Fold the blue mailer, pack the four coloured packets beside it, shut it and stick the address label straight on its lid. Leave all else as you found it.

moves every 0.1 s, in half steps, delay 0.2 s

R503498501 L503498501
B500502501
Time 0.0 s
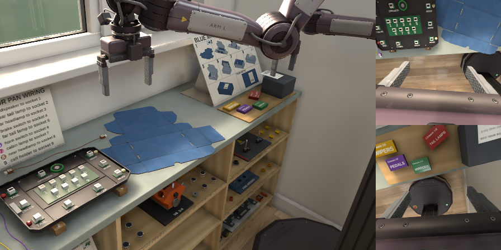C530 R600619577500600500576500565110e675558526 L466587446500600500576500565110e554550453

B501509503
B502518505
B502526507
L496504493 B502534509
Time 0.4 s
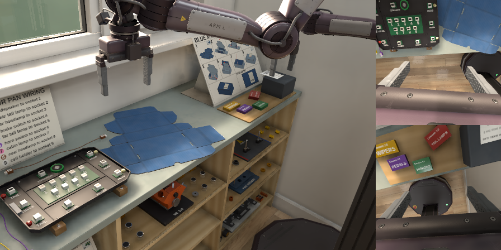C530 R598619576500600500576500565110e673558525 L465586444500600500576500565110e553549452

B503541512
R500498496 B503546513
B504549514
B504552515
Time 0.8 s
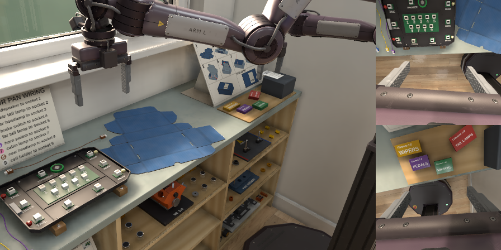C530 R582619565500600500574500567110e660558517 L452587428500600500574500567110e542549441

B504553516
B503552515
B503551515
B503548514
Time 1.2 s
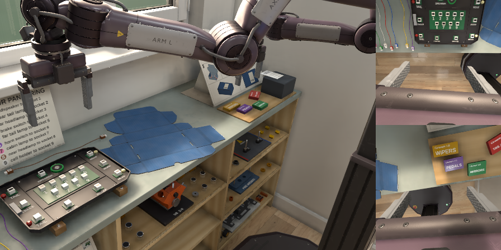C530 R558619548500600500571500571110e640558504 L436587405500600500571500571110e525549422

B503543512
B503537510
B503530509
B502522507
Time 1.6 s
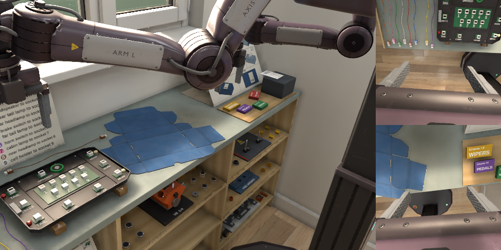C530 R539619531500600500568500574110e621558491 L422587384500600500568500574110e510550404

B501514504
hold
hold
hold
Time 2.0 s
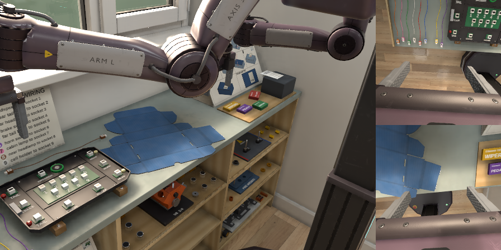C530 R531619525501600500566500575110e612558484 L417587375500600500566500575110e503550396

hold
hold
hold
hold
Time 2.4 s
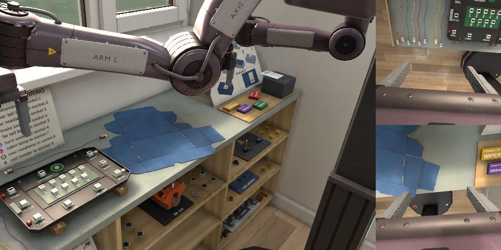C530 R532619525500600500566500575110e612558484 L417586376500600500566500575110e503550395

hold
hold
hold
hold
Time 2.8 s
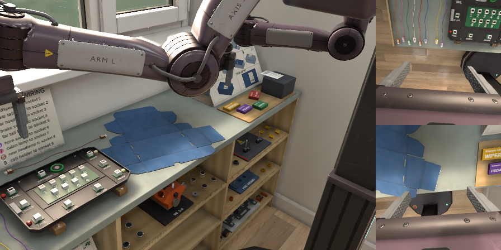C530 R531619525500600500566500575110e612558484 L417587375500600500566500575110e503549395

R496496502503500501500
R486488509506500504500
R471476518511498508500
R455464526515498513500
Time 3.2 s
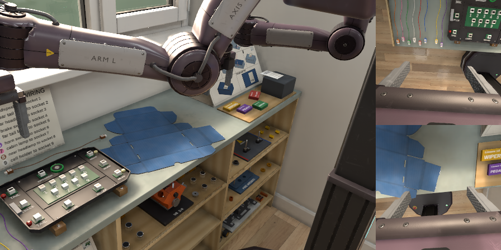C530 R530619525500600502566499575110e612558485 L417587375500600500566500575110e503549395

R440454528519498517500
R430442529524496522500e491494551
R421432524526494527500e492490562
R416424518523492531500e487486566
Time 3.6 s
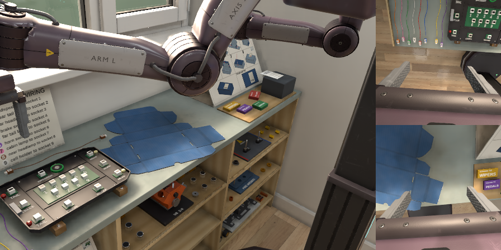C530 R518610531489598514565496576110e610558491 L417587375500600500566500575110e503549395

R417418506520490533500e484482569
R421418493518488533500e486476573
R432426482515486533500e488470577
R448436469509482529500e488464578
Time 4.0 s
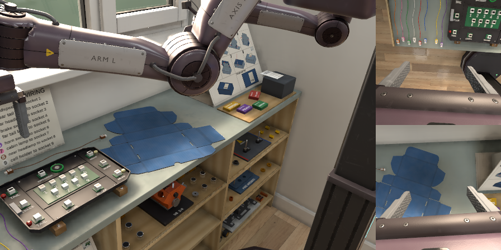C530 R499593534466589530561497579110e608555506 L417587375500600500566500575110e503549395

R466450461502482523500e490458578
R487468459497482517500e494452576
R511488462494484510500e498446572
R533504471489488501500e501444568
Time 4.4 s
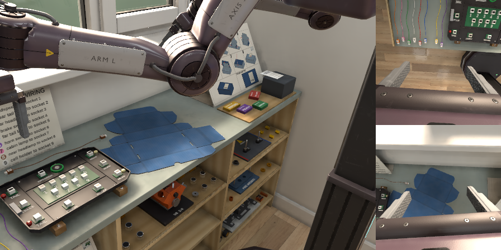C530 R489581527445578530551503586110e607547523 L417587375500600500566500575110e503549395

R554516483487492491500e503442563
R571526495486496484500e508440554
R584532509486502480500e512440548
R594532520488508475500e511444541
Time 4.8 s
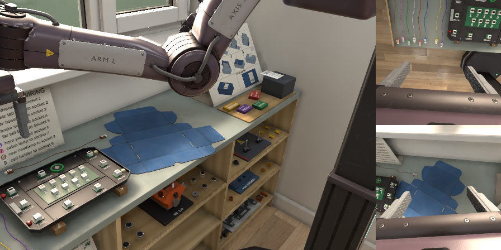C530 R497582521444581519544509589110e608534539 L417587375500600500566500575110e503550395

R599528526490512474500e512448534
R596524530492516475500e512452530
R590518531493518477500e510460522
R583512529496518478500e510466517
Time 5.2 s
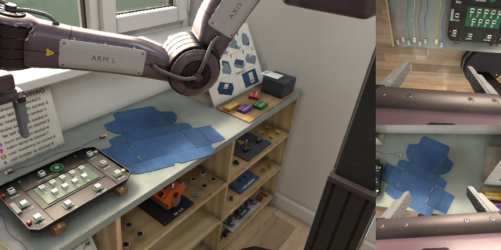C530 R517589526461591516552508585110e612522549 L417587375500600500566500575110e503549395

R570508527498516481500e506472513
R553506519498512486500e504480509
R535502512498508490500e503488505
R519500507e498494501
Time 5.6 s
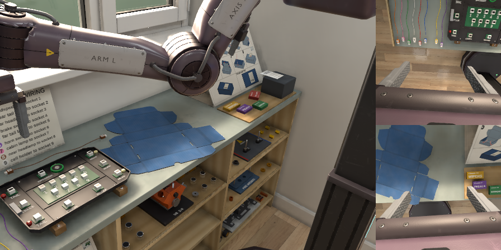C530 R533592532477596517563502577110e615513553 L417587375500600500566500575110e503549395

hold
hold
hold
hold
hold
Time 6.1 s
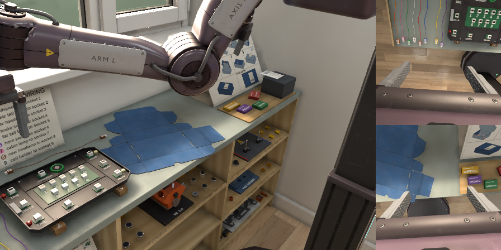C530 R536592533480597517565500576110e616512553 L417587375500600500566500575110e503549395

R504498500
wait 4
L502500504
L499502512501498502500
L494506520500496504500
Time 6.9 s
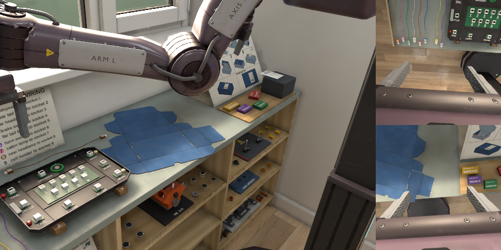C530 R536592533480597517565500576110e616512553 L417587375500600500566500575110e503549395

L491508528500494504500
L488508535501494506500
L484506541500494509500
L481502544499492512500
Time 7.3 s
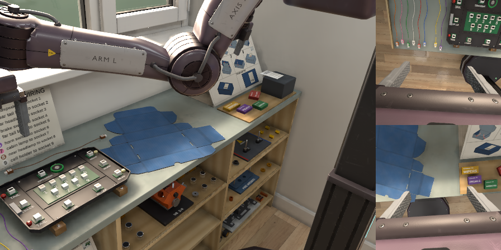C530 R536592533480597517565500576110e616512553 L415589380498600500564501577110e504550396

L474492543497492512500
L469480541494492516500
R504498498 L463468539492492519500e484492494
L462462542492492520500e480488490
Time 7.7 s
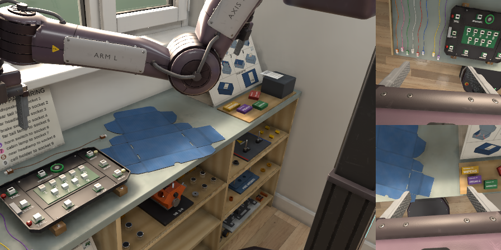C530 R536592533480597517565500576110e616512553 L410589389491600499559507580110e504550397

L464460546494494520500e483488488
L467462556496494524500e484490485
L471462565497494526500e483490484
L479466572500494524500e483488484
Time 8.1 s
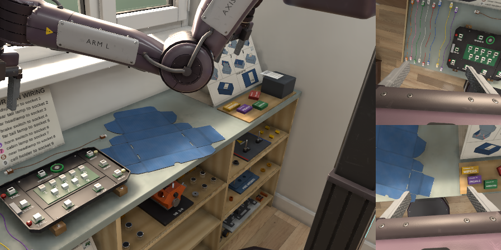C530 R536592533480597517565500576110e616511553 L401582399476597491553520583110e501548395

L487472579504496522500e484488485
L496480584506498522500e483488484
L505488586507498519500e482486482
L518498589510500515500e482484482
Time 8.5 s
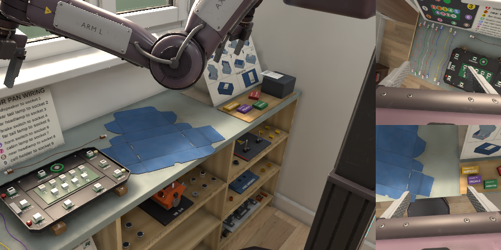C530 R536592533480597517565500576110e616512553 L396575415459591489544530585110e498546391

L531508594510504513500e482484482
L546518602506520508500e480482485
L559520611493546503500e474480497
L569520613480566500500e469476506
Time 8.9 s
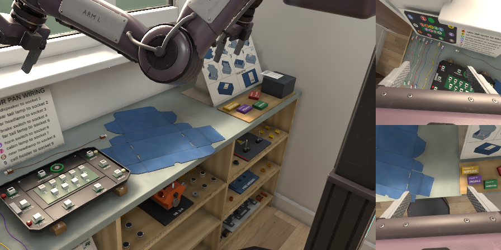C530 R536592533480597517565500576110e616512553 L399575436448585494540531586110e495543387

L579526602472574498500e468476511
L587534581468576498500e469476510
L594544557467574496500e472476507
L596554534463572493500e473474508
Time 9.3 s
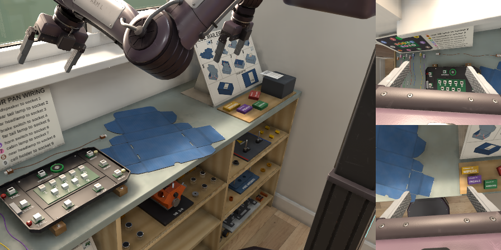C530 R537592533480597517565500576110e616512553 L414580460448585507572540556110e489539387

L596558510462568489500e473474508
L593556491465558488500e475472508
L582534495483530488500e474470506
L563502512507494492500e475472508
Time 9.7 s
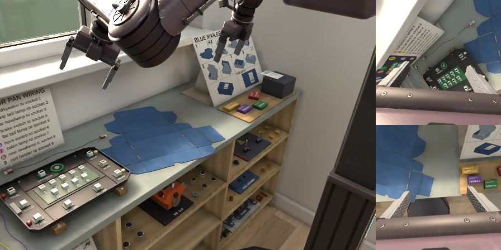C530 R537592533480597517565500576110e616512553 L434592468457590509590544498110e484533387

L550484525521474492500e477474508
L545480525524466491500e479476508
L544482519523466489500e483476506
L544486513522466490500e485478505
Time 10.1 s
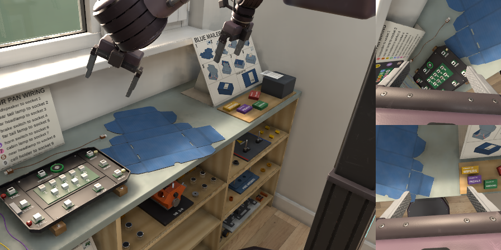C530 R537592533480597516565500576110e616512553 L449596470463592510593538495110e479527387

L544488508519466489500e485478505
L543492502516468488500e486478504
L541494498514468487500e488480503
L540496496513470485500e490482502
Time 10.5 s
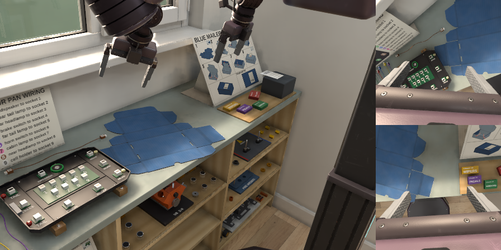C530 R537592533480597516565500576110e616512553 L459593474467593517592529525110e475522387

L538496491511472486500e489480501
L536496487509472487500e489480501
R502498499 L534498488507474488500e493486503
L530500488505476491500e492488502
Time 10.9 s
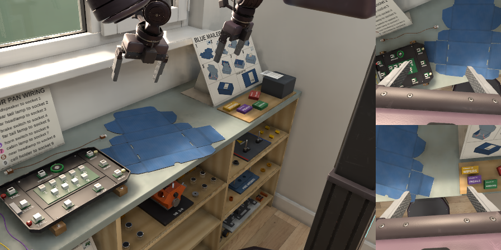C530 R537592533480597516565500576110e616512553 L467592473472594519586516549110e473517387

L527500487505478491500e495488503
L524500486505482491500e497490499
L523498487503484492500e496490500
L519500489501486493500e495492504
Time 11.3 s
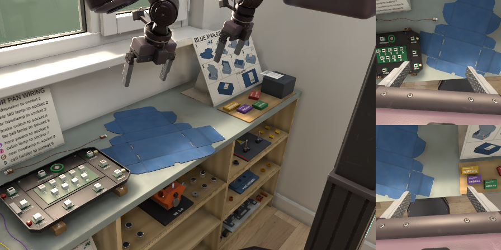C530 R537592533480597517565500576110e617511553 L474592470476595518576506565110e471514387

L515500490502488495500e497494504
L513500490500490496500e498498501
L510498493500494496500e499498503
L507498497501496497500e499498503
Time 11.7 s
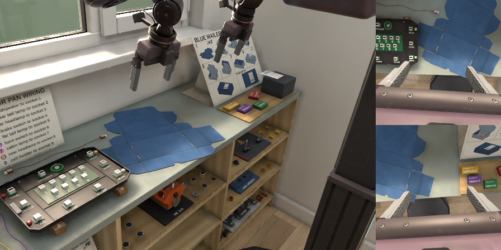C530 R537592533480597517565500576110e617512553 L478592468479596518568501573110e470512386

Le499498503
hold
hold
hold
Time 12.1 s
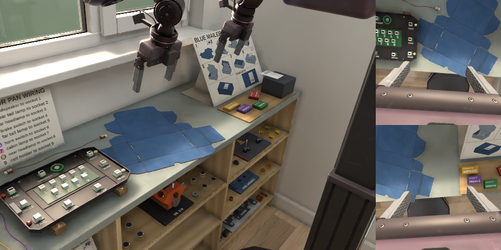C530 R537592533480597516565500576110e617511553 L479592467481597517565500576110e470511386

hold
hold
L503498496
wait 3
R502504499e494506501 L502504499e500506504
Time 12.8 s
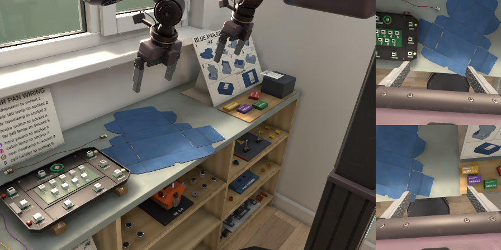C530 R537592533480597516565500576110e617511553 L479592467481597517565500576110e470511386

R502516499e494518501 L502514499e500518504
R502528499e496532500 L502528499e500530504
R502538499e496542500 L502538499e500540504
R502548499e495546498 L502548499e501546502
R501552497e496548497 L501552497e503548501
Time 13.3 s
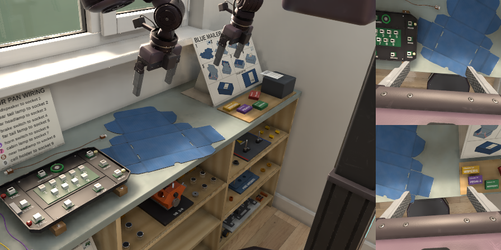C530 R537596533480597517565500576110e616515554 L479596467481597517565500576110e470515386

R501546497e496546497 L501546497e501546502
R502542499e496544500 L502542499e500544504
R502542499e497544499 L502544499e500544504
R502542499e497544499 L502542499e501544502
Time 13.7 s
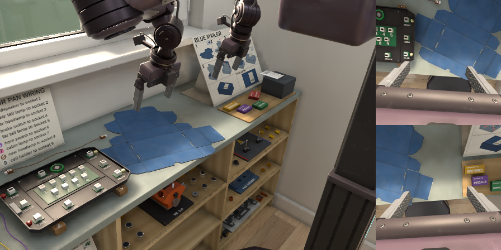C530 R537607533480597516565500576110e616526553 L479607467481597517565500576110e470525386

R502538499e496542500 L503538496e499542503
R502540499e496542500 L503540496e499542503
R504542498e497544499 L502542499e500544504
R502540499e497544499 L500540500e500544504
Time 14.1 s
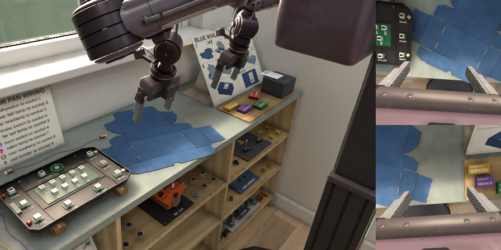C530 R537617533480597516565500576110e616535553 L479617467481597517565500576110e470535386

R502536499e496542500 L502536499e499542503
R502528499e494540501 L501528497e497540504
R502516499e494526501 L502516499e499526503
hold
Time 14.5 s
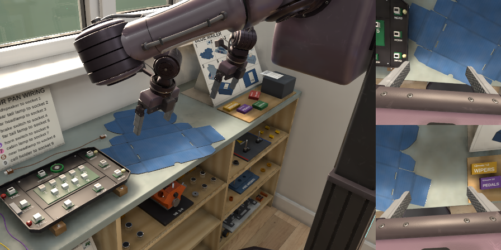C530 R537626533480597517565500576110e616545553 L479626467481597517565500576110e470544386

hold
hold
hold
hold
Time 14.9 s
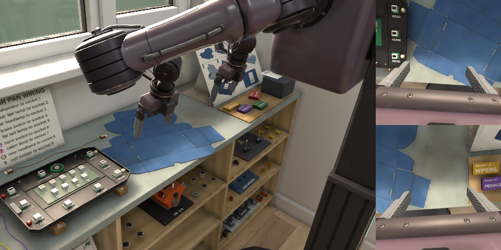C530 R537628533480597517565500576110e616548554 L479628467481597517565500576110e470548386

R477518493496508497494 L483514515496506497495
R452534487491516495484 L463526533495512494488
R435544484486520493500 L449534546493516490500
R425550482483522492475 L443540552492520488484
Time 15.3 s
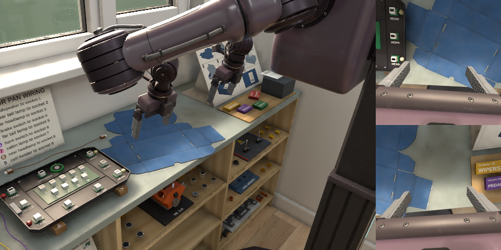C530 R533631532482597515568501573110e613549553 L477630469483597516568500574110e470548387

R422552480483524492500 L443540552492520488500
R424550480483524492491 L443538552492520488493
R430550482484524494500 L444538551492520488500
R435550484485522496500 L448538549491518491493e515492610
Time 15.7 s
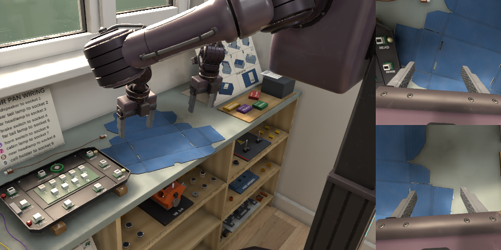C530 R516642529490599505580505559079e595556547 L464639481494599511578497563084e470551399

R460542490492514497500 L459534539492514493500e518482604
R486530498497504499500 L467524529496512495500e521484592
R499526498 L474522524496510495500e536490589
R501522497 L477522522496508497500e552498600
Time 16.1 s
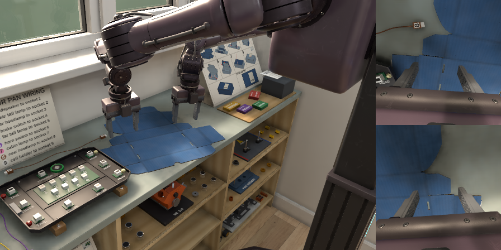C530 R504653526495600497588506548076e579560537 L453648491503600505585494552076e473549421

R502518499 L484532514499504498500e563512592
R503512501 L495540504e574526582
R502510499 L501530497e563526559
R502508499 L503510496e540516534
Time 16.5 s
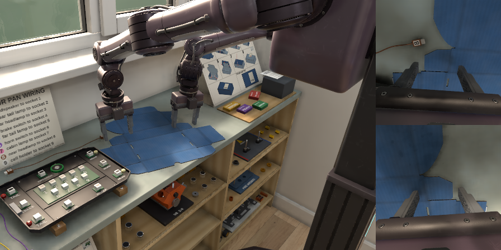C530 R504658526494600497588507548076e577562535 L448655496507600503587492548076e482549440

L502504495
L504506494
L506504493
hold
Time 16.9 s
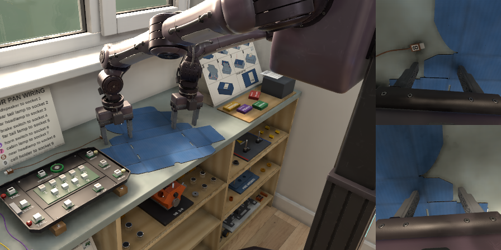C530 R504659526494600497588506548076e577562534 L448659496506600504587493548076e491553448

hold
R497502495 L509502496
R492502493 L514502498
R489502490 L520500500
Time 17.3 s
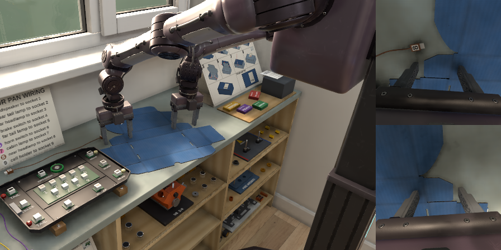C530 R503659526495600497587506548077e576562534 L448659497505600503587494548076e492553449

R484500490 L523502502
R488500499499496503500 L521502499501498497500
R494500512499492503500 L524502500501494497500e482500482
R499500525499490503500 L528502498503488496500e470504470
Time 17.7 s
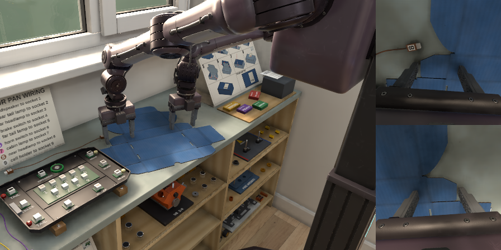C530 R502659525496600497587505548077e574562532 L449659497505600503587495549078e492553449

R500500533499486503500 L530500499503486496500e475508470
R500500533499484503500 L533500500502486495500
R502500532499484503500 L534500502502484495500
R501500530499484503500 L532500502502484495500
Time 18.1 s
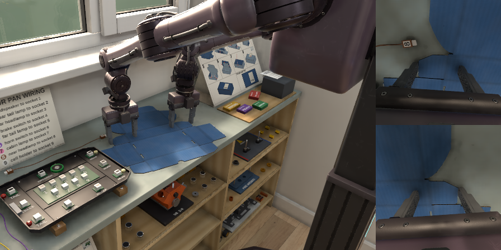C530 R501659530496600496583506556077e573560533 L452659498504600503583495556078e487553443

R500502529502484504500 L532500502500484496500
R500502529501484502500 L532500502501484497500
R500502529501484502500 L533500504503484496500
R499502525499484503500 L529500506503484496500
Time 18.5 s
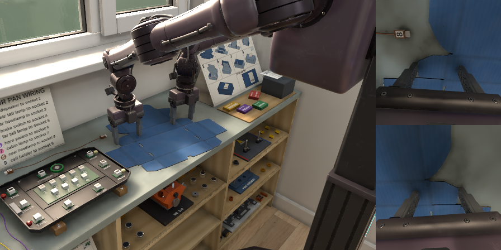C530 R501659536496600496576506565076e572558533 L456659499503600503576495565078e484554439

R499500527499484503500 L529500506503484496500
R499500525499486503500 L529500506503486496500
R501500517499488503500 L523500502501490497500
R507500514 L514500496501494497500
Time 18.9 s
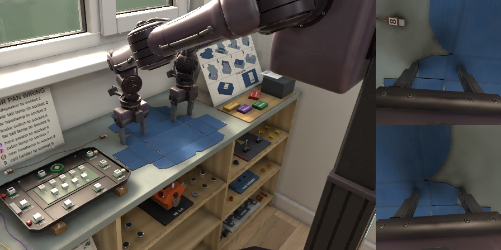C530 R501659542497600495568506573076e569556532 L461659500503600505568494573078e483555436

R511500515 L502500490
R511500510 L499500489
hold
hold
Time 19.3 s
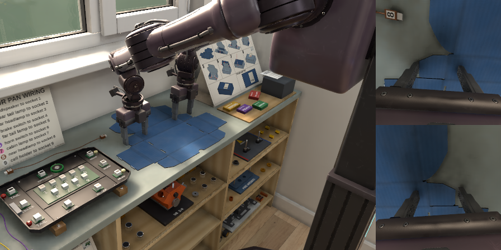C530 R502659546496600495566507575076e569556533 L462659500504600505566494575075e482556434

hold
R511500495500504500500 L505482496502498499493
R514498491500506500500 L510466502505498502472
R514500487500504500500 L520468519509500505500
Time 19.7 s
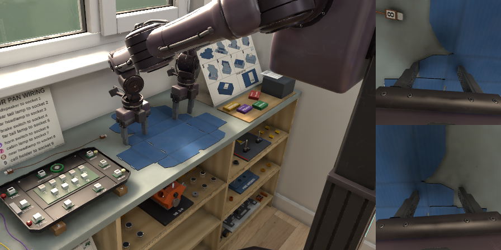C530 R502659546496600495566507575076e569556533 L462658500504600505566493575076e482556434

R512502488 L534484530509502505460
R509502491 L538492533512502506466
L536496534512502506461
L535498532512502506500
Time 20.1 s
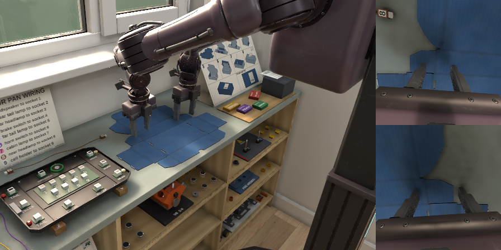C530 R503659545495600496567506574076e573557535 L467654505501599512566491574040e479556429

L536498534512502506482
L525512521509500505500
L516526510506500504500
L506528504
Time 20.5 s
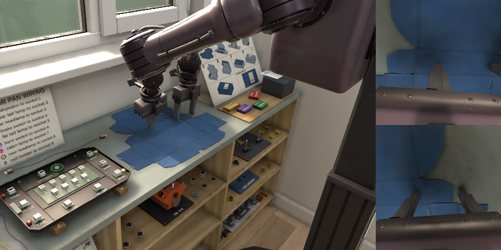C530 R503659545495600496567506574076e573557535 L475654513497598520568487572000e480558428

L503524501
L501520497
L501528497
L501530497
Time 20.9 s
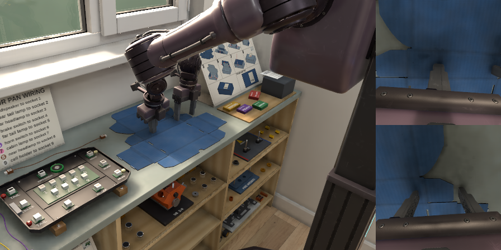C530 R504659544495600496567506574076e573557535 L476658514496597522568487572000e483560429

hold
hold
R490502494
R485502487
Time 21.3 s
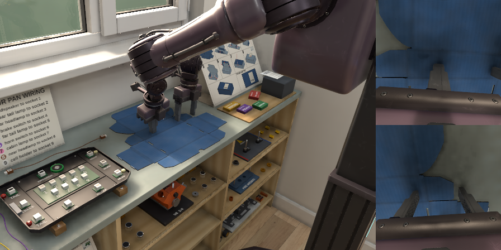C530 R504659544496600496567506574077e572557535 L476658514496597522568486572000e483561430

R483502484
R485500487
R488498488
R485492487
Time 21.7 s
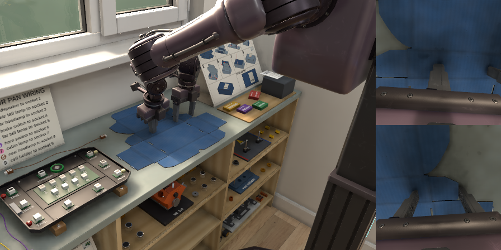C530 R503659542497600496568505573078e570557533 L476658514496598522568487572000e483561431

R484486485
R483482484
R482480482497500504507
R480480481
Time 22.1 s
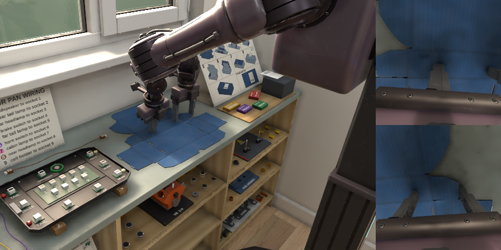C530 R503657542497600497568504573080e570556533 L476658514496598521568487572000e483560431

R480480481e498488505
R479480479494498505500
R477480475489498510500
R475478476483500515490
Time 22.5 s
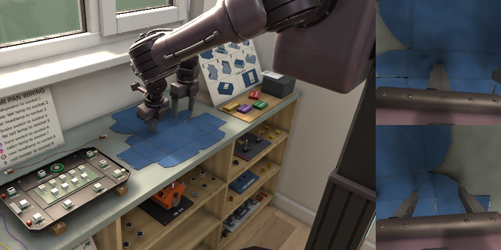C530 R502653541497600498568503573080e569554534 L476658514496598521568487572000e483560431

R476478478480500518500
R479480479479498521500
R478488477477498522473
R476496478475500523467
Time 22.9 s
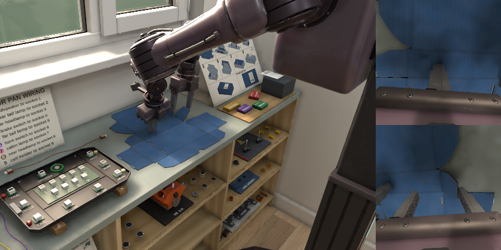C530 R500647539490599489568515572072e573553538 L476658514496598521568487572000e484560431

R475510476475500523500
R479518479475500523500
R481524483475500523500
R480524481477500522500
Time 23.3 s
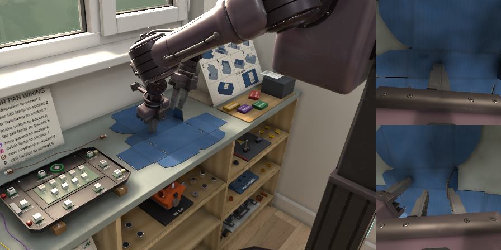C530 R494644533475593473563537568037e579555541 L476658514496597522568486572000e484560431

R479522479487500515500
R483526482
R488526488
R493524494
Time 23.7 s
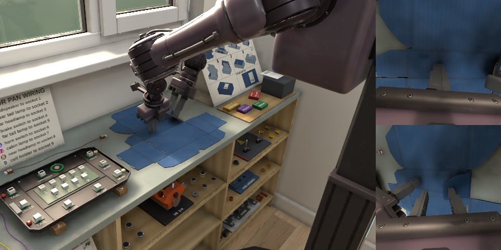C530 R491650529464585462558553563039e581560538 L476658514496598521568487572000e483560431

R497514499
R500504500
R500504500
hold
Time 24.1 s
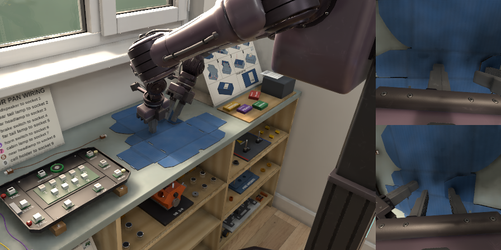C530 R490654528464585462558552563038e578561535 L476658514496598522568487572000e483560431

R501500502
R506478508504500494500
R515452517508500489518
R521444526514500487500
R526452527518500483524e507466530 L503524496
R532466529523500478500 L506498493e491496491
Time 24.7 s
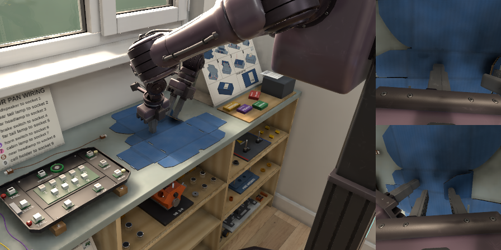C530 R491648530467588465560548564038e580559538 L476658514496598522568487572000e483560431

R538480529525500477512 L514472487
R548488508520500482500 L538466464
R561492484515500486504 L564476439
R571498464511500490500 L577490428
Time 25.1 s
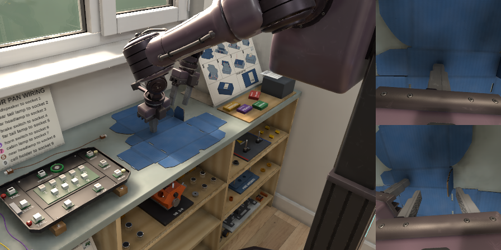C530 R498641537481596480566527570067e582553544 L477656513496598521568487572000e481559428

R580504453507500492504 L577494430e490508447
R581508451506500493500 L574498432e493506452
R581510451506498495500 L569502436e499508456
R581510451506498493500 L552516451
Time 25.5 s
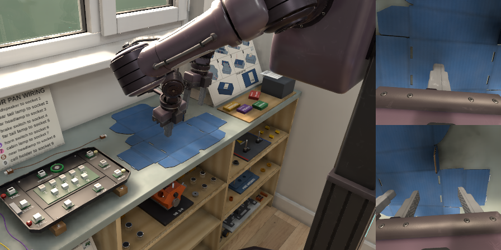C530 R513640530490599489567515572075e591554547 L492653498496597522568487572000e477561413

R577512452506500493500 L532530469
R555534463505500496500 L515532484
R528556476 L505524496
R512566488 L502524499
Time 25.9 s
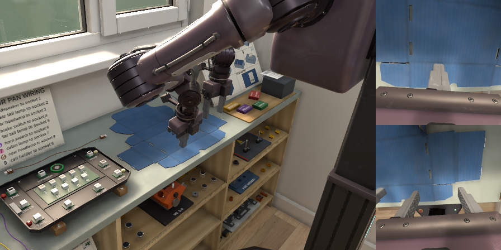C530 R531643520494600494568508573075e602556548 L504656488496598522568487572000e478564406

R502560495 L502528499
R497544499500500500500
R497526499 L499528498
R491512495e486502498
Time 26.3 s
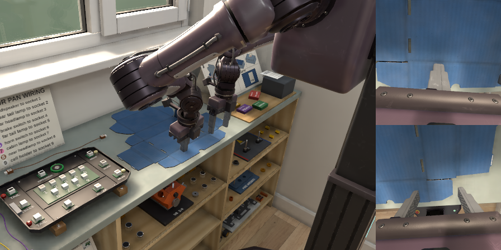C530 R535655516495600495567507574075e603562545 L504658487496597522568486572000e479565406

R487502486
R483502484
R488500488
R488496488 L502528499
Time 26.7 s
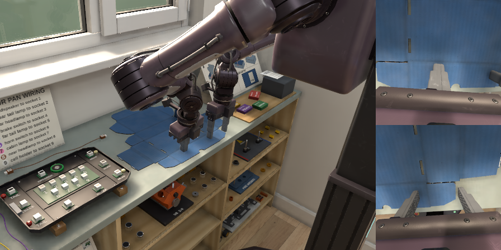C530 R533659515496600496568506574076e600563544 L504658487496598522568487572000e479565406

R487492486
R487486486
R484480485497500504508
R483478484
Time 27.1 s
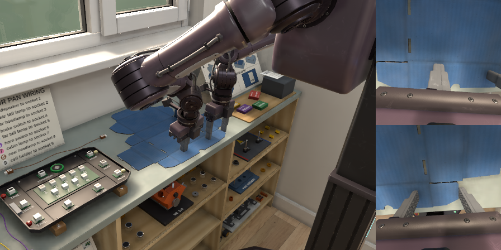C530 R533659514497600497568505573078e599563543 L504658487496598521568487572000e479565406

R482478482
R480478481
R479478479494500505500
R478476477489500510500
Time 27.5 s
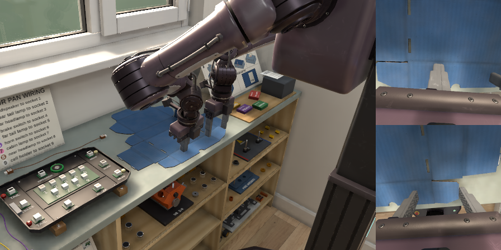C530 R532655514497600497568504573080e598562544 L504658487496598521568487572000e479565406

R477476475484498517490
R478478477480500518500
R478480477479500521500
R478488477477500522500
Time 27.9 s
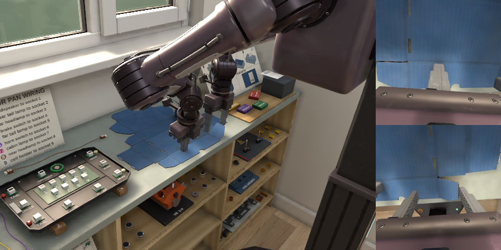C530 R531649512494600494568509573080e599561545 L504658487496598521568487572000e479565406

R477496475475498523466
R475508474474498524500
R475520474474500524500
R479526479474502524500
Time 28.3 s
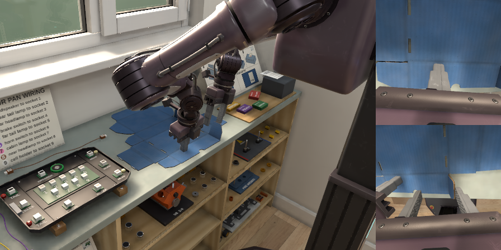C530 R527644508481596480565527571057e607560547 L504658487495597522568487572000e479565406

R480524481475500523500
R483522482487500515500
R485524483e489510492
R490526487498500501500
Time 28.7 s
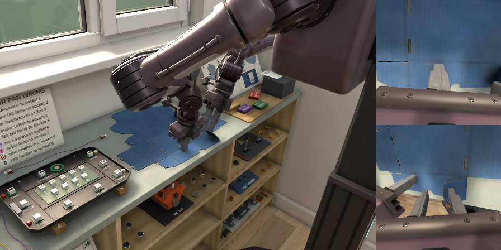C530 R522648503466587463559550564038e614563545 L504658487496598522568487572000e479565406

R493522494
R496514497
hold
hold
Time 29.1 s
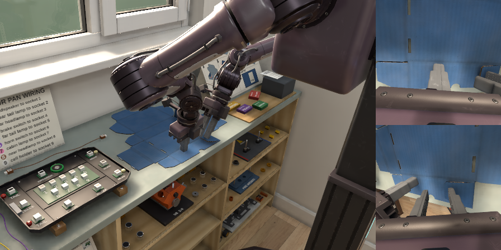C530 R520654500465585462558552563038e612566543 L504658487496598522568487572000e479565406

R506476508505500496500
R515450517509500491519
R521442526516500486500
R527452529520500482526 L500524500
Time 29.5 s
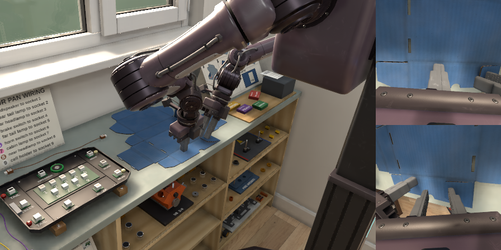C530 R520652501466586463559551563038e612565544 L504658487496598522568487572000e479565406

R529466537523500478500 L496498502
R530480545525500477518 L489472510
R527490556522500481500 L465464534e488480521
R522496565517500485505e479476512 L448478549e492480539
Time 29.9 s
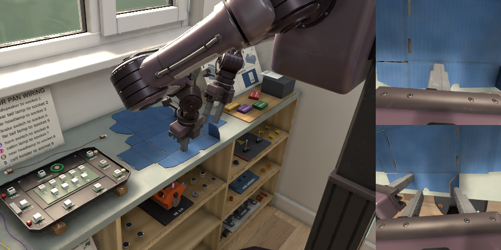C530 R526641508477594476564533569064e610559548 L504658487496598521568487572000e479565406

R515502579512500488500 L454504542
R511506592508500489500 L471524527
R509510598509500491500 L488528512
R510514591510500493500 L498524501
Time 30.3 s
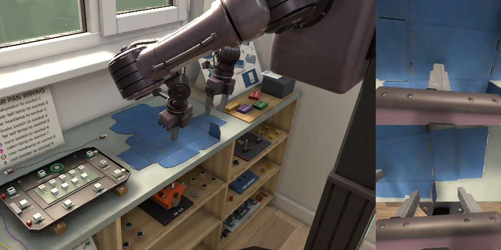C530 R530641523489599489567516572075e607555550 L494654496496598522568487572000e478562412

R505534562506500495500 L501522497
R499556531505500496500 L501528497
R497566512
R495564504
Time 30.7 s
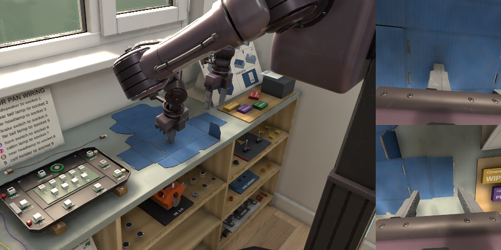C530 R532645542494600494568508573075e605553551 L493658498496597522568487572000e479563414

R497546499 L502528495
R496526497
R491510491
R488502484
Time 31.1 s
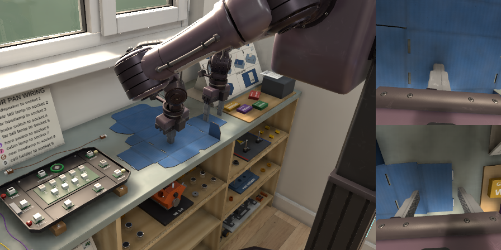C530 R531658543496600495568506573075e601558548 L493658498496597522568486572000e479564414

R486502484
R487500486
R487496486
R487492486
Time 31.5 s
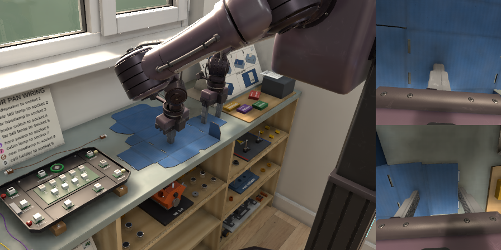C530 R530659541496600496568505573076e599559546 L493658498496597522568487572000e479564414

R484484485
R483480484e495490504
R482478482495498504508
R482478480495498504500
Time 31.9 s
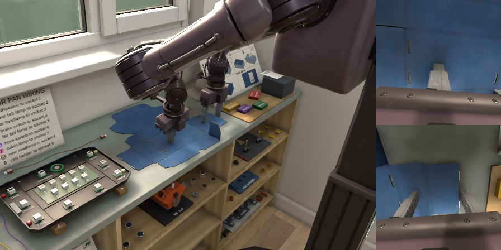C530 R529658541497600497568504573078e599559547 L493658498496598521568487572000e479564414

R479478479
R478478477494500505500
R475474474488500512500
R475474474482500518500
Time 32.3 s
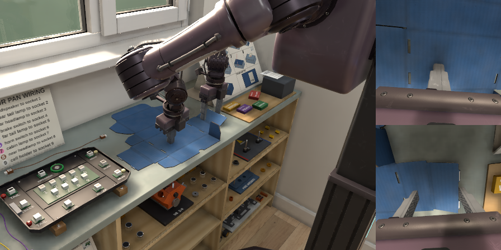C530 R529653540498600498568503573078e598557548 L493658498496598521568487572000e479563414

R473476471475498523500
R469478468471498527500
R469482466469500528500
R469488466468500531500
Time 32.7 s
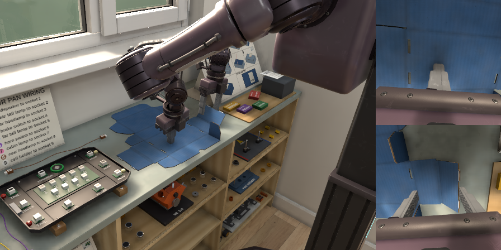C530 R526647537489599489567515572079e602555549 L492658498496598522568487572000e479563414

R470498470468500531500
R477506475471500527500
R488510488482500517500
R497512499493500508500
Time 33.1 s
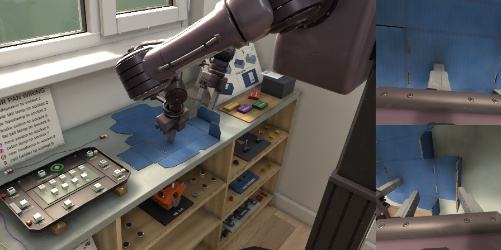C530 R520641531471591469562542566075e610556549 L492658498496597522568486572000e479564414

hold
hold
hold
hold
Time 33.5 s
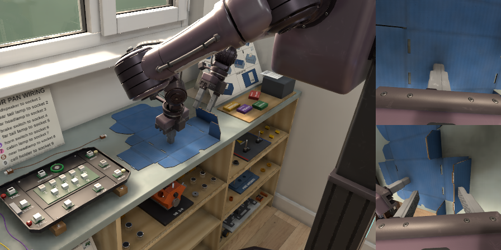C530 R519643530465585462558552563076e612558549 L492658498496598522568487572000e479564414

R499502498
R497502499
hold
hold
R505520506511500490500
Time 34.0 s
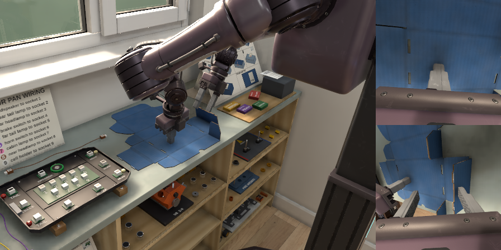C530 R519643530464585462558552563076e613558549 L492658498496598522568487572000e479564414

R511538515521500479500
R510548513526500475500
R507554510528500476500e445504491
R504552503530500475500
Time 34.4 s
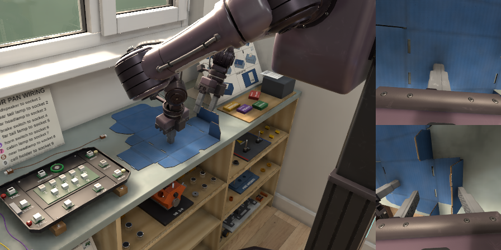C530 R520648532473592471563539567076e609558548 L492658498496598522568487572000e479564414

R498542496526500476500
R493524494517500485500
R492508493
R490504489500500500500
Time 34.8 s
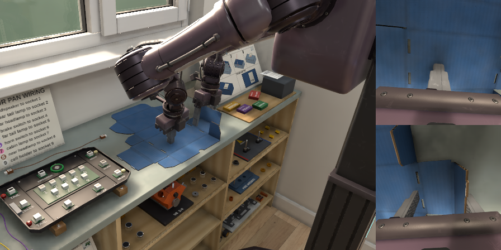C530 R521658532491599490567513573076e596560545 L492658498496598522568486572000e479563414

R488502488
R487496486
R486488484
R485480483
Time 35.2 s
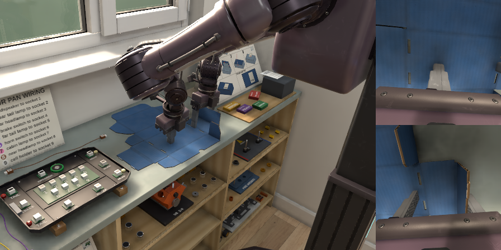C530 R520658531493599493568510573079e593560543 L492658498496598522568487572000e479563414

R485476483496500502507
R482474480
R481474478495498504500
R476470474493498508500
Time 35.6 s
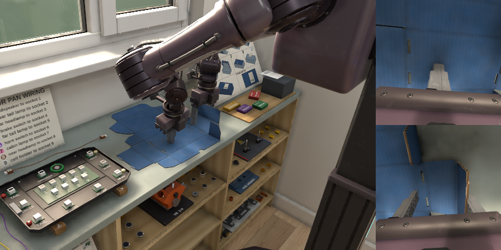C530 R519654531494600494568509573079e592560544 L492658498496598521568487572000e479563414

R472468469487500510500
R468468464482500518500
R463474460477500522500
R469480468476500520500
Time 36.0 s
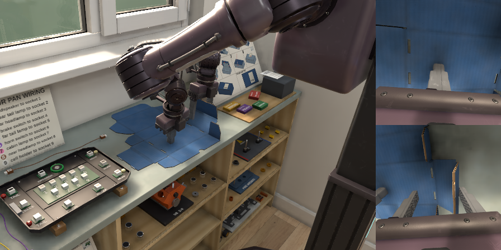C530 R516647527491599490567514573078e592558545 L492658498496598522568487572000e479563414

R475482474478500519500
R479490479486500513500
R485496483494500505500
R490500487
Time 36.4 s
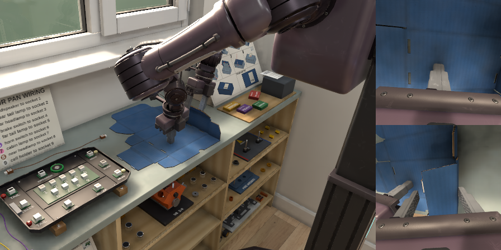C530 R510643520476594475564535569077e597559545 L492658498496597522568486572000e479563414

hold
hold
hold
hold
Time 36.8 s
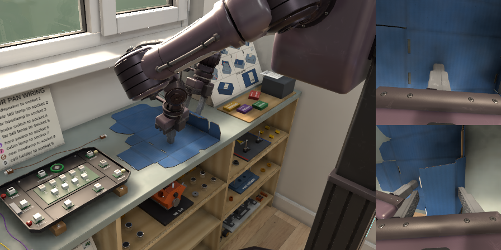C530 R508643518475593473563537568076e596560545 L492658498496597522568486572000e479563414

R510502513506500495500
R524504526514500487500e488484508
R534504539520500482500
R538496544524500480500
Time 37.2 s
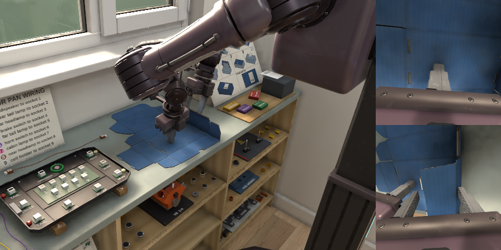C530 R510643520478595476564532570076e596560545 L492658498496597522568486572000e479563414

R532476536518500483500
R520452524512500488500e485464516 L503526496
R511436515507500492500e486448522 L503508496
R506430504506500495481e486440522 L501488493500500500513
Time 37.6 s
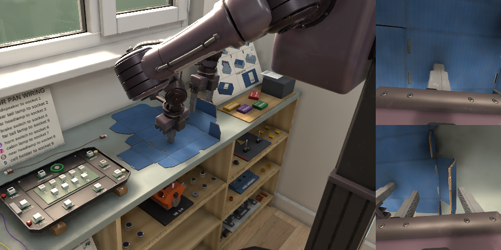C530 R517639528491599491567513573076e594555547 L492658498496597522568486572000e479563414

R504454476505500502500e490452516 L501474479497500499500
R506482448504500509460e499478507 L502466462495500498534
R509496434505500511460 L502476444491500495500
R507500430506500513460 L500488434490500494540
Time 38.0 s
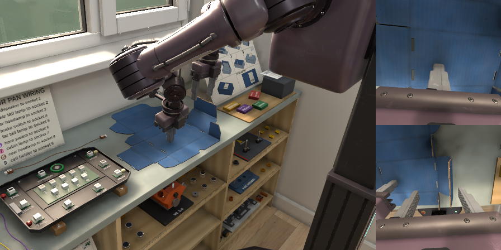C530 R518628526492600495567509573076e592544552 L492655496497598520568487572000e478563413

R504502429506500513460 L498494430488500494536
R503506432506502513460 L498496430487500495540
R502530444504502509464 L499496432488502493528e489486472
R499558461503500505500 L499500436488502494500e490486474
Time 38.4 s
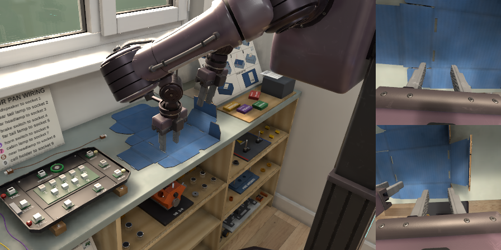C530 R519628511482598500567512574036e593546551 L492652481501599512567491573055e475560404

R496584478 L499518461492500497500
R496602486e493538477 L503536488
R499598494e494532478 L504528500
R499580498e496528482
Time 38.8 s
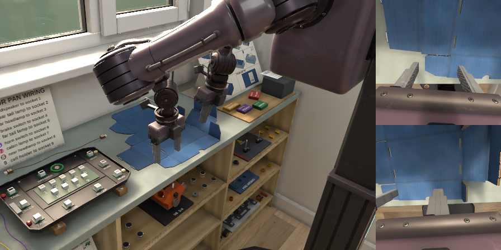C530 R519643503479598502567513573000e590554547 L491655470505600505568493573075e474558398

R499554498e498520486
R502532499501500502500e500512491 L502500499
R502524499e499508494 L502508499
R503528501e497510493 L504514503
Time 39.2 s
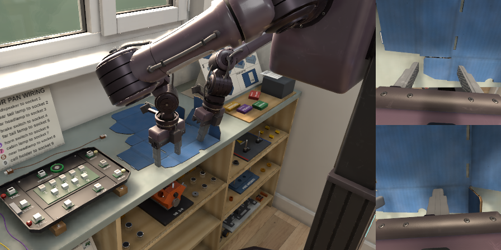C530 R518658503479598502567513574000e589560543 L492657470505600505568493573075e475559399

R503530501 L507510510
L510504515
L511502515
L511500515
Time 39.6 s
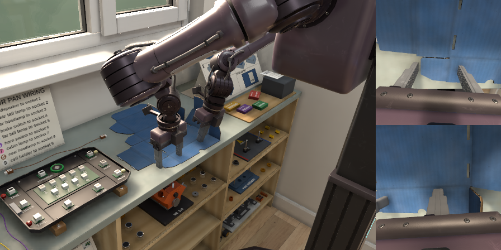C530 R518658503478597502566513574000e589560542 L493659471504600505568494573076e475560401

L511496515
L511492515
L511486515
L512480516
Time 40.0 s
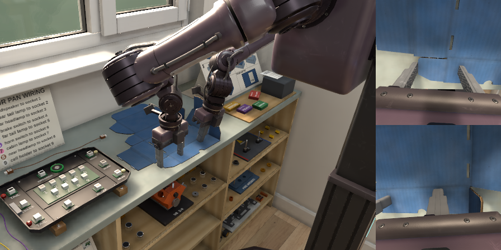C530 R518658503479598502566513574000e589560542 L494659472503600503568495574078e476561403

L515478517504500498507
L516478519
L517478521505502496500
L519480522506502495500
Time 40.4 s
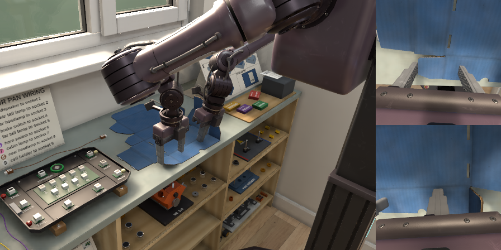C530 R518658503479598502566513574000e589560542 L494655472502600503567497574079e475561403

L520478524511500490500
L521476526517500485490
L521478526522502481500
L520482524522502481500
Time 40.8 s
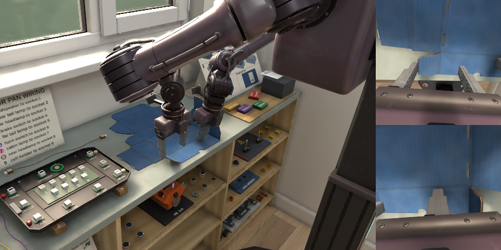C530 R518658503479598502566513574000e589560542 L496650474505600505567493574079e475559403

L520488524524500480500
L520494524525500477500
L524504526526502475500
L528516531527502474468
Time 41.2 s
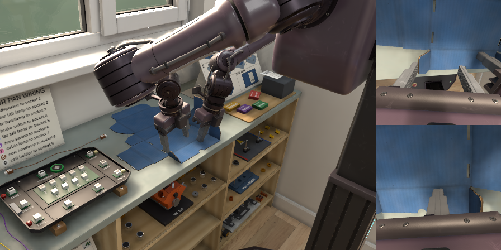C530 R518658503478598502566513574000e589560542 L498645477516597518565476572077e474558396

L528532531527500474500
L520540524525500477500
R504530500500500500500 L517530523517500485500e511514495
L515526517
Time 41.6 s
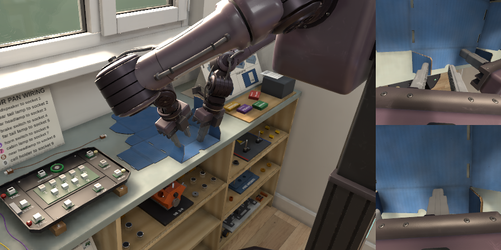C530 R518658503478598502566514574000e589560542 L504647483532588534560453565038e476560390

L512526512
L510522506
L504512503
R503530501
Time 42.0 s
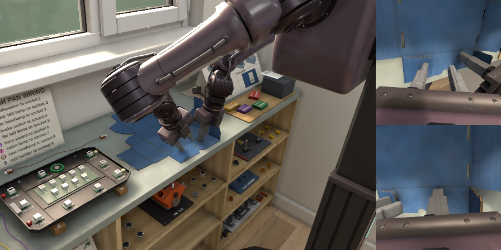C530 R518658503478597502566514574000e589560543 L506653486536585538558448563038e478563391

hold
hold
L494478492495500504500
L485452483491500509518
L476444478486500513500
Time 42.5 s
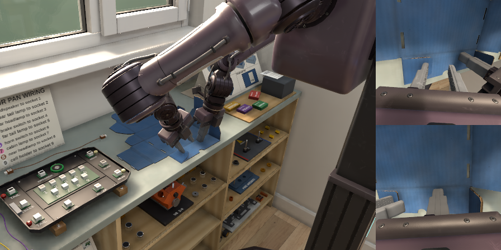C530 R518658503478597502566514574000e589560543 L507653486535586538558448563038e478564392

R503526501 L475450474481500516524
R499500503 L467466472476500520500
R492474511 L460480472475500523529
R463468535 L455488488478500519500
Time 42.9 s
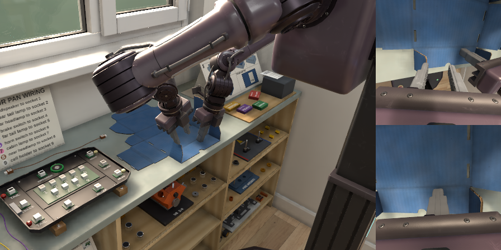C530 R518658503478598502566514574000e589560543 L501642481525593528563463568040e475558390

R443478553e469478499 L448494507483500515509e489484552
R432490563e456480492 L436500528488500512500e492486559
R428494567e453484485 L425504542493500508504e498490565
R428496567e450486479 L421506548494500505500e502490570
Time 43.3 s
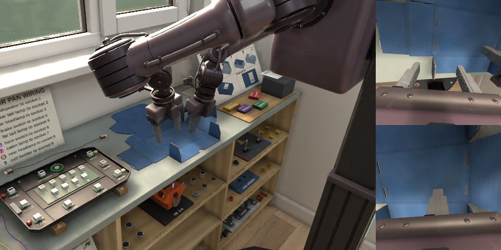C530 R508654512478598502566513574000e586557543 L490640480512598514566482572071e472555398

R431498564e447490472 L421506548493500508500e505488575
R452512547e455500470 L423506548493500508500
R473526528 L427510546494500507500
R490528511 L449532533496500506500
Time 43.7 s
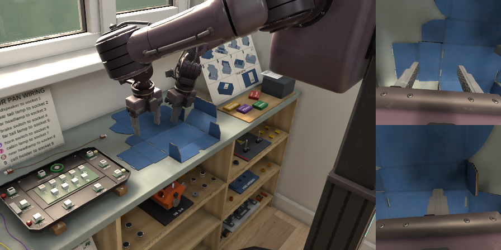C530 R492654526478598502566513574000e575554539 L471642491508599508567489573075e472552413

R499524503 L475554521
R504524498 L494564510
R504530498 L502562504
L501546502
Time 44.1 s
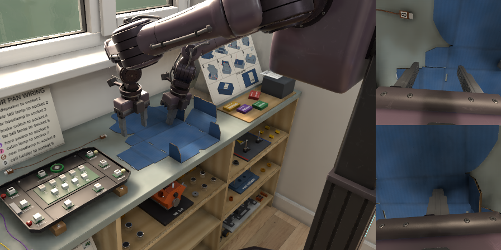C530 R489658529478597502566514574000e571556535 L462650498505600505567493573075e476552427

L500528504
L504514509
L513506514
R504530498 L516502515
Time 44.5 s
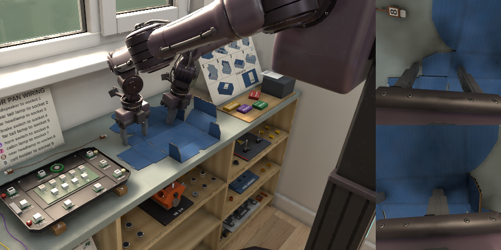C530 R489658529478597502566514574000e570556534 L462659499505600506567493573075e482556433

L514502516
R504530498 L513498514
L516492515
L517486516
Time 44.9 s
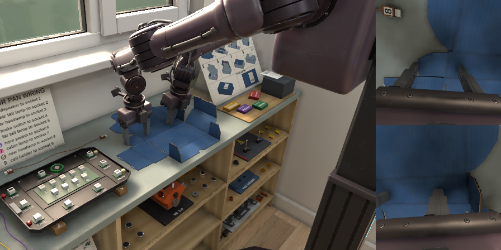C530 R489658529478598502566513574000e570556534 L463659500503600504567495574077e483556435

L517484518503502496508
L518482520
L521480521
L521480521
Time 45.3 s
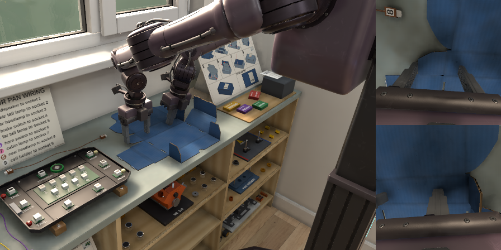C530 R489658529479598502566513574000e570556534 L464656500502600503567496574079e482555435

L521482521
L523482525511500490500
L524480526516500483490
L523478525520502482500
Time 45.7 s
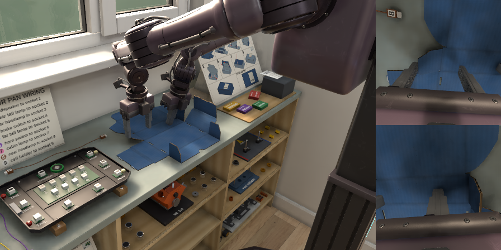C530 R489658529478598502566513574000e570556534 L465652501503600503567496574080e481554435

L522482523522502481500
L521490521523502478500
L522496523525500477500e491506471
L526506527526500476467e496514478
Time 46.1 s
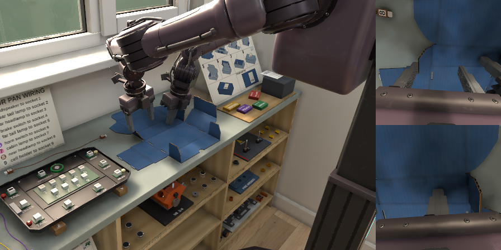C530 R489658529478598502566513574000e570556534 L467646504513598515566480572076e478553429

L526518527526502476500
L523532525526500476500
L519532522523498478500
L521524521515500486500
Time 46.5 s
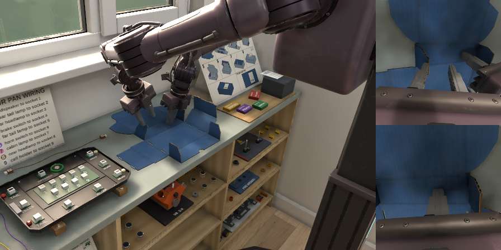C530 R489658529478597502566514574000e570556533 L472645509528591531562458566037e477555424

L517526516
L512528512
L506524508
L504514503
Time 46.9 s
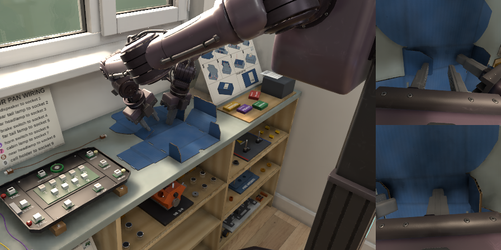C530 R489658529478598502566514574000e570556534 L476652513535585539558447562038e480560426

hold
hold
L492476493495500504500
L483450484489500510519
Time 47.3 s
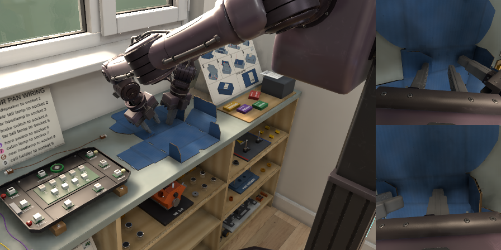C530 R489658529478598502566514574000e570556534 L476654514535585539558447562037e482560428

L475444476484500514500
R505526497 L476452472479500517526
R513498490 L470466465476500520500
R526470476 L468480455475500521532
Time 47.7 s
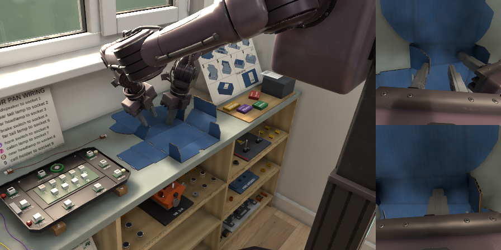C530 R489658529478598502566514574000e570556534 L473644510527591531562459567038e477557423

R556466449e547492538 L476488440478500519500
R583480428e554500534 L490494427485500516513
R577506433 L497502413490500511500e482492449
R549524455 L495508405491500509500
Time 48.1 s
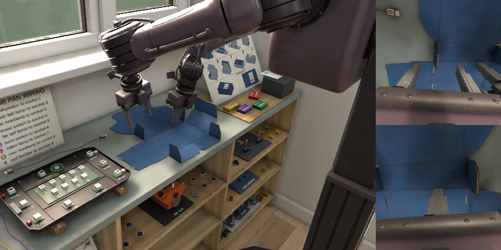C530 R497654522478598502566513574000e577555540 L466640499513598515566480572074e474552420

R523532478 L492510404490500507500
R506528495 L494518408490500507500
R500524500 L498536435494500505500
R501530502 L501558464
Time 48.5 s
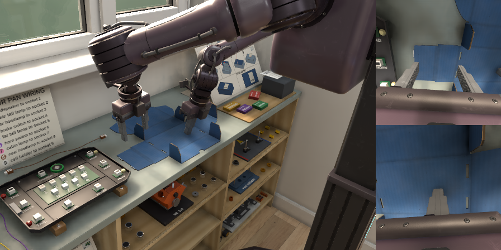C530 R507658513478597502566513574000e584558541 L465642478506600508567490573074e470551405

R501530502 L502566486498500501500
L500562500
R503530501 L498546505
L503526505
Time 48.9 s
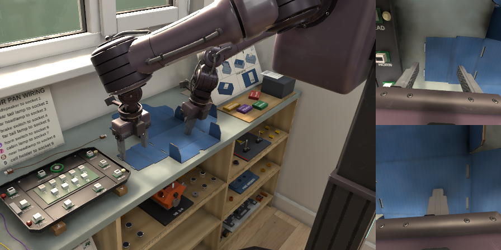C530 R507658513478597502566514574000e583558541 L465654471504600506567493574074e472554400

L510510511
L514502516
L514502516
L511500515
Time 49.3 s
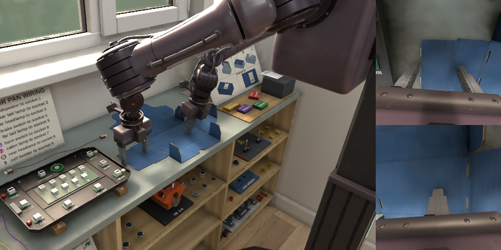C530 R507658513478598502566514574000e583558541 L466659472504600505567494574075e473557403

L511496515
L514492516
L515486517
L516480519503502496508
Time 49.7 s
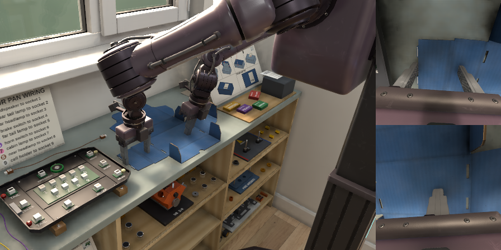C530 R507658513478598502566513574000e583558541 L467659473503600504567495574077e474558404

L517478521
L519478522
L520478524
L520478524e495490503
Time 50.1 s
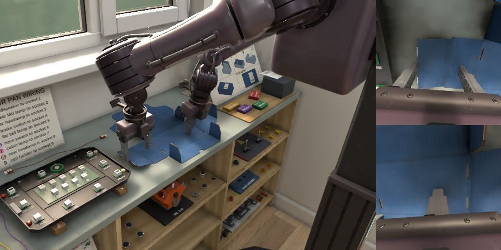C530 R507658513478598502566513574000e583558541 L467655473502600503567496574079e473557404

L522476527512500488500
L524476528520500482500
L528476531526502476500
L529480533529502473500
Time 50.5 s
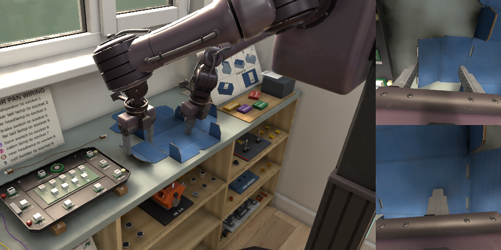C530 R507658513478598502566513574000e583558541 L469649475506600506567492574079e472554404

L530484535531502472500
L530490535533502471500
L528498531533502471510
L521506525529500473500
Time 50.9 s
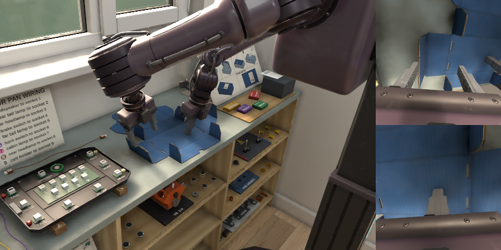C530 R507658513478597502566513574000e583558541 L474643480522595524564468570076e471553397

L511510515518500482500
L502512504508500494500
hold
hold
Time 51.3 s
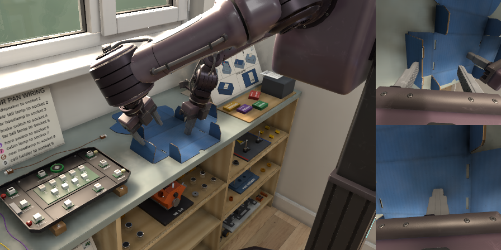C530 R507658513478598502566514574000e583559541 L477643485535586538558449563076e473556393

L500500500502500499489
hold
hold
hold
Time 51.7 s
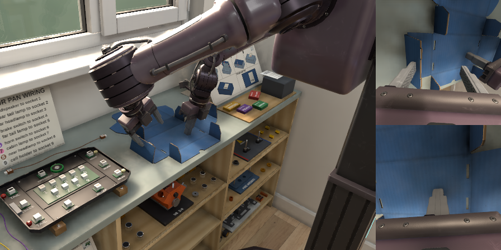C530 R507658513478598502566514574000e583559541 L477643484535585539558447562086e473556392

hold
hold
L495518494489500510500
L487538486476500520500
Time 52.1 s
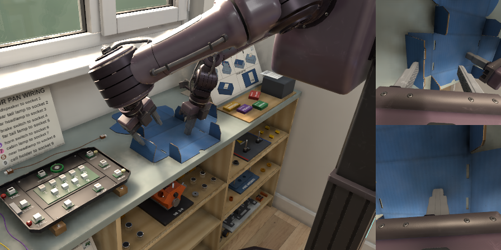C530 R507658513478598502566513574000e583558541 L477642484535585539558447562076e473556392

L488550488472500524500
L490552494473500526500
L497550499473500526500
L502542504474500524500
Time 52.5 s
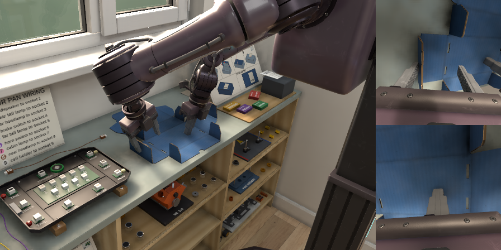C530 R507658513478598502566513574000e583558541 L475651482522595524564468569076e473557397

L505526506483500515500e507504548
L506510508
L509502509
L510500513
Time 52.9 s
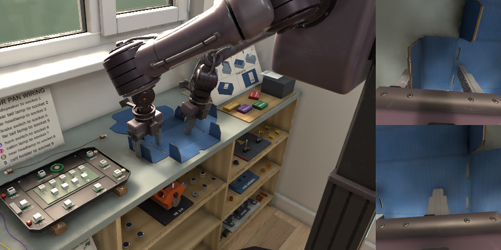C530 R507658513478598502566514574000e583559541 L476658483508599509567488573076e475559409

L513494514
L514486516
L515482517
L515478517
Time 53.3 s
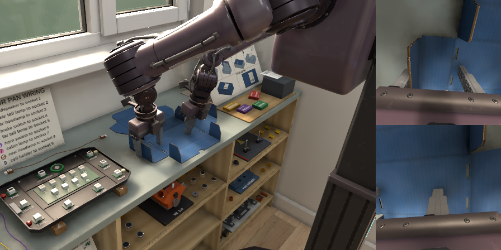C530 R507658513478598502566513574000e583558541 L476657483507599508567490573078e475559410

L518474520503500496507
L519474522
L523472525508502494500
L527468529511502490500
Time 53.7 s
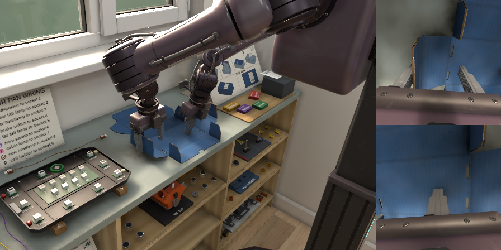C530 R507658513478598502566513574000e583558541 L477652484506600507567491574079e475558411

L532470536516500483500
L534476539523500478500
L531482532523500478500
L524482528520500482510
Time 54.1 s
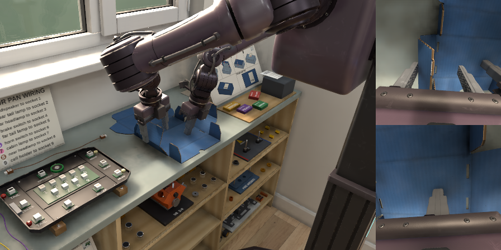C530 R507658513478598502566513574000e583558541 L482645489513598515566480572076e474557410

L520490524514500487500
L516496519508500494489
L510500511
hold
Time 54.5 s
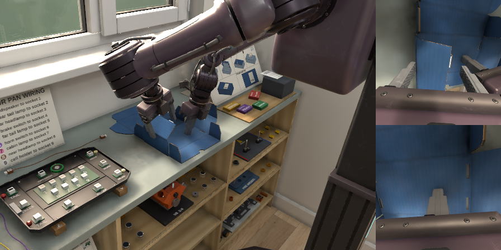C530 R507658513478598502566514574000e583559541 L487642495524593527563464569087e474558406

hold
hold
hold
hold
hold
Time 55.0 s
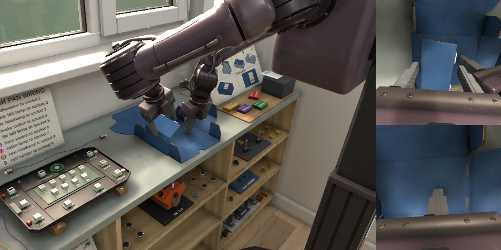C530 R507658513478598502566514574000e583559541 L488642496524593527563463568076e474559406

hold
L497502504
hold
L499502503
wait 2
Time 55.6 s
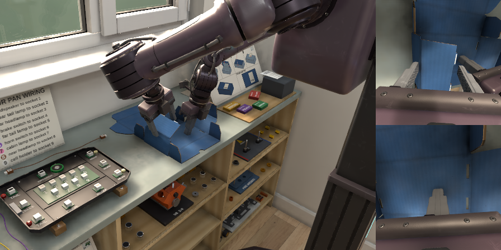C530 R507658513478598502566514574000e583559541 L487642496525593527563463568076e474559406

L488504488494500505500
L475506474486500513500e492484511
L465504463480500518500
R500526500 L461496459476500520500
R499502498 L469476466481500516500
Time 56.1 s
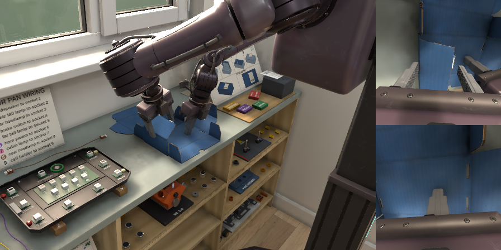C530 R507658513478598502566514574000e583558541 L485643493520595522565470570076e474557407

R494476492499500503500 L476454478488500512500e483466506
R471466467492500511500 L487434486493500508500e477448508
R457474447485498516500 L501426488494504505497e477438513
R464502453486498513500 L519446489495518504497e483444515
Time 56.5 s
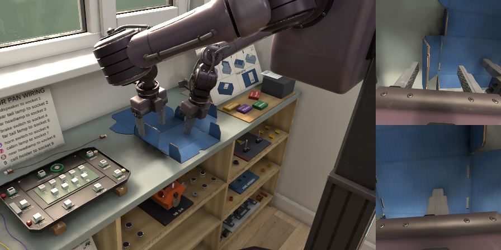C530 R506657513478598501566514574000e583558541 L477638486508599509567488573076e471552408

R478524473493500508500 L531476490499534503500e488452517
R491530491497500504500 L536498487499548503500e491458513
R498528496 L536506483499556503500e495474513
R502528499 L532510483500558504495e499490507
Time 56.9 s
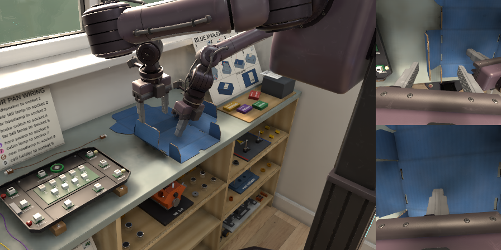C530 R498656504470595493564526572000e582560539 L480627484505600506577492563076e466539410

R504536500 L525510484498560505492
R504538500 L521510483497560504500
L519512484499560503497
L522516485500558504500
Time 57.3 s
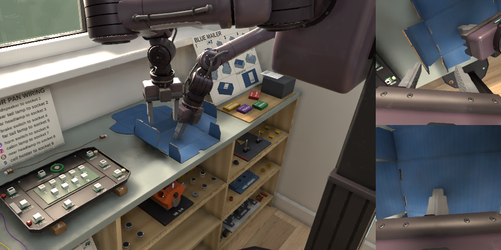C530 R497658503468594492563528572000e581561538 L487628480503600503597496523065e466535412

L524518484500558504500
L522524485499560503500e501496511
L518534487499560503500
L513552490502560499500
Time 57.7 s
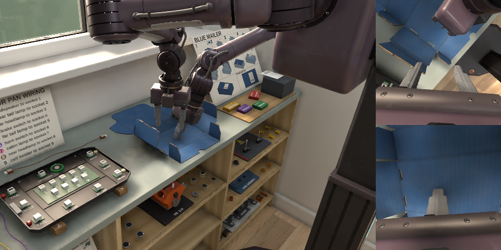C530 R497658503468594491563528572000e581561538 L493631476501600501597500477062e466535413

L508566489503554496497
L502564495502534499497
R504538500502500499500 L496552502500514500497
L489530510500504500497
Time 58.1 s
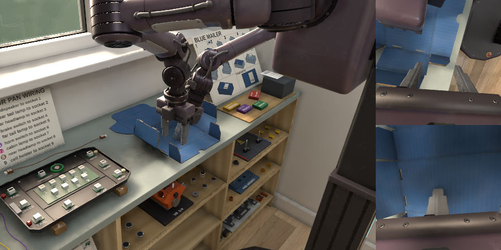C530 R497658503468594491563528572000e581561538 L496642474501600501578500437062e467538415

L483510515
L483500515502498499500
L481496516
L479496517
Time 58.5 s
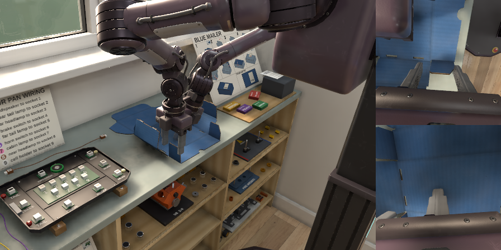C530 R497658503468594491563528572000e581561538 L495650475502600501573499432061e469541417

L478498519
L474498521
L471498523504498505508
L470498525
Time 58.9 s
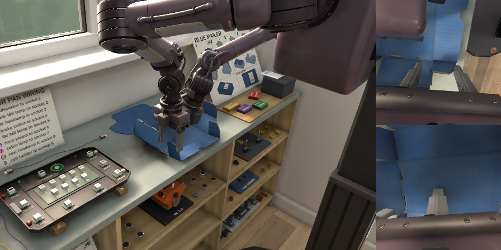C530 R497658503468594492563528572000e581561537 L494648477503600500573498432062e469541418

L471500527
L468502526
L466504527e501492511
L465506530508498507500
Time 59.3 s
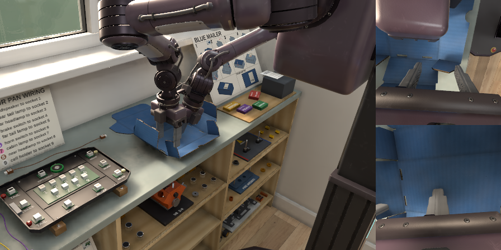C530 R497658503467594492563528572000e581561537 L491646479504600499573497432064e469539420

L467510529510498511500
L470514525513498514500
L469518523514500516500
L470524521515500517500
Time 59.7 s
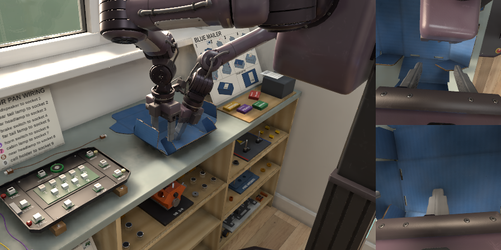C530 R497658503467594492563528572000e581561538 L486644485501600502573500432061e469537422

L475528518515498517500
L483530510513498514500
L489530505511500508500
L498526496505500506500
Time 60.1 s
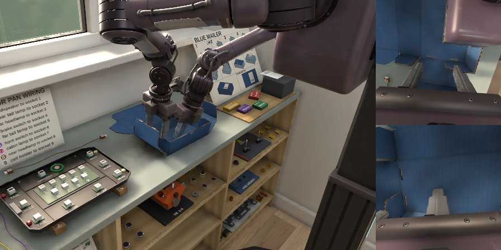C530 R497658503468594491563528572000e581561538 L480644490490599511573515433058e469538422

L498526496
hold
L498528496503498501500
L498524496502498499527
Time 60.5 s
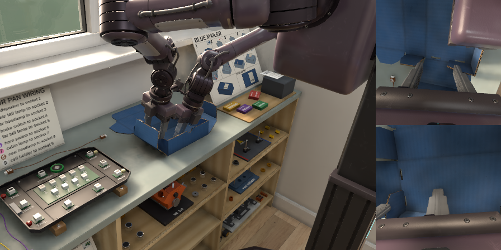C530 R497658503467594492563528572000e581561537 L479645491486598515572520433059e469538421

L503504492495500494500
L506482488487500486540
L501470493485500483540
L491468504486500484540
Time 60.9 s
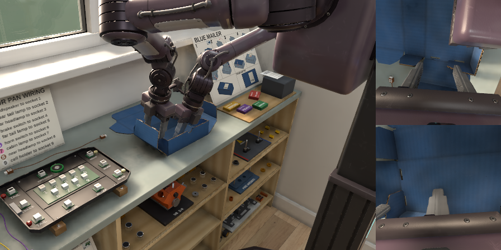C530 R497658503468594491563528572000e581561538 L479645491490599512572516433059e469538421

L476480516491498491535
L465496530
L457518536499500498500
L457536536
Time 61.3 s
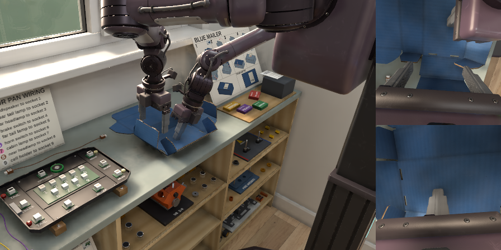C530 R497658503468594491563528572000e581561538 L477639492501600502573501432104e470535426

L473548522
L491550504e517522523
L506532490
L514510487
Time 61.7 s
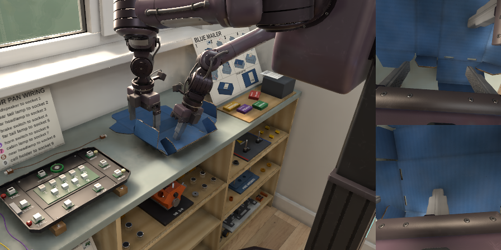C530 R497658503468594491563528572000e581561538 L470645499502600501573500432110e474539434

L513502485
L512498488
L513500485496500497500
L516500483496500495500
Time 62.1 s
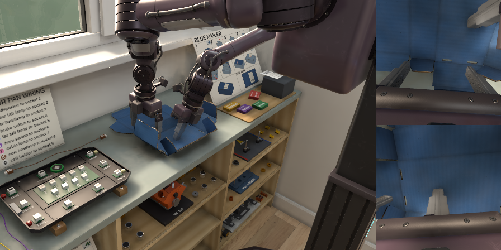C530 R497658503468594491563528572000e581561538 L471649497501600502574501432110e474540433

L520498482492500493500
L519498480490502489500
L522498476490502487500
L523498474487500486500
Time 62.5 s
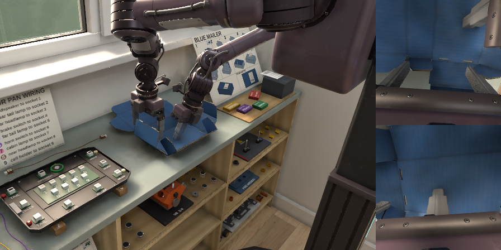C530 R497658503468594491563528572000e581561538 L473647496501600502574501433110e473539431

L525500473487500486500
L528500471487502486500
L529504468
L529512468495500494500
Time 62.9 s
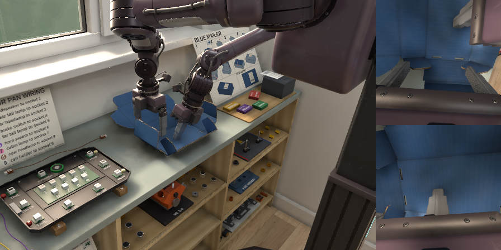C530 R497658503468594491563528572000e581561538 L476643493506600498574494433110e472538431

L529518468496500497500
L528522469496500497500
L525526473496500497500
L521530475496500497500
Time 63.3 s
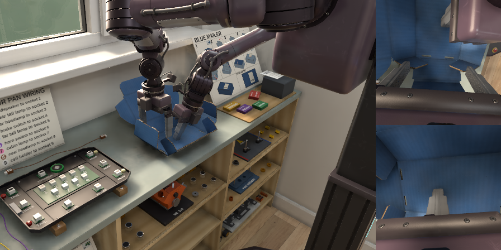C530 R497658503468594491563528572000e581561538 L481642489506600497574494433110e471537427

L517530479501502502500
L508526485505502506488
L498520496
L485516510498500496468
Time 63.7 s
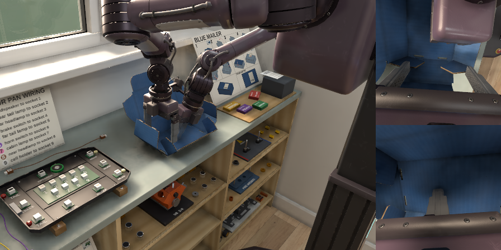C530 R497658503468594491563528572000e581561538 L485644485501600501574500432110e469539422

L480514514498500496500
L478516515499500498460
L483518510500500500470
L486516509501500502464
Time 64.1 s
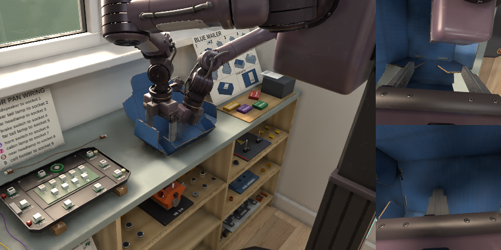C530 R497658503467594491563528572000e581561538 L484644487502600501573499432086e470539423

L489514505
L493514503500500500480
L496514502e503500505
L499514498500500500500e503500505
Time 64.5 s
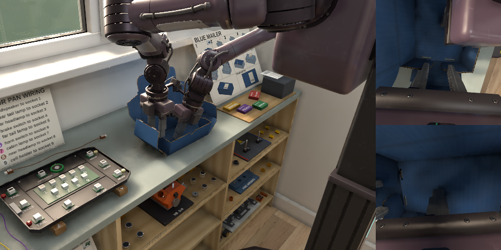C530 R497658503468594491563528572000e581561538 L481645489501600501573500432034e470539425

L499518498
L499520498
L499520498
hold
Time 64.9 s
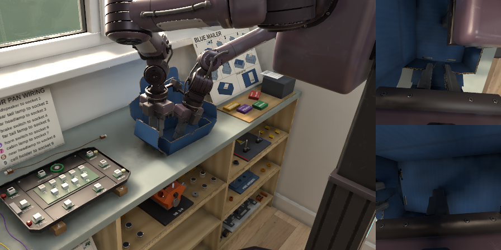C530 R497658503468594491563528572000e581561538 L481646489501600502573501432021e471539426

hold
R516508510
R527476520e524482526
R537436531e536462543
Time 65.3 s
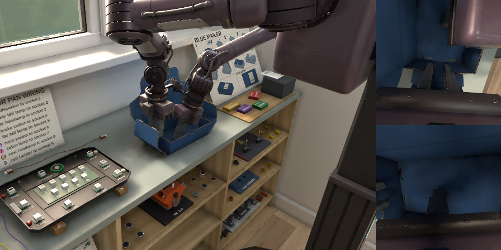C530 R497658503468594491563528572000e581561537 L481646489501600502573501432020e471539426

R535404532e542454547
R539402535e543452544
R538412538500500500520
R542434551501504506500
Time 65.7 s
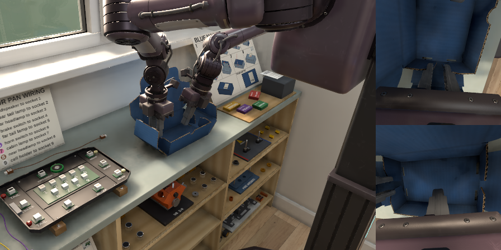C530 R505643510468595492563527572000e589555546 L481646490501600502573500432020e471539426

R548456568503506512540
R554474576505508515540
R556486580502508519529
R556500582498508523500e618472502
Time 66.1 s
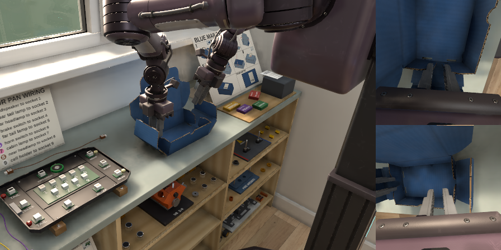C530 R514630522462592495564530571023e605547553 L481646490501600502573500432020e471539426

R554512581493508528500e611472492
R541534569491508528500
R527552552492506526500
R508562525493504519500
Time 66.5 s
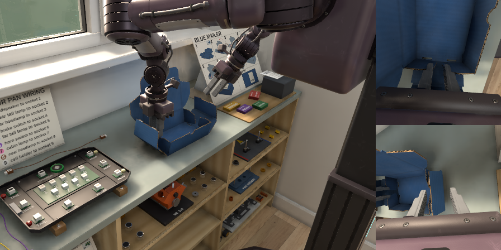C530 R527631540445583495562544565045e630541554 L481646490501600502573501432021e471539426

R492560502497504512500
R482538484
R475514476501502502500
R470502470501502502500
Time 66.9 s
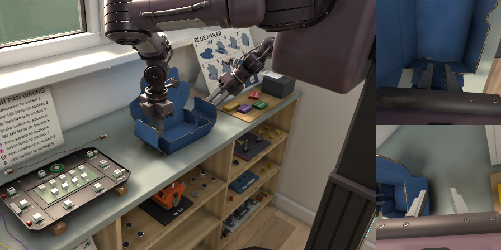C530 R528644545435576494557554562045e634545551 L481646490501600501573500432020e471539426

R469502466501502502500
R466502465503502501500e471514500
R466502465
R467500467503502501500
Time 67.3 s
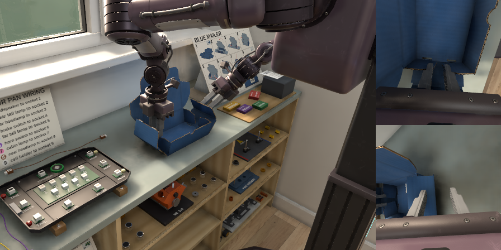C530 R521644538434575496557555561045e630550551 L481646490501600502573501432020e471539426

R468498469507502501500
R466496470509502500500
R467494472511504499500
R473496480518506496500
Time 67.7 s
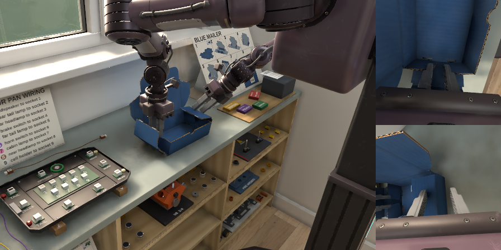C530 R514644531433574499557553563045e625553550 L481646490501600502573501432021e471539426

R478502486527506492500
R485510492531506490500e455516495
R488516497532506487500 L500518496500500500492
R493520503532504487500 L500520496
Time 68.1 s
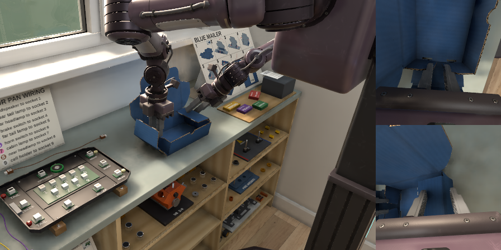C530 R509644527436576514562540568045e618557549 L481646490501600502573501432020e471539426

R494520507532504489500 L500522496
R499518507532504489500 L500524496499500498500
R500514509531502492493 L498520496
R502518510525500492500
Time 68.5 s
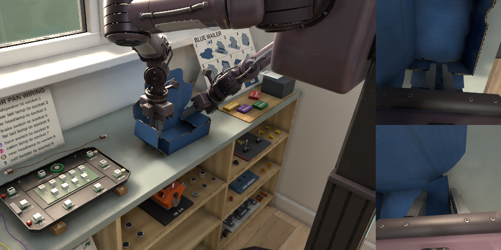C530 R507648528444575535567517572045e608561546 L481648490501600502573501432010e471539426

R505526515518502491476
R509530518510502493500
R509522514505500496482
R507518510
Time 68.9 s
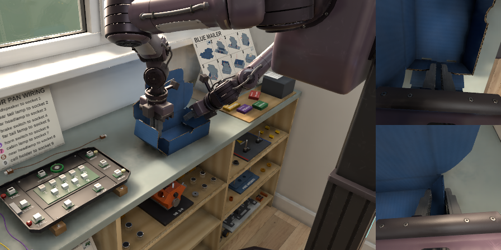C530 R507651530447571547568501573024e600563544 L481648490501600502573501432009e471540426

R503516507
R502520504
R502526504499500498494
R501530502497500499495
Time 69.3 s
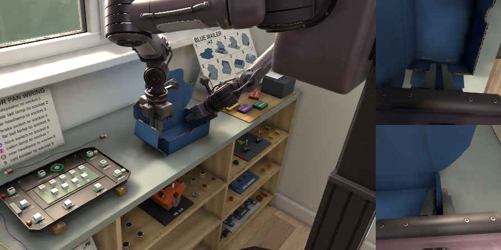C530 R508653531448570549568500573011e600563544 L481648490501600502573501432009e471540426

R500532500497500499495e490506494
R500530500498498496495
hold
hold
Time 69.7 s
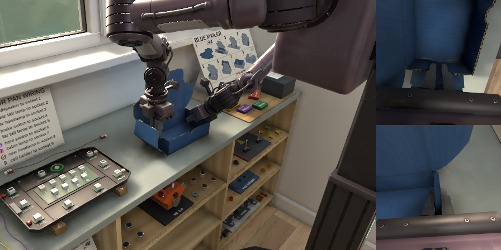C530 R508654531448569549569500573009e598563543 L481648490501600502573501432009e471540426

hold
hold
hold
hold
R503534501497498499505
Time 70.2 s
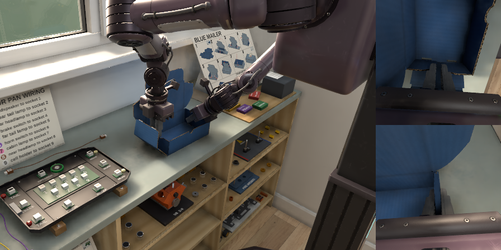C530 R508654531448570549568500573009e598563543 L481648490500600502573501432009e471540426

R504542503
R504544505499498498505
R505544506503498501505
hold
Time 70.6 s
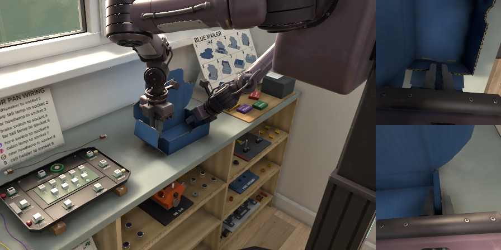C530 R508656531449571548568500573010e599564543 L481648490501600502573501432009e471540426

hold
hold
hold
R503532505504498505490 L500486496
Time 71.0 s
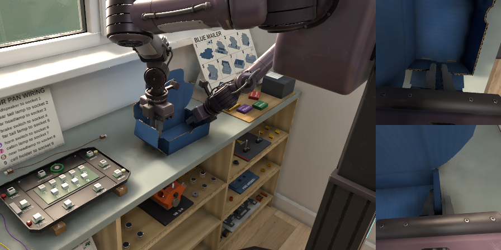C530 R509656531450572547568500573010e599565543 L481648490501600502573501432009e471540426

R502524504 L501456493499498498505
R499516503 L501442497501496497500
R498508501 L503448496501490497505
R498506501 L503462496505474496500
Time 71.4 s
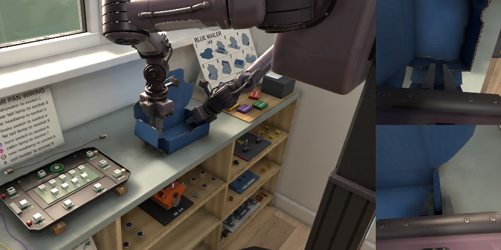C530 R509656531450573547568500573010e600564543 L481643489501600502574500432012e470538424

R498506501504500505500 L500474496509458491506e489494463
L498480492510452489500
L497484493512450488503
L496488491511450486500
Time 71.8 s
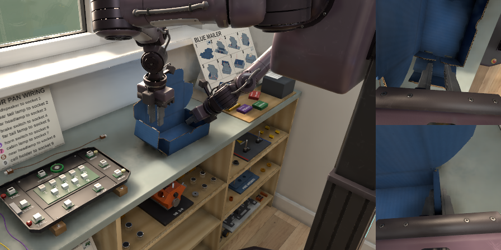C530 R508656531449572547568500574009e600564543 L481634488504600506585500448022e467534417

L494488492511450486504
L491490491510450489500
L490492489510450489504
L490494489512450488500
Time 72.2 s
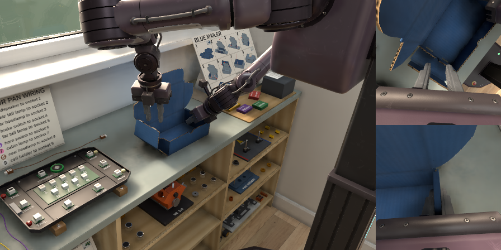C530 R508656531449572547568499574009e600564543 L480631487510598518599493484029e465536406

L490494489512450488504e503504454
L488496488510452489500
L488496488511452490504
L488498488513450490500
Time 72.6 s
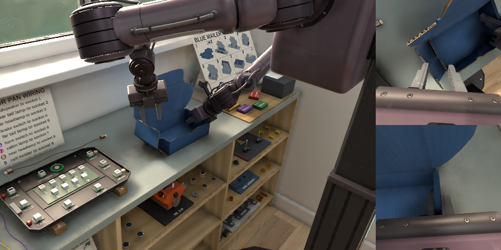C530 R508656531450572547568499574009e600564543 L477629484509595530596484523037e466538394

L487500486512450488504
L484500485510450489500
L482502486512454488500
L471508476521470488500
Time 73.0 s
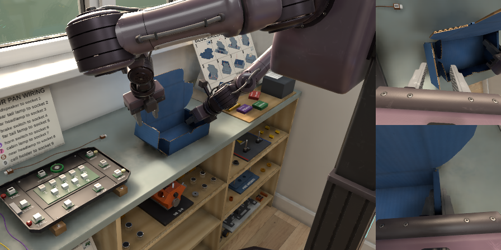C530 R508656531449572547568499574009e600564543 L474629481504591540579473555045e468539383

L460514468529486491500
L456532468528494493500
L462552476524496495500e512508479
L481560492519496498500
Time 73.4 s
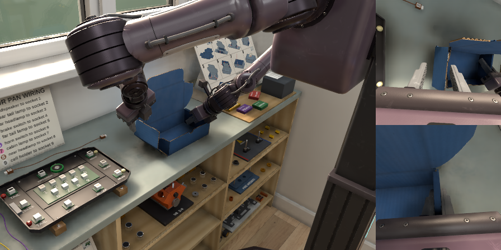C530 R508656531450572547568499574009e600564543 L467630476500584554560457567045e472539371

L497556508511496499500
L515536517504498500500
L524512526504500503500
L528500531
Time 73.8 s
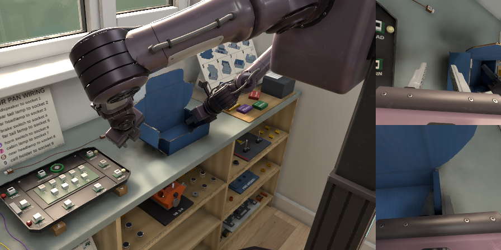C530 R508656531450572547568499574009e600564543 L462643474501576565557446562045e474544370

L531500534501498502500
L532502536
L531502534501498502500
L530498535502498504500
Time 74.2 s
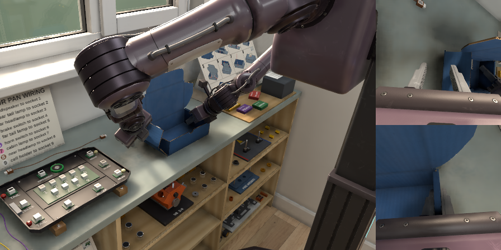C530 R508656531450572547568499574009e600564543 L467644480499575567557446562045e474547373

L530498535501498506500e497512526
L528496535500496509500
L524494533497496512500
L520496528493496519500
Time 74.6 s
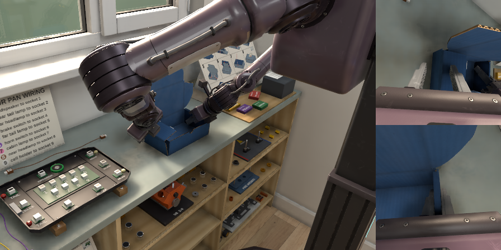C530 R508656531450572547568499573009e600564543 L474644488496574567557446562045e474551378

L516500524490494525500
L505508515487494528500
L501514511486494531500
L496520506486496531500
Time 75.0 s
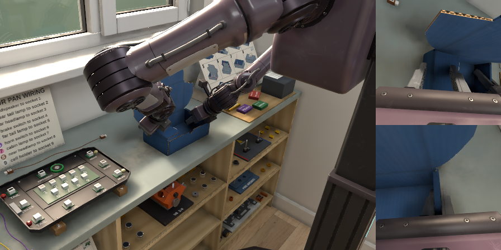C530 R508656531450573547568499573009e600564543 L478643494483576563562458567045e474554384

L495522503486496531500e504518545
L493518499489496532500
L491514500490498531493
L489516496490498525500
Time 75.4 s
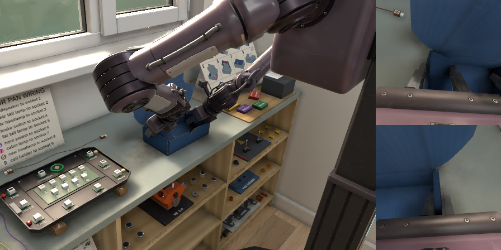C530 R508656531450573547568499573009e600564543 L478647496463576554567480572045e475559392

L486522493489498519476
L484524490
L487518491497500504479
L491516491
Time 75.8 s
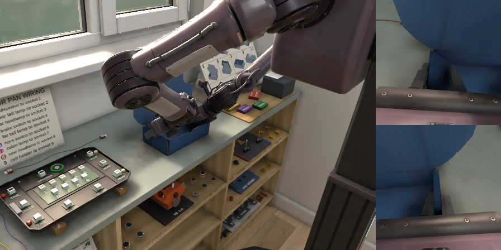C530 R508656531450573547568500573009e600565543 L476651496449571549568499573029e476561400

L496516495500498500491
L497518499500500500493
L500524500499500498494
L500528500499500498494
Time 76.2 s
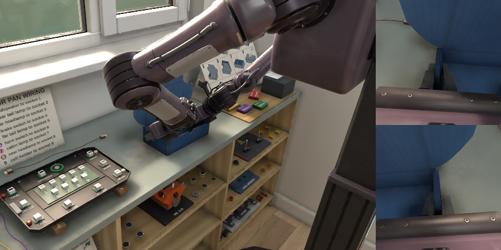C530 R508656531450573547568500573009e600565543 L474653495447570548567500574012e476562401

L502528499499500498495
hold
L503528501
hold
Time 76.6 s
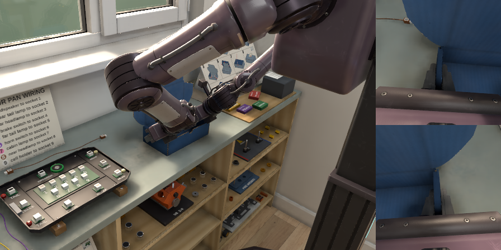C530 R508656531450573547568500573009e600565543 L474654495447570548567500574009e477563401

hold
L502534499497500499505
L501540497e508510516
L498546496499500498505
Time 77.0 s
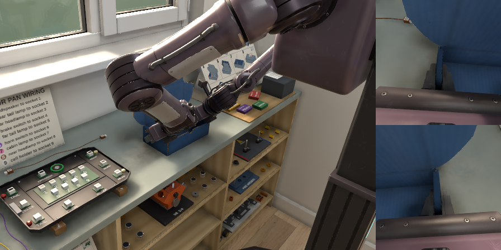C530 R508656531450573547568500573009e600565543 L474654495447570548567500574009e477563401

L497546495501500502505
L496544495
L496542495
hold
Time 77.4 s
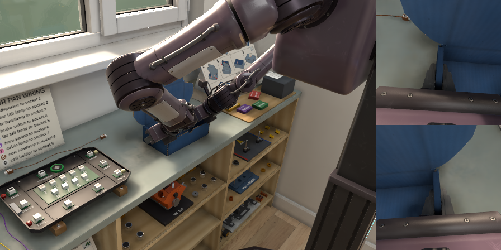C530 R508656531450573547568500573009e600565542 L474656495449572547568500574010e477563401

hold
R501498502 L497514499504500505500
R501488502504500505517 L501490502504500505510
R501478502 L502482504504500505503
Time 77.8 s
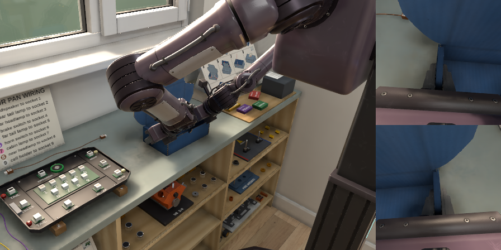C530 R508656531450573547568500573009e600565542 L474656495449573547568500574009e477563401

R503470501 L502478504507500506516
R503480496 L504480498
L504484498
hold
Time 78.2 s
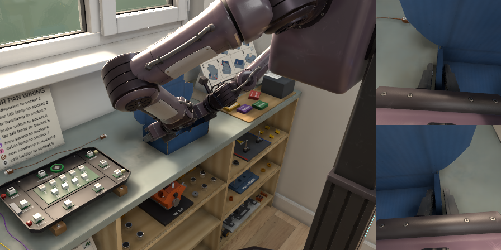C530 R508653532449571548568500573026e601563544 L474654495448571547568500574018e476562400

R503496496
R516474486e505486511 L500500500500500500500
R533450476 L505494496
R548436475 L519472484e491486491
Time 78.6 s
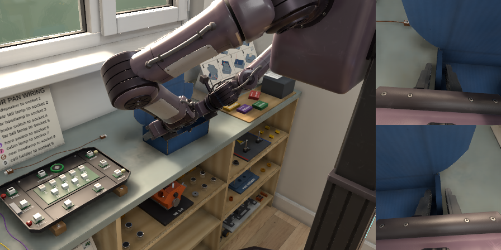C530 R508651531448571548568500573026e601563544 L474652495448570548568500574026e476561400

R559434485 L530448470e485474478
R570442513 L526440452e483466459
R578454538499500498506 L513444439e484460448
R579470555494500492500 L487458422e486454434
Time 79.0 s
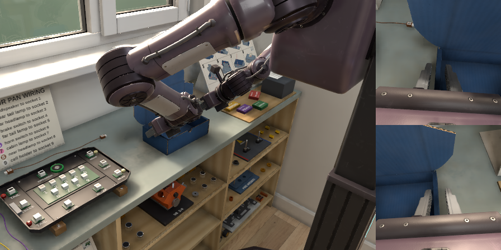C530 R518638527448571548568500573026e607555550 L477646492448571548568500574026e474558397

R581482563487500486513e619460499 L465474412e493450424
R582490570482500482500e603454493 L462486420e501458431
R581494572481500478507e575452491 L470490441
R582498574480500476500e557454490 L483496468
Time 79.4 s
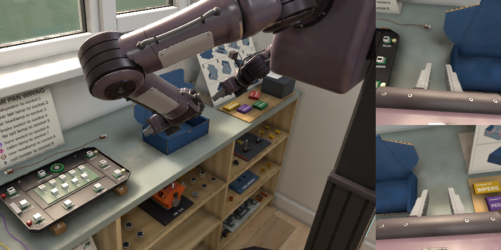C530 R535631538452576544568500573039e629544553 L475636475448571548568500574026e471547382

R582498574480500476508e547458491
R582498576481502478500e538462491
R582498574479502479507
R581496572478500477500
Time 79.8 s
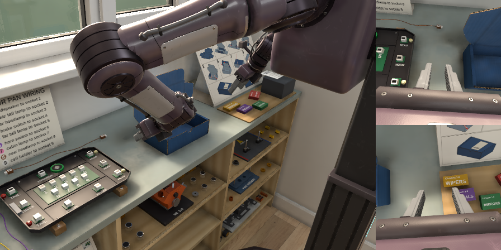C530 R553630554466588532568500574054e644533551 L471635467448571548568500573026e471543375

R576494568481500478504
R562494557485500483500
R547496542490500487500
R524498522494500492500
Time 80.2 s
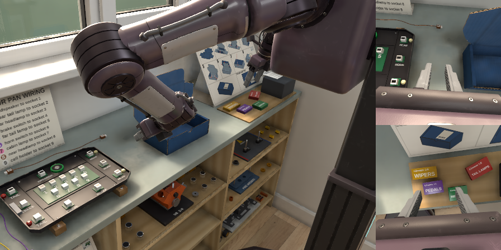C530 R571629571481597517568500573065e650527549 L471635468448571548568500574026e472543375

hold
hold
hold
hold
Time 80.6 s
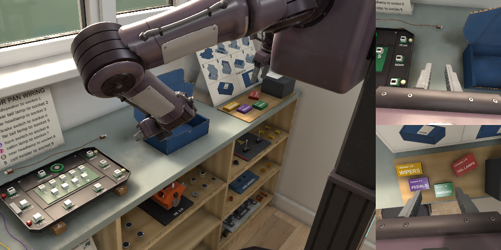C530 R577629577487598512568500574065e650527549 L471635468448571548568500574026e472543375

hold
L503498496
R501498497
hold
hold
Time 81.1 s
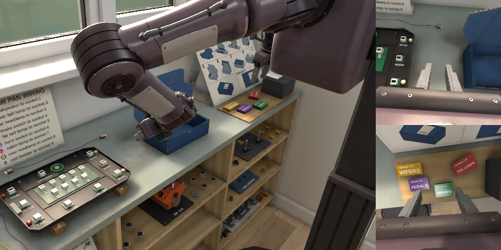C530 R577629577487598512568500573065e650527549 L471635467448571548568500574026e472543375

R534546488500494500517
R560588478500490500500
R546562485
R517518494
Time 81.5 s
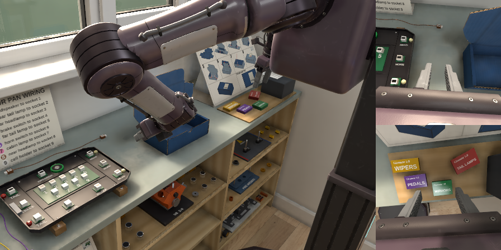C530 R582636575488599511566500575065e651527548 L471635467448571548568500574026e472543375

hold
hold
hold
hold
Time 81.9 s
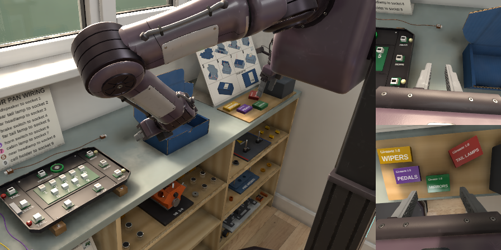C530 R586641574487598511565500576082e652528547 L471635467448571548568500574026e472543375

hold
R501524497
R499550498
R499558498
R500554500
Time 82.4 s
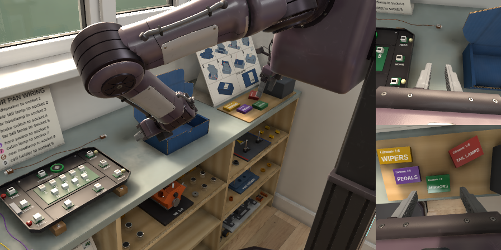C530 R586643574487598511565500576082e652529548 L471635467448570548568500574026e472543375

R501544497
R503530496
R501514497
hold
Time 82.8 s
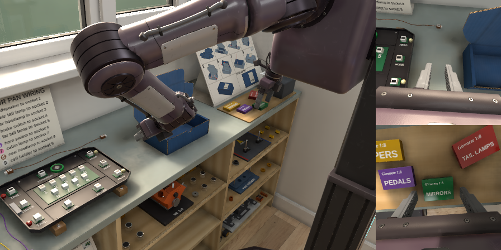C530 R585656574487599511565500576082e647535550 L471635467448571548568500574026e472543375

hold
R500498500500500500494
hold
hold
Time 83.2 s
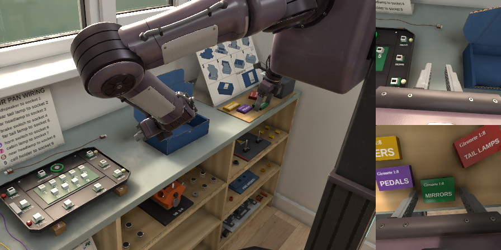C530 R586658574487599511565500576082e646536550 L471635467448571548568500574026e472543375

hold
R501498497503500501494
hold
R501498497500500500494
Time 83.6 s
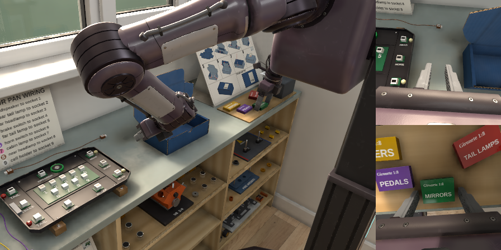C530 R585658574487598511565500576072e646536550 L471635467448571548568500574026e472543375

hold
R500498500500500500494
hold
R499498498500500500494
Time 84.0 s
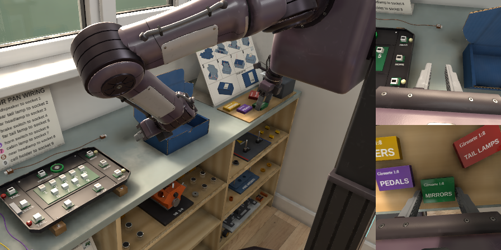C530 R586657574487598512564500576060e646536550 L471635467448571548568500574026e472543375

hold
R501498497500500500494
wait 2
R498460501
R495422503
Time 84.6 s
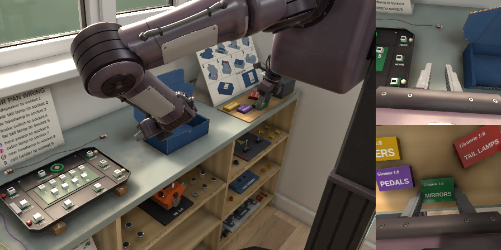C530 R585657574487598511564500576059e646536550 L471635467448571548568500574026e472543375

R488406497
R474406488
R451430470e488490508
R425460454500502500500e459506521
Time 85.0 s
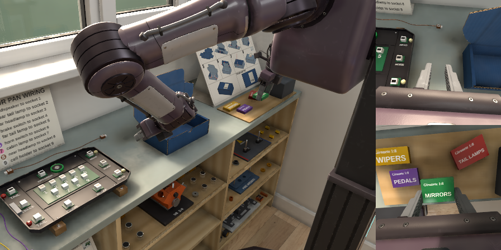C530 R584644574487598512565500576059e651530548 L471635467448570548568500574026e472543375

R406484441
R398496433499502498500
R397498432
R397496432500502500500
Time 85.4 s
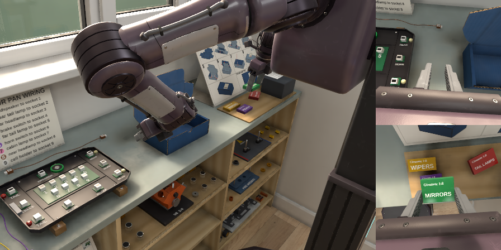C530 R569634565487598512565500576059e644531552 L471635467448571548568500574026e472543375

R399498431501502502500
R399498431501502502500e387528505 L503498496
R399498433500502500500
R398498433500502500500
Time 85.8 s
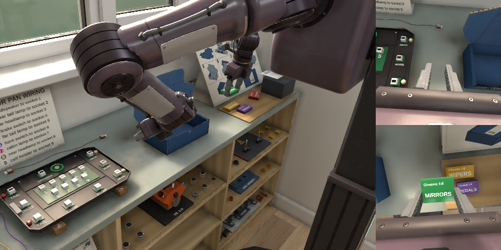C530 R545634550487598512567500575059e622539556 L471635467448571548568500574026e472543375

R400500428
R402500425500502500500
R407500420e388514456
R412502418e393508447
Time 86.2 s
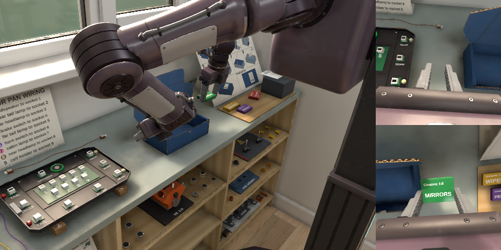C530 R522634535487599512568500574059e597545553 L471635467448571548568500574026e472543374

R414510417e401512436
R419518423e411514429
R447530454
R478536486
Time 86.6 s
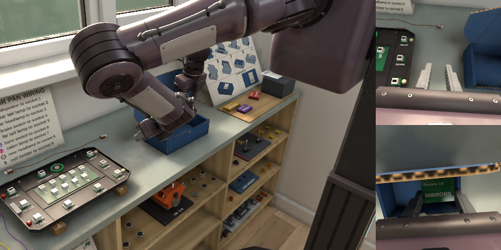C530 R501635517488599512568499573059e573548541 L471635467448571548568500574026e472543374

R499524503
hold
hold
R502498499
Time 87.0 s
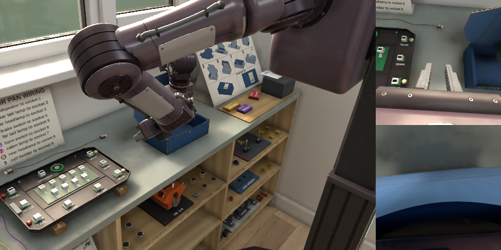C530 R493642511488599512568500573059e566551533 L471635467448571548568500574026e472543375

R500502500
R497524504
R495546509
R498556505
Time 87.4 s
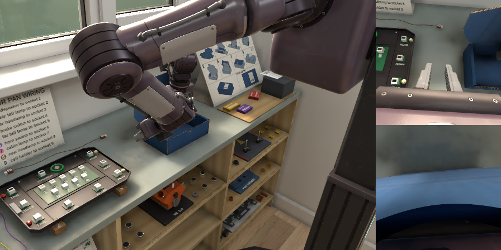C530 R493642511488599512568500573059e566551533 L471635467448571548568500574026e472543375

R501556502
R503544501
R502528499501500502513
R503514501
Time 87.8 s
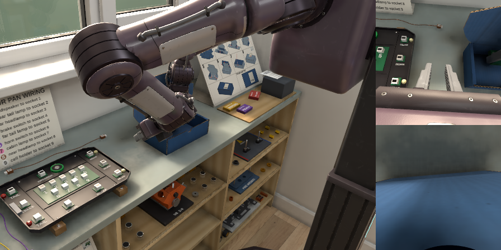C530 R492654512488599512568499573059e565556529 L471635467448571548568500574026e472543375

hold
R503498501
hold
hold
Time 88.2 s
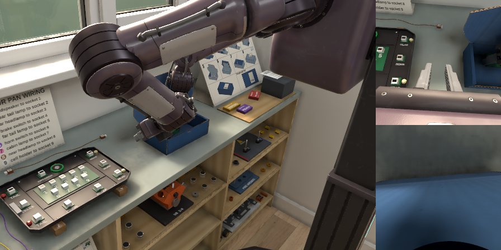C530 R492658512487598512568500573059e565558527 L471635467448571548568500574026e472543375

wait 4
R504498500
hold
hold
R503498501
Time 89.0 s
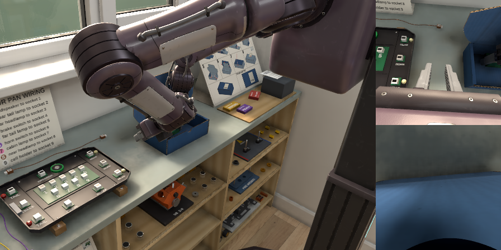C530 R492658512487598512568500573072e565558527 L471635467448571548568500574026e472543375

hold
R504492500
R507458497e499480516
R511420495e503466530
R519400498e511462537
R532398507
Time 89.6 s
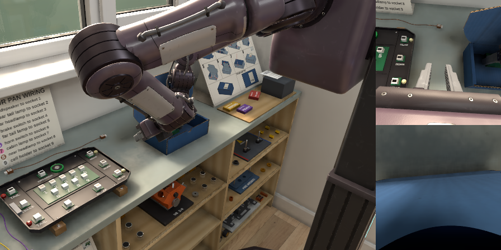C530 R493654512487598512568500573072e565556529 L471635467448571548568500574026e472543375

R555426536
R578460567
R592486587
R597496593499500498508e601482554
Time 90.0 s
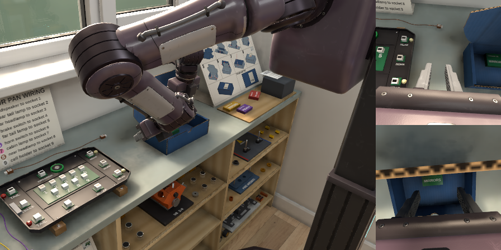C530 R500634515487598512568500573072e572548540 L471635467448571548568500574026e472543375

R596504592e603480544
R594512591500498500517e604482533
R595520592e603486522
R595522592500498500525e597482514
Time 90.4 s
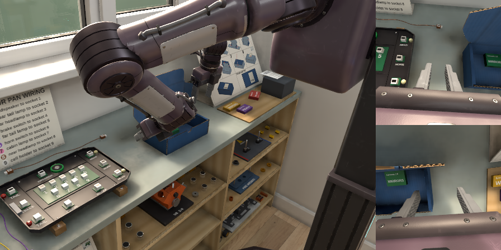C530 R520633535487598512568500573072e595545552 L471635467448571548568500573026e472543375

R593522593e589480506
R589520590500498500505e578480501
R575518575
R554512554
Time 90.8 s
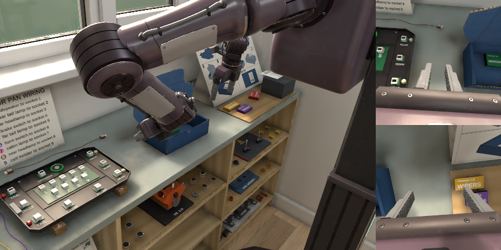C530 R541638556487598512567500574097e618540556 L471635467448571548568500574026e472543374

R529504528
hold
hold
hold
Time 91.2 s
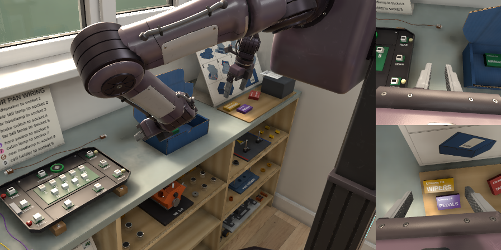C530 R553641569487598512566500575102e628538555 L471635467448571548568500574026e472543374

hold
hold
hold
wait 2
R499524498
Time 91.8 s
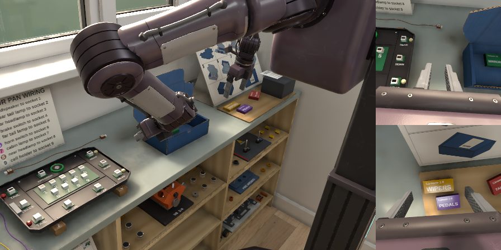C530 R553641569487598512567500575102e628538555 L471635467448571548568500574026e472543374

R499550498500498500500
R503558496
R502554499
R502544499
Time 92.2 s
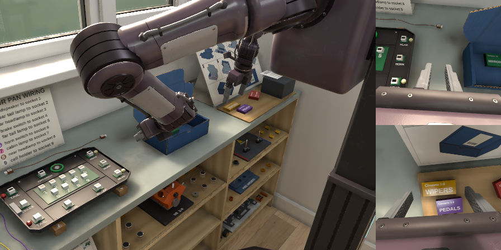C530 R553648569487599511566500575102e626540555 L471635467448571548568500574026e472543374

R501530497
R501514497
hold
hold
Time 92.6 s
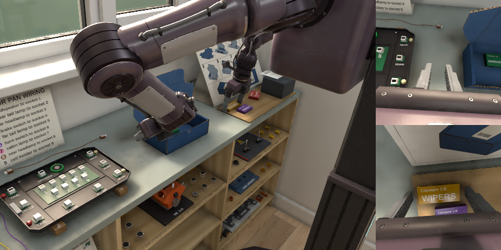C530 R553657569487599511566500575102e623545554 L471635467448571548568500574026e472543374

R502498499500500500494
hold
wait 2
R501498497501500502494
hold
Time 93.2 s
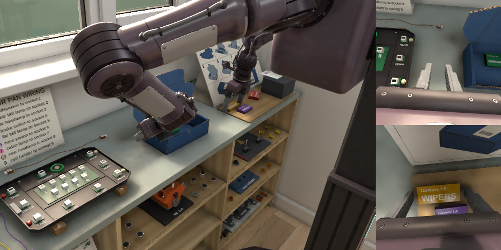C530 R553657569487599511566500575096e623545554 L471635467448571548568500574026e472543374

R502498499500500500494
hold
R500498500500500500494
hold
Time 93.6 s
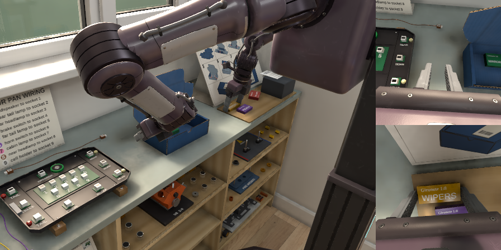C530 R553657569487598512566500575084e624545554 L471635467448571548568500574026e472543374

R501498497500500500494
hold
R501498497500500500494
hold
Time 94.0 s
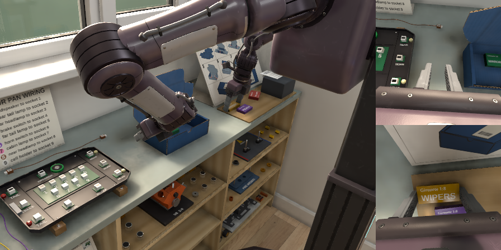C530 R553657569487598511566500575079e623545554 L471635467448571548568500574026e472543374

hold
R500462500e505478506
R499422498
R498404490
R490408478
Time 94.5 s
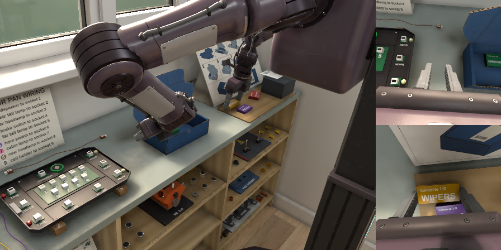C530 R553651569487598512566500575079e624543554 L471635467448571548568500574026e472543374

R471432454
R452462427500502500500
R439482409e436516504 L499500498
R434494398499502498500e417522502
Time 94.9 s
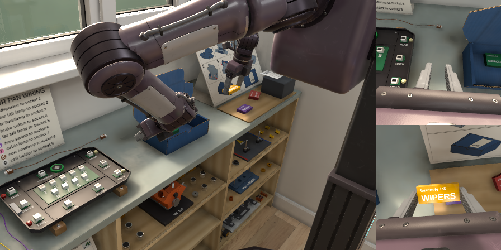C530 R548635561487598512566500575079e627537556 L471635467448570548568500574026e472543374

R432498395e406528494
R432500397500502500500e403528486
R431500400e399528477
R427500402500502500500e394526468
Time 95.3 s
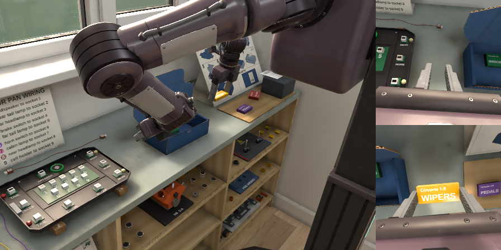C530 R533633539488599512567500574079e611542556 L471635467448571548568500574026e472543374

R421500407e391524457
R414504412e393520447
R413510415e398518438
R419518423501500502500e409516435
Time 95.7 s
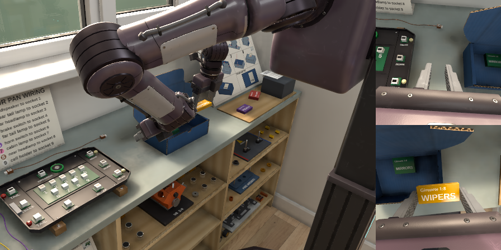C530 R515634518488599512568500573079e588548549 L471635467448571548568500574026e472543375

R447528454
R479534488
R499524503
hold
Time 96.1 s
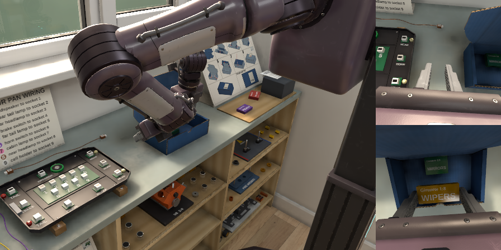C530 R500639505488598513568499573079e569551536 L471635467448571548568500574026e472543374

hold
hold
R501524497
R503550496
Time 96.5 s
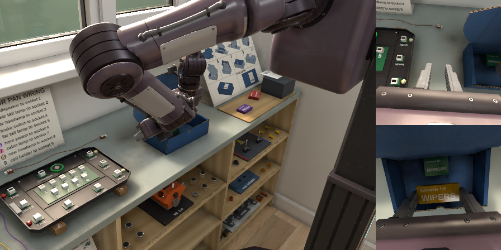C530 R500642505487598512568500573079e569553535 L471635467448571548568500574026e472543374

R504560500
R503556501
R504544498
R504528500501500502513
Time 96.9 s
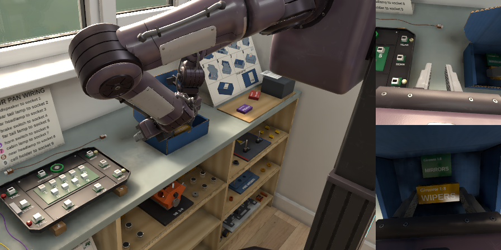C530 R500653505488599512568499573079e569556532 L471635467448571548568500574026e472543374

R503514501
Re494494496
hold
hold
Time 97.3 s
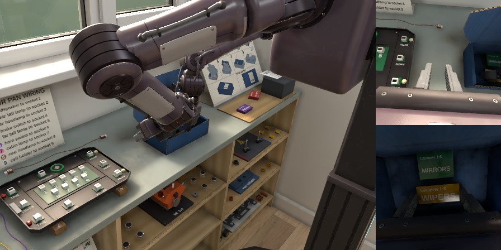C530 R500658505487598512568500573079e569559530 L471635467448571548568500574026e472543374

hold
hold
hold
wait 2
R504498503
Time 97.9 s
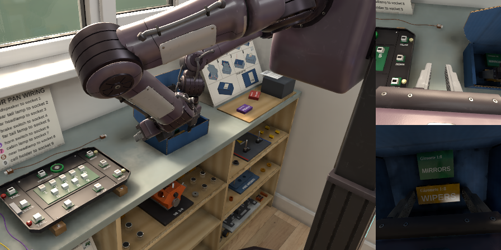C530 R500658505487598513568500573092e569558530 L471635467448571548568500574026e472543375

hold
hold
hold
R506458495
R512418492
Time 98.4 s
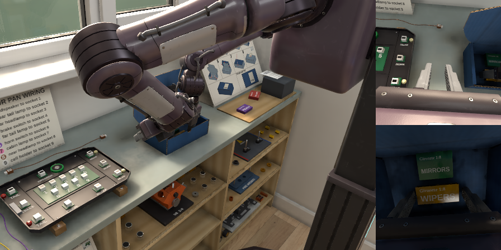C530 R500658505487598513568500573092e569558530 L471635467448571548568500574026e472543375

R521398497
R530398508499502498500e513462536
R553426537e537466549
R576460566e573476561
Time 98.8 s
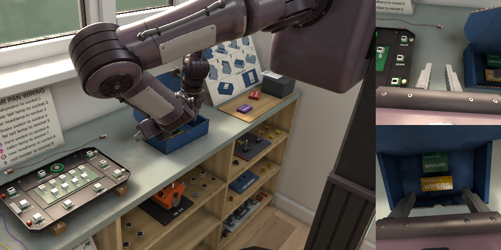C530 R503641504487598512568500573092e571554535 L471635467448571548568500574026e472543375

R590484583500500500500e597482560
R595492592500498500500e610480554
R593500598499494498500e614476544
R586506598499488498500e610472532
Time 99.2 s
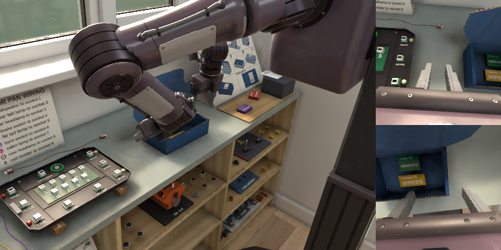C530 R520633519487598512568500573092e586548548 L471635467448571548568500574026e472543375

R581510601499484498500
R578510605499482498500
R578510605499482498500
R579512606499482498497
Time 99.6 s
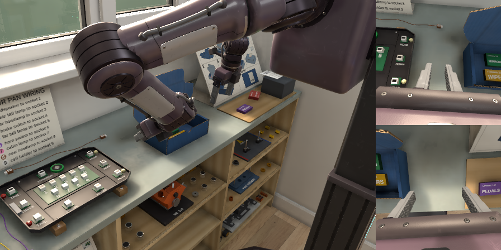C530 R538634542487599510561500579092e611542556 L471635467448571548568500574026e472543374

R579512606499482498500
R577510603499482498500e548474495
R577510603499482498500e538474495
R576510605501482497500
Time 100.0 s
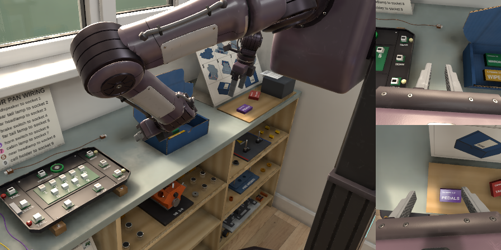C530 R556637566488599507549500587089e630537555 L471635467448571548568500574026e472543374

R578512605501482497500
R574510600499482498500
R564506583500486500500
R546504560502490499500
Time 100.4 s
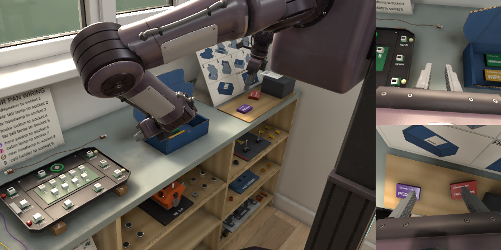C530 R573640590488599505536500593089e637533554 L471635467448571548568500574026e472543374

R524502528502494499500
R505498506
hold
hold
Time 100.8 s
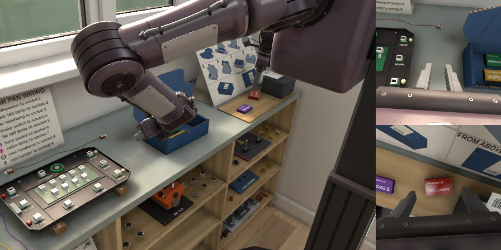C530 R581641601488599504530500595089e637533554 L471635467448571548568500574026e472543374

hold
hold
R498498496
R497498495
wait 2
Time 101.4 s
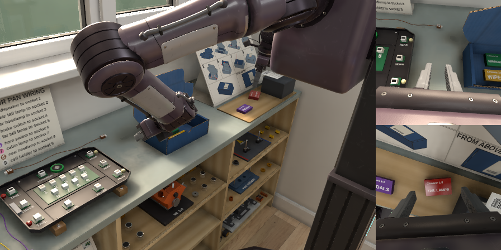C530 R581641601488599504530500595089e636533554 L471635467448571548568500574026e472543374

hold
R501524497
R501550497500502500500
R501558497
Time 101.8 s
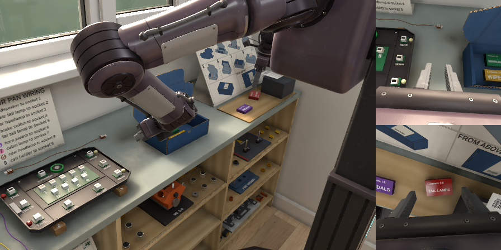C530 R581641601488599504530499595089e636533554 L471635467448571548568500574026e472543374

R499554498
R499542498
R501528497
R503514496
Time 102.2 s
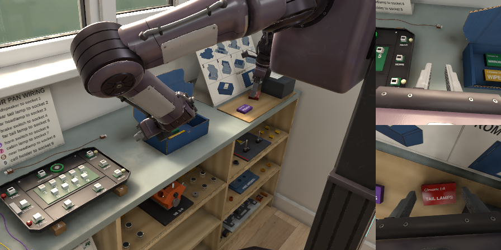C530 R581655600488599504531500595089e631539554 L471635467448571548568500574026e472543374

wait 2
R501496497500500500494
hold
R499498498
hold
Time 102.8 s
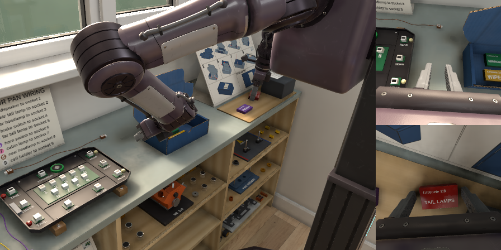C530 R581657600488599504531500595089e629542554 L471635467448571548568500574026e472543374

hold
R502498499500500500494
hold
R501498497500500500494
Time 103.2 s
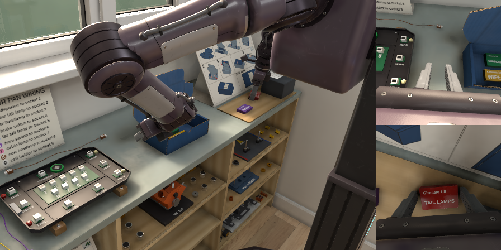C530 R581657600488599504531500595077e629542554 L471635467448571548568500574026e472543374

hold
R501496497500500500494
hold
hold
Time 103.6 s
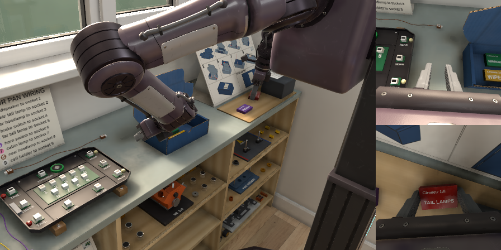C530 R581657601488599504531500595070e629542554 L471635467448571548568500574026e472543374

hold
R499498498502500499494
hold
R501498497500500500500
R501498497
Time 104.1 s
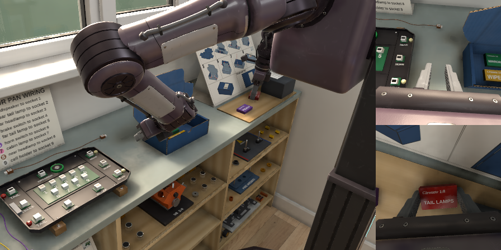C530 R581657601489599504531499595069e629542554 L471635467448571548568500574026e472543374

R501492497
R503460496e512474506
R505424496
R500406487
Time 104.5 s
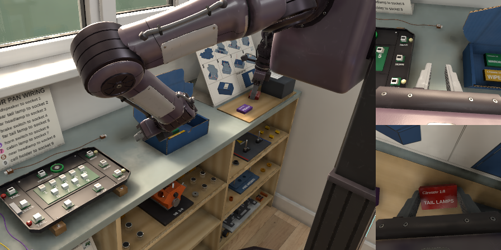C530 R581656600489599504531500595069e629541554 L471635467448571548568500574026e472543374

R491406476
R471430452500508500500
R449462429500514500500
R432484413501516502500
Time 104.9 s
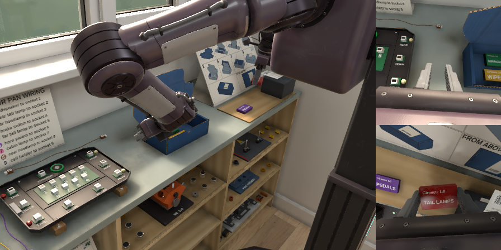C530 R580636597488599505532499595069e638532554 L471635467448570548568500574026e472543374

R423494404501516502500
R423498399501516502500e463512511
R423498399499516503500
R424498401499518503500
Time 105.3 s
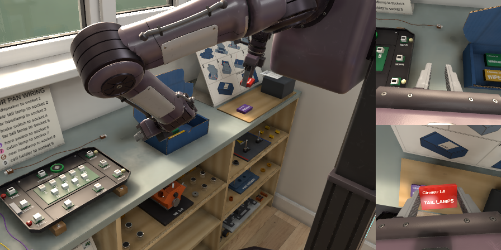C530 R564633577488599507544499590069e638532554 L471635467448571548568500574026e472543374

R423500399501518502500
R424500401501516502500
R424498401501516502500e412528502
R424498401501516502500e403526495
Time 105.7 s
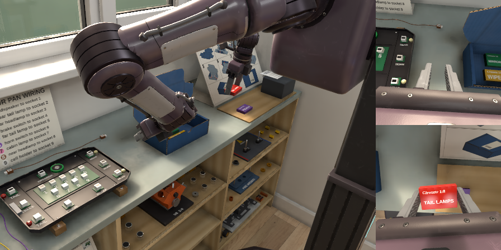C530 R547634555488599509555499583069e626537556 L471635467448571548568500574026e472543374

R424498401501516502500e396530487
R423500404501516502500e391532476
R421500407501512502500e389528466
R415500410501506502500e389524457
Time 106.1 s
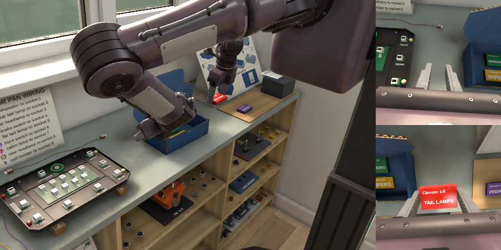C530 R529634533488599511565500576069e606543555 L471635467448571548568500574026e472543375

R414502412e391518448
R413508415
R418518424
R447530454
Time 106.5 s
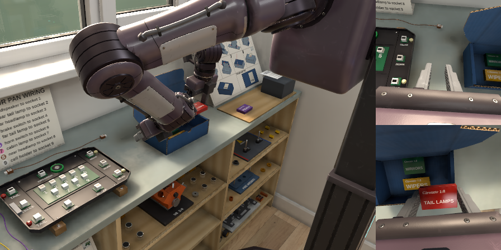C530 R510634513488598512568499573069e581549546 L471635467448571548568500574026e472543374

R480536485
R498526501
hold
hold
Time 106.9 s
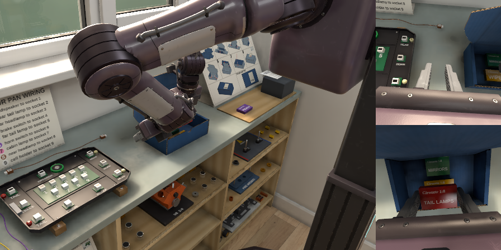C530 R499641505488598512568499573069e568552535 L471635467448571548568500574026e472543375

hold
hold
hold
R505498502
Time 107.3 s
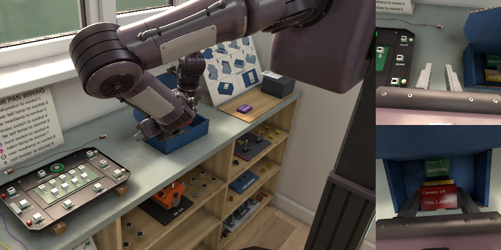C530 R499642505487598512568500573069e569553535 L471635467448571548568500574026e472543375

hold
hold
hold
R501524502
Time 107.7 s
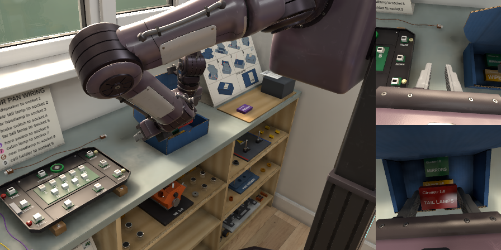C530 R500642505487598512568500573069e569553535 L471635467448571548568500574026e472543374

R500550504
R500560504
R501554502500500500513e494516483
R504532498e495506489
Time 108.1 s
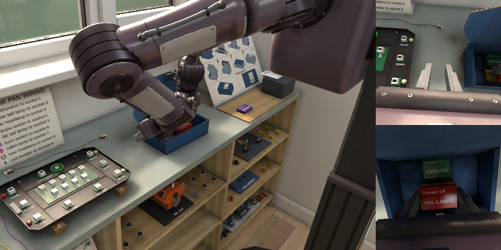C530 R499649506488598512568499573069e569555533 L471635467448571548568500574026e472543374

hold
hold
hold
hold
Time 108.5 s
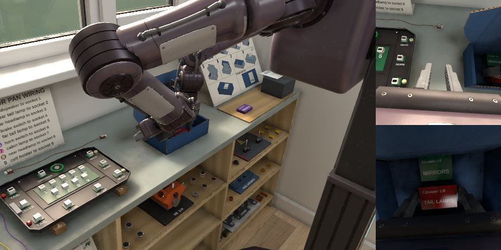C530 R499655506488599512568499573082e568557531 L471635467448571548568500574026e472543375

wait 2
R507458497
R514416493
R526402503
R543410520e528464544
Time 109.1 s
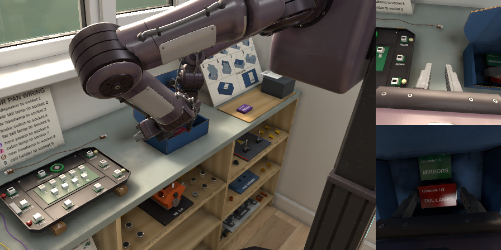C530 R500652505488599512568499573082e569556532 L471635467448571548568500574026e472543375

R566440551e559468559
R589474580e593478566
R602492593e613482561
R603498595500500500503e619480550
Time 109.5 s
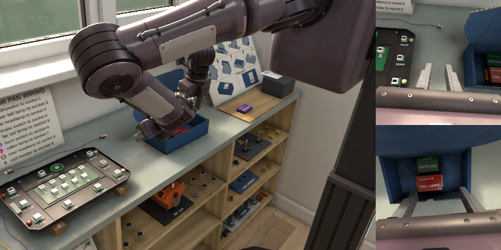C530 R509633510487598512568500573082e577549543 L471635467448570548568500574026e472543375

R602508593500498500500e622478537
R601516592500494500500e622474524
R599520592500494500500
R600520594500494500503
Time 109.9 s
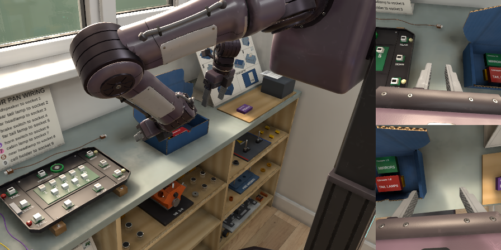C530 R531633532487598512568500573082e604545554 L471635467448571548568500574026e472543374

R599520592500494500500
R597518589500494500500
R581516572500496500500
R559512554500496500500
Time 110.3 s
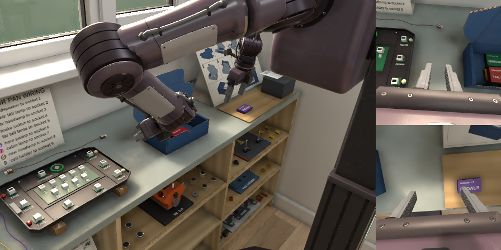C530 R553638553487598511564500577087e630538555 L471635467448571548568500574026e472543374

R531504527
R508500507502500499500
R499498498
hold
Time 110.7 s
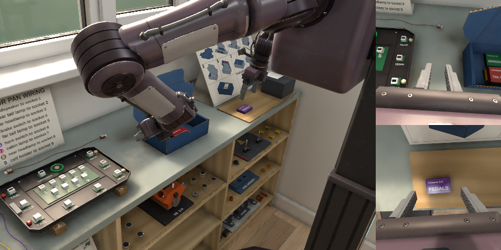C530 R567641565486598510562500579087e641535552 L471635467448571548568500574026e472543374

hold
hold
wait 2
R498498496
hold
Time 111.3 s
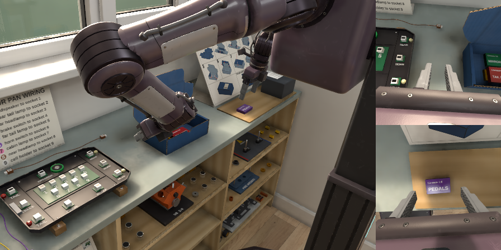C530 R566641565487598511562499579087e640535552 L471635467448571548568500574026e472543375

hold
hold
R501524497
R501550497e478518504
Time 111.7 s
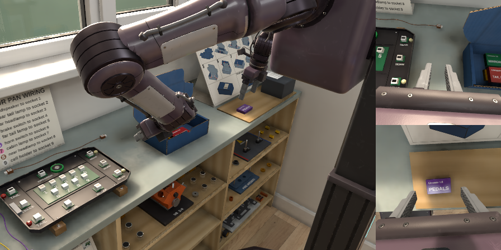C530 R566641565487598511562499579087e640535552 L471635467448571548568500574026e472543375

R501558497e473522504
R500554500e477522502
R501544497
R501530497
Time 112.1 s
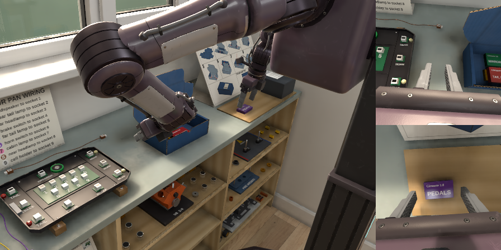C530 R566651565487598511562500579087e637538553 L471635467448571548568500574026e472543375

R502514499
R501502497
hold
R502498499500500500494
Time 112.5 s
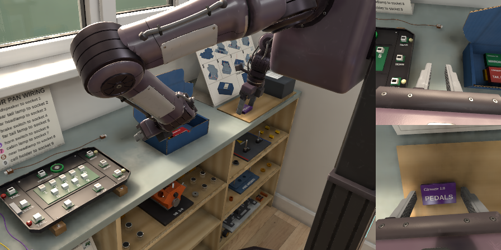C530 R566657565487598511562499579087e634541553 L471635467448571548568500574026e472543375

hold
hold
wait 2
R501498497500500500494
hold
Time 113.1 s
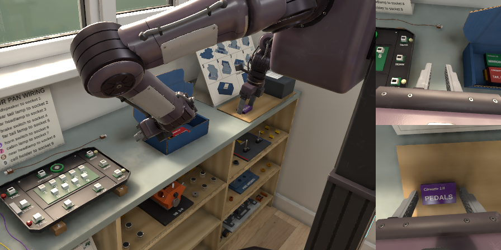C530 R566657565487599511562500579081e634541553 L471635467448571548568500574026e472543375

R499498498500500500494
hold
R502498499501500502494
R502500499
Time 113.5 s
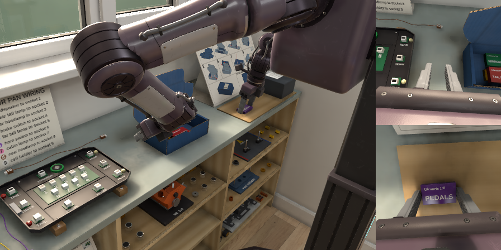C530 R566657565487599511562500579069e634541553 L471635467448571548568500574026e472543375

R501500497500500500494
hold
R499500498500500500494
hold
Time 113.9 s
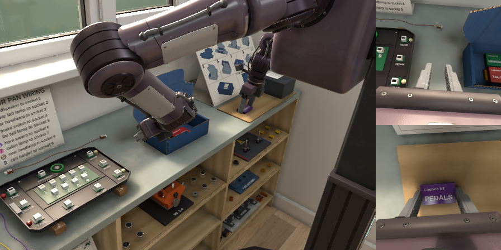C530 R566657565486598511562500579064e634541553 L471635467448571548568500574026e472543375

hold
R502460499
R499418498
R489400492
R475404481
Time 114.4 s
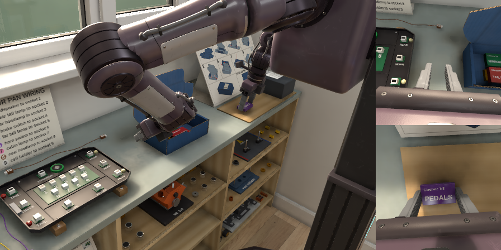C530 R566651565486598511562500579064e636540553 L471635467448571548568500574026e472543375

R447432463499502498500
R417466446499506498500e425514520
R399488435500506500500e396524518
R391496432502506499500
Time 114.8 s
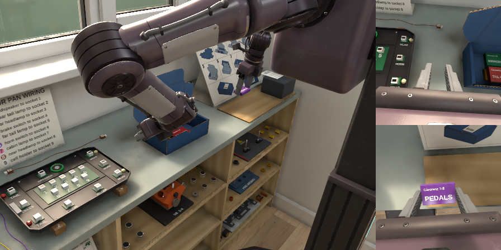C530 R557634559486598511563500578064e637535554 L471635467448570548568500574026e472543375

R391498428500506500500
R392496425500506500500
R393498424
R395500424501504502500e377520465
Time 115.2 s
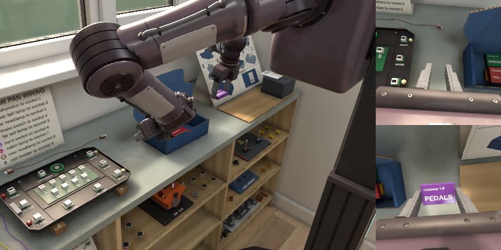C530 R532633544487599512567500575064e613541556 L471635467448571548568500574026e472543375

R399502417e382514456
R403502413e388514445
R405508412e392516431
R412516418e402514425
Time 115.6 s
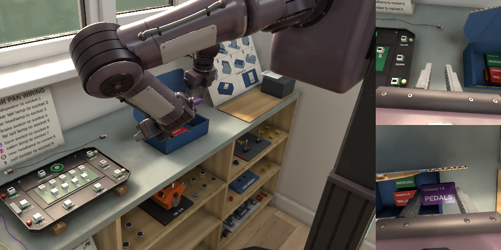C530 R509634526488598512569500573064e586546549 L471635467448571548568500574026e472543375

R444530447
R477538484
R496526502
hold
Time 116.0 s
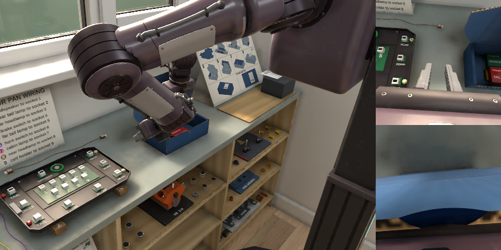C530 R492639512488598513568499573064e566550534 L471635467448571548568500574026e472543375

hold
hold
R497522504
R494546510
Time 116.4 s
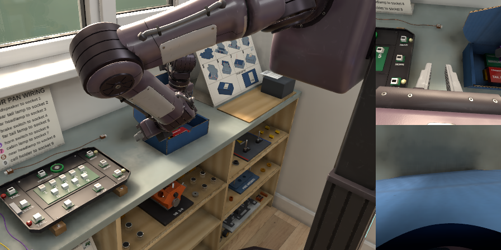C530 R492642512487598512568500573064e566551533 L471635467448571548568500573026e472543375

R496556506
R499552503500500500513
R504532500
R503508501
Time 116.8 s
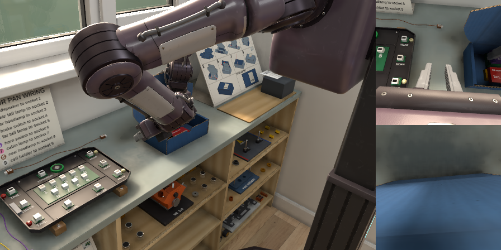C530 R491652513488599512568499573064e565554530 L471635467448571548568500574026e472543374

hold
hold
hold
hold
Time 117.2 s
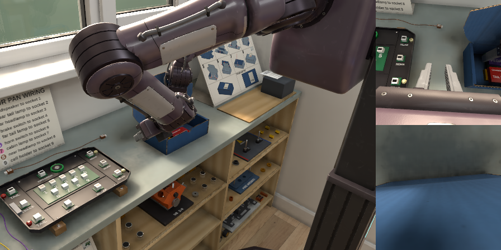C530 R491655513488598512568499573077e564556528 L471635467448571548568500574026e472543375

hold
hold
hold
R504498500
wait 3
R507468497 L520506528
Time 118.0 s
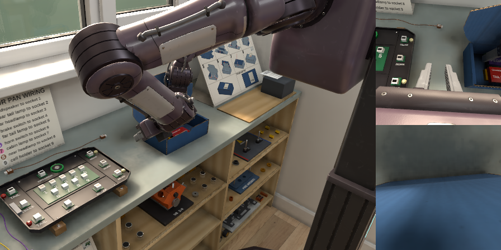C530 R491655513488598512568499573077e564556528 L471635467448571548568500574026e472543375

R511436495e505474524 L539512559
R514418496e506466531 L551518580
R519412498e509468529 L549526585500502500500
R534426511e523474535 L522546574
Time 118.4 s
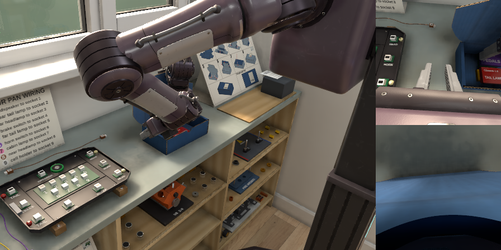C530 R492645513488598512568499573077e565553531 L476637476448570548568500574026e471547381

R552448526e540480543 L490560558
R569470543e559488550 L480556538
R578482554e573490552 L482538522500500500482
R581490555e580490546 L491518509
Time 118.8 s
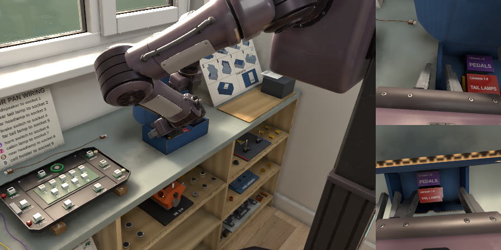C530 R501631516487598512568500573077e572548540 L478648491448571548568500573026e474558397

R572490550501500502494 L500506500
R554492539501492506500 L501506497
R534496530502482513482 L499510498
R520498528505472520500 L501510497
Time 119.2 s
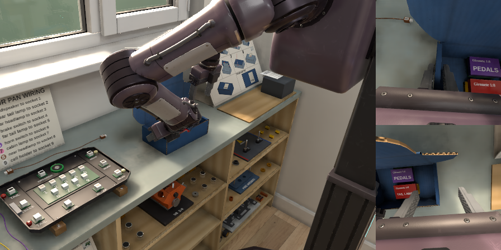C530 R517629528486598513568500574077e589545550 L476652493448571548568500573010e475561400

R512498530508464525488
R504496531507460528500 L501510497500500500497
R499496531505458529487
R497496530506458531500
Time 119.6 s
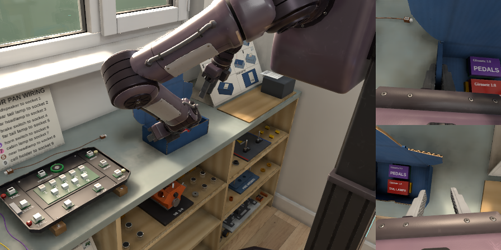C530 R521628535468594511548506587047e608543555 L476652493448570548568500573010e476561400

R493496528507460530488
R488496530507460530500
R484496532506458531488e531492496
R484498532507458530500e517492499
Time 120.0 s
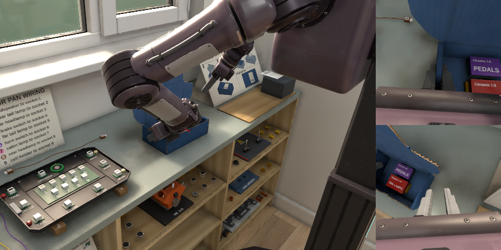C530 R520628541446584501517509598022e625540555 L476652493448570548568500573009e476561400

R483498530507460530490
R481500525507462528500
R476502520505468524500
R461502516502480514500
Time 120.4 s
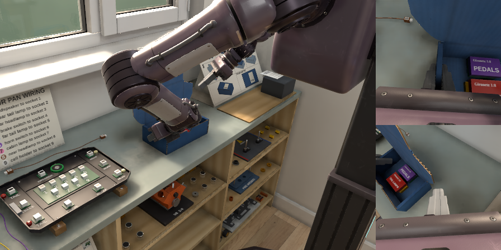C530 R516628549430570486484504599000e630539554 L476652493448570548568500573009e476561400

R448506507
R453506485
R470504465
R499502465
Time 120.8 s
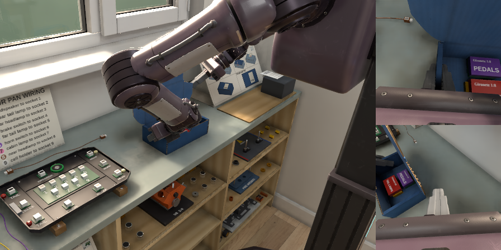C530 R507629551427564477471500596000e623543555 L476652493448570548568500573009e476561400

R522500467
R533498462
R532498456
R518500449e511498499
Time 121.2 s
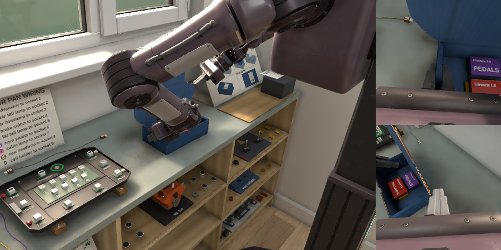C530 R508629544427564478471500596000e623544554 L476652493448570548568500573009e476561400

R500500445e496502500
R475498448e478512500
R458498453e462518500
R446498470e453518500
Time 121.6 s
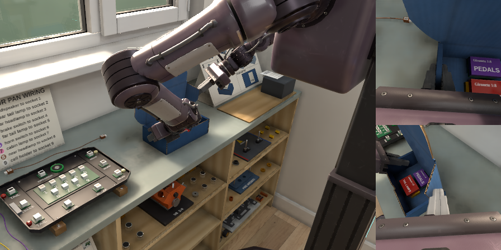C530 R511629534427564478472500596000e626544554 L476652493448570549568500573009e476561400

R444498484e451516499
R452500492e454512497
R462500498
R479498501
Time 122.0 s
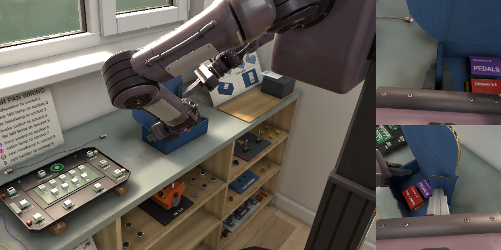C530 R500629528427564478471500596000e618547554 L476652493448570548568500574009e476561400

hold
hold
R543500497 L504502498498502501517
R588500494 L503496496
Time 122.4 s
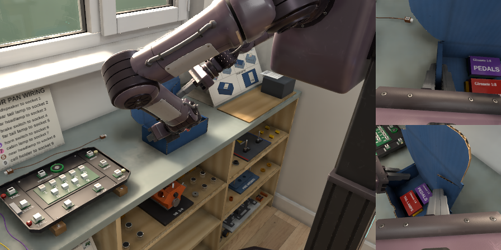C530 R497629528427564478471500596000e613548553 L476652493447570548567500574009e476561400

R609496493 L503494496500502500500
R602492491501502502510 L502494499
R562500491500516500507
R516510492499530498509 L503496496
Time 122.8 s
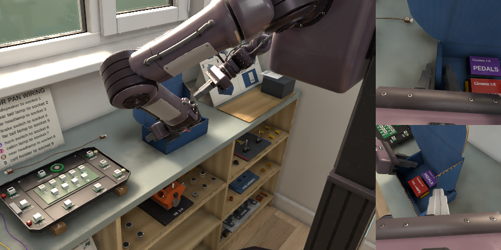C530 R515629528427564478472500596000e627545553 L476652493448570548568500573026e476561399

R495516494498540496500e489520496 L513476485
R494516492500546496513 L522452472
R498516490500550496500 L524436462
R499516489500550496505 L518426458500500500500e482460458
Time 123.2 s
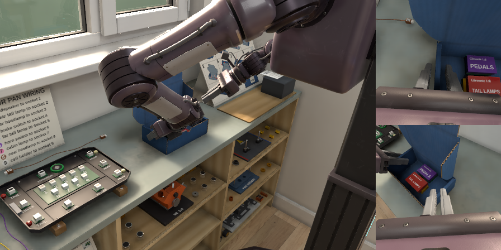C530 R519631527425566496496501600009e634545552 L478648491448570548568500573026e475560398

R496520491500550496500 L494426459
R492526493498550496505 L471434463500502500500
R491528495498550496500e446556475 L466448474503512501500
R492526497500550496503e439552474 L470458488506524499503
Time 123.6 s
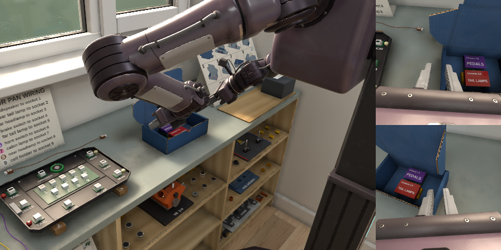C530 R518636525431568524534501594023e628555549 L479632483448571548569500573026e471551388

R492526502500544496500 L477464502510536498500
R489528505501534497500 L481464511513546498504
R483536515502520499500 L485466516513548498500
R477544522 L487470519513548498500
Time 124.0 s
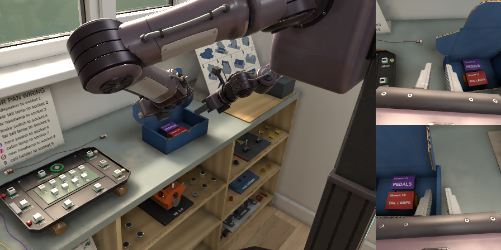C530 R516642525446571546565500576026e617566543 L473623481461568562583496556027e471541374

R481540520 L488472521513550498500
R487528515500498500482 L489474523513550498504e496480500
R494514507 L490474520513550498500e491484513
R499504503 L490474520513550498500
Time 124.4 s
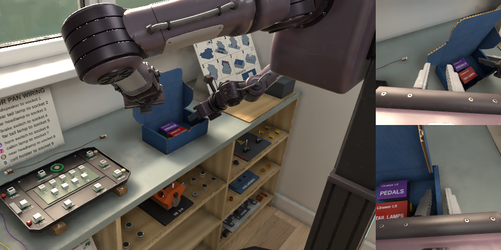C530 R511651529449570549569500572026e611572538 L469616486489561578597491521034e473534366

R502504499 L492474520513550498500
R502508499 L492474521513550498503
R503506501 L491472524513548498500
L491472528513548498500
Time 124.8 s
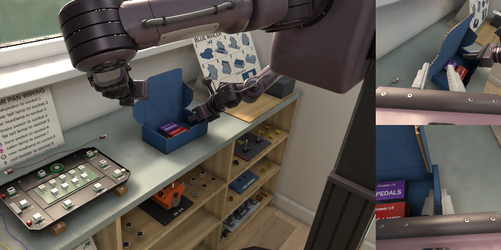C530 R510652529449570549569500573010e610573537 L466611490521553582598490481037e470532370

R503508501500500500497 L497478530513550498500
L501482530513548498500
L510490531510538498500
L522502532506526499494
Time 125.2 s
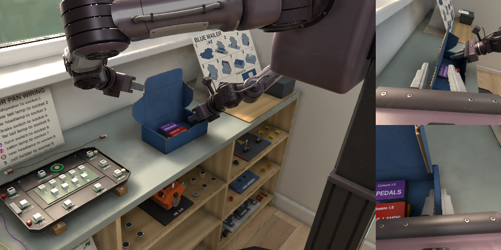C530 R510652530448570549569500573010e610573537 L464606496551545573583493445037e466532384

L536518538503514501500
L547528544501504502483
L541524536
L528514522501500502463
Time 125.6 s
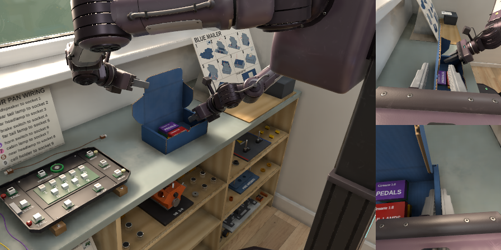C530 R510652530448570549569500573010e610573537 L470608504564542565573495432037e465534399

L514506511
hold
hold
hold
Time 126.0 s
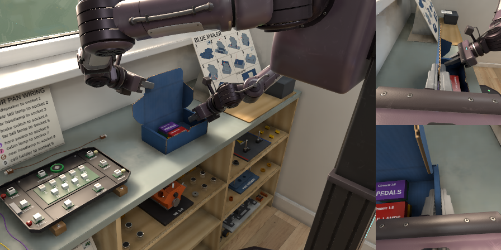C530 R510652530448570549569500573010e610573537 L475611508563542565573496431003e465537403

hold
L505500497513500514500e498494487
L508500494526500527500
L512502492535500537500
L510504493540500543500
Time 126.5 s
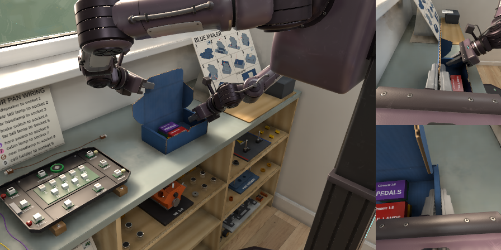C530 R510652530448570549569500573010e610573537 L475611508560542568573507432002e465536401

L510504493544500546500
L508506494544500546500
L507508497544500546500e507518481
L505508497544500546500e507522492
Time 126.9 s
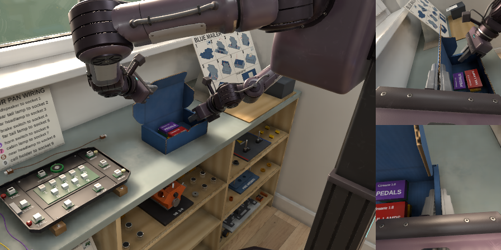C530 R510652530448570549569500573010e610573537 L478612506547537580564548440002e466537392

L505510497544500546500e509528496
L504510498544500546500
L504512498544500546500
L504512498544500546500
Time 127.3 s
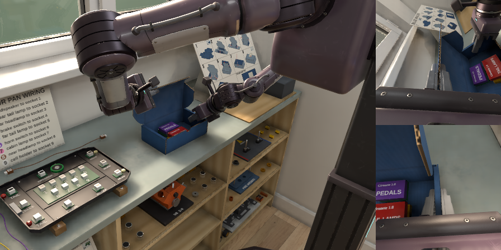C530 R510652530448570549569500573010e610573537 L479613505536523590540583462002e467541388

L504512500542500547500
L503512501541500545500
R504508500500500500500 L501512502541500545500
L501512502541500545500
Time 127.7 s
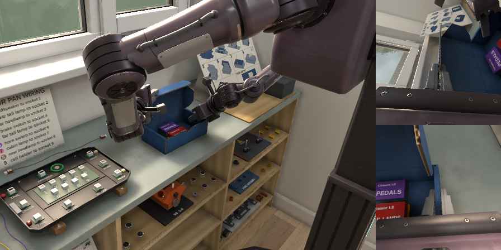C530 R510652530448570549569500573010e610573537 L479615504532504595508599493002e471551390

L499510503535500537500
L501508502526498527512
L501504502514498516500
L501502502
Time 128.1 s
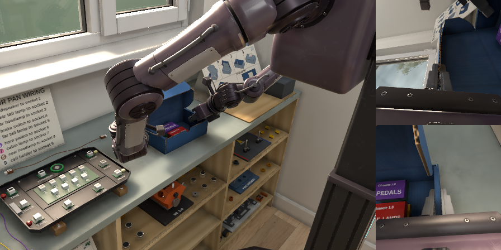C530 R510652530448570549569500573010e610573537 L479617505534487593478595522002e478564397

hold
hold
hold
hold
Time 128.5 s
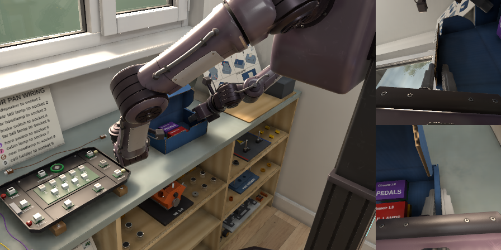C530 R510652530448570549569500573010e610573537 L479618505534484593474593525015e480567398

hold
L494500474489500490510
L487498449478500477515e471456456
L481494441470500470500
L483486446465500463500
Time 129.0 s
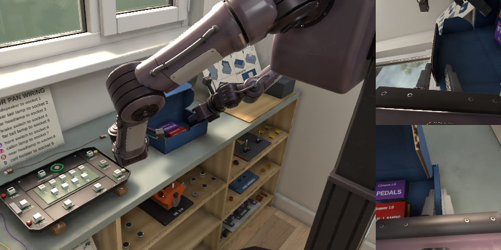C530 R510652530448570549569500573010e610573537 L478618501533488594480596519030e479565396

L485480454463500460500
L487478464461500459500
L488484475460498457500
L485492483462492458493
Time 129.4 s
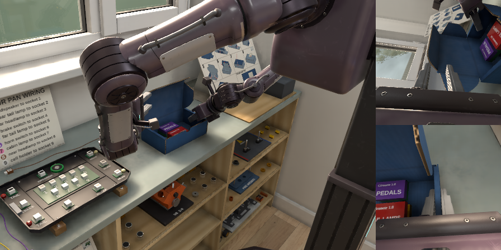C530 R510652530448570549569500572010e610573537 L474615490531504595508599493030e472551383

L485504487465484459500
L480512492468478460488
L480518496468476460500e498484492
L479518499468476460495
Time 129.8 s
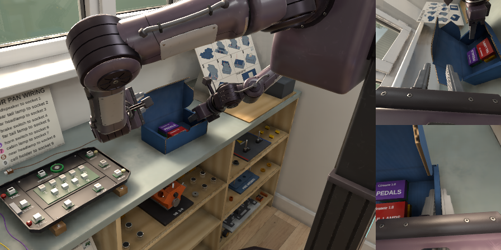C530 R510652530448570549569500572010e610573537 L470614486527521594542585469025e471540374

L480520500468474460500
L479522499466474461496
L481522498466476461500
L480520500468476460500
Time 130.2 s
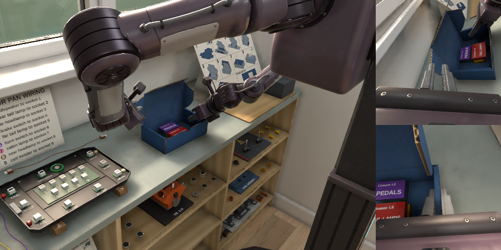C530 R510652530448570549569500572010e610573537 L465619485518538591572558462009e471537372

L477522502468474460500
L475524503466474461491
L475520512469478464500e487498537
L475516523474480468500e484498550
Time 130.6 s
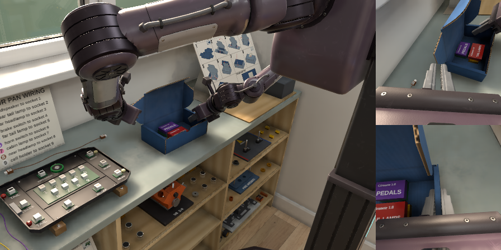C530 R510652530448570549569500572010e610573537 L460625485515555582592522468002e470535373

L478514542484488481500
L484510556
L510506549
L532504531
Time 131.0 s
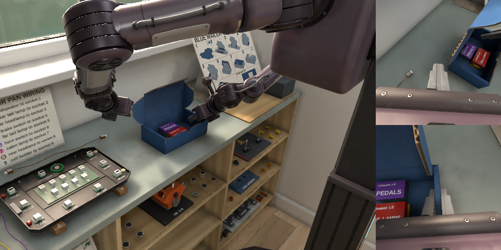C530 R510652530448570549569500572010e610573537 L454628492518564575597499477000e467536383

L537502504
L535498481
L540498468
L548500471
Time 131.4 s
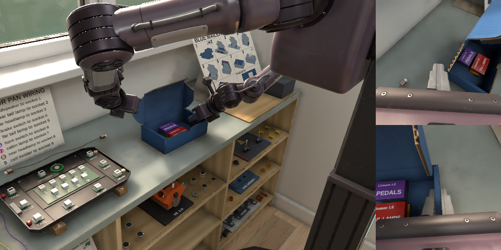C530 R510652530448570549569500572010e610573537 L460629497518564575597500477000e467538387

L553500486
L555500505e499500503
L550498527
L542498547
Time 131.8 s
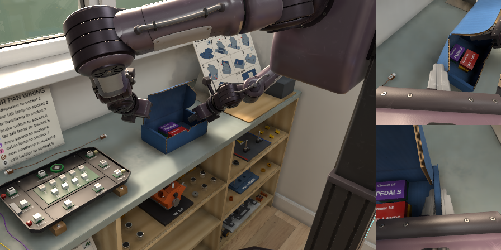C530 R510652529448570548568500573010e611573537 L470629492517564575598500478000e468538380

L528498555
L514498558
L506500550
R501506497 L499500540
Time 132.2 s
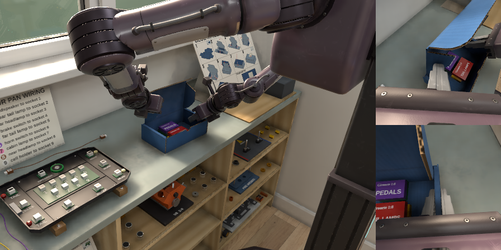C530 R511652530448570549569500572010e611573537 L476629501517564575598500478000e467539386

L498498523
hold
hold
hold
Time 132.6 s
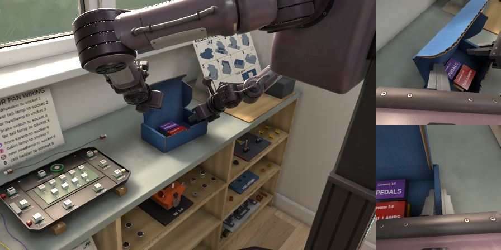C530 R511652530449570549569500572010e610573537 L476630507518564575597500477000e467541393

L499498503
R504502498500498500517 L505498487
R504496498 L514500456
R503492496 L515496429e505484445
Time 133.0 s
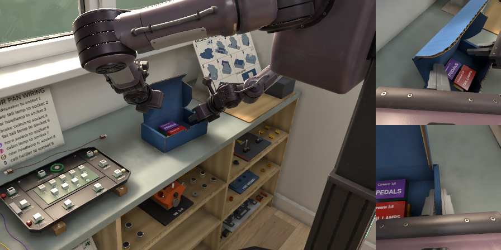C530 R511652530449570549569500572010e610573537 L477629507518564575597500477000e467541393

R501492497 L512488413e508472432
L502470420
L489450439
R510488493 L485432469
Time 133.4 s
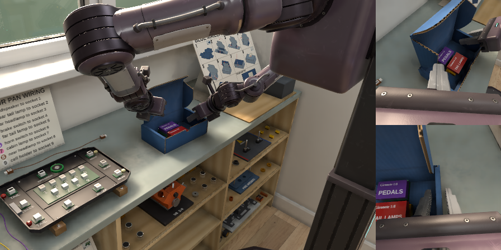C530 R511651530449570549569500572027e611572537 L479627491517564575597500478000e468537381

R523466483 L487416500
R529452477 L492418521495504503510
R532450478497498499500e519478522 L499436531486508507507
R532458487490492498490 L506460541478514510513e474476561
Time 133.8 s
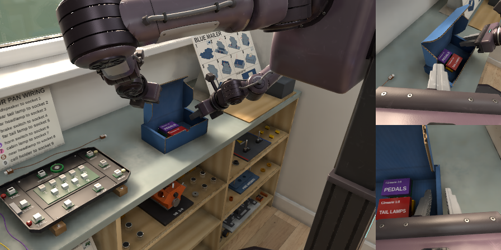C530 R513646527448570549569500573027e612571538 L475611486517564575597500477000e471530369

R529468500480482496500 L512480548472518516500e468472591
R528474509474474497483 L513492551467520518522
R530478521470470497500 L517496554463522520500
R529482528466470494491 L518498556463524520530
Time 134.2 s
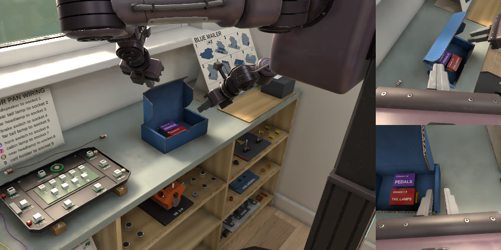C530 R519638525446576536561506579014e623566542 L476604495518578560594504466000e466524380

R521490530463468493500 L518500556461524521500
R505496533465468492500 L516500557460524523528
R486502535468464493500 L516500557460526523500
R467506538473460495500 L516500552461524521505
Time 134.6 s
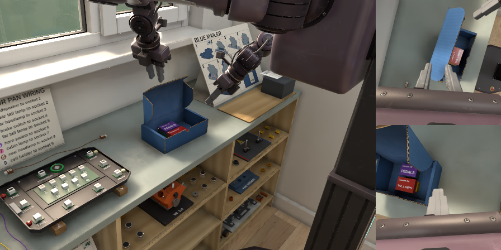C530 R524635531444583503542525587000e636558545 L480604508513594531585505448033e464517411

R454508539477460498500e410506516 L515498541470518516500
R447510538479464499500e386498516 L512498530479514512500
R449510533483468497500e380494508 L507498514488510508500
R457506525486474498500e385492499 L504498503495504504500
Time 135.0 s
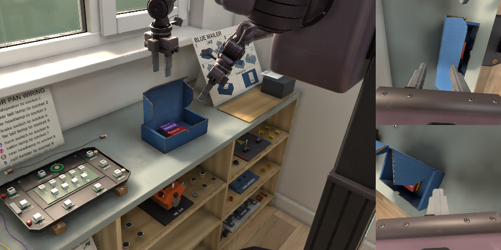C530 R516637541451582470516542589000e624557548 L483604520503600504575501434044e478511443

R474502515491484500500
hold
L503498496
hold
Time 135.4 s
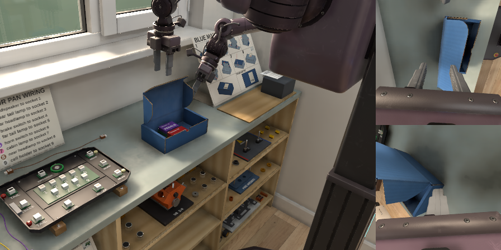C530 R508638546458578455502551586000e602555549 L483604521500600500573500432044e483511450

hold
R499500498
hold
L497500495
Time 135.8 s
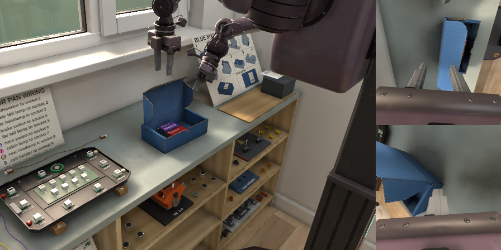C530 R509638546457579455502550586000e602555549 L483604521500600500573500431044e483511450

hold
hold
L499516498
L497534499
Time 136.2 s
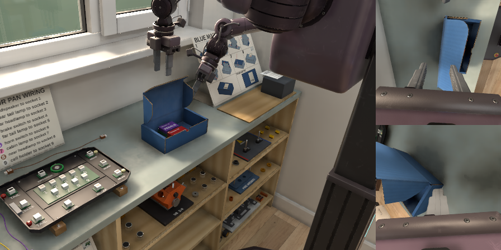C530 R508638546457579455502550586000e602555549 L483604521500600500573500431044e483511450

L502544495
R495500494 L510544489
R470506479 L526536475e493512494
R444512465 L537530462
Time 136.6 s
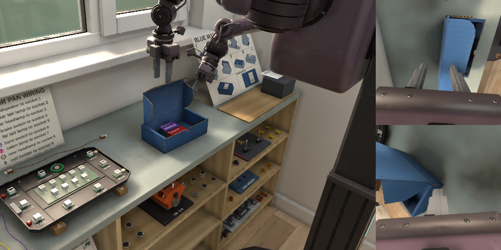C530 R508639546457579455502550586000e602555549 L483612521500600500573500431045e484515451

R429516458 L539526457
R429518458 L539528457
R436518453 L538532458
R445520444 L538534458501502502500
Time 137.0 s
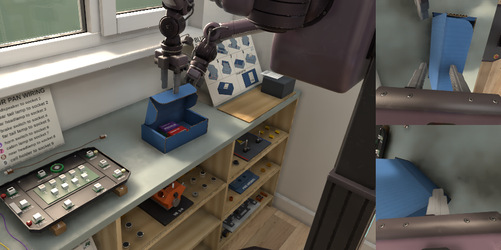C530 R496642539458579455502551586000e591557545 L491618514500600500573500431044e480517448

R453520438 L538536458
R464518437 L535536461503502501500
R485510454 L520522477
R505502473 L506508490501500502500
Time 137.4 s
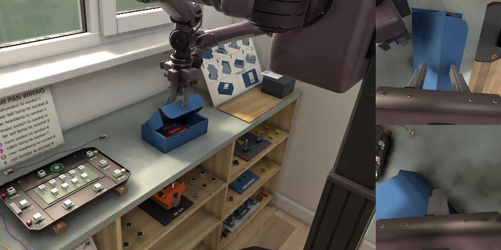C530 R483647527458579455502551586000e578560537 L499626506499600501572501431044e477520444

L498512501505500506500
R505498497 L496524506510500511500
L493530508512500512500
L494532505513500514500
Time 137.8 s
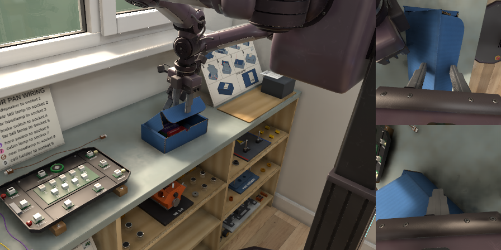C530 R483648522457579455502550586000e578562536 L500629504496600504572506431046e477523443

L496530500518500520497e504514503
L501528497525500524500e504510503
L504526494526500527500e504518503
L506524493523500525500e507524506
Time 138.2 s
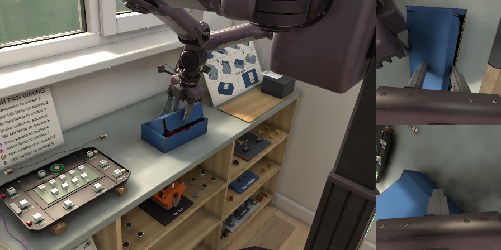C530 R483648522457579455503550586000e579562536 L500636505484597516570523432045e477526443

L506518493504500503500e504512503
L506512493482500480500
L505510496471500472500
L503510496469500468500
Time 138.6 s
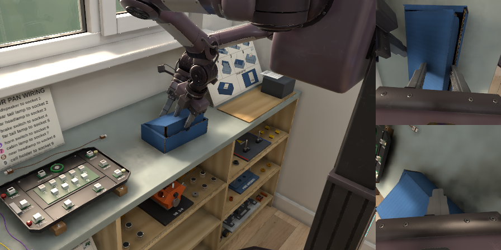C530 R483648522457579456502550586000e579562536 L501640503476594524567534434045e478529443

L503510496469500468500
L501512497469498468500
L501512497473498471500
L501510497478500477500
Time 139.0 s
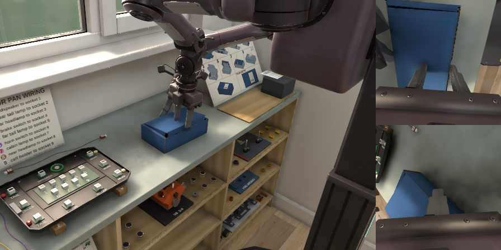C530 R483648522457579456503550587000e579562536 L502642503498600501571502430044e479530445

L503504496488500488500
hold
hold
R506486517 L496474502
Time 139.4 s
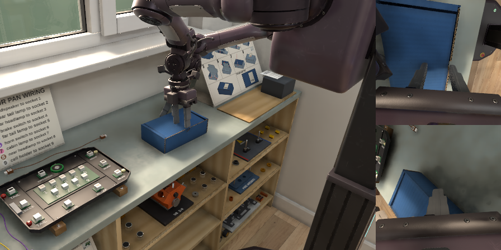C530 R483648522458579455503550586000e579562536 L502644503511599489571484431042e483533449

R513472542 L489444510503500501472
R542452564 L472428535509500509500e496450502
R567436572502502499510 L461430554514500516460
R576440566506510499508e588476551 L466442554514500516460
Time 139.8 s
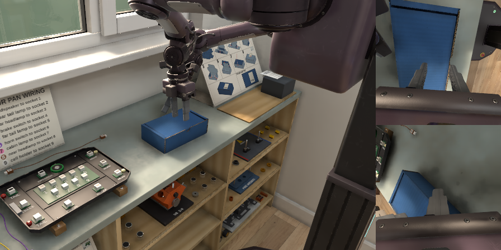C530 R485644529458579455502550586000e579560538 L499636505510599491571486431042e482530448

R570454549513522498522e598488538 L474458539510500511464
R571466537522536494500e610508517 L484478518507500506500
R572472535528548493527
R570476531533554495500 L497498495
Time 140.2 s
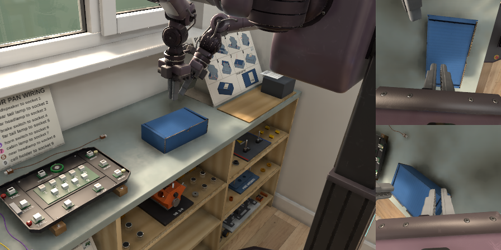C530 R501632543454582467514543589010e600556548 L492625516500600500572500430000e483521450

R567478526533554495527
R566480522531552496500
R561482522531550494509
R551486518526542494500
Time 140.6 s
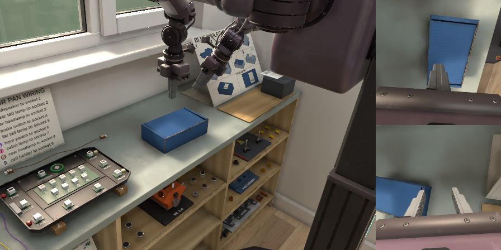C530 R517627550452588508552520583052e623556549 L492625516500600501572500430000e482521450

R537490513521532497500
R519494507512518497500
R506498499
hold
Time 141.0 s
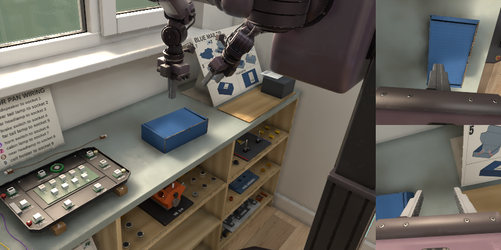C530 R527625554461585536574505567060e629555548 L492625516500600501572500430000e482521450

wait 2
L501498497
R498498496 L502498499
R497498495
hold
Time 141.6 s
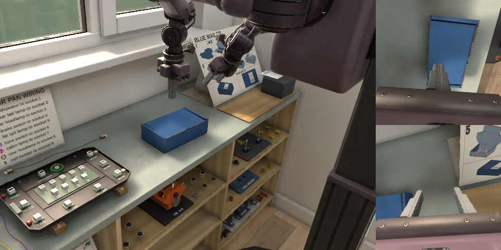C530 R527625554462585537575504566060e629556548 L492625516500600501572500430000e482521450

L501498497
hold
hold
Re500508496
R499498498e507528481 L500498496
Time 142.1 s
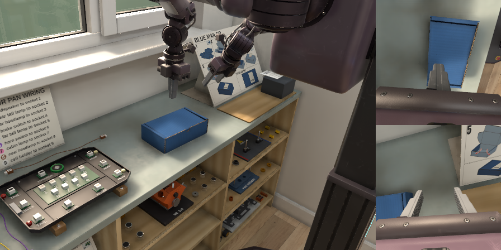C530 R527625554462585537575504566060e628556548 L492625516500600501572500430000e483521450

Re511546468
Re512552461
Re508554456
Re507552455
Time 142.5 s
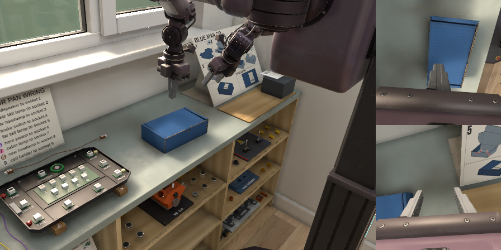C530 R527625554462585537575505566060e630561544 L492625516500600501572500430000e482521450

Re506552448
Re504552443
Re500550440
Re498546439
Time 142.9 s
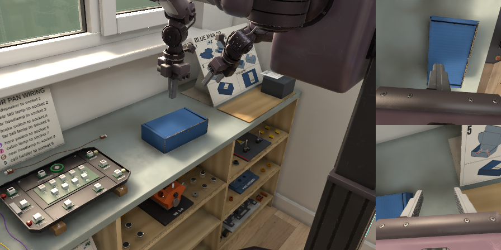C530 R527625554462585537575504566060e632573533 L492625516500600501572500430000e482521450

Re496540440
Re494534441
Re493530443
Re494524450
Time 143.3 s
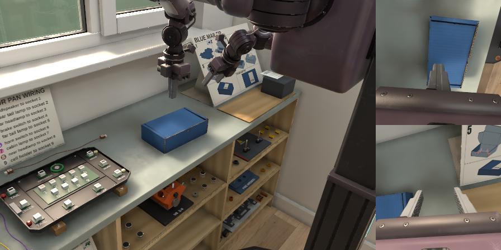C530 R527625554462585537575504566060e633583519 L492625516500600501572500430000e482521450

Re496514473
Re495510480
hold
hold
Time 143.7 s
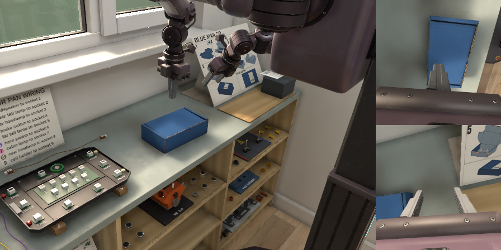C530 R527625554462585537575504566060e632587511 L492625516500600501572500430000e483521450

R501498497
B500498500
B501491500
B502480500
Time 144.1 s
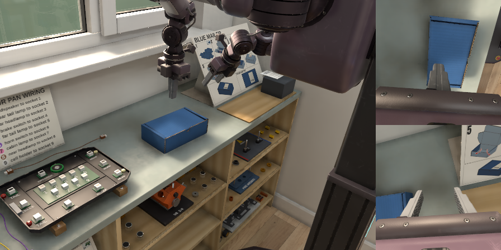C530 R527625554462585537575504566060e632588508 L492625516500600501572500430000e483521450

B504469500
L507500506498500501500 B505460500
B505452500
B505448500
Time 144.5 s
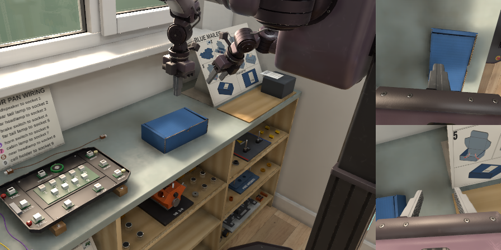C530 R532624561463585537575504566060e636588515 L498625524500600501572500430000e487521457

R503498496501500502500 B506447500
R500496496 L500496496 B506449500
B505453500
B505459500
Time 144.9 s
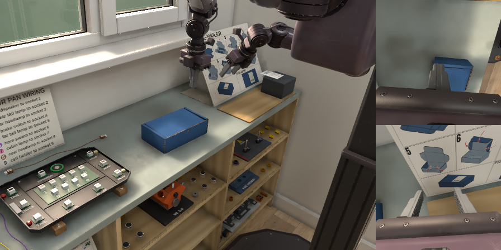C530 R547625581462585537575505566060e650588534 L512625544500600500572500430000e501521476

B504468500
B502478500
B501490500
hold
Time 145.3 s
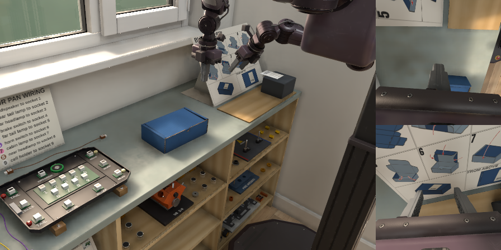C530 R556625595462585537575505566060e661588550 L522625558500600500572500430000e511521491

hold
hold
hold
hold
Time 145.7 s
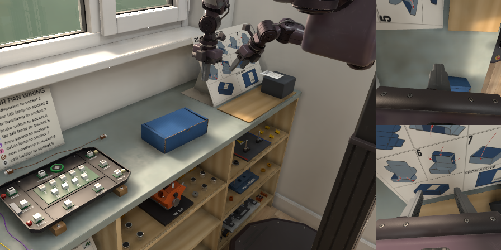C530 R556624595462585537575504566060e662588552 L521624558500600500572500431000e512521492

hold
hold
hold
hold
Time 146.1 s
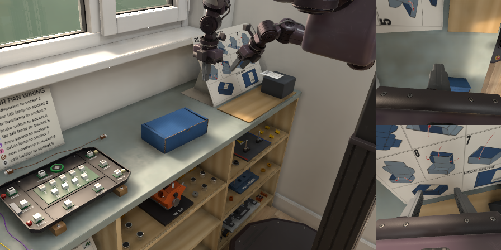C530 R557625596462585537575505566060e662588551 L522625559500600500572500430000e513521493

R522498509493518499506
R545500521486536498513
R559502527479546497500
R568502532476554496521
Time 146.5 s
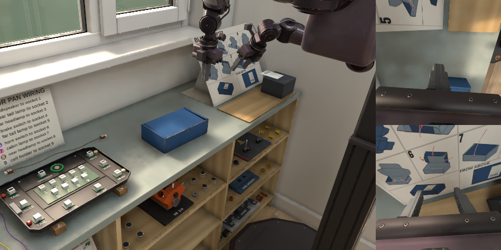C530 R560625598466586537581507559060e661589549 L522625559500600500572500430000e513521493

R571504533475558494500
R572502535475558494508
R570502536475558494500
R571502533475558494508
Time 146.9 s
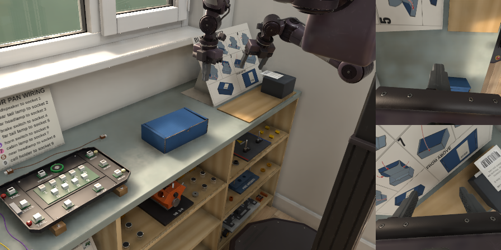C530 R575626605483594531597511520087e651594533 L522625559500600500572500430000e513521493

R571500533475558494500
R572500535475558494507
R572500535477558493500
R569500534478556495504
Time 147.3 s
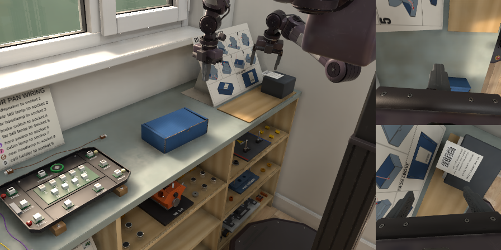C530 R591627613497599516596507474103e638594530 L522625559500600500572500430000e513521493

R558500528480546496500
R541498521485532496500
R522496509495518498500
hold
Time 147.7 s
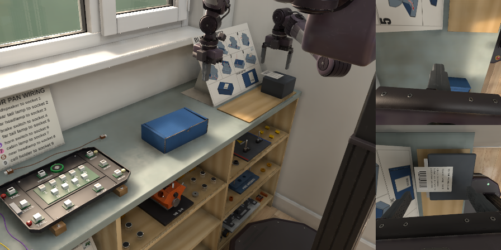C530 R605627620503600498579496439108e633593538 L522625559500600500572500430000e513521493

hold
hold
hold
hold
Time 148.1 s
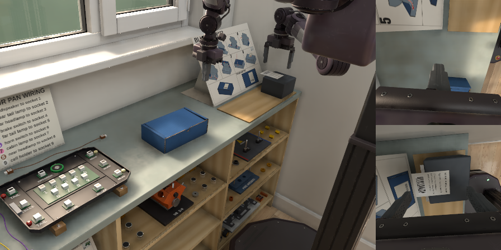C530 R606627621504600497576495435108e633593540 L522625559500600500572500430000e513521493

R502500499
R503500501
hold
hold
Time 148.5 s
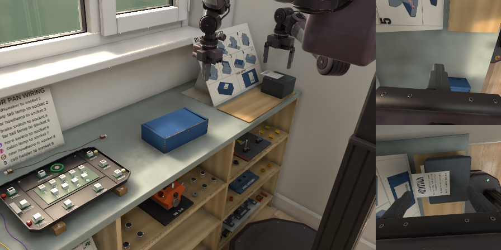C530 R607627622504600497576495435108e633593540 L522625559500600500572500430000e513521493

hold
R493510503495500494500
R486526509490500489500
R490540507494500492500
R496546502498500496500
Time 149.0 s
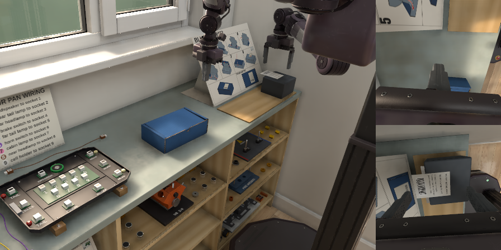C530 R606628622506600495576493435108e633592542 L522625559500600500572500430000e513521493

R501540497499500498500
R504528494
R505514491
R506502493
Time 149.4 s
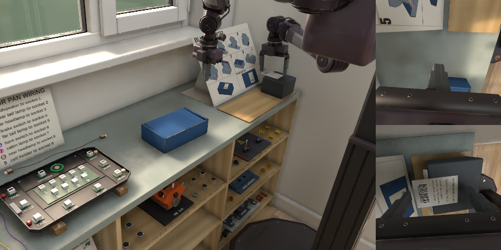C530 R605638624510599491575487436108e635592545 L522625559500600500572500430000e513521493

R504492494
R504488494
R504486494
R506486493
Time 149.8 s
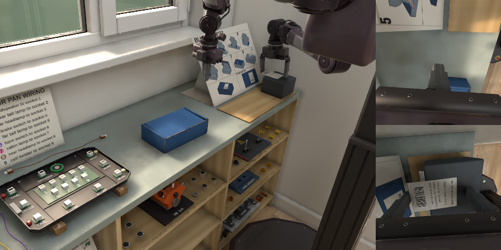C530 R606640623510599492576487436108e636592544 L522625559500600500572500430000e513521493

R509486491
R514486487500500500473
R516490483501500502500
R516494483502500504460
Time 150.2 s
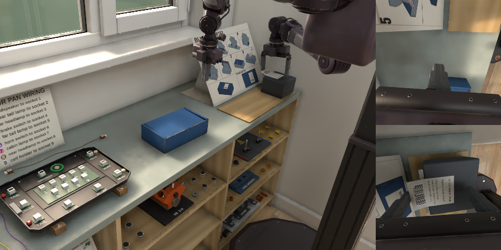C530 R606637622510599492576488436109e636592543 L522625559500600500572500430000e513521493

R504498494501500502460
R491504504501500502460
R485508511501500502460
R482508513501500502460
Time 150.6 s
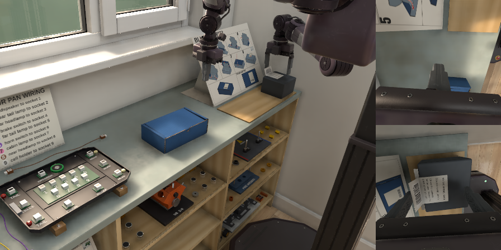C530 R608634621506600495576492436092e636593540 L522624559500600500572500430000e513521493

R482504513504500503460
R483498515504500505460
R482494513504500505460
R481494511504500503462
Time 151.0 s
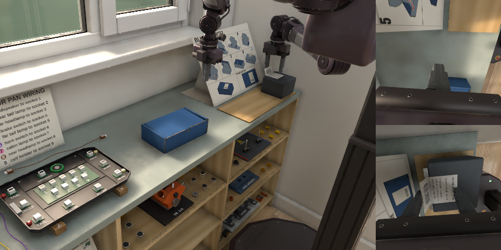C530 R604636624504600496576495435052e634593542 L522625559500600500572500430000e513521493

R488494508504500503500
R498496501504500503500
hold
hold
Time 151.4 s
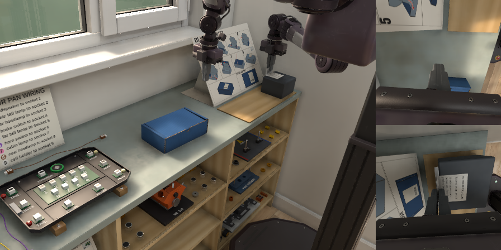C530 R601635627501600499576498435001e633592544 L522625559500600500572500430000e513521493

hold
R503486496504500503500
R507474492505500506500
R511472490507498506500
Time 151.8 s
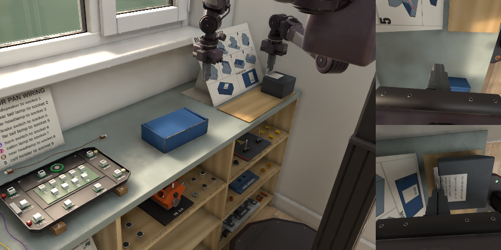C530 R601635626501600499576499435000e633592543 L522625559500600500572500430000e513521493

R512470488507498506500e488502484
R516456483506500508500
R518442478510498511500
R514444473516490510500
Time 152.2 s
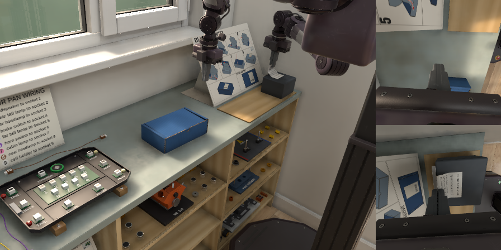C530 R603629625496600503576505436000e631593539 L522625559500600500572500430000e513521493

R503454470522478505500
R485466463528462498500
R465478459532450489500
R454488458535444486500
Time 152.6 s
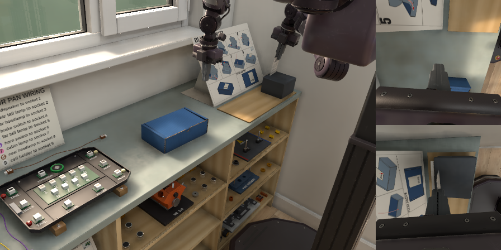C530 R605618620488598515581518444000e628593529 L522625559500600500572500430000e513521493

R447496459536442487500
R445498459534442488500
R448500460532446487500
R457502465528452489500
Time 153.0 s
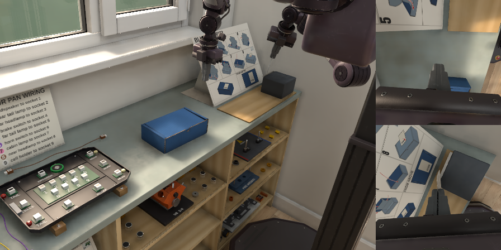C530 R596615611487592536597519487000e646594520 L522625559500600500572500430000e513521493

R468502475521462492500
R482502486512480497500
hold
hold
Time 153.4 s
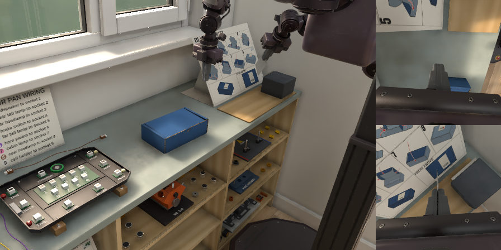C530 R586615604479585548596509526000e673588536 L522625559500600500572500430000e513521493

R501498497
hold
hold
B500503500
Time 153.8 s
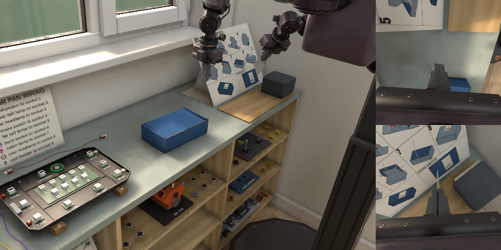C530 R585615603478584549596508528000e675587538 L522625559500600500572500430000e513521493

B499512500
B498524500
B497537500
B496547500
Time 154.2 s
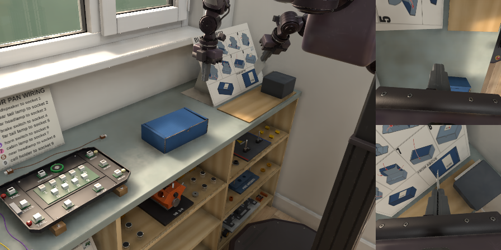C530 R585615602478584549596509528000e674587536 L521625558500600500572500430000e511521491

B496555501
B495559501
B495560500
B495559500
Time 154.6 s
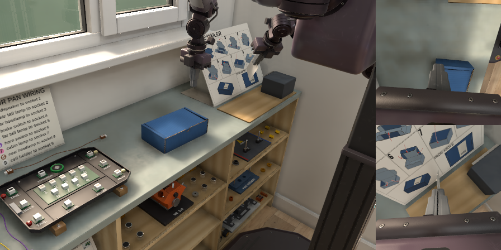C530 R572615585478584549596508528000e662586521 L508625541500600500572500431000e499521474

B496555500
B496548500
B496540500
B497529501
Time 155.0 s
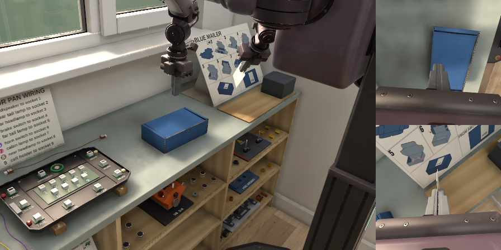C530 R556615564478584549596508528000e646587499 L493625520500600500572500431000e484521454

B499516500
hold
hold
hold
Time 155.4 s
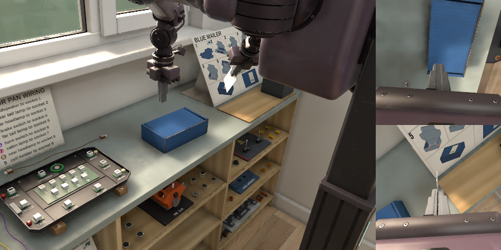C530 R547615553478584550596508528000e637587489 L484624508500600501572500431000e475521443

hold
hold
hold
hold
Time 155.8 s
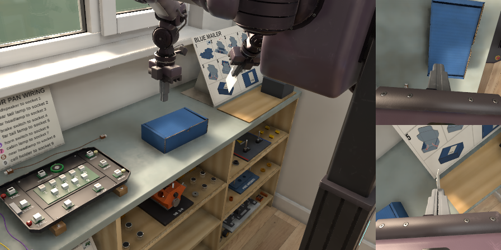C530 R548615554478584549596509528000e638587489 L485625510500600500572500430000e476521443

hold
hold
hold
R492500488510486498500 L506498504
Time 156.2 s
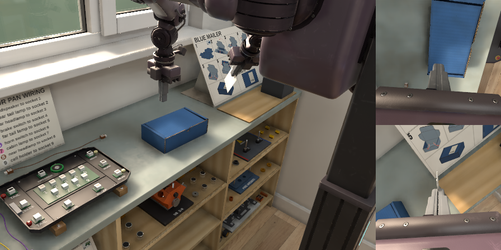C530 R548615554478584549596508528000e638587489 L485625509500600500572500431000e475521443

R482504480519470493500 L513498509
R483508477523464492500e560402631 L518498514
R482510475523462492500e534394628 L518498514
R481510474521462492500e506400612 L514498511
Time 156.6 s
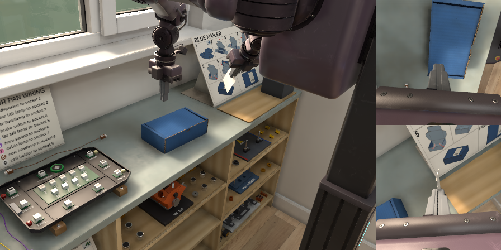C530 R546616552475581553592503539000e646578501 L486624510500600500572500431000e477521444

R481508474521464492500e486424584 L513498509
R481510474521466492500e476458553 L511498508
R481510474521466492500e475490527 L513498509
R478512468525462493500e473512513 L514498511
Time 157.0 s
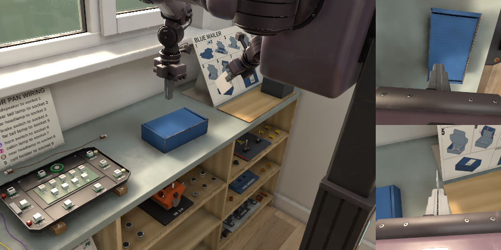C530 R542618547464574557577489562000e649557526 L489624514500600500572500431000e480522447

R467514458531452490500e469526506 L514498511
R458514453537448485500 L510498506
R454514449542452480500
R448512445546456476500
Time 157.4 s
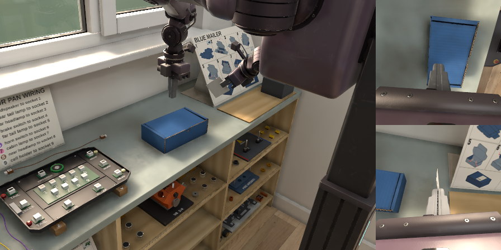C530 R536621541451566557554471579000e643558530 L492624517500600500572500430000e483522450

R440512438549462472500
R433514432552466469500
R426516429552466469500e413578433
R423516426553466471500e432570413
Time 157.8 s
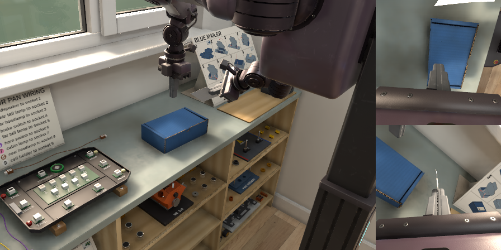C530 R524624529442556559518438576000e629572525 L493624517500600500572500431000e483523450

R425516425553466471500e444560405
R436512435545470474500e456542417
R455510452531480481500e472524440
R476506472517488490500e486512465
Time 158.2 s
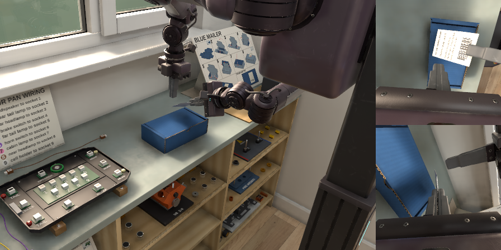C530 R507628513437545564484412545000e612588507 L493624517500600500572500431000e483523450

R490502489507494497500
hold
hold
hold
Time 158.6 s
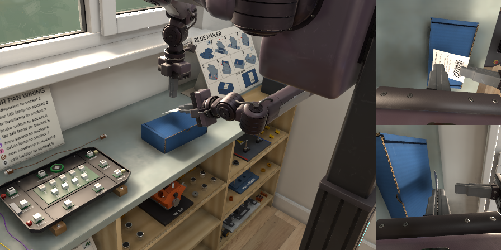C530 R500630506435540564471409528000e609592498 L492624517500600500572500431000e483523451

R501508497 L500510496
R500520496500502500500 L498520492
R499526494 L497528493
R500530496500502500500 L497532493
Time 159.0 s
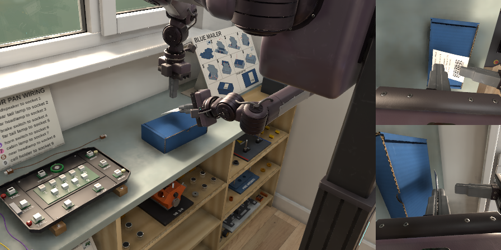C530 R500631506435540564471409529000e609592498 L493625517500600500572500431000e483523451

R504532494 L497532493
R507530492 L496534491
R507524492 L496532491
R506516493 L498532490
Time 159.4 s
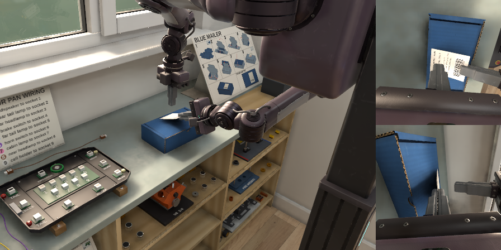C530 R500638505435540565472409529000e607592495 L492633516500600500572500431000e484528451

R504508494 L497532495
L501530497
L501528497
L501526497
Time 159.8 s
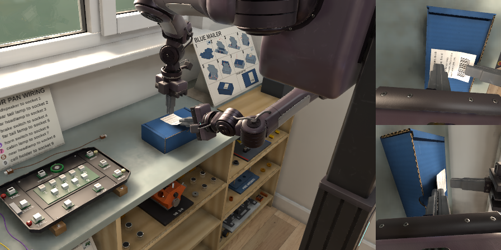C530 R501642504435540565472409529000e608593494 L491640515500600500572500431000e485532451

L501516497
hold
hold
hold
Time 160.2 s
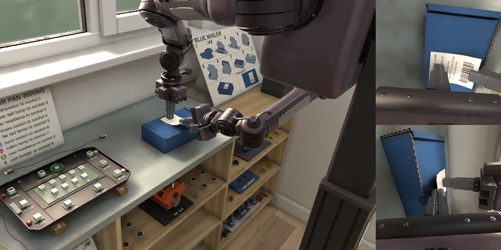C530 R501642504435540565472408529000e607593494 L491644515500600500572500431000e487535451

R502500499500500500513
hold
R502498499
hold
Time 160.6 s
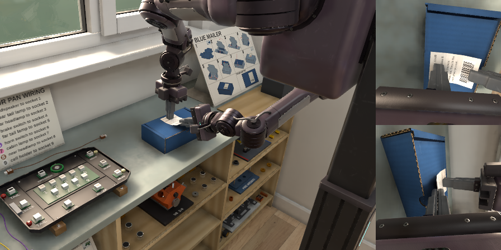C530 R501642504436540565472408529000e607593494 L491644515500600500572500431000e487536451

hold
hold
R512496492
R528488480497500499500
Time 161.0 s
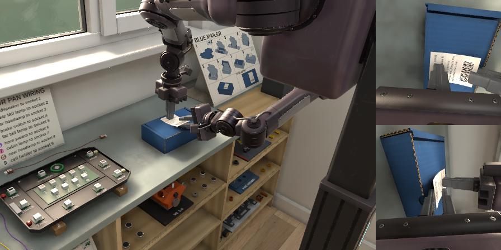C530 R501641504435540565472408529013e607593494 L491644515500600500572500431000e487536451

R544480495489504501506e547498491
R554480534478512501500e571492504
R558478561472516502512 L505502496
R557478570470516503500 L509488491
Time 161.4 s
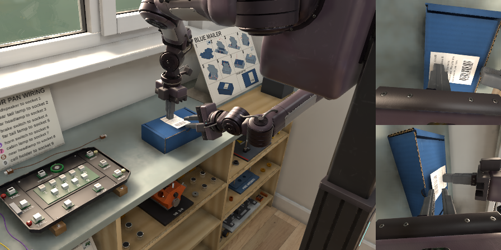C530 R507639502436543564472410533013e613592493 L491644515500600500572500431000e487536451

R557478570469516506518 L516482483
R558478568469516506500 L524486475e483480488
R560478567470516503506 L524502471e489494492
R559480569470516503500 L516520482
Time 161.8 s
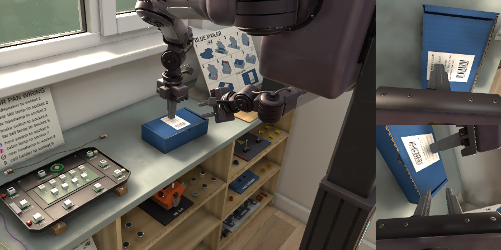C530 R520635518443556560480419556031e629587502 L492643513500600500572500430000e484534450

R551482562472514502503 L506524490
R540484547477512502500
R525492530485508501500 L504502494
R510496511 L508488489
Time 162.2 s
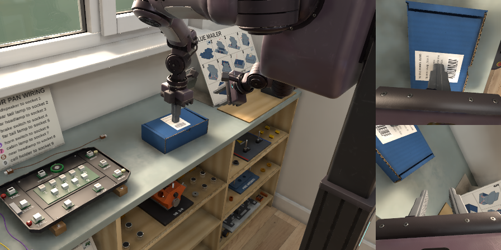C530 R532630533448567553489434574040e645572514 L496645510500600500572501431000e483534449

L516480482
L521484475
L523504474
L516522483
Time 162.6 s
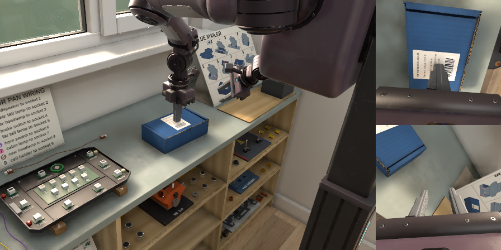C530 R536629537450571550492439579040e649567516 L497643508500600500572500431000e481533447

L509524491
L501512497
L501510497
hold
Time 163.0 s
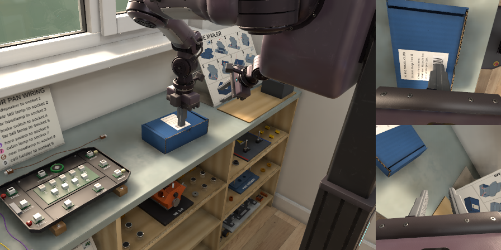C530 R536629537450571550492439579040e649566516 L501645505500600500572500431000e480534446

hold
hold
L501486497
L498460496500500500513
L490436498504500500500e475458485
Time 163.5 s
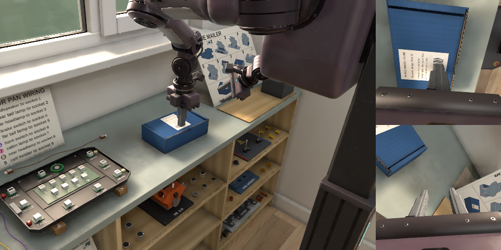C530 R536629537450571550492439579040e649567516 L501645505500600500572500431000e480534446

L486426493509502500530e466450474
L480422494513502500500e463448464
L476426496513500500523
L479442497511500499500
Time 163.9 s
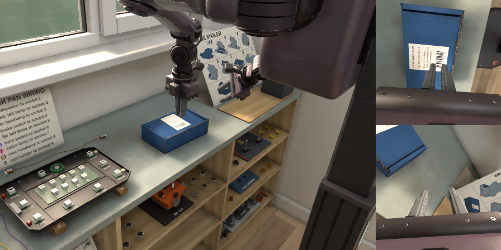C530 R536629537450571550492439579040e649567516 L499633504500600504572503430017e475526442

L485462496506502499500
L493478499
hold
hold
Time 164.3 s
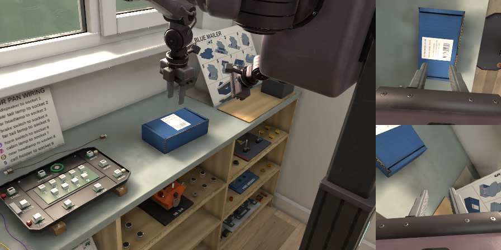C530 R536629537450571550492439579040e649566516 L495620504500599512571509430040e469518434

hold
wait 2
L498500496
hold
hold
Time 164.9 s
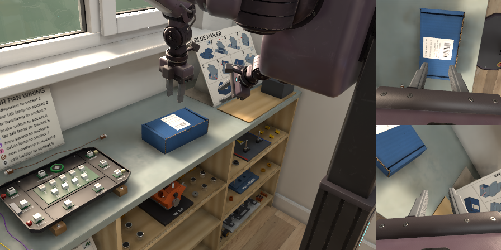C530 R536629537450571550492439579040e649566516 L494619504500599512571508430040e469518434

hold
hold
hold
hold
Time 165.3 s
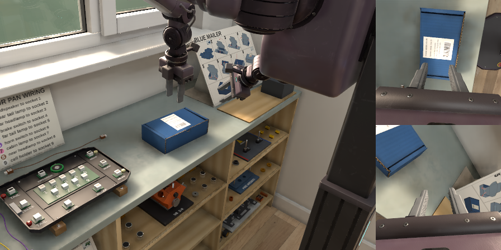C530 R536629537450571550492439579040e649566516 L494619504500599512571508430040e468518434

hold
hold
hold
hold
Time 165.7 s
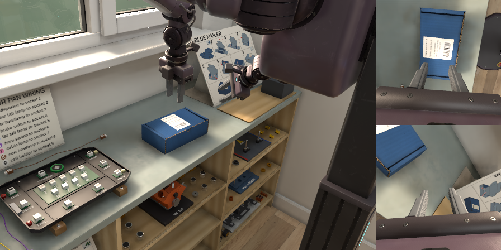C530 R536629537450571550492439579040e649566516 L494619504500599512571508430040e468518434

done
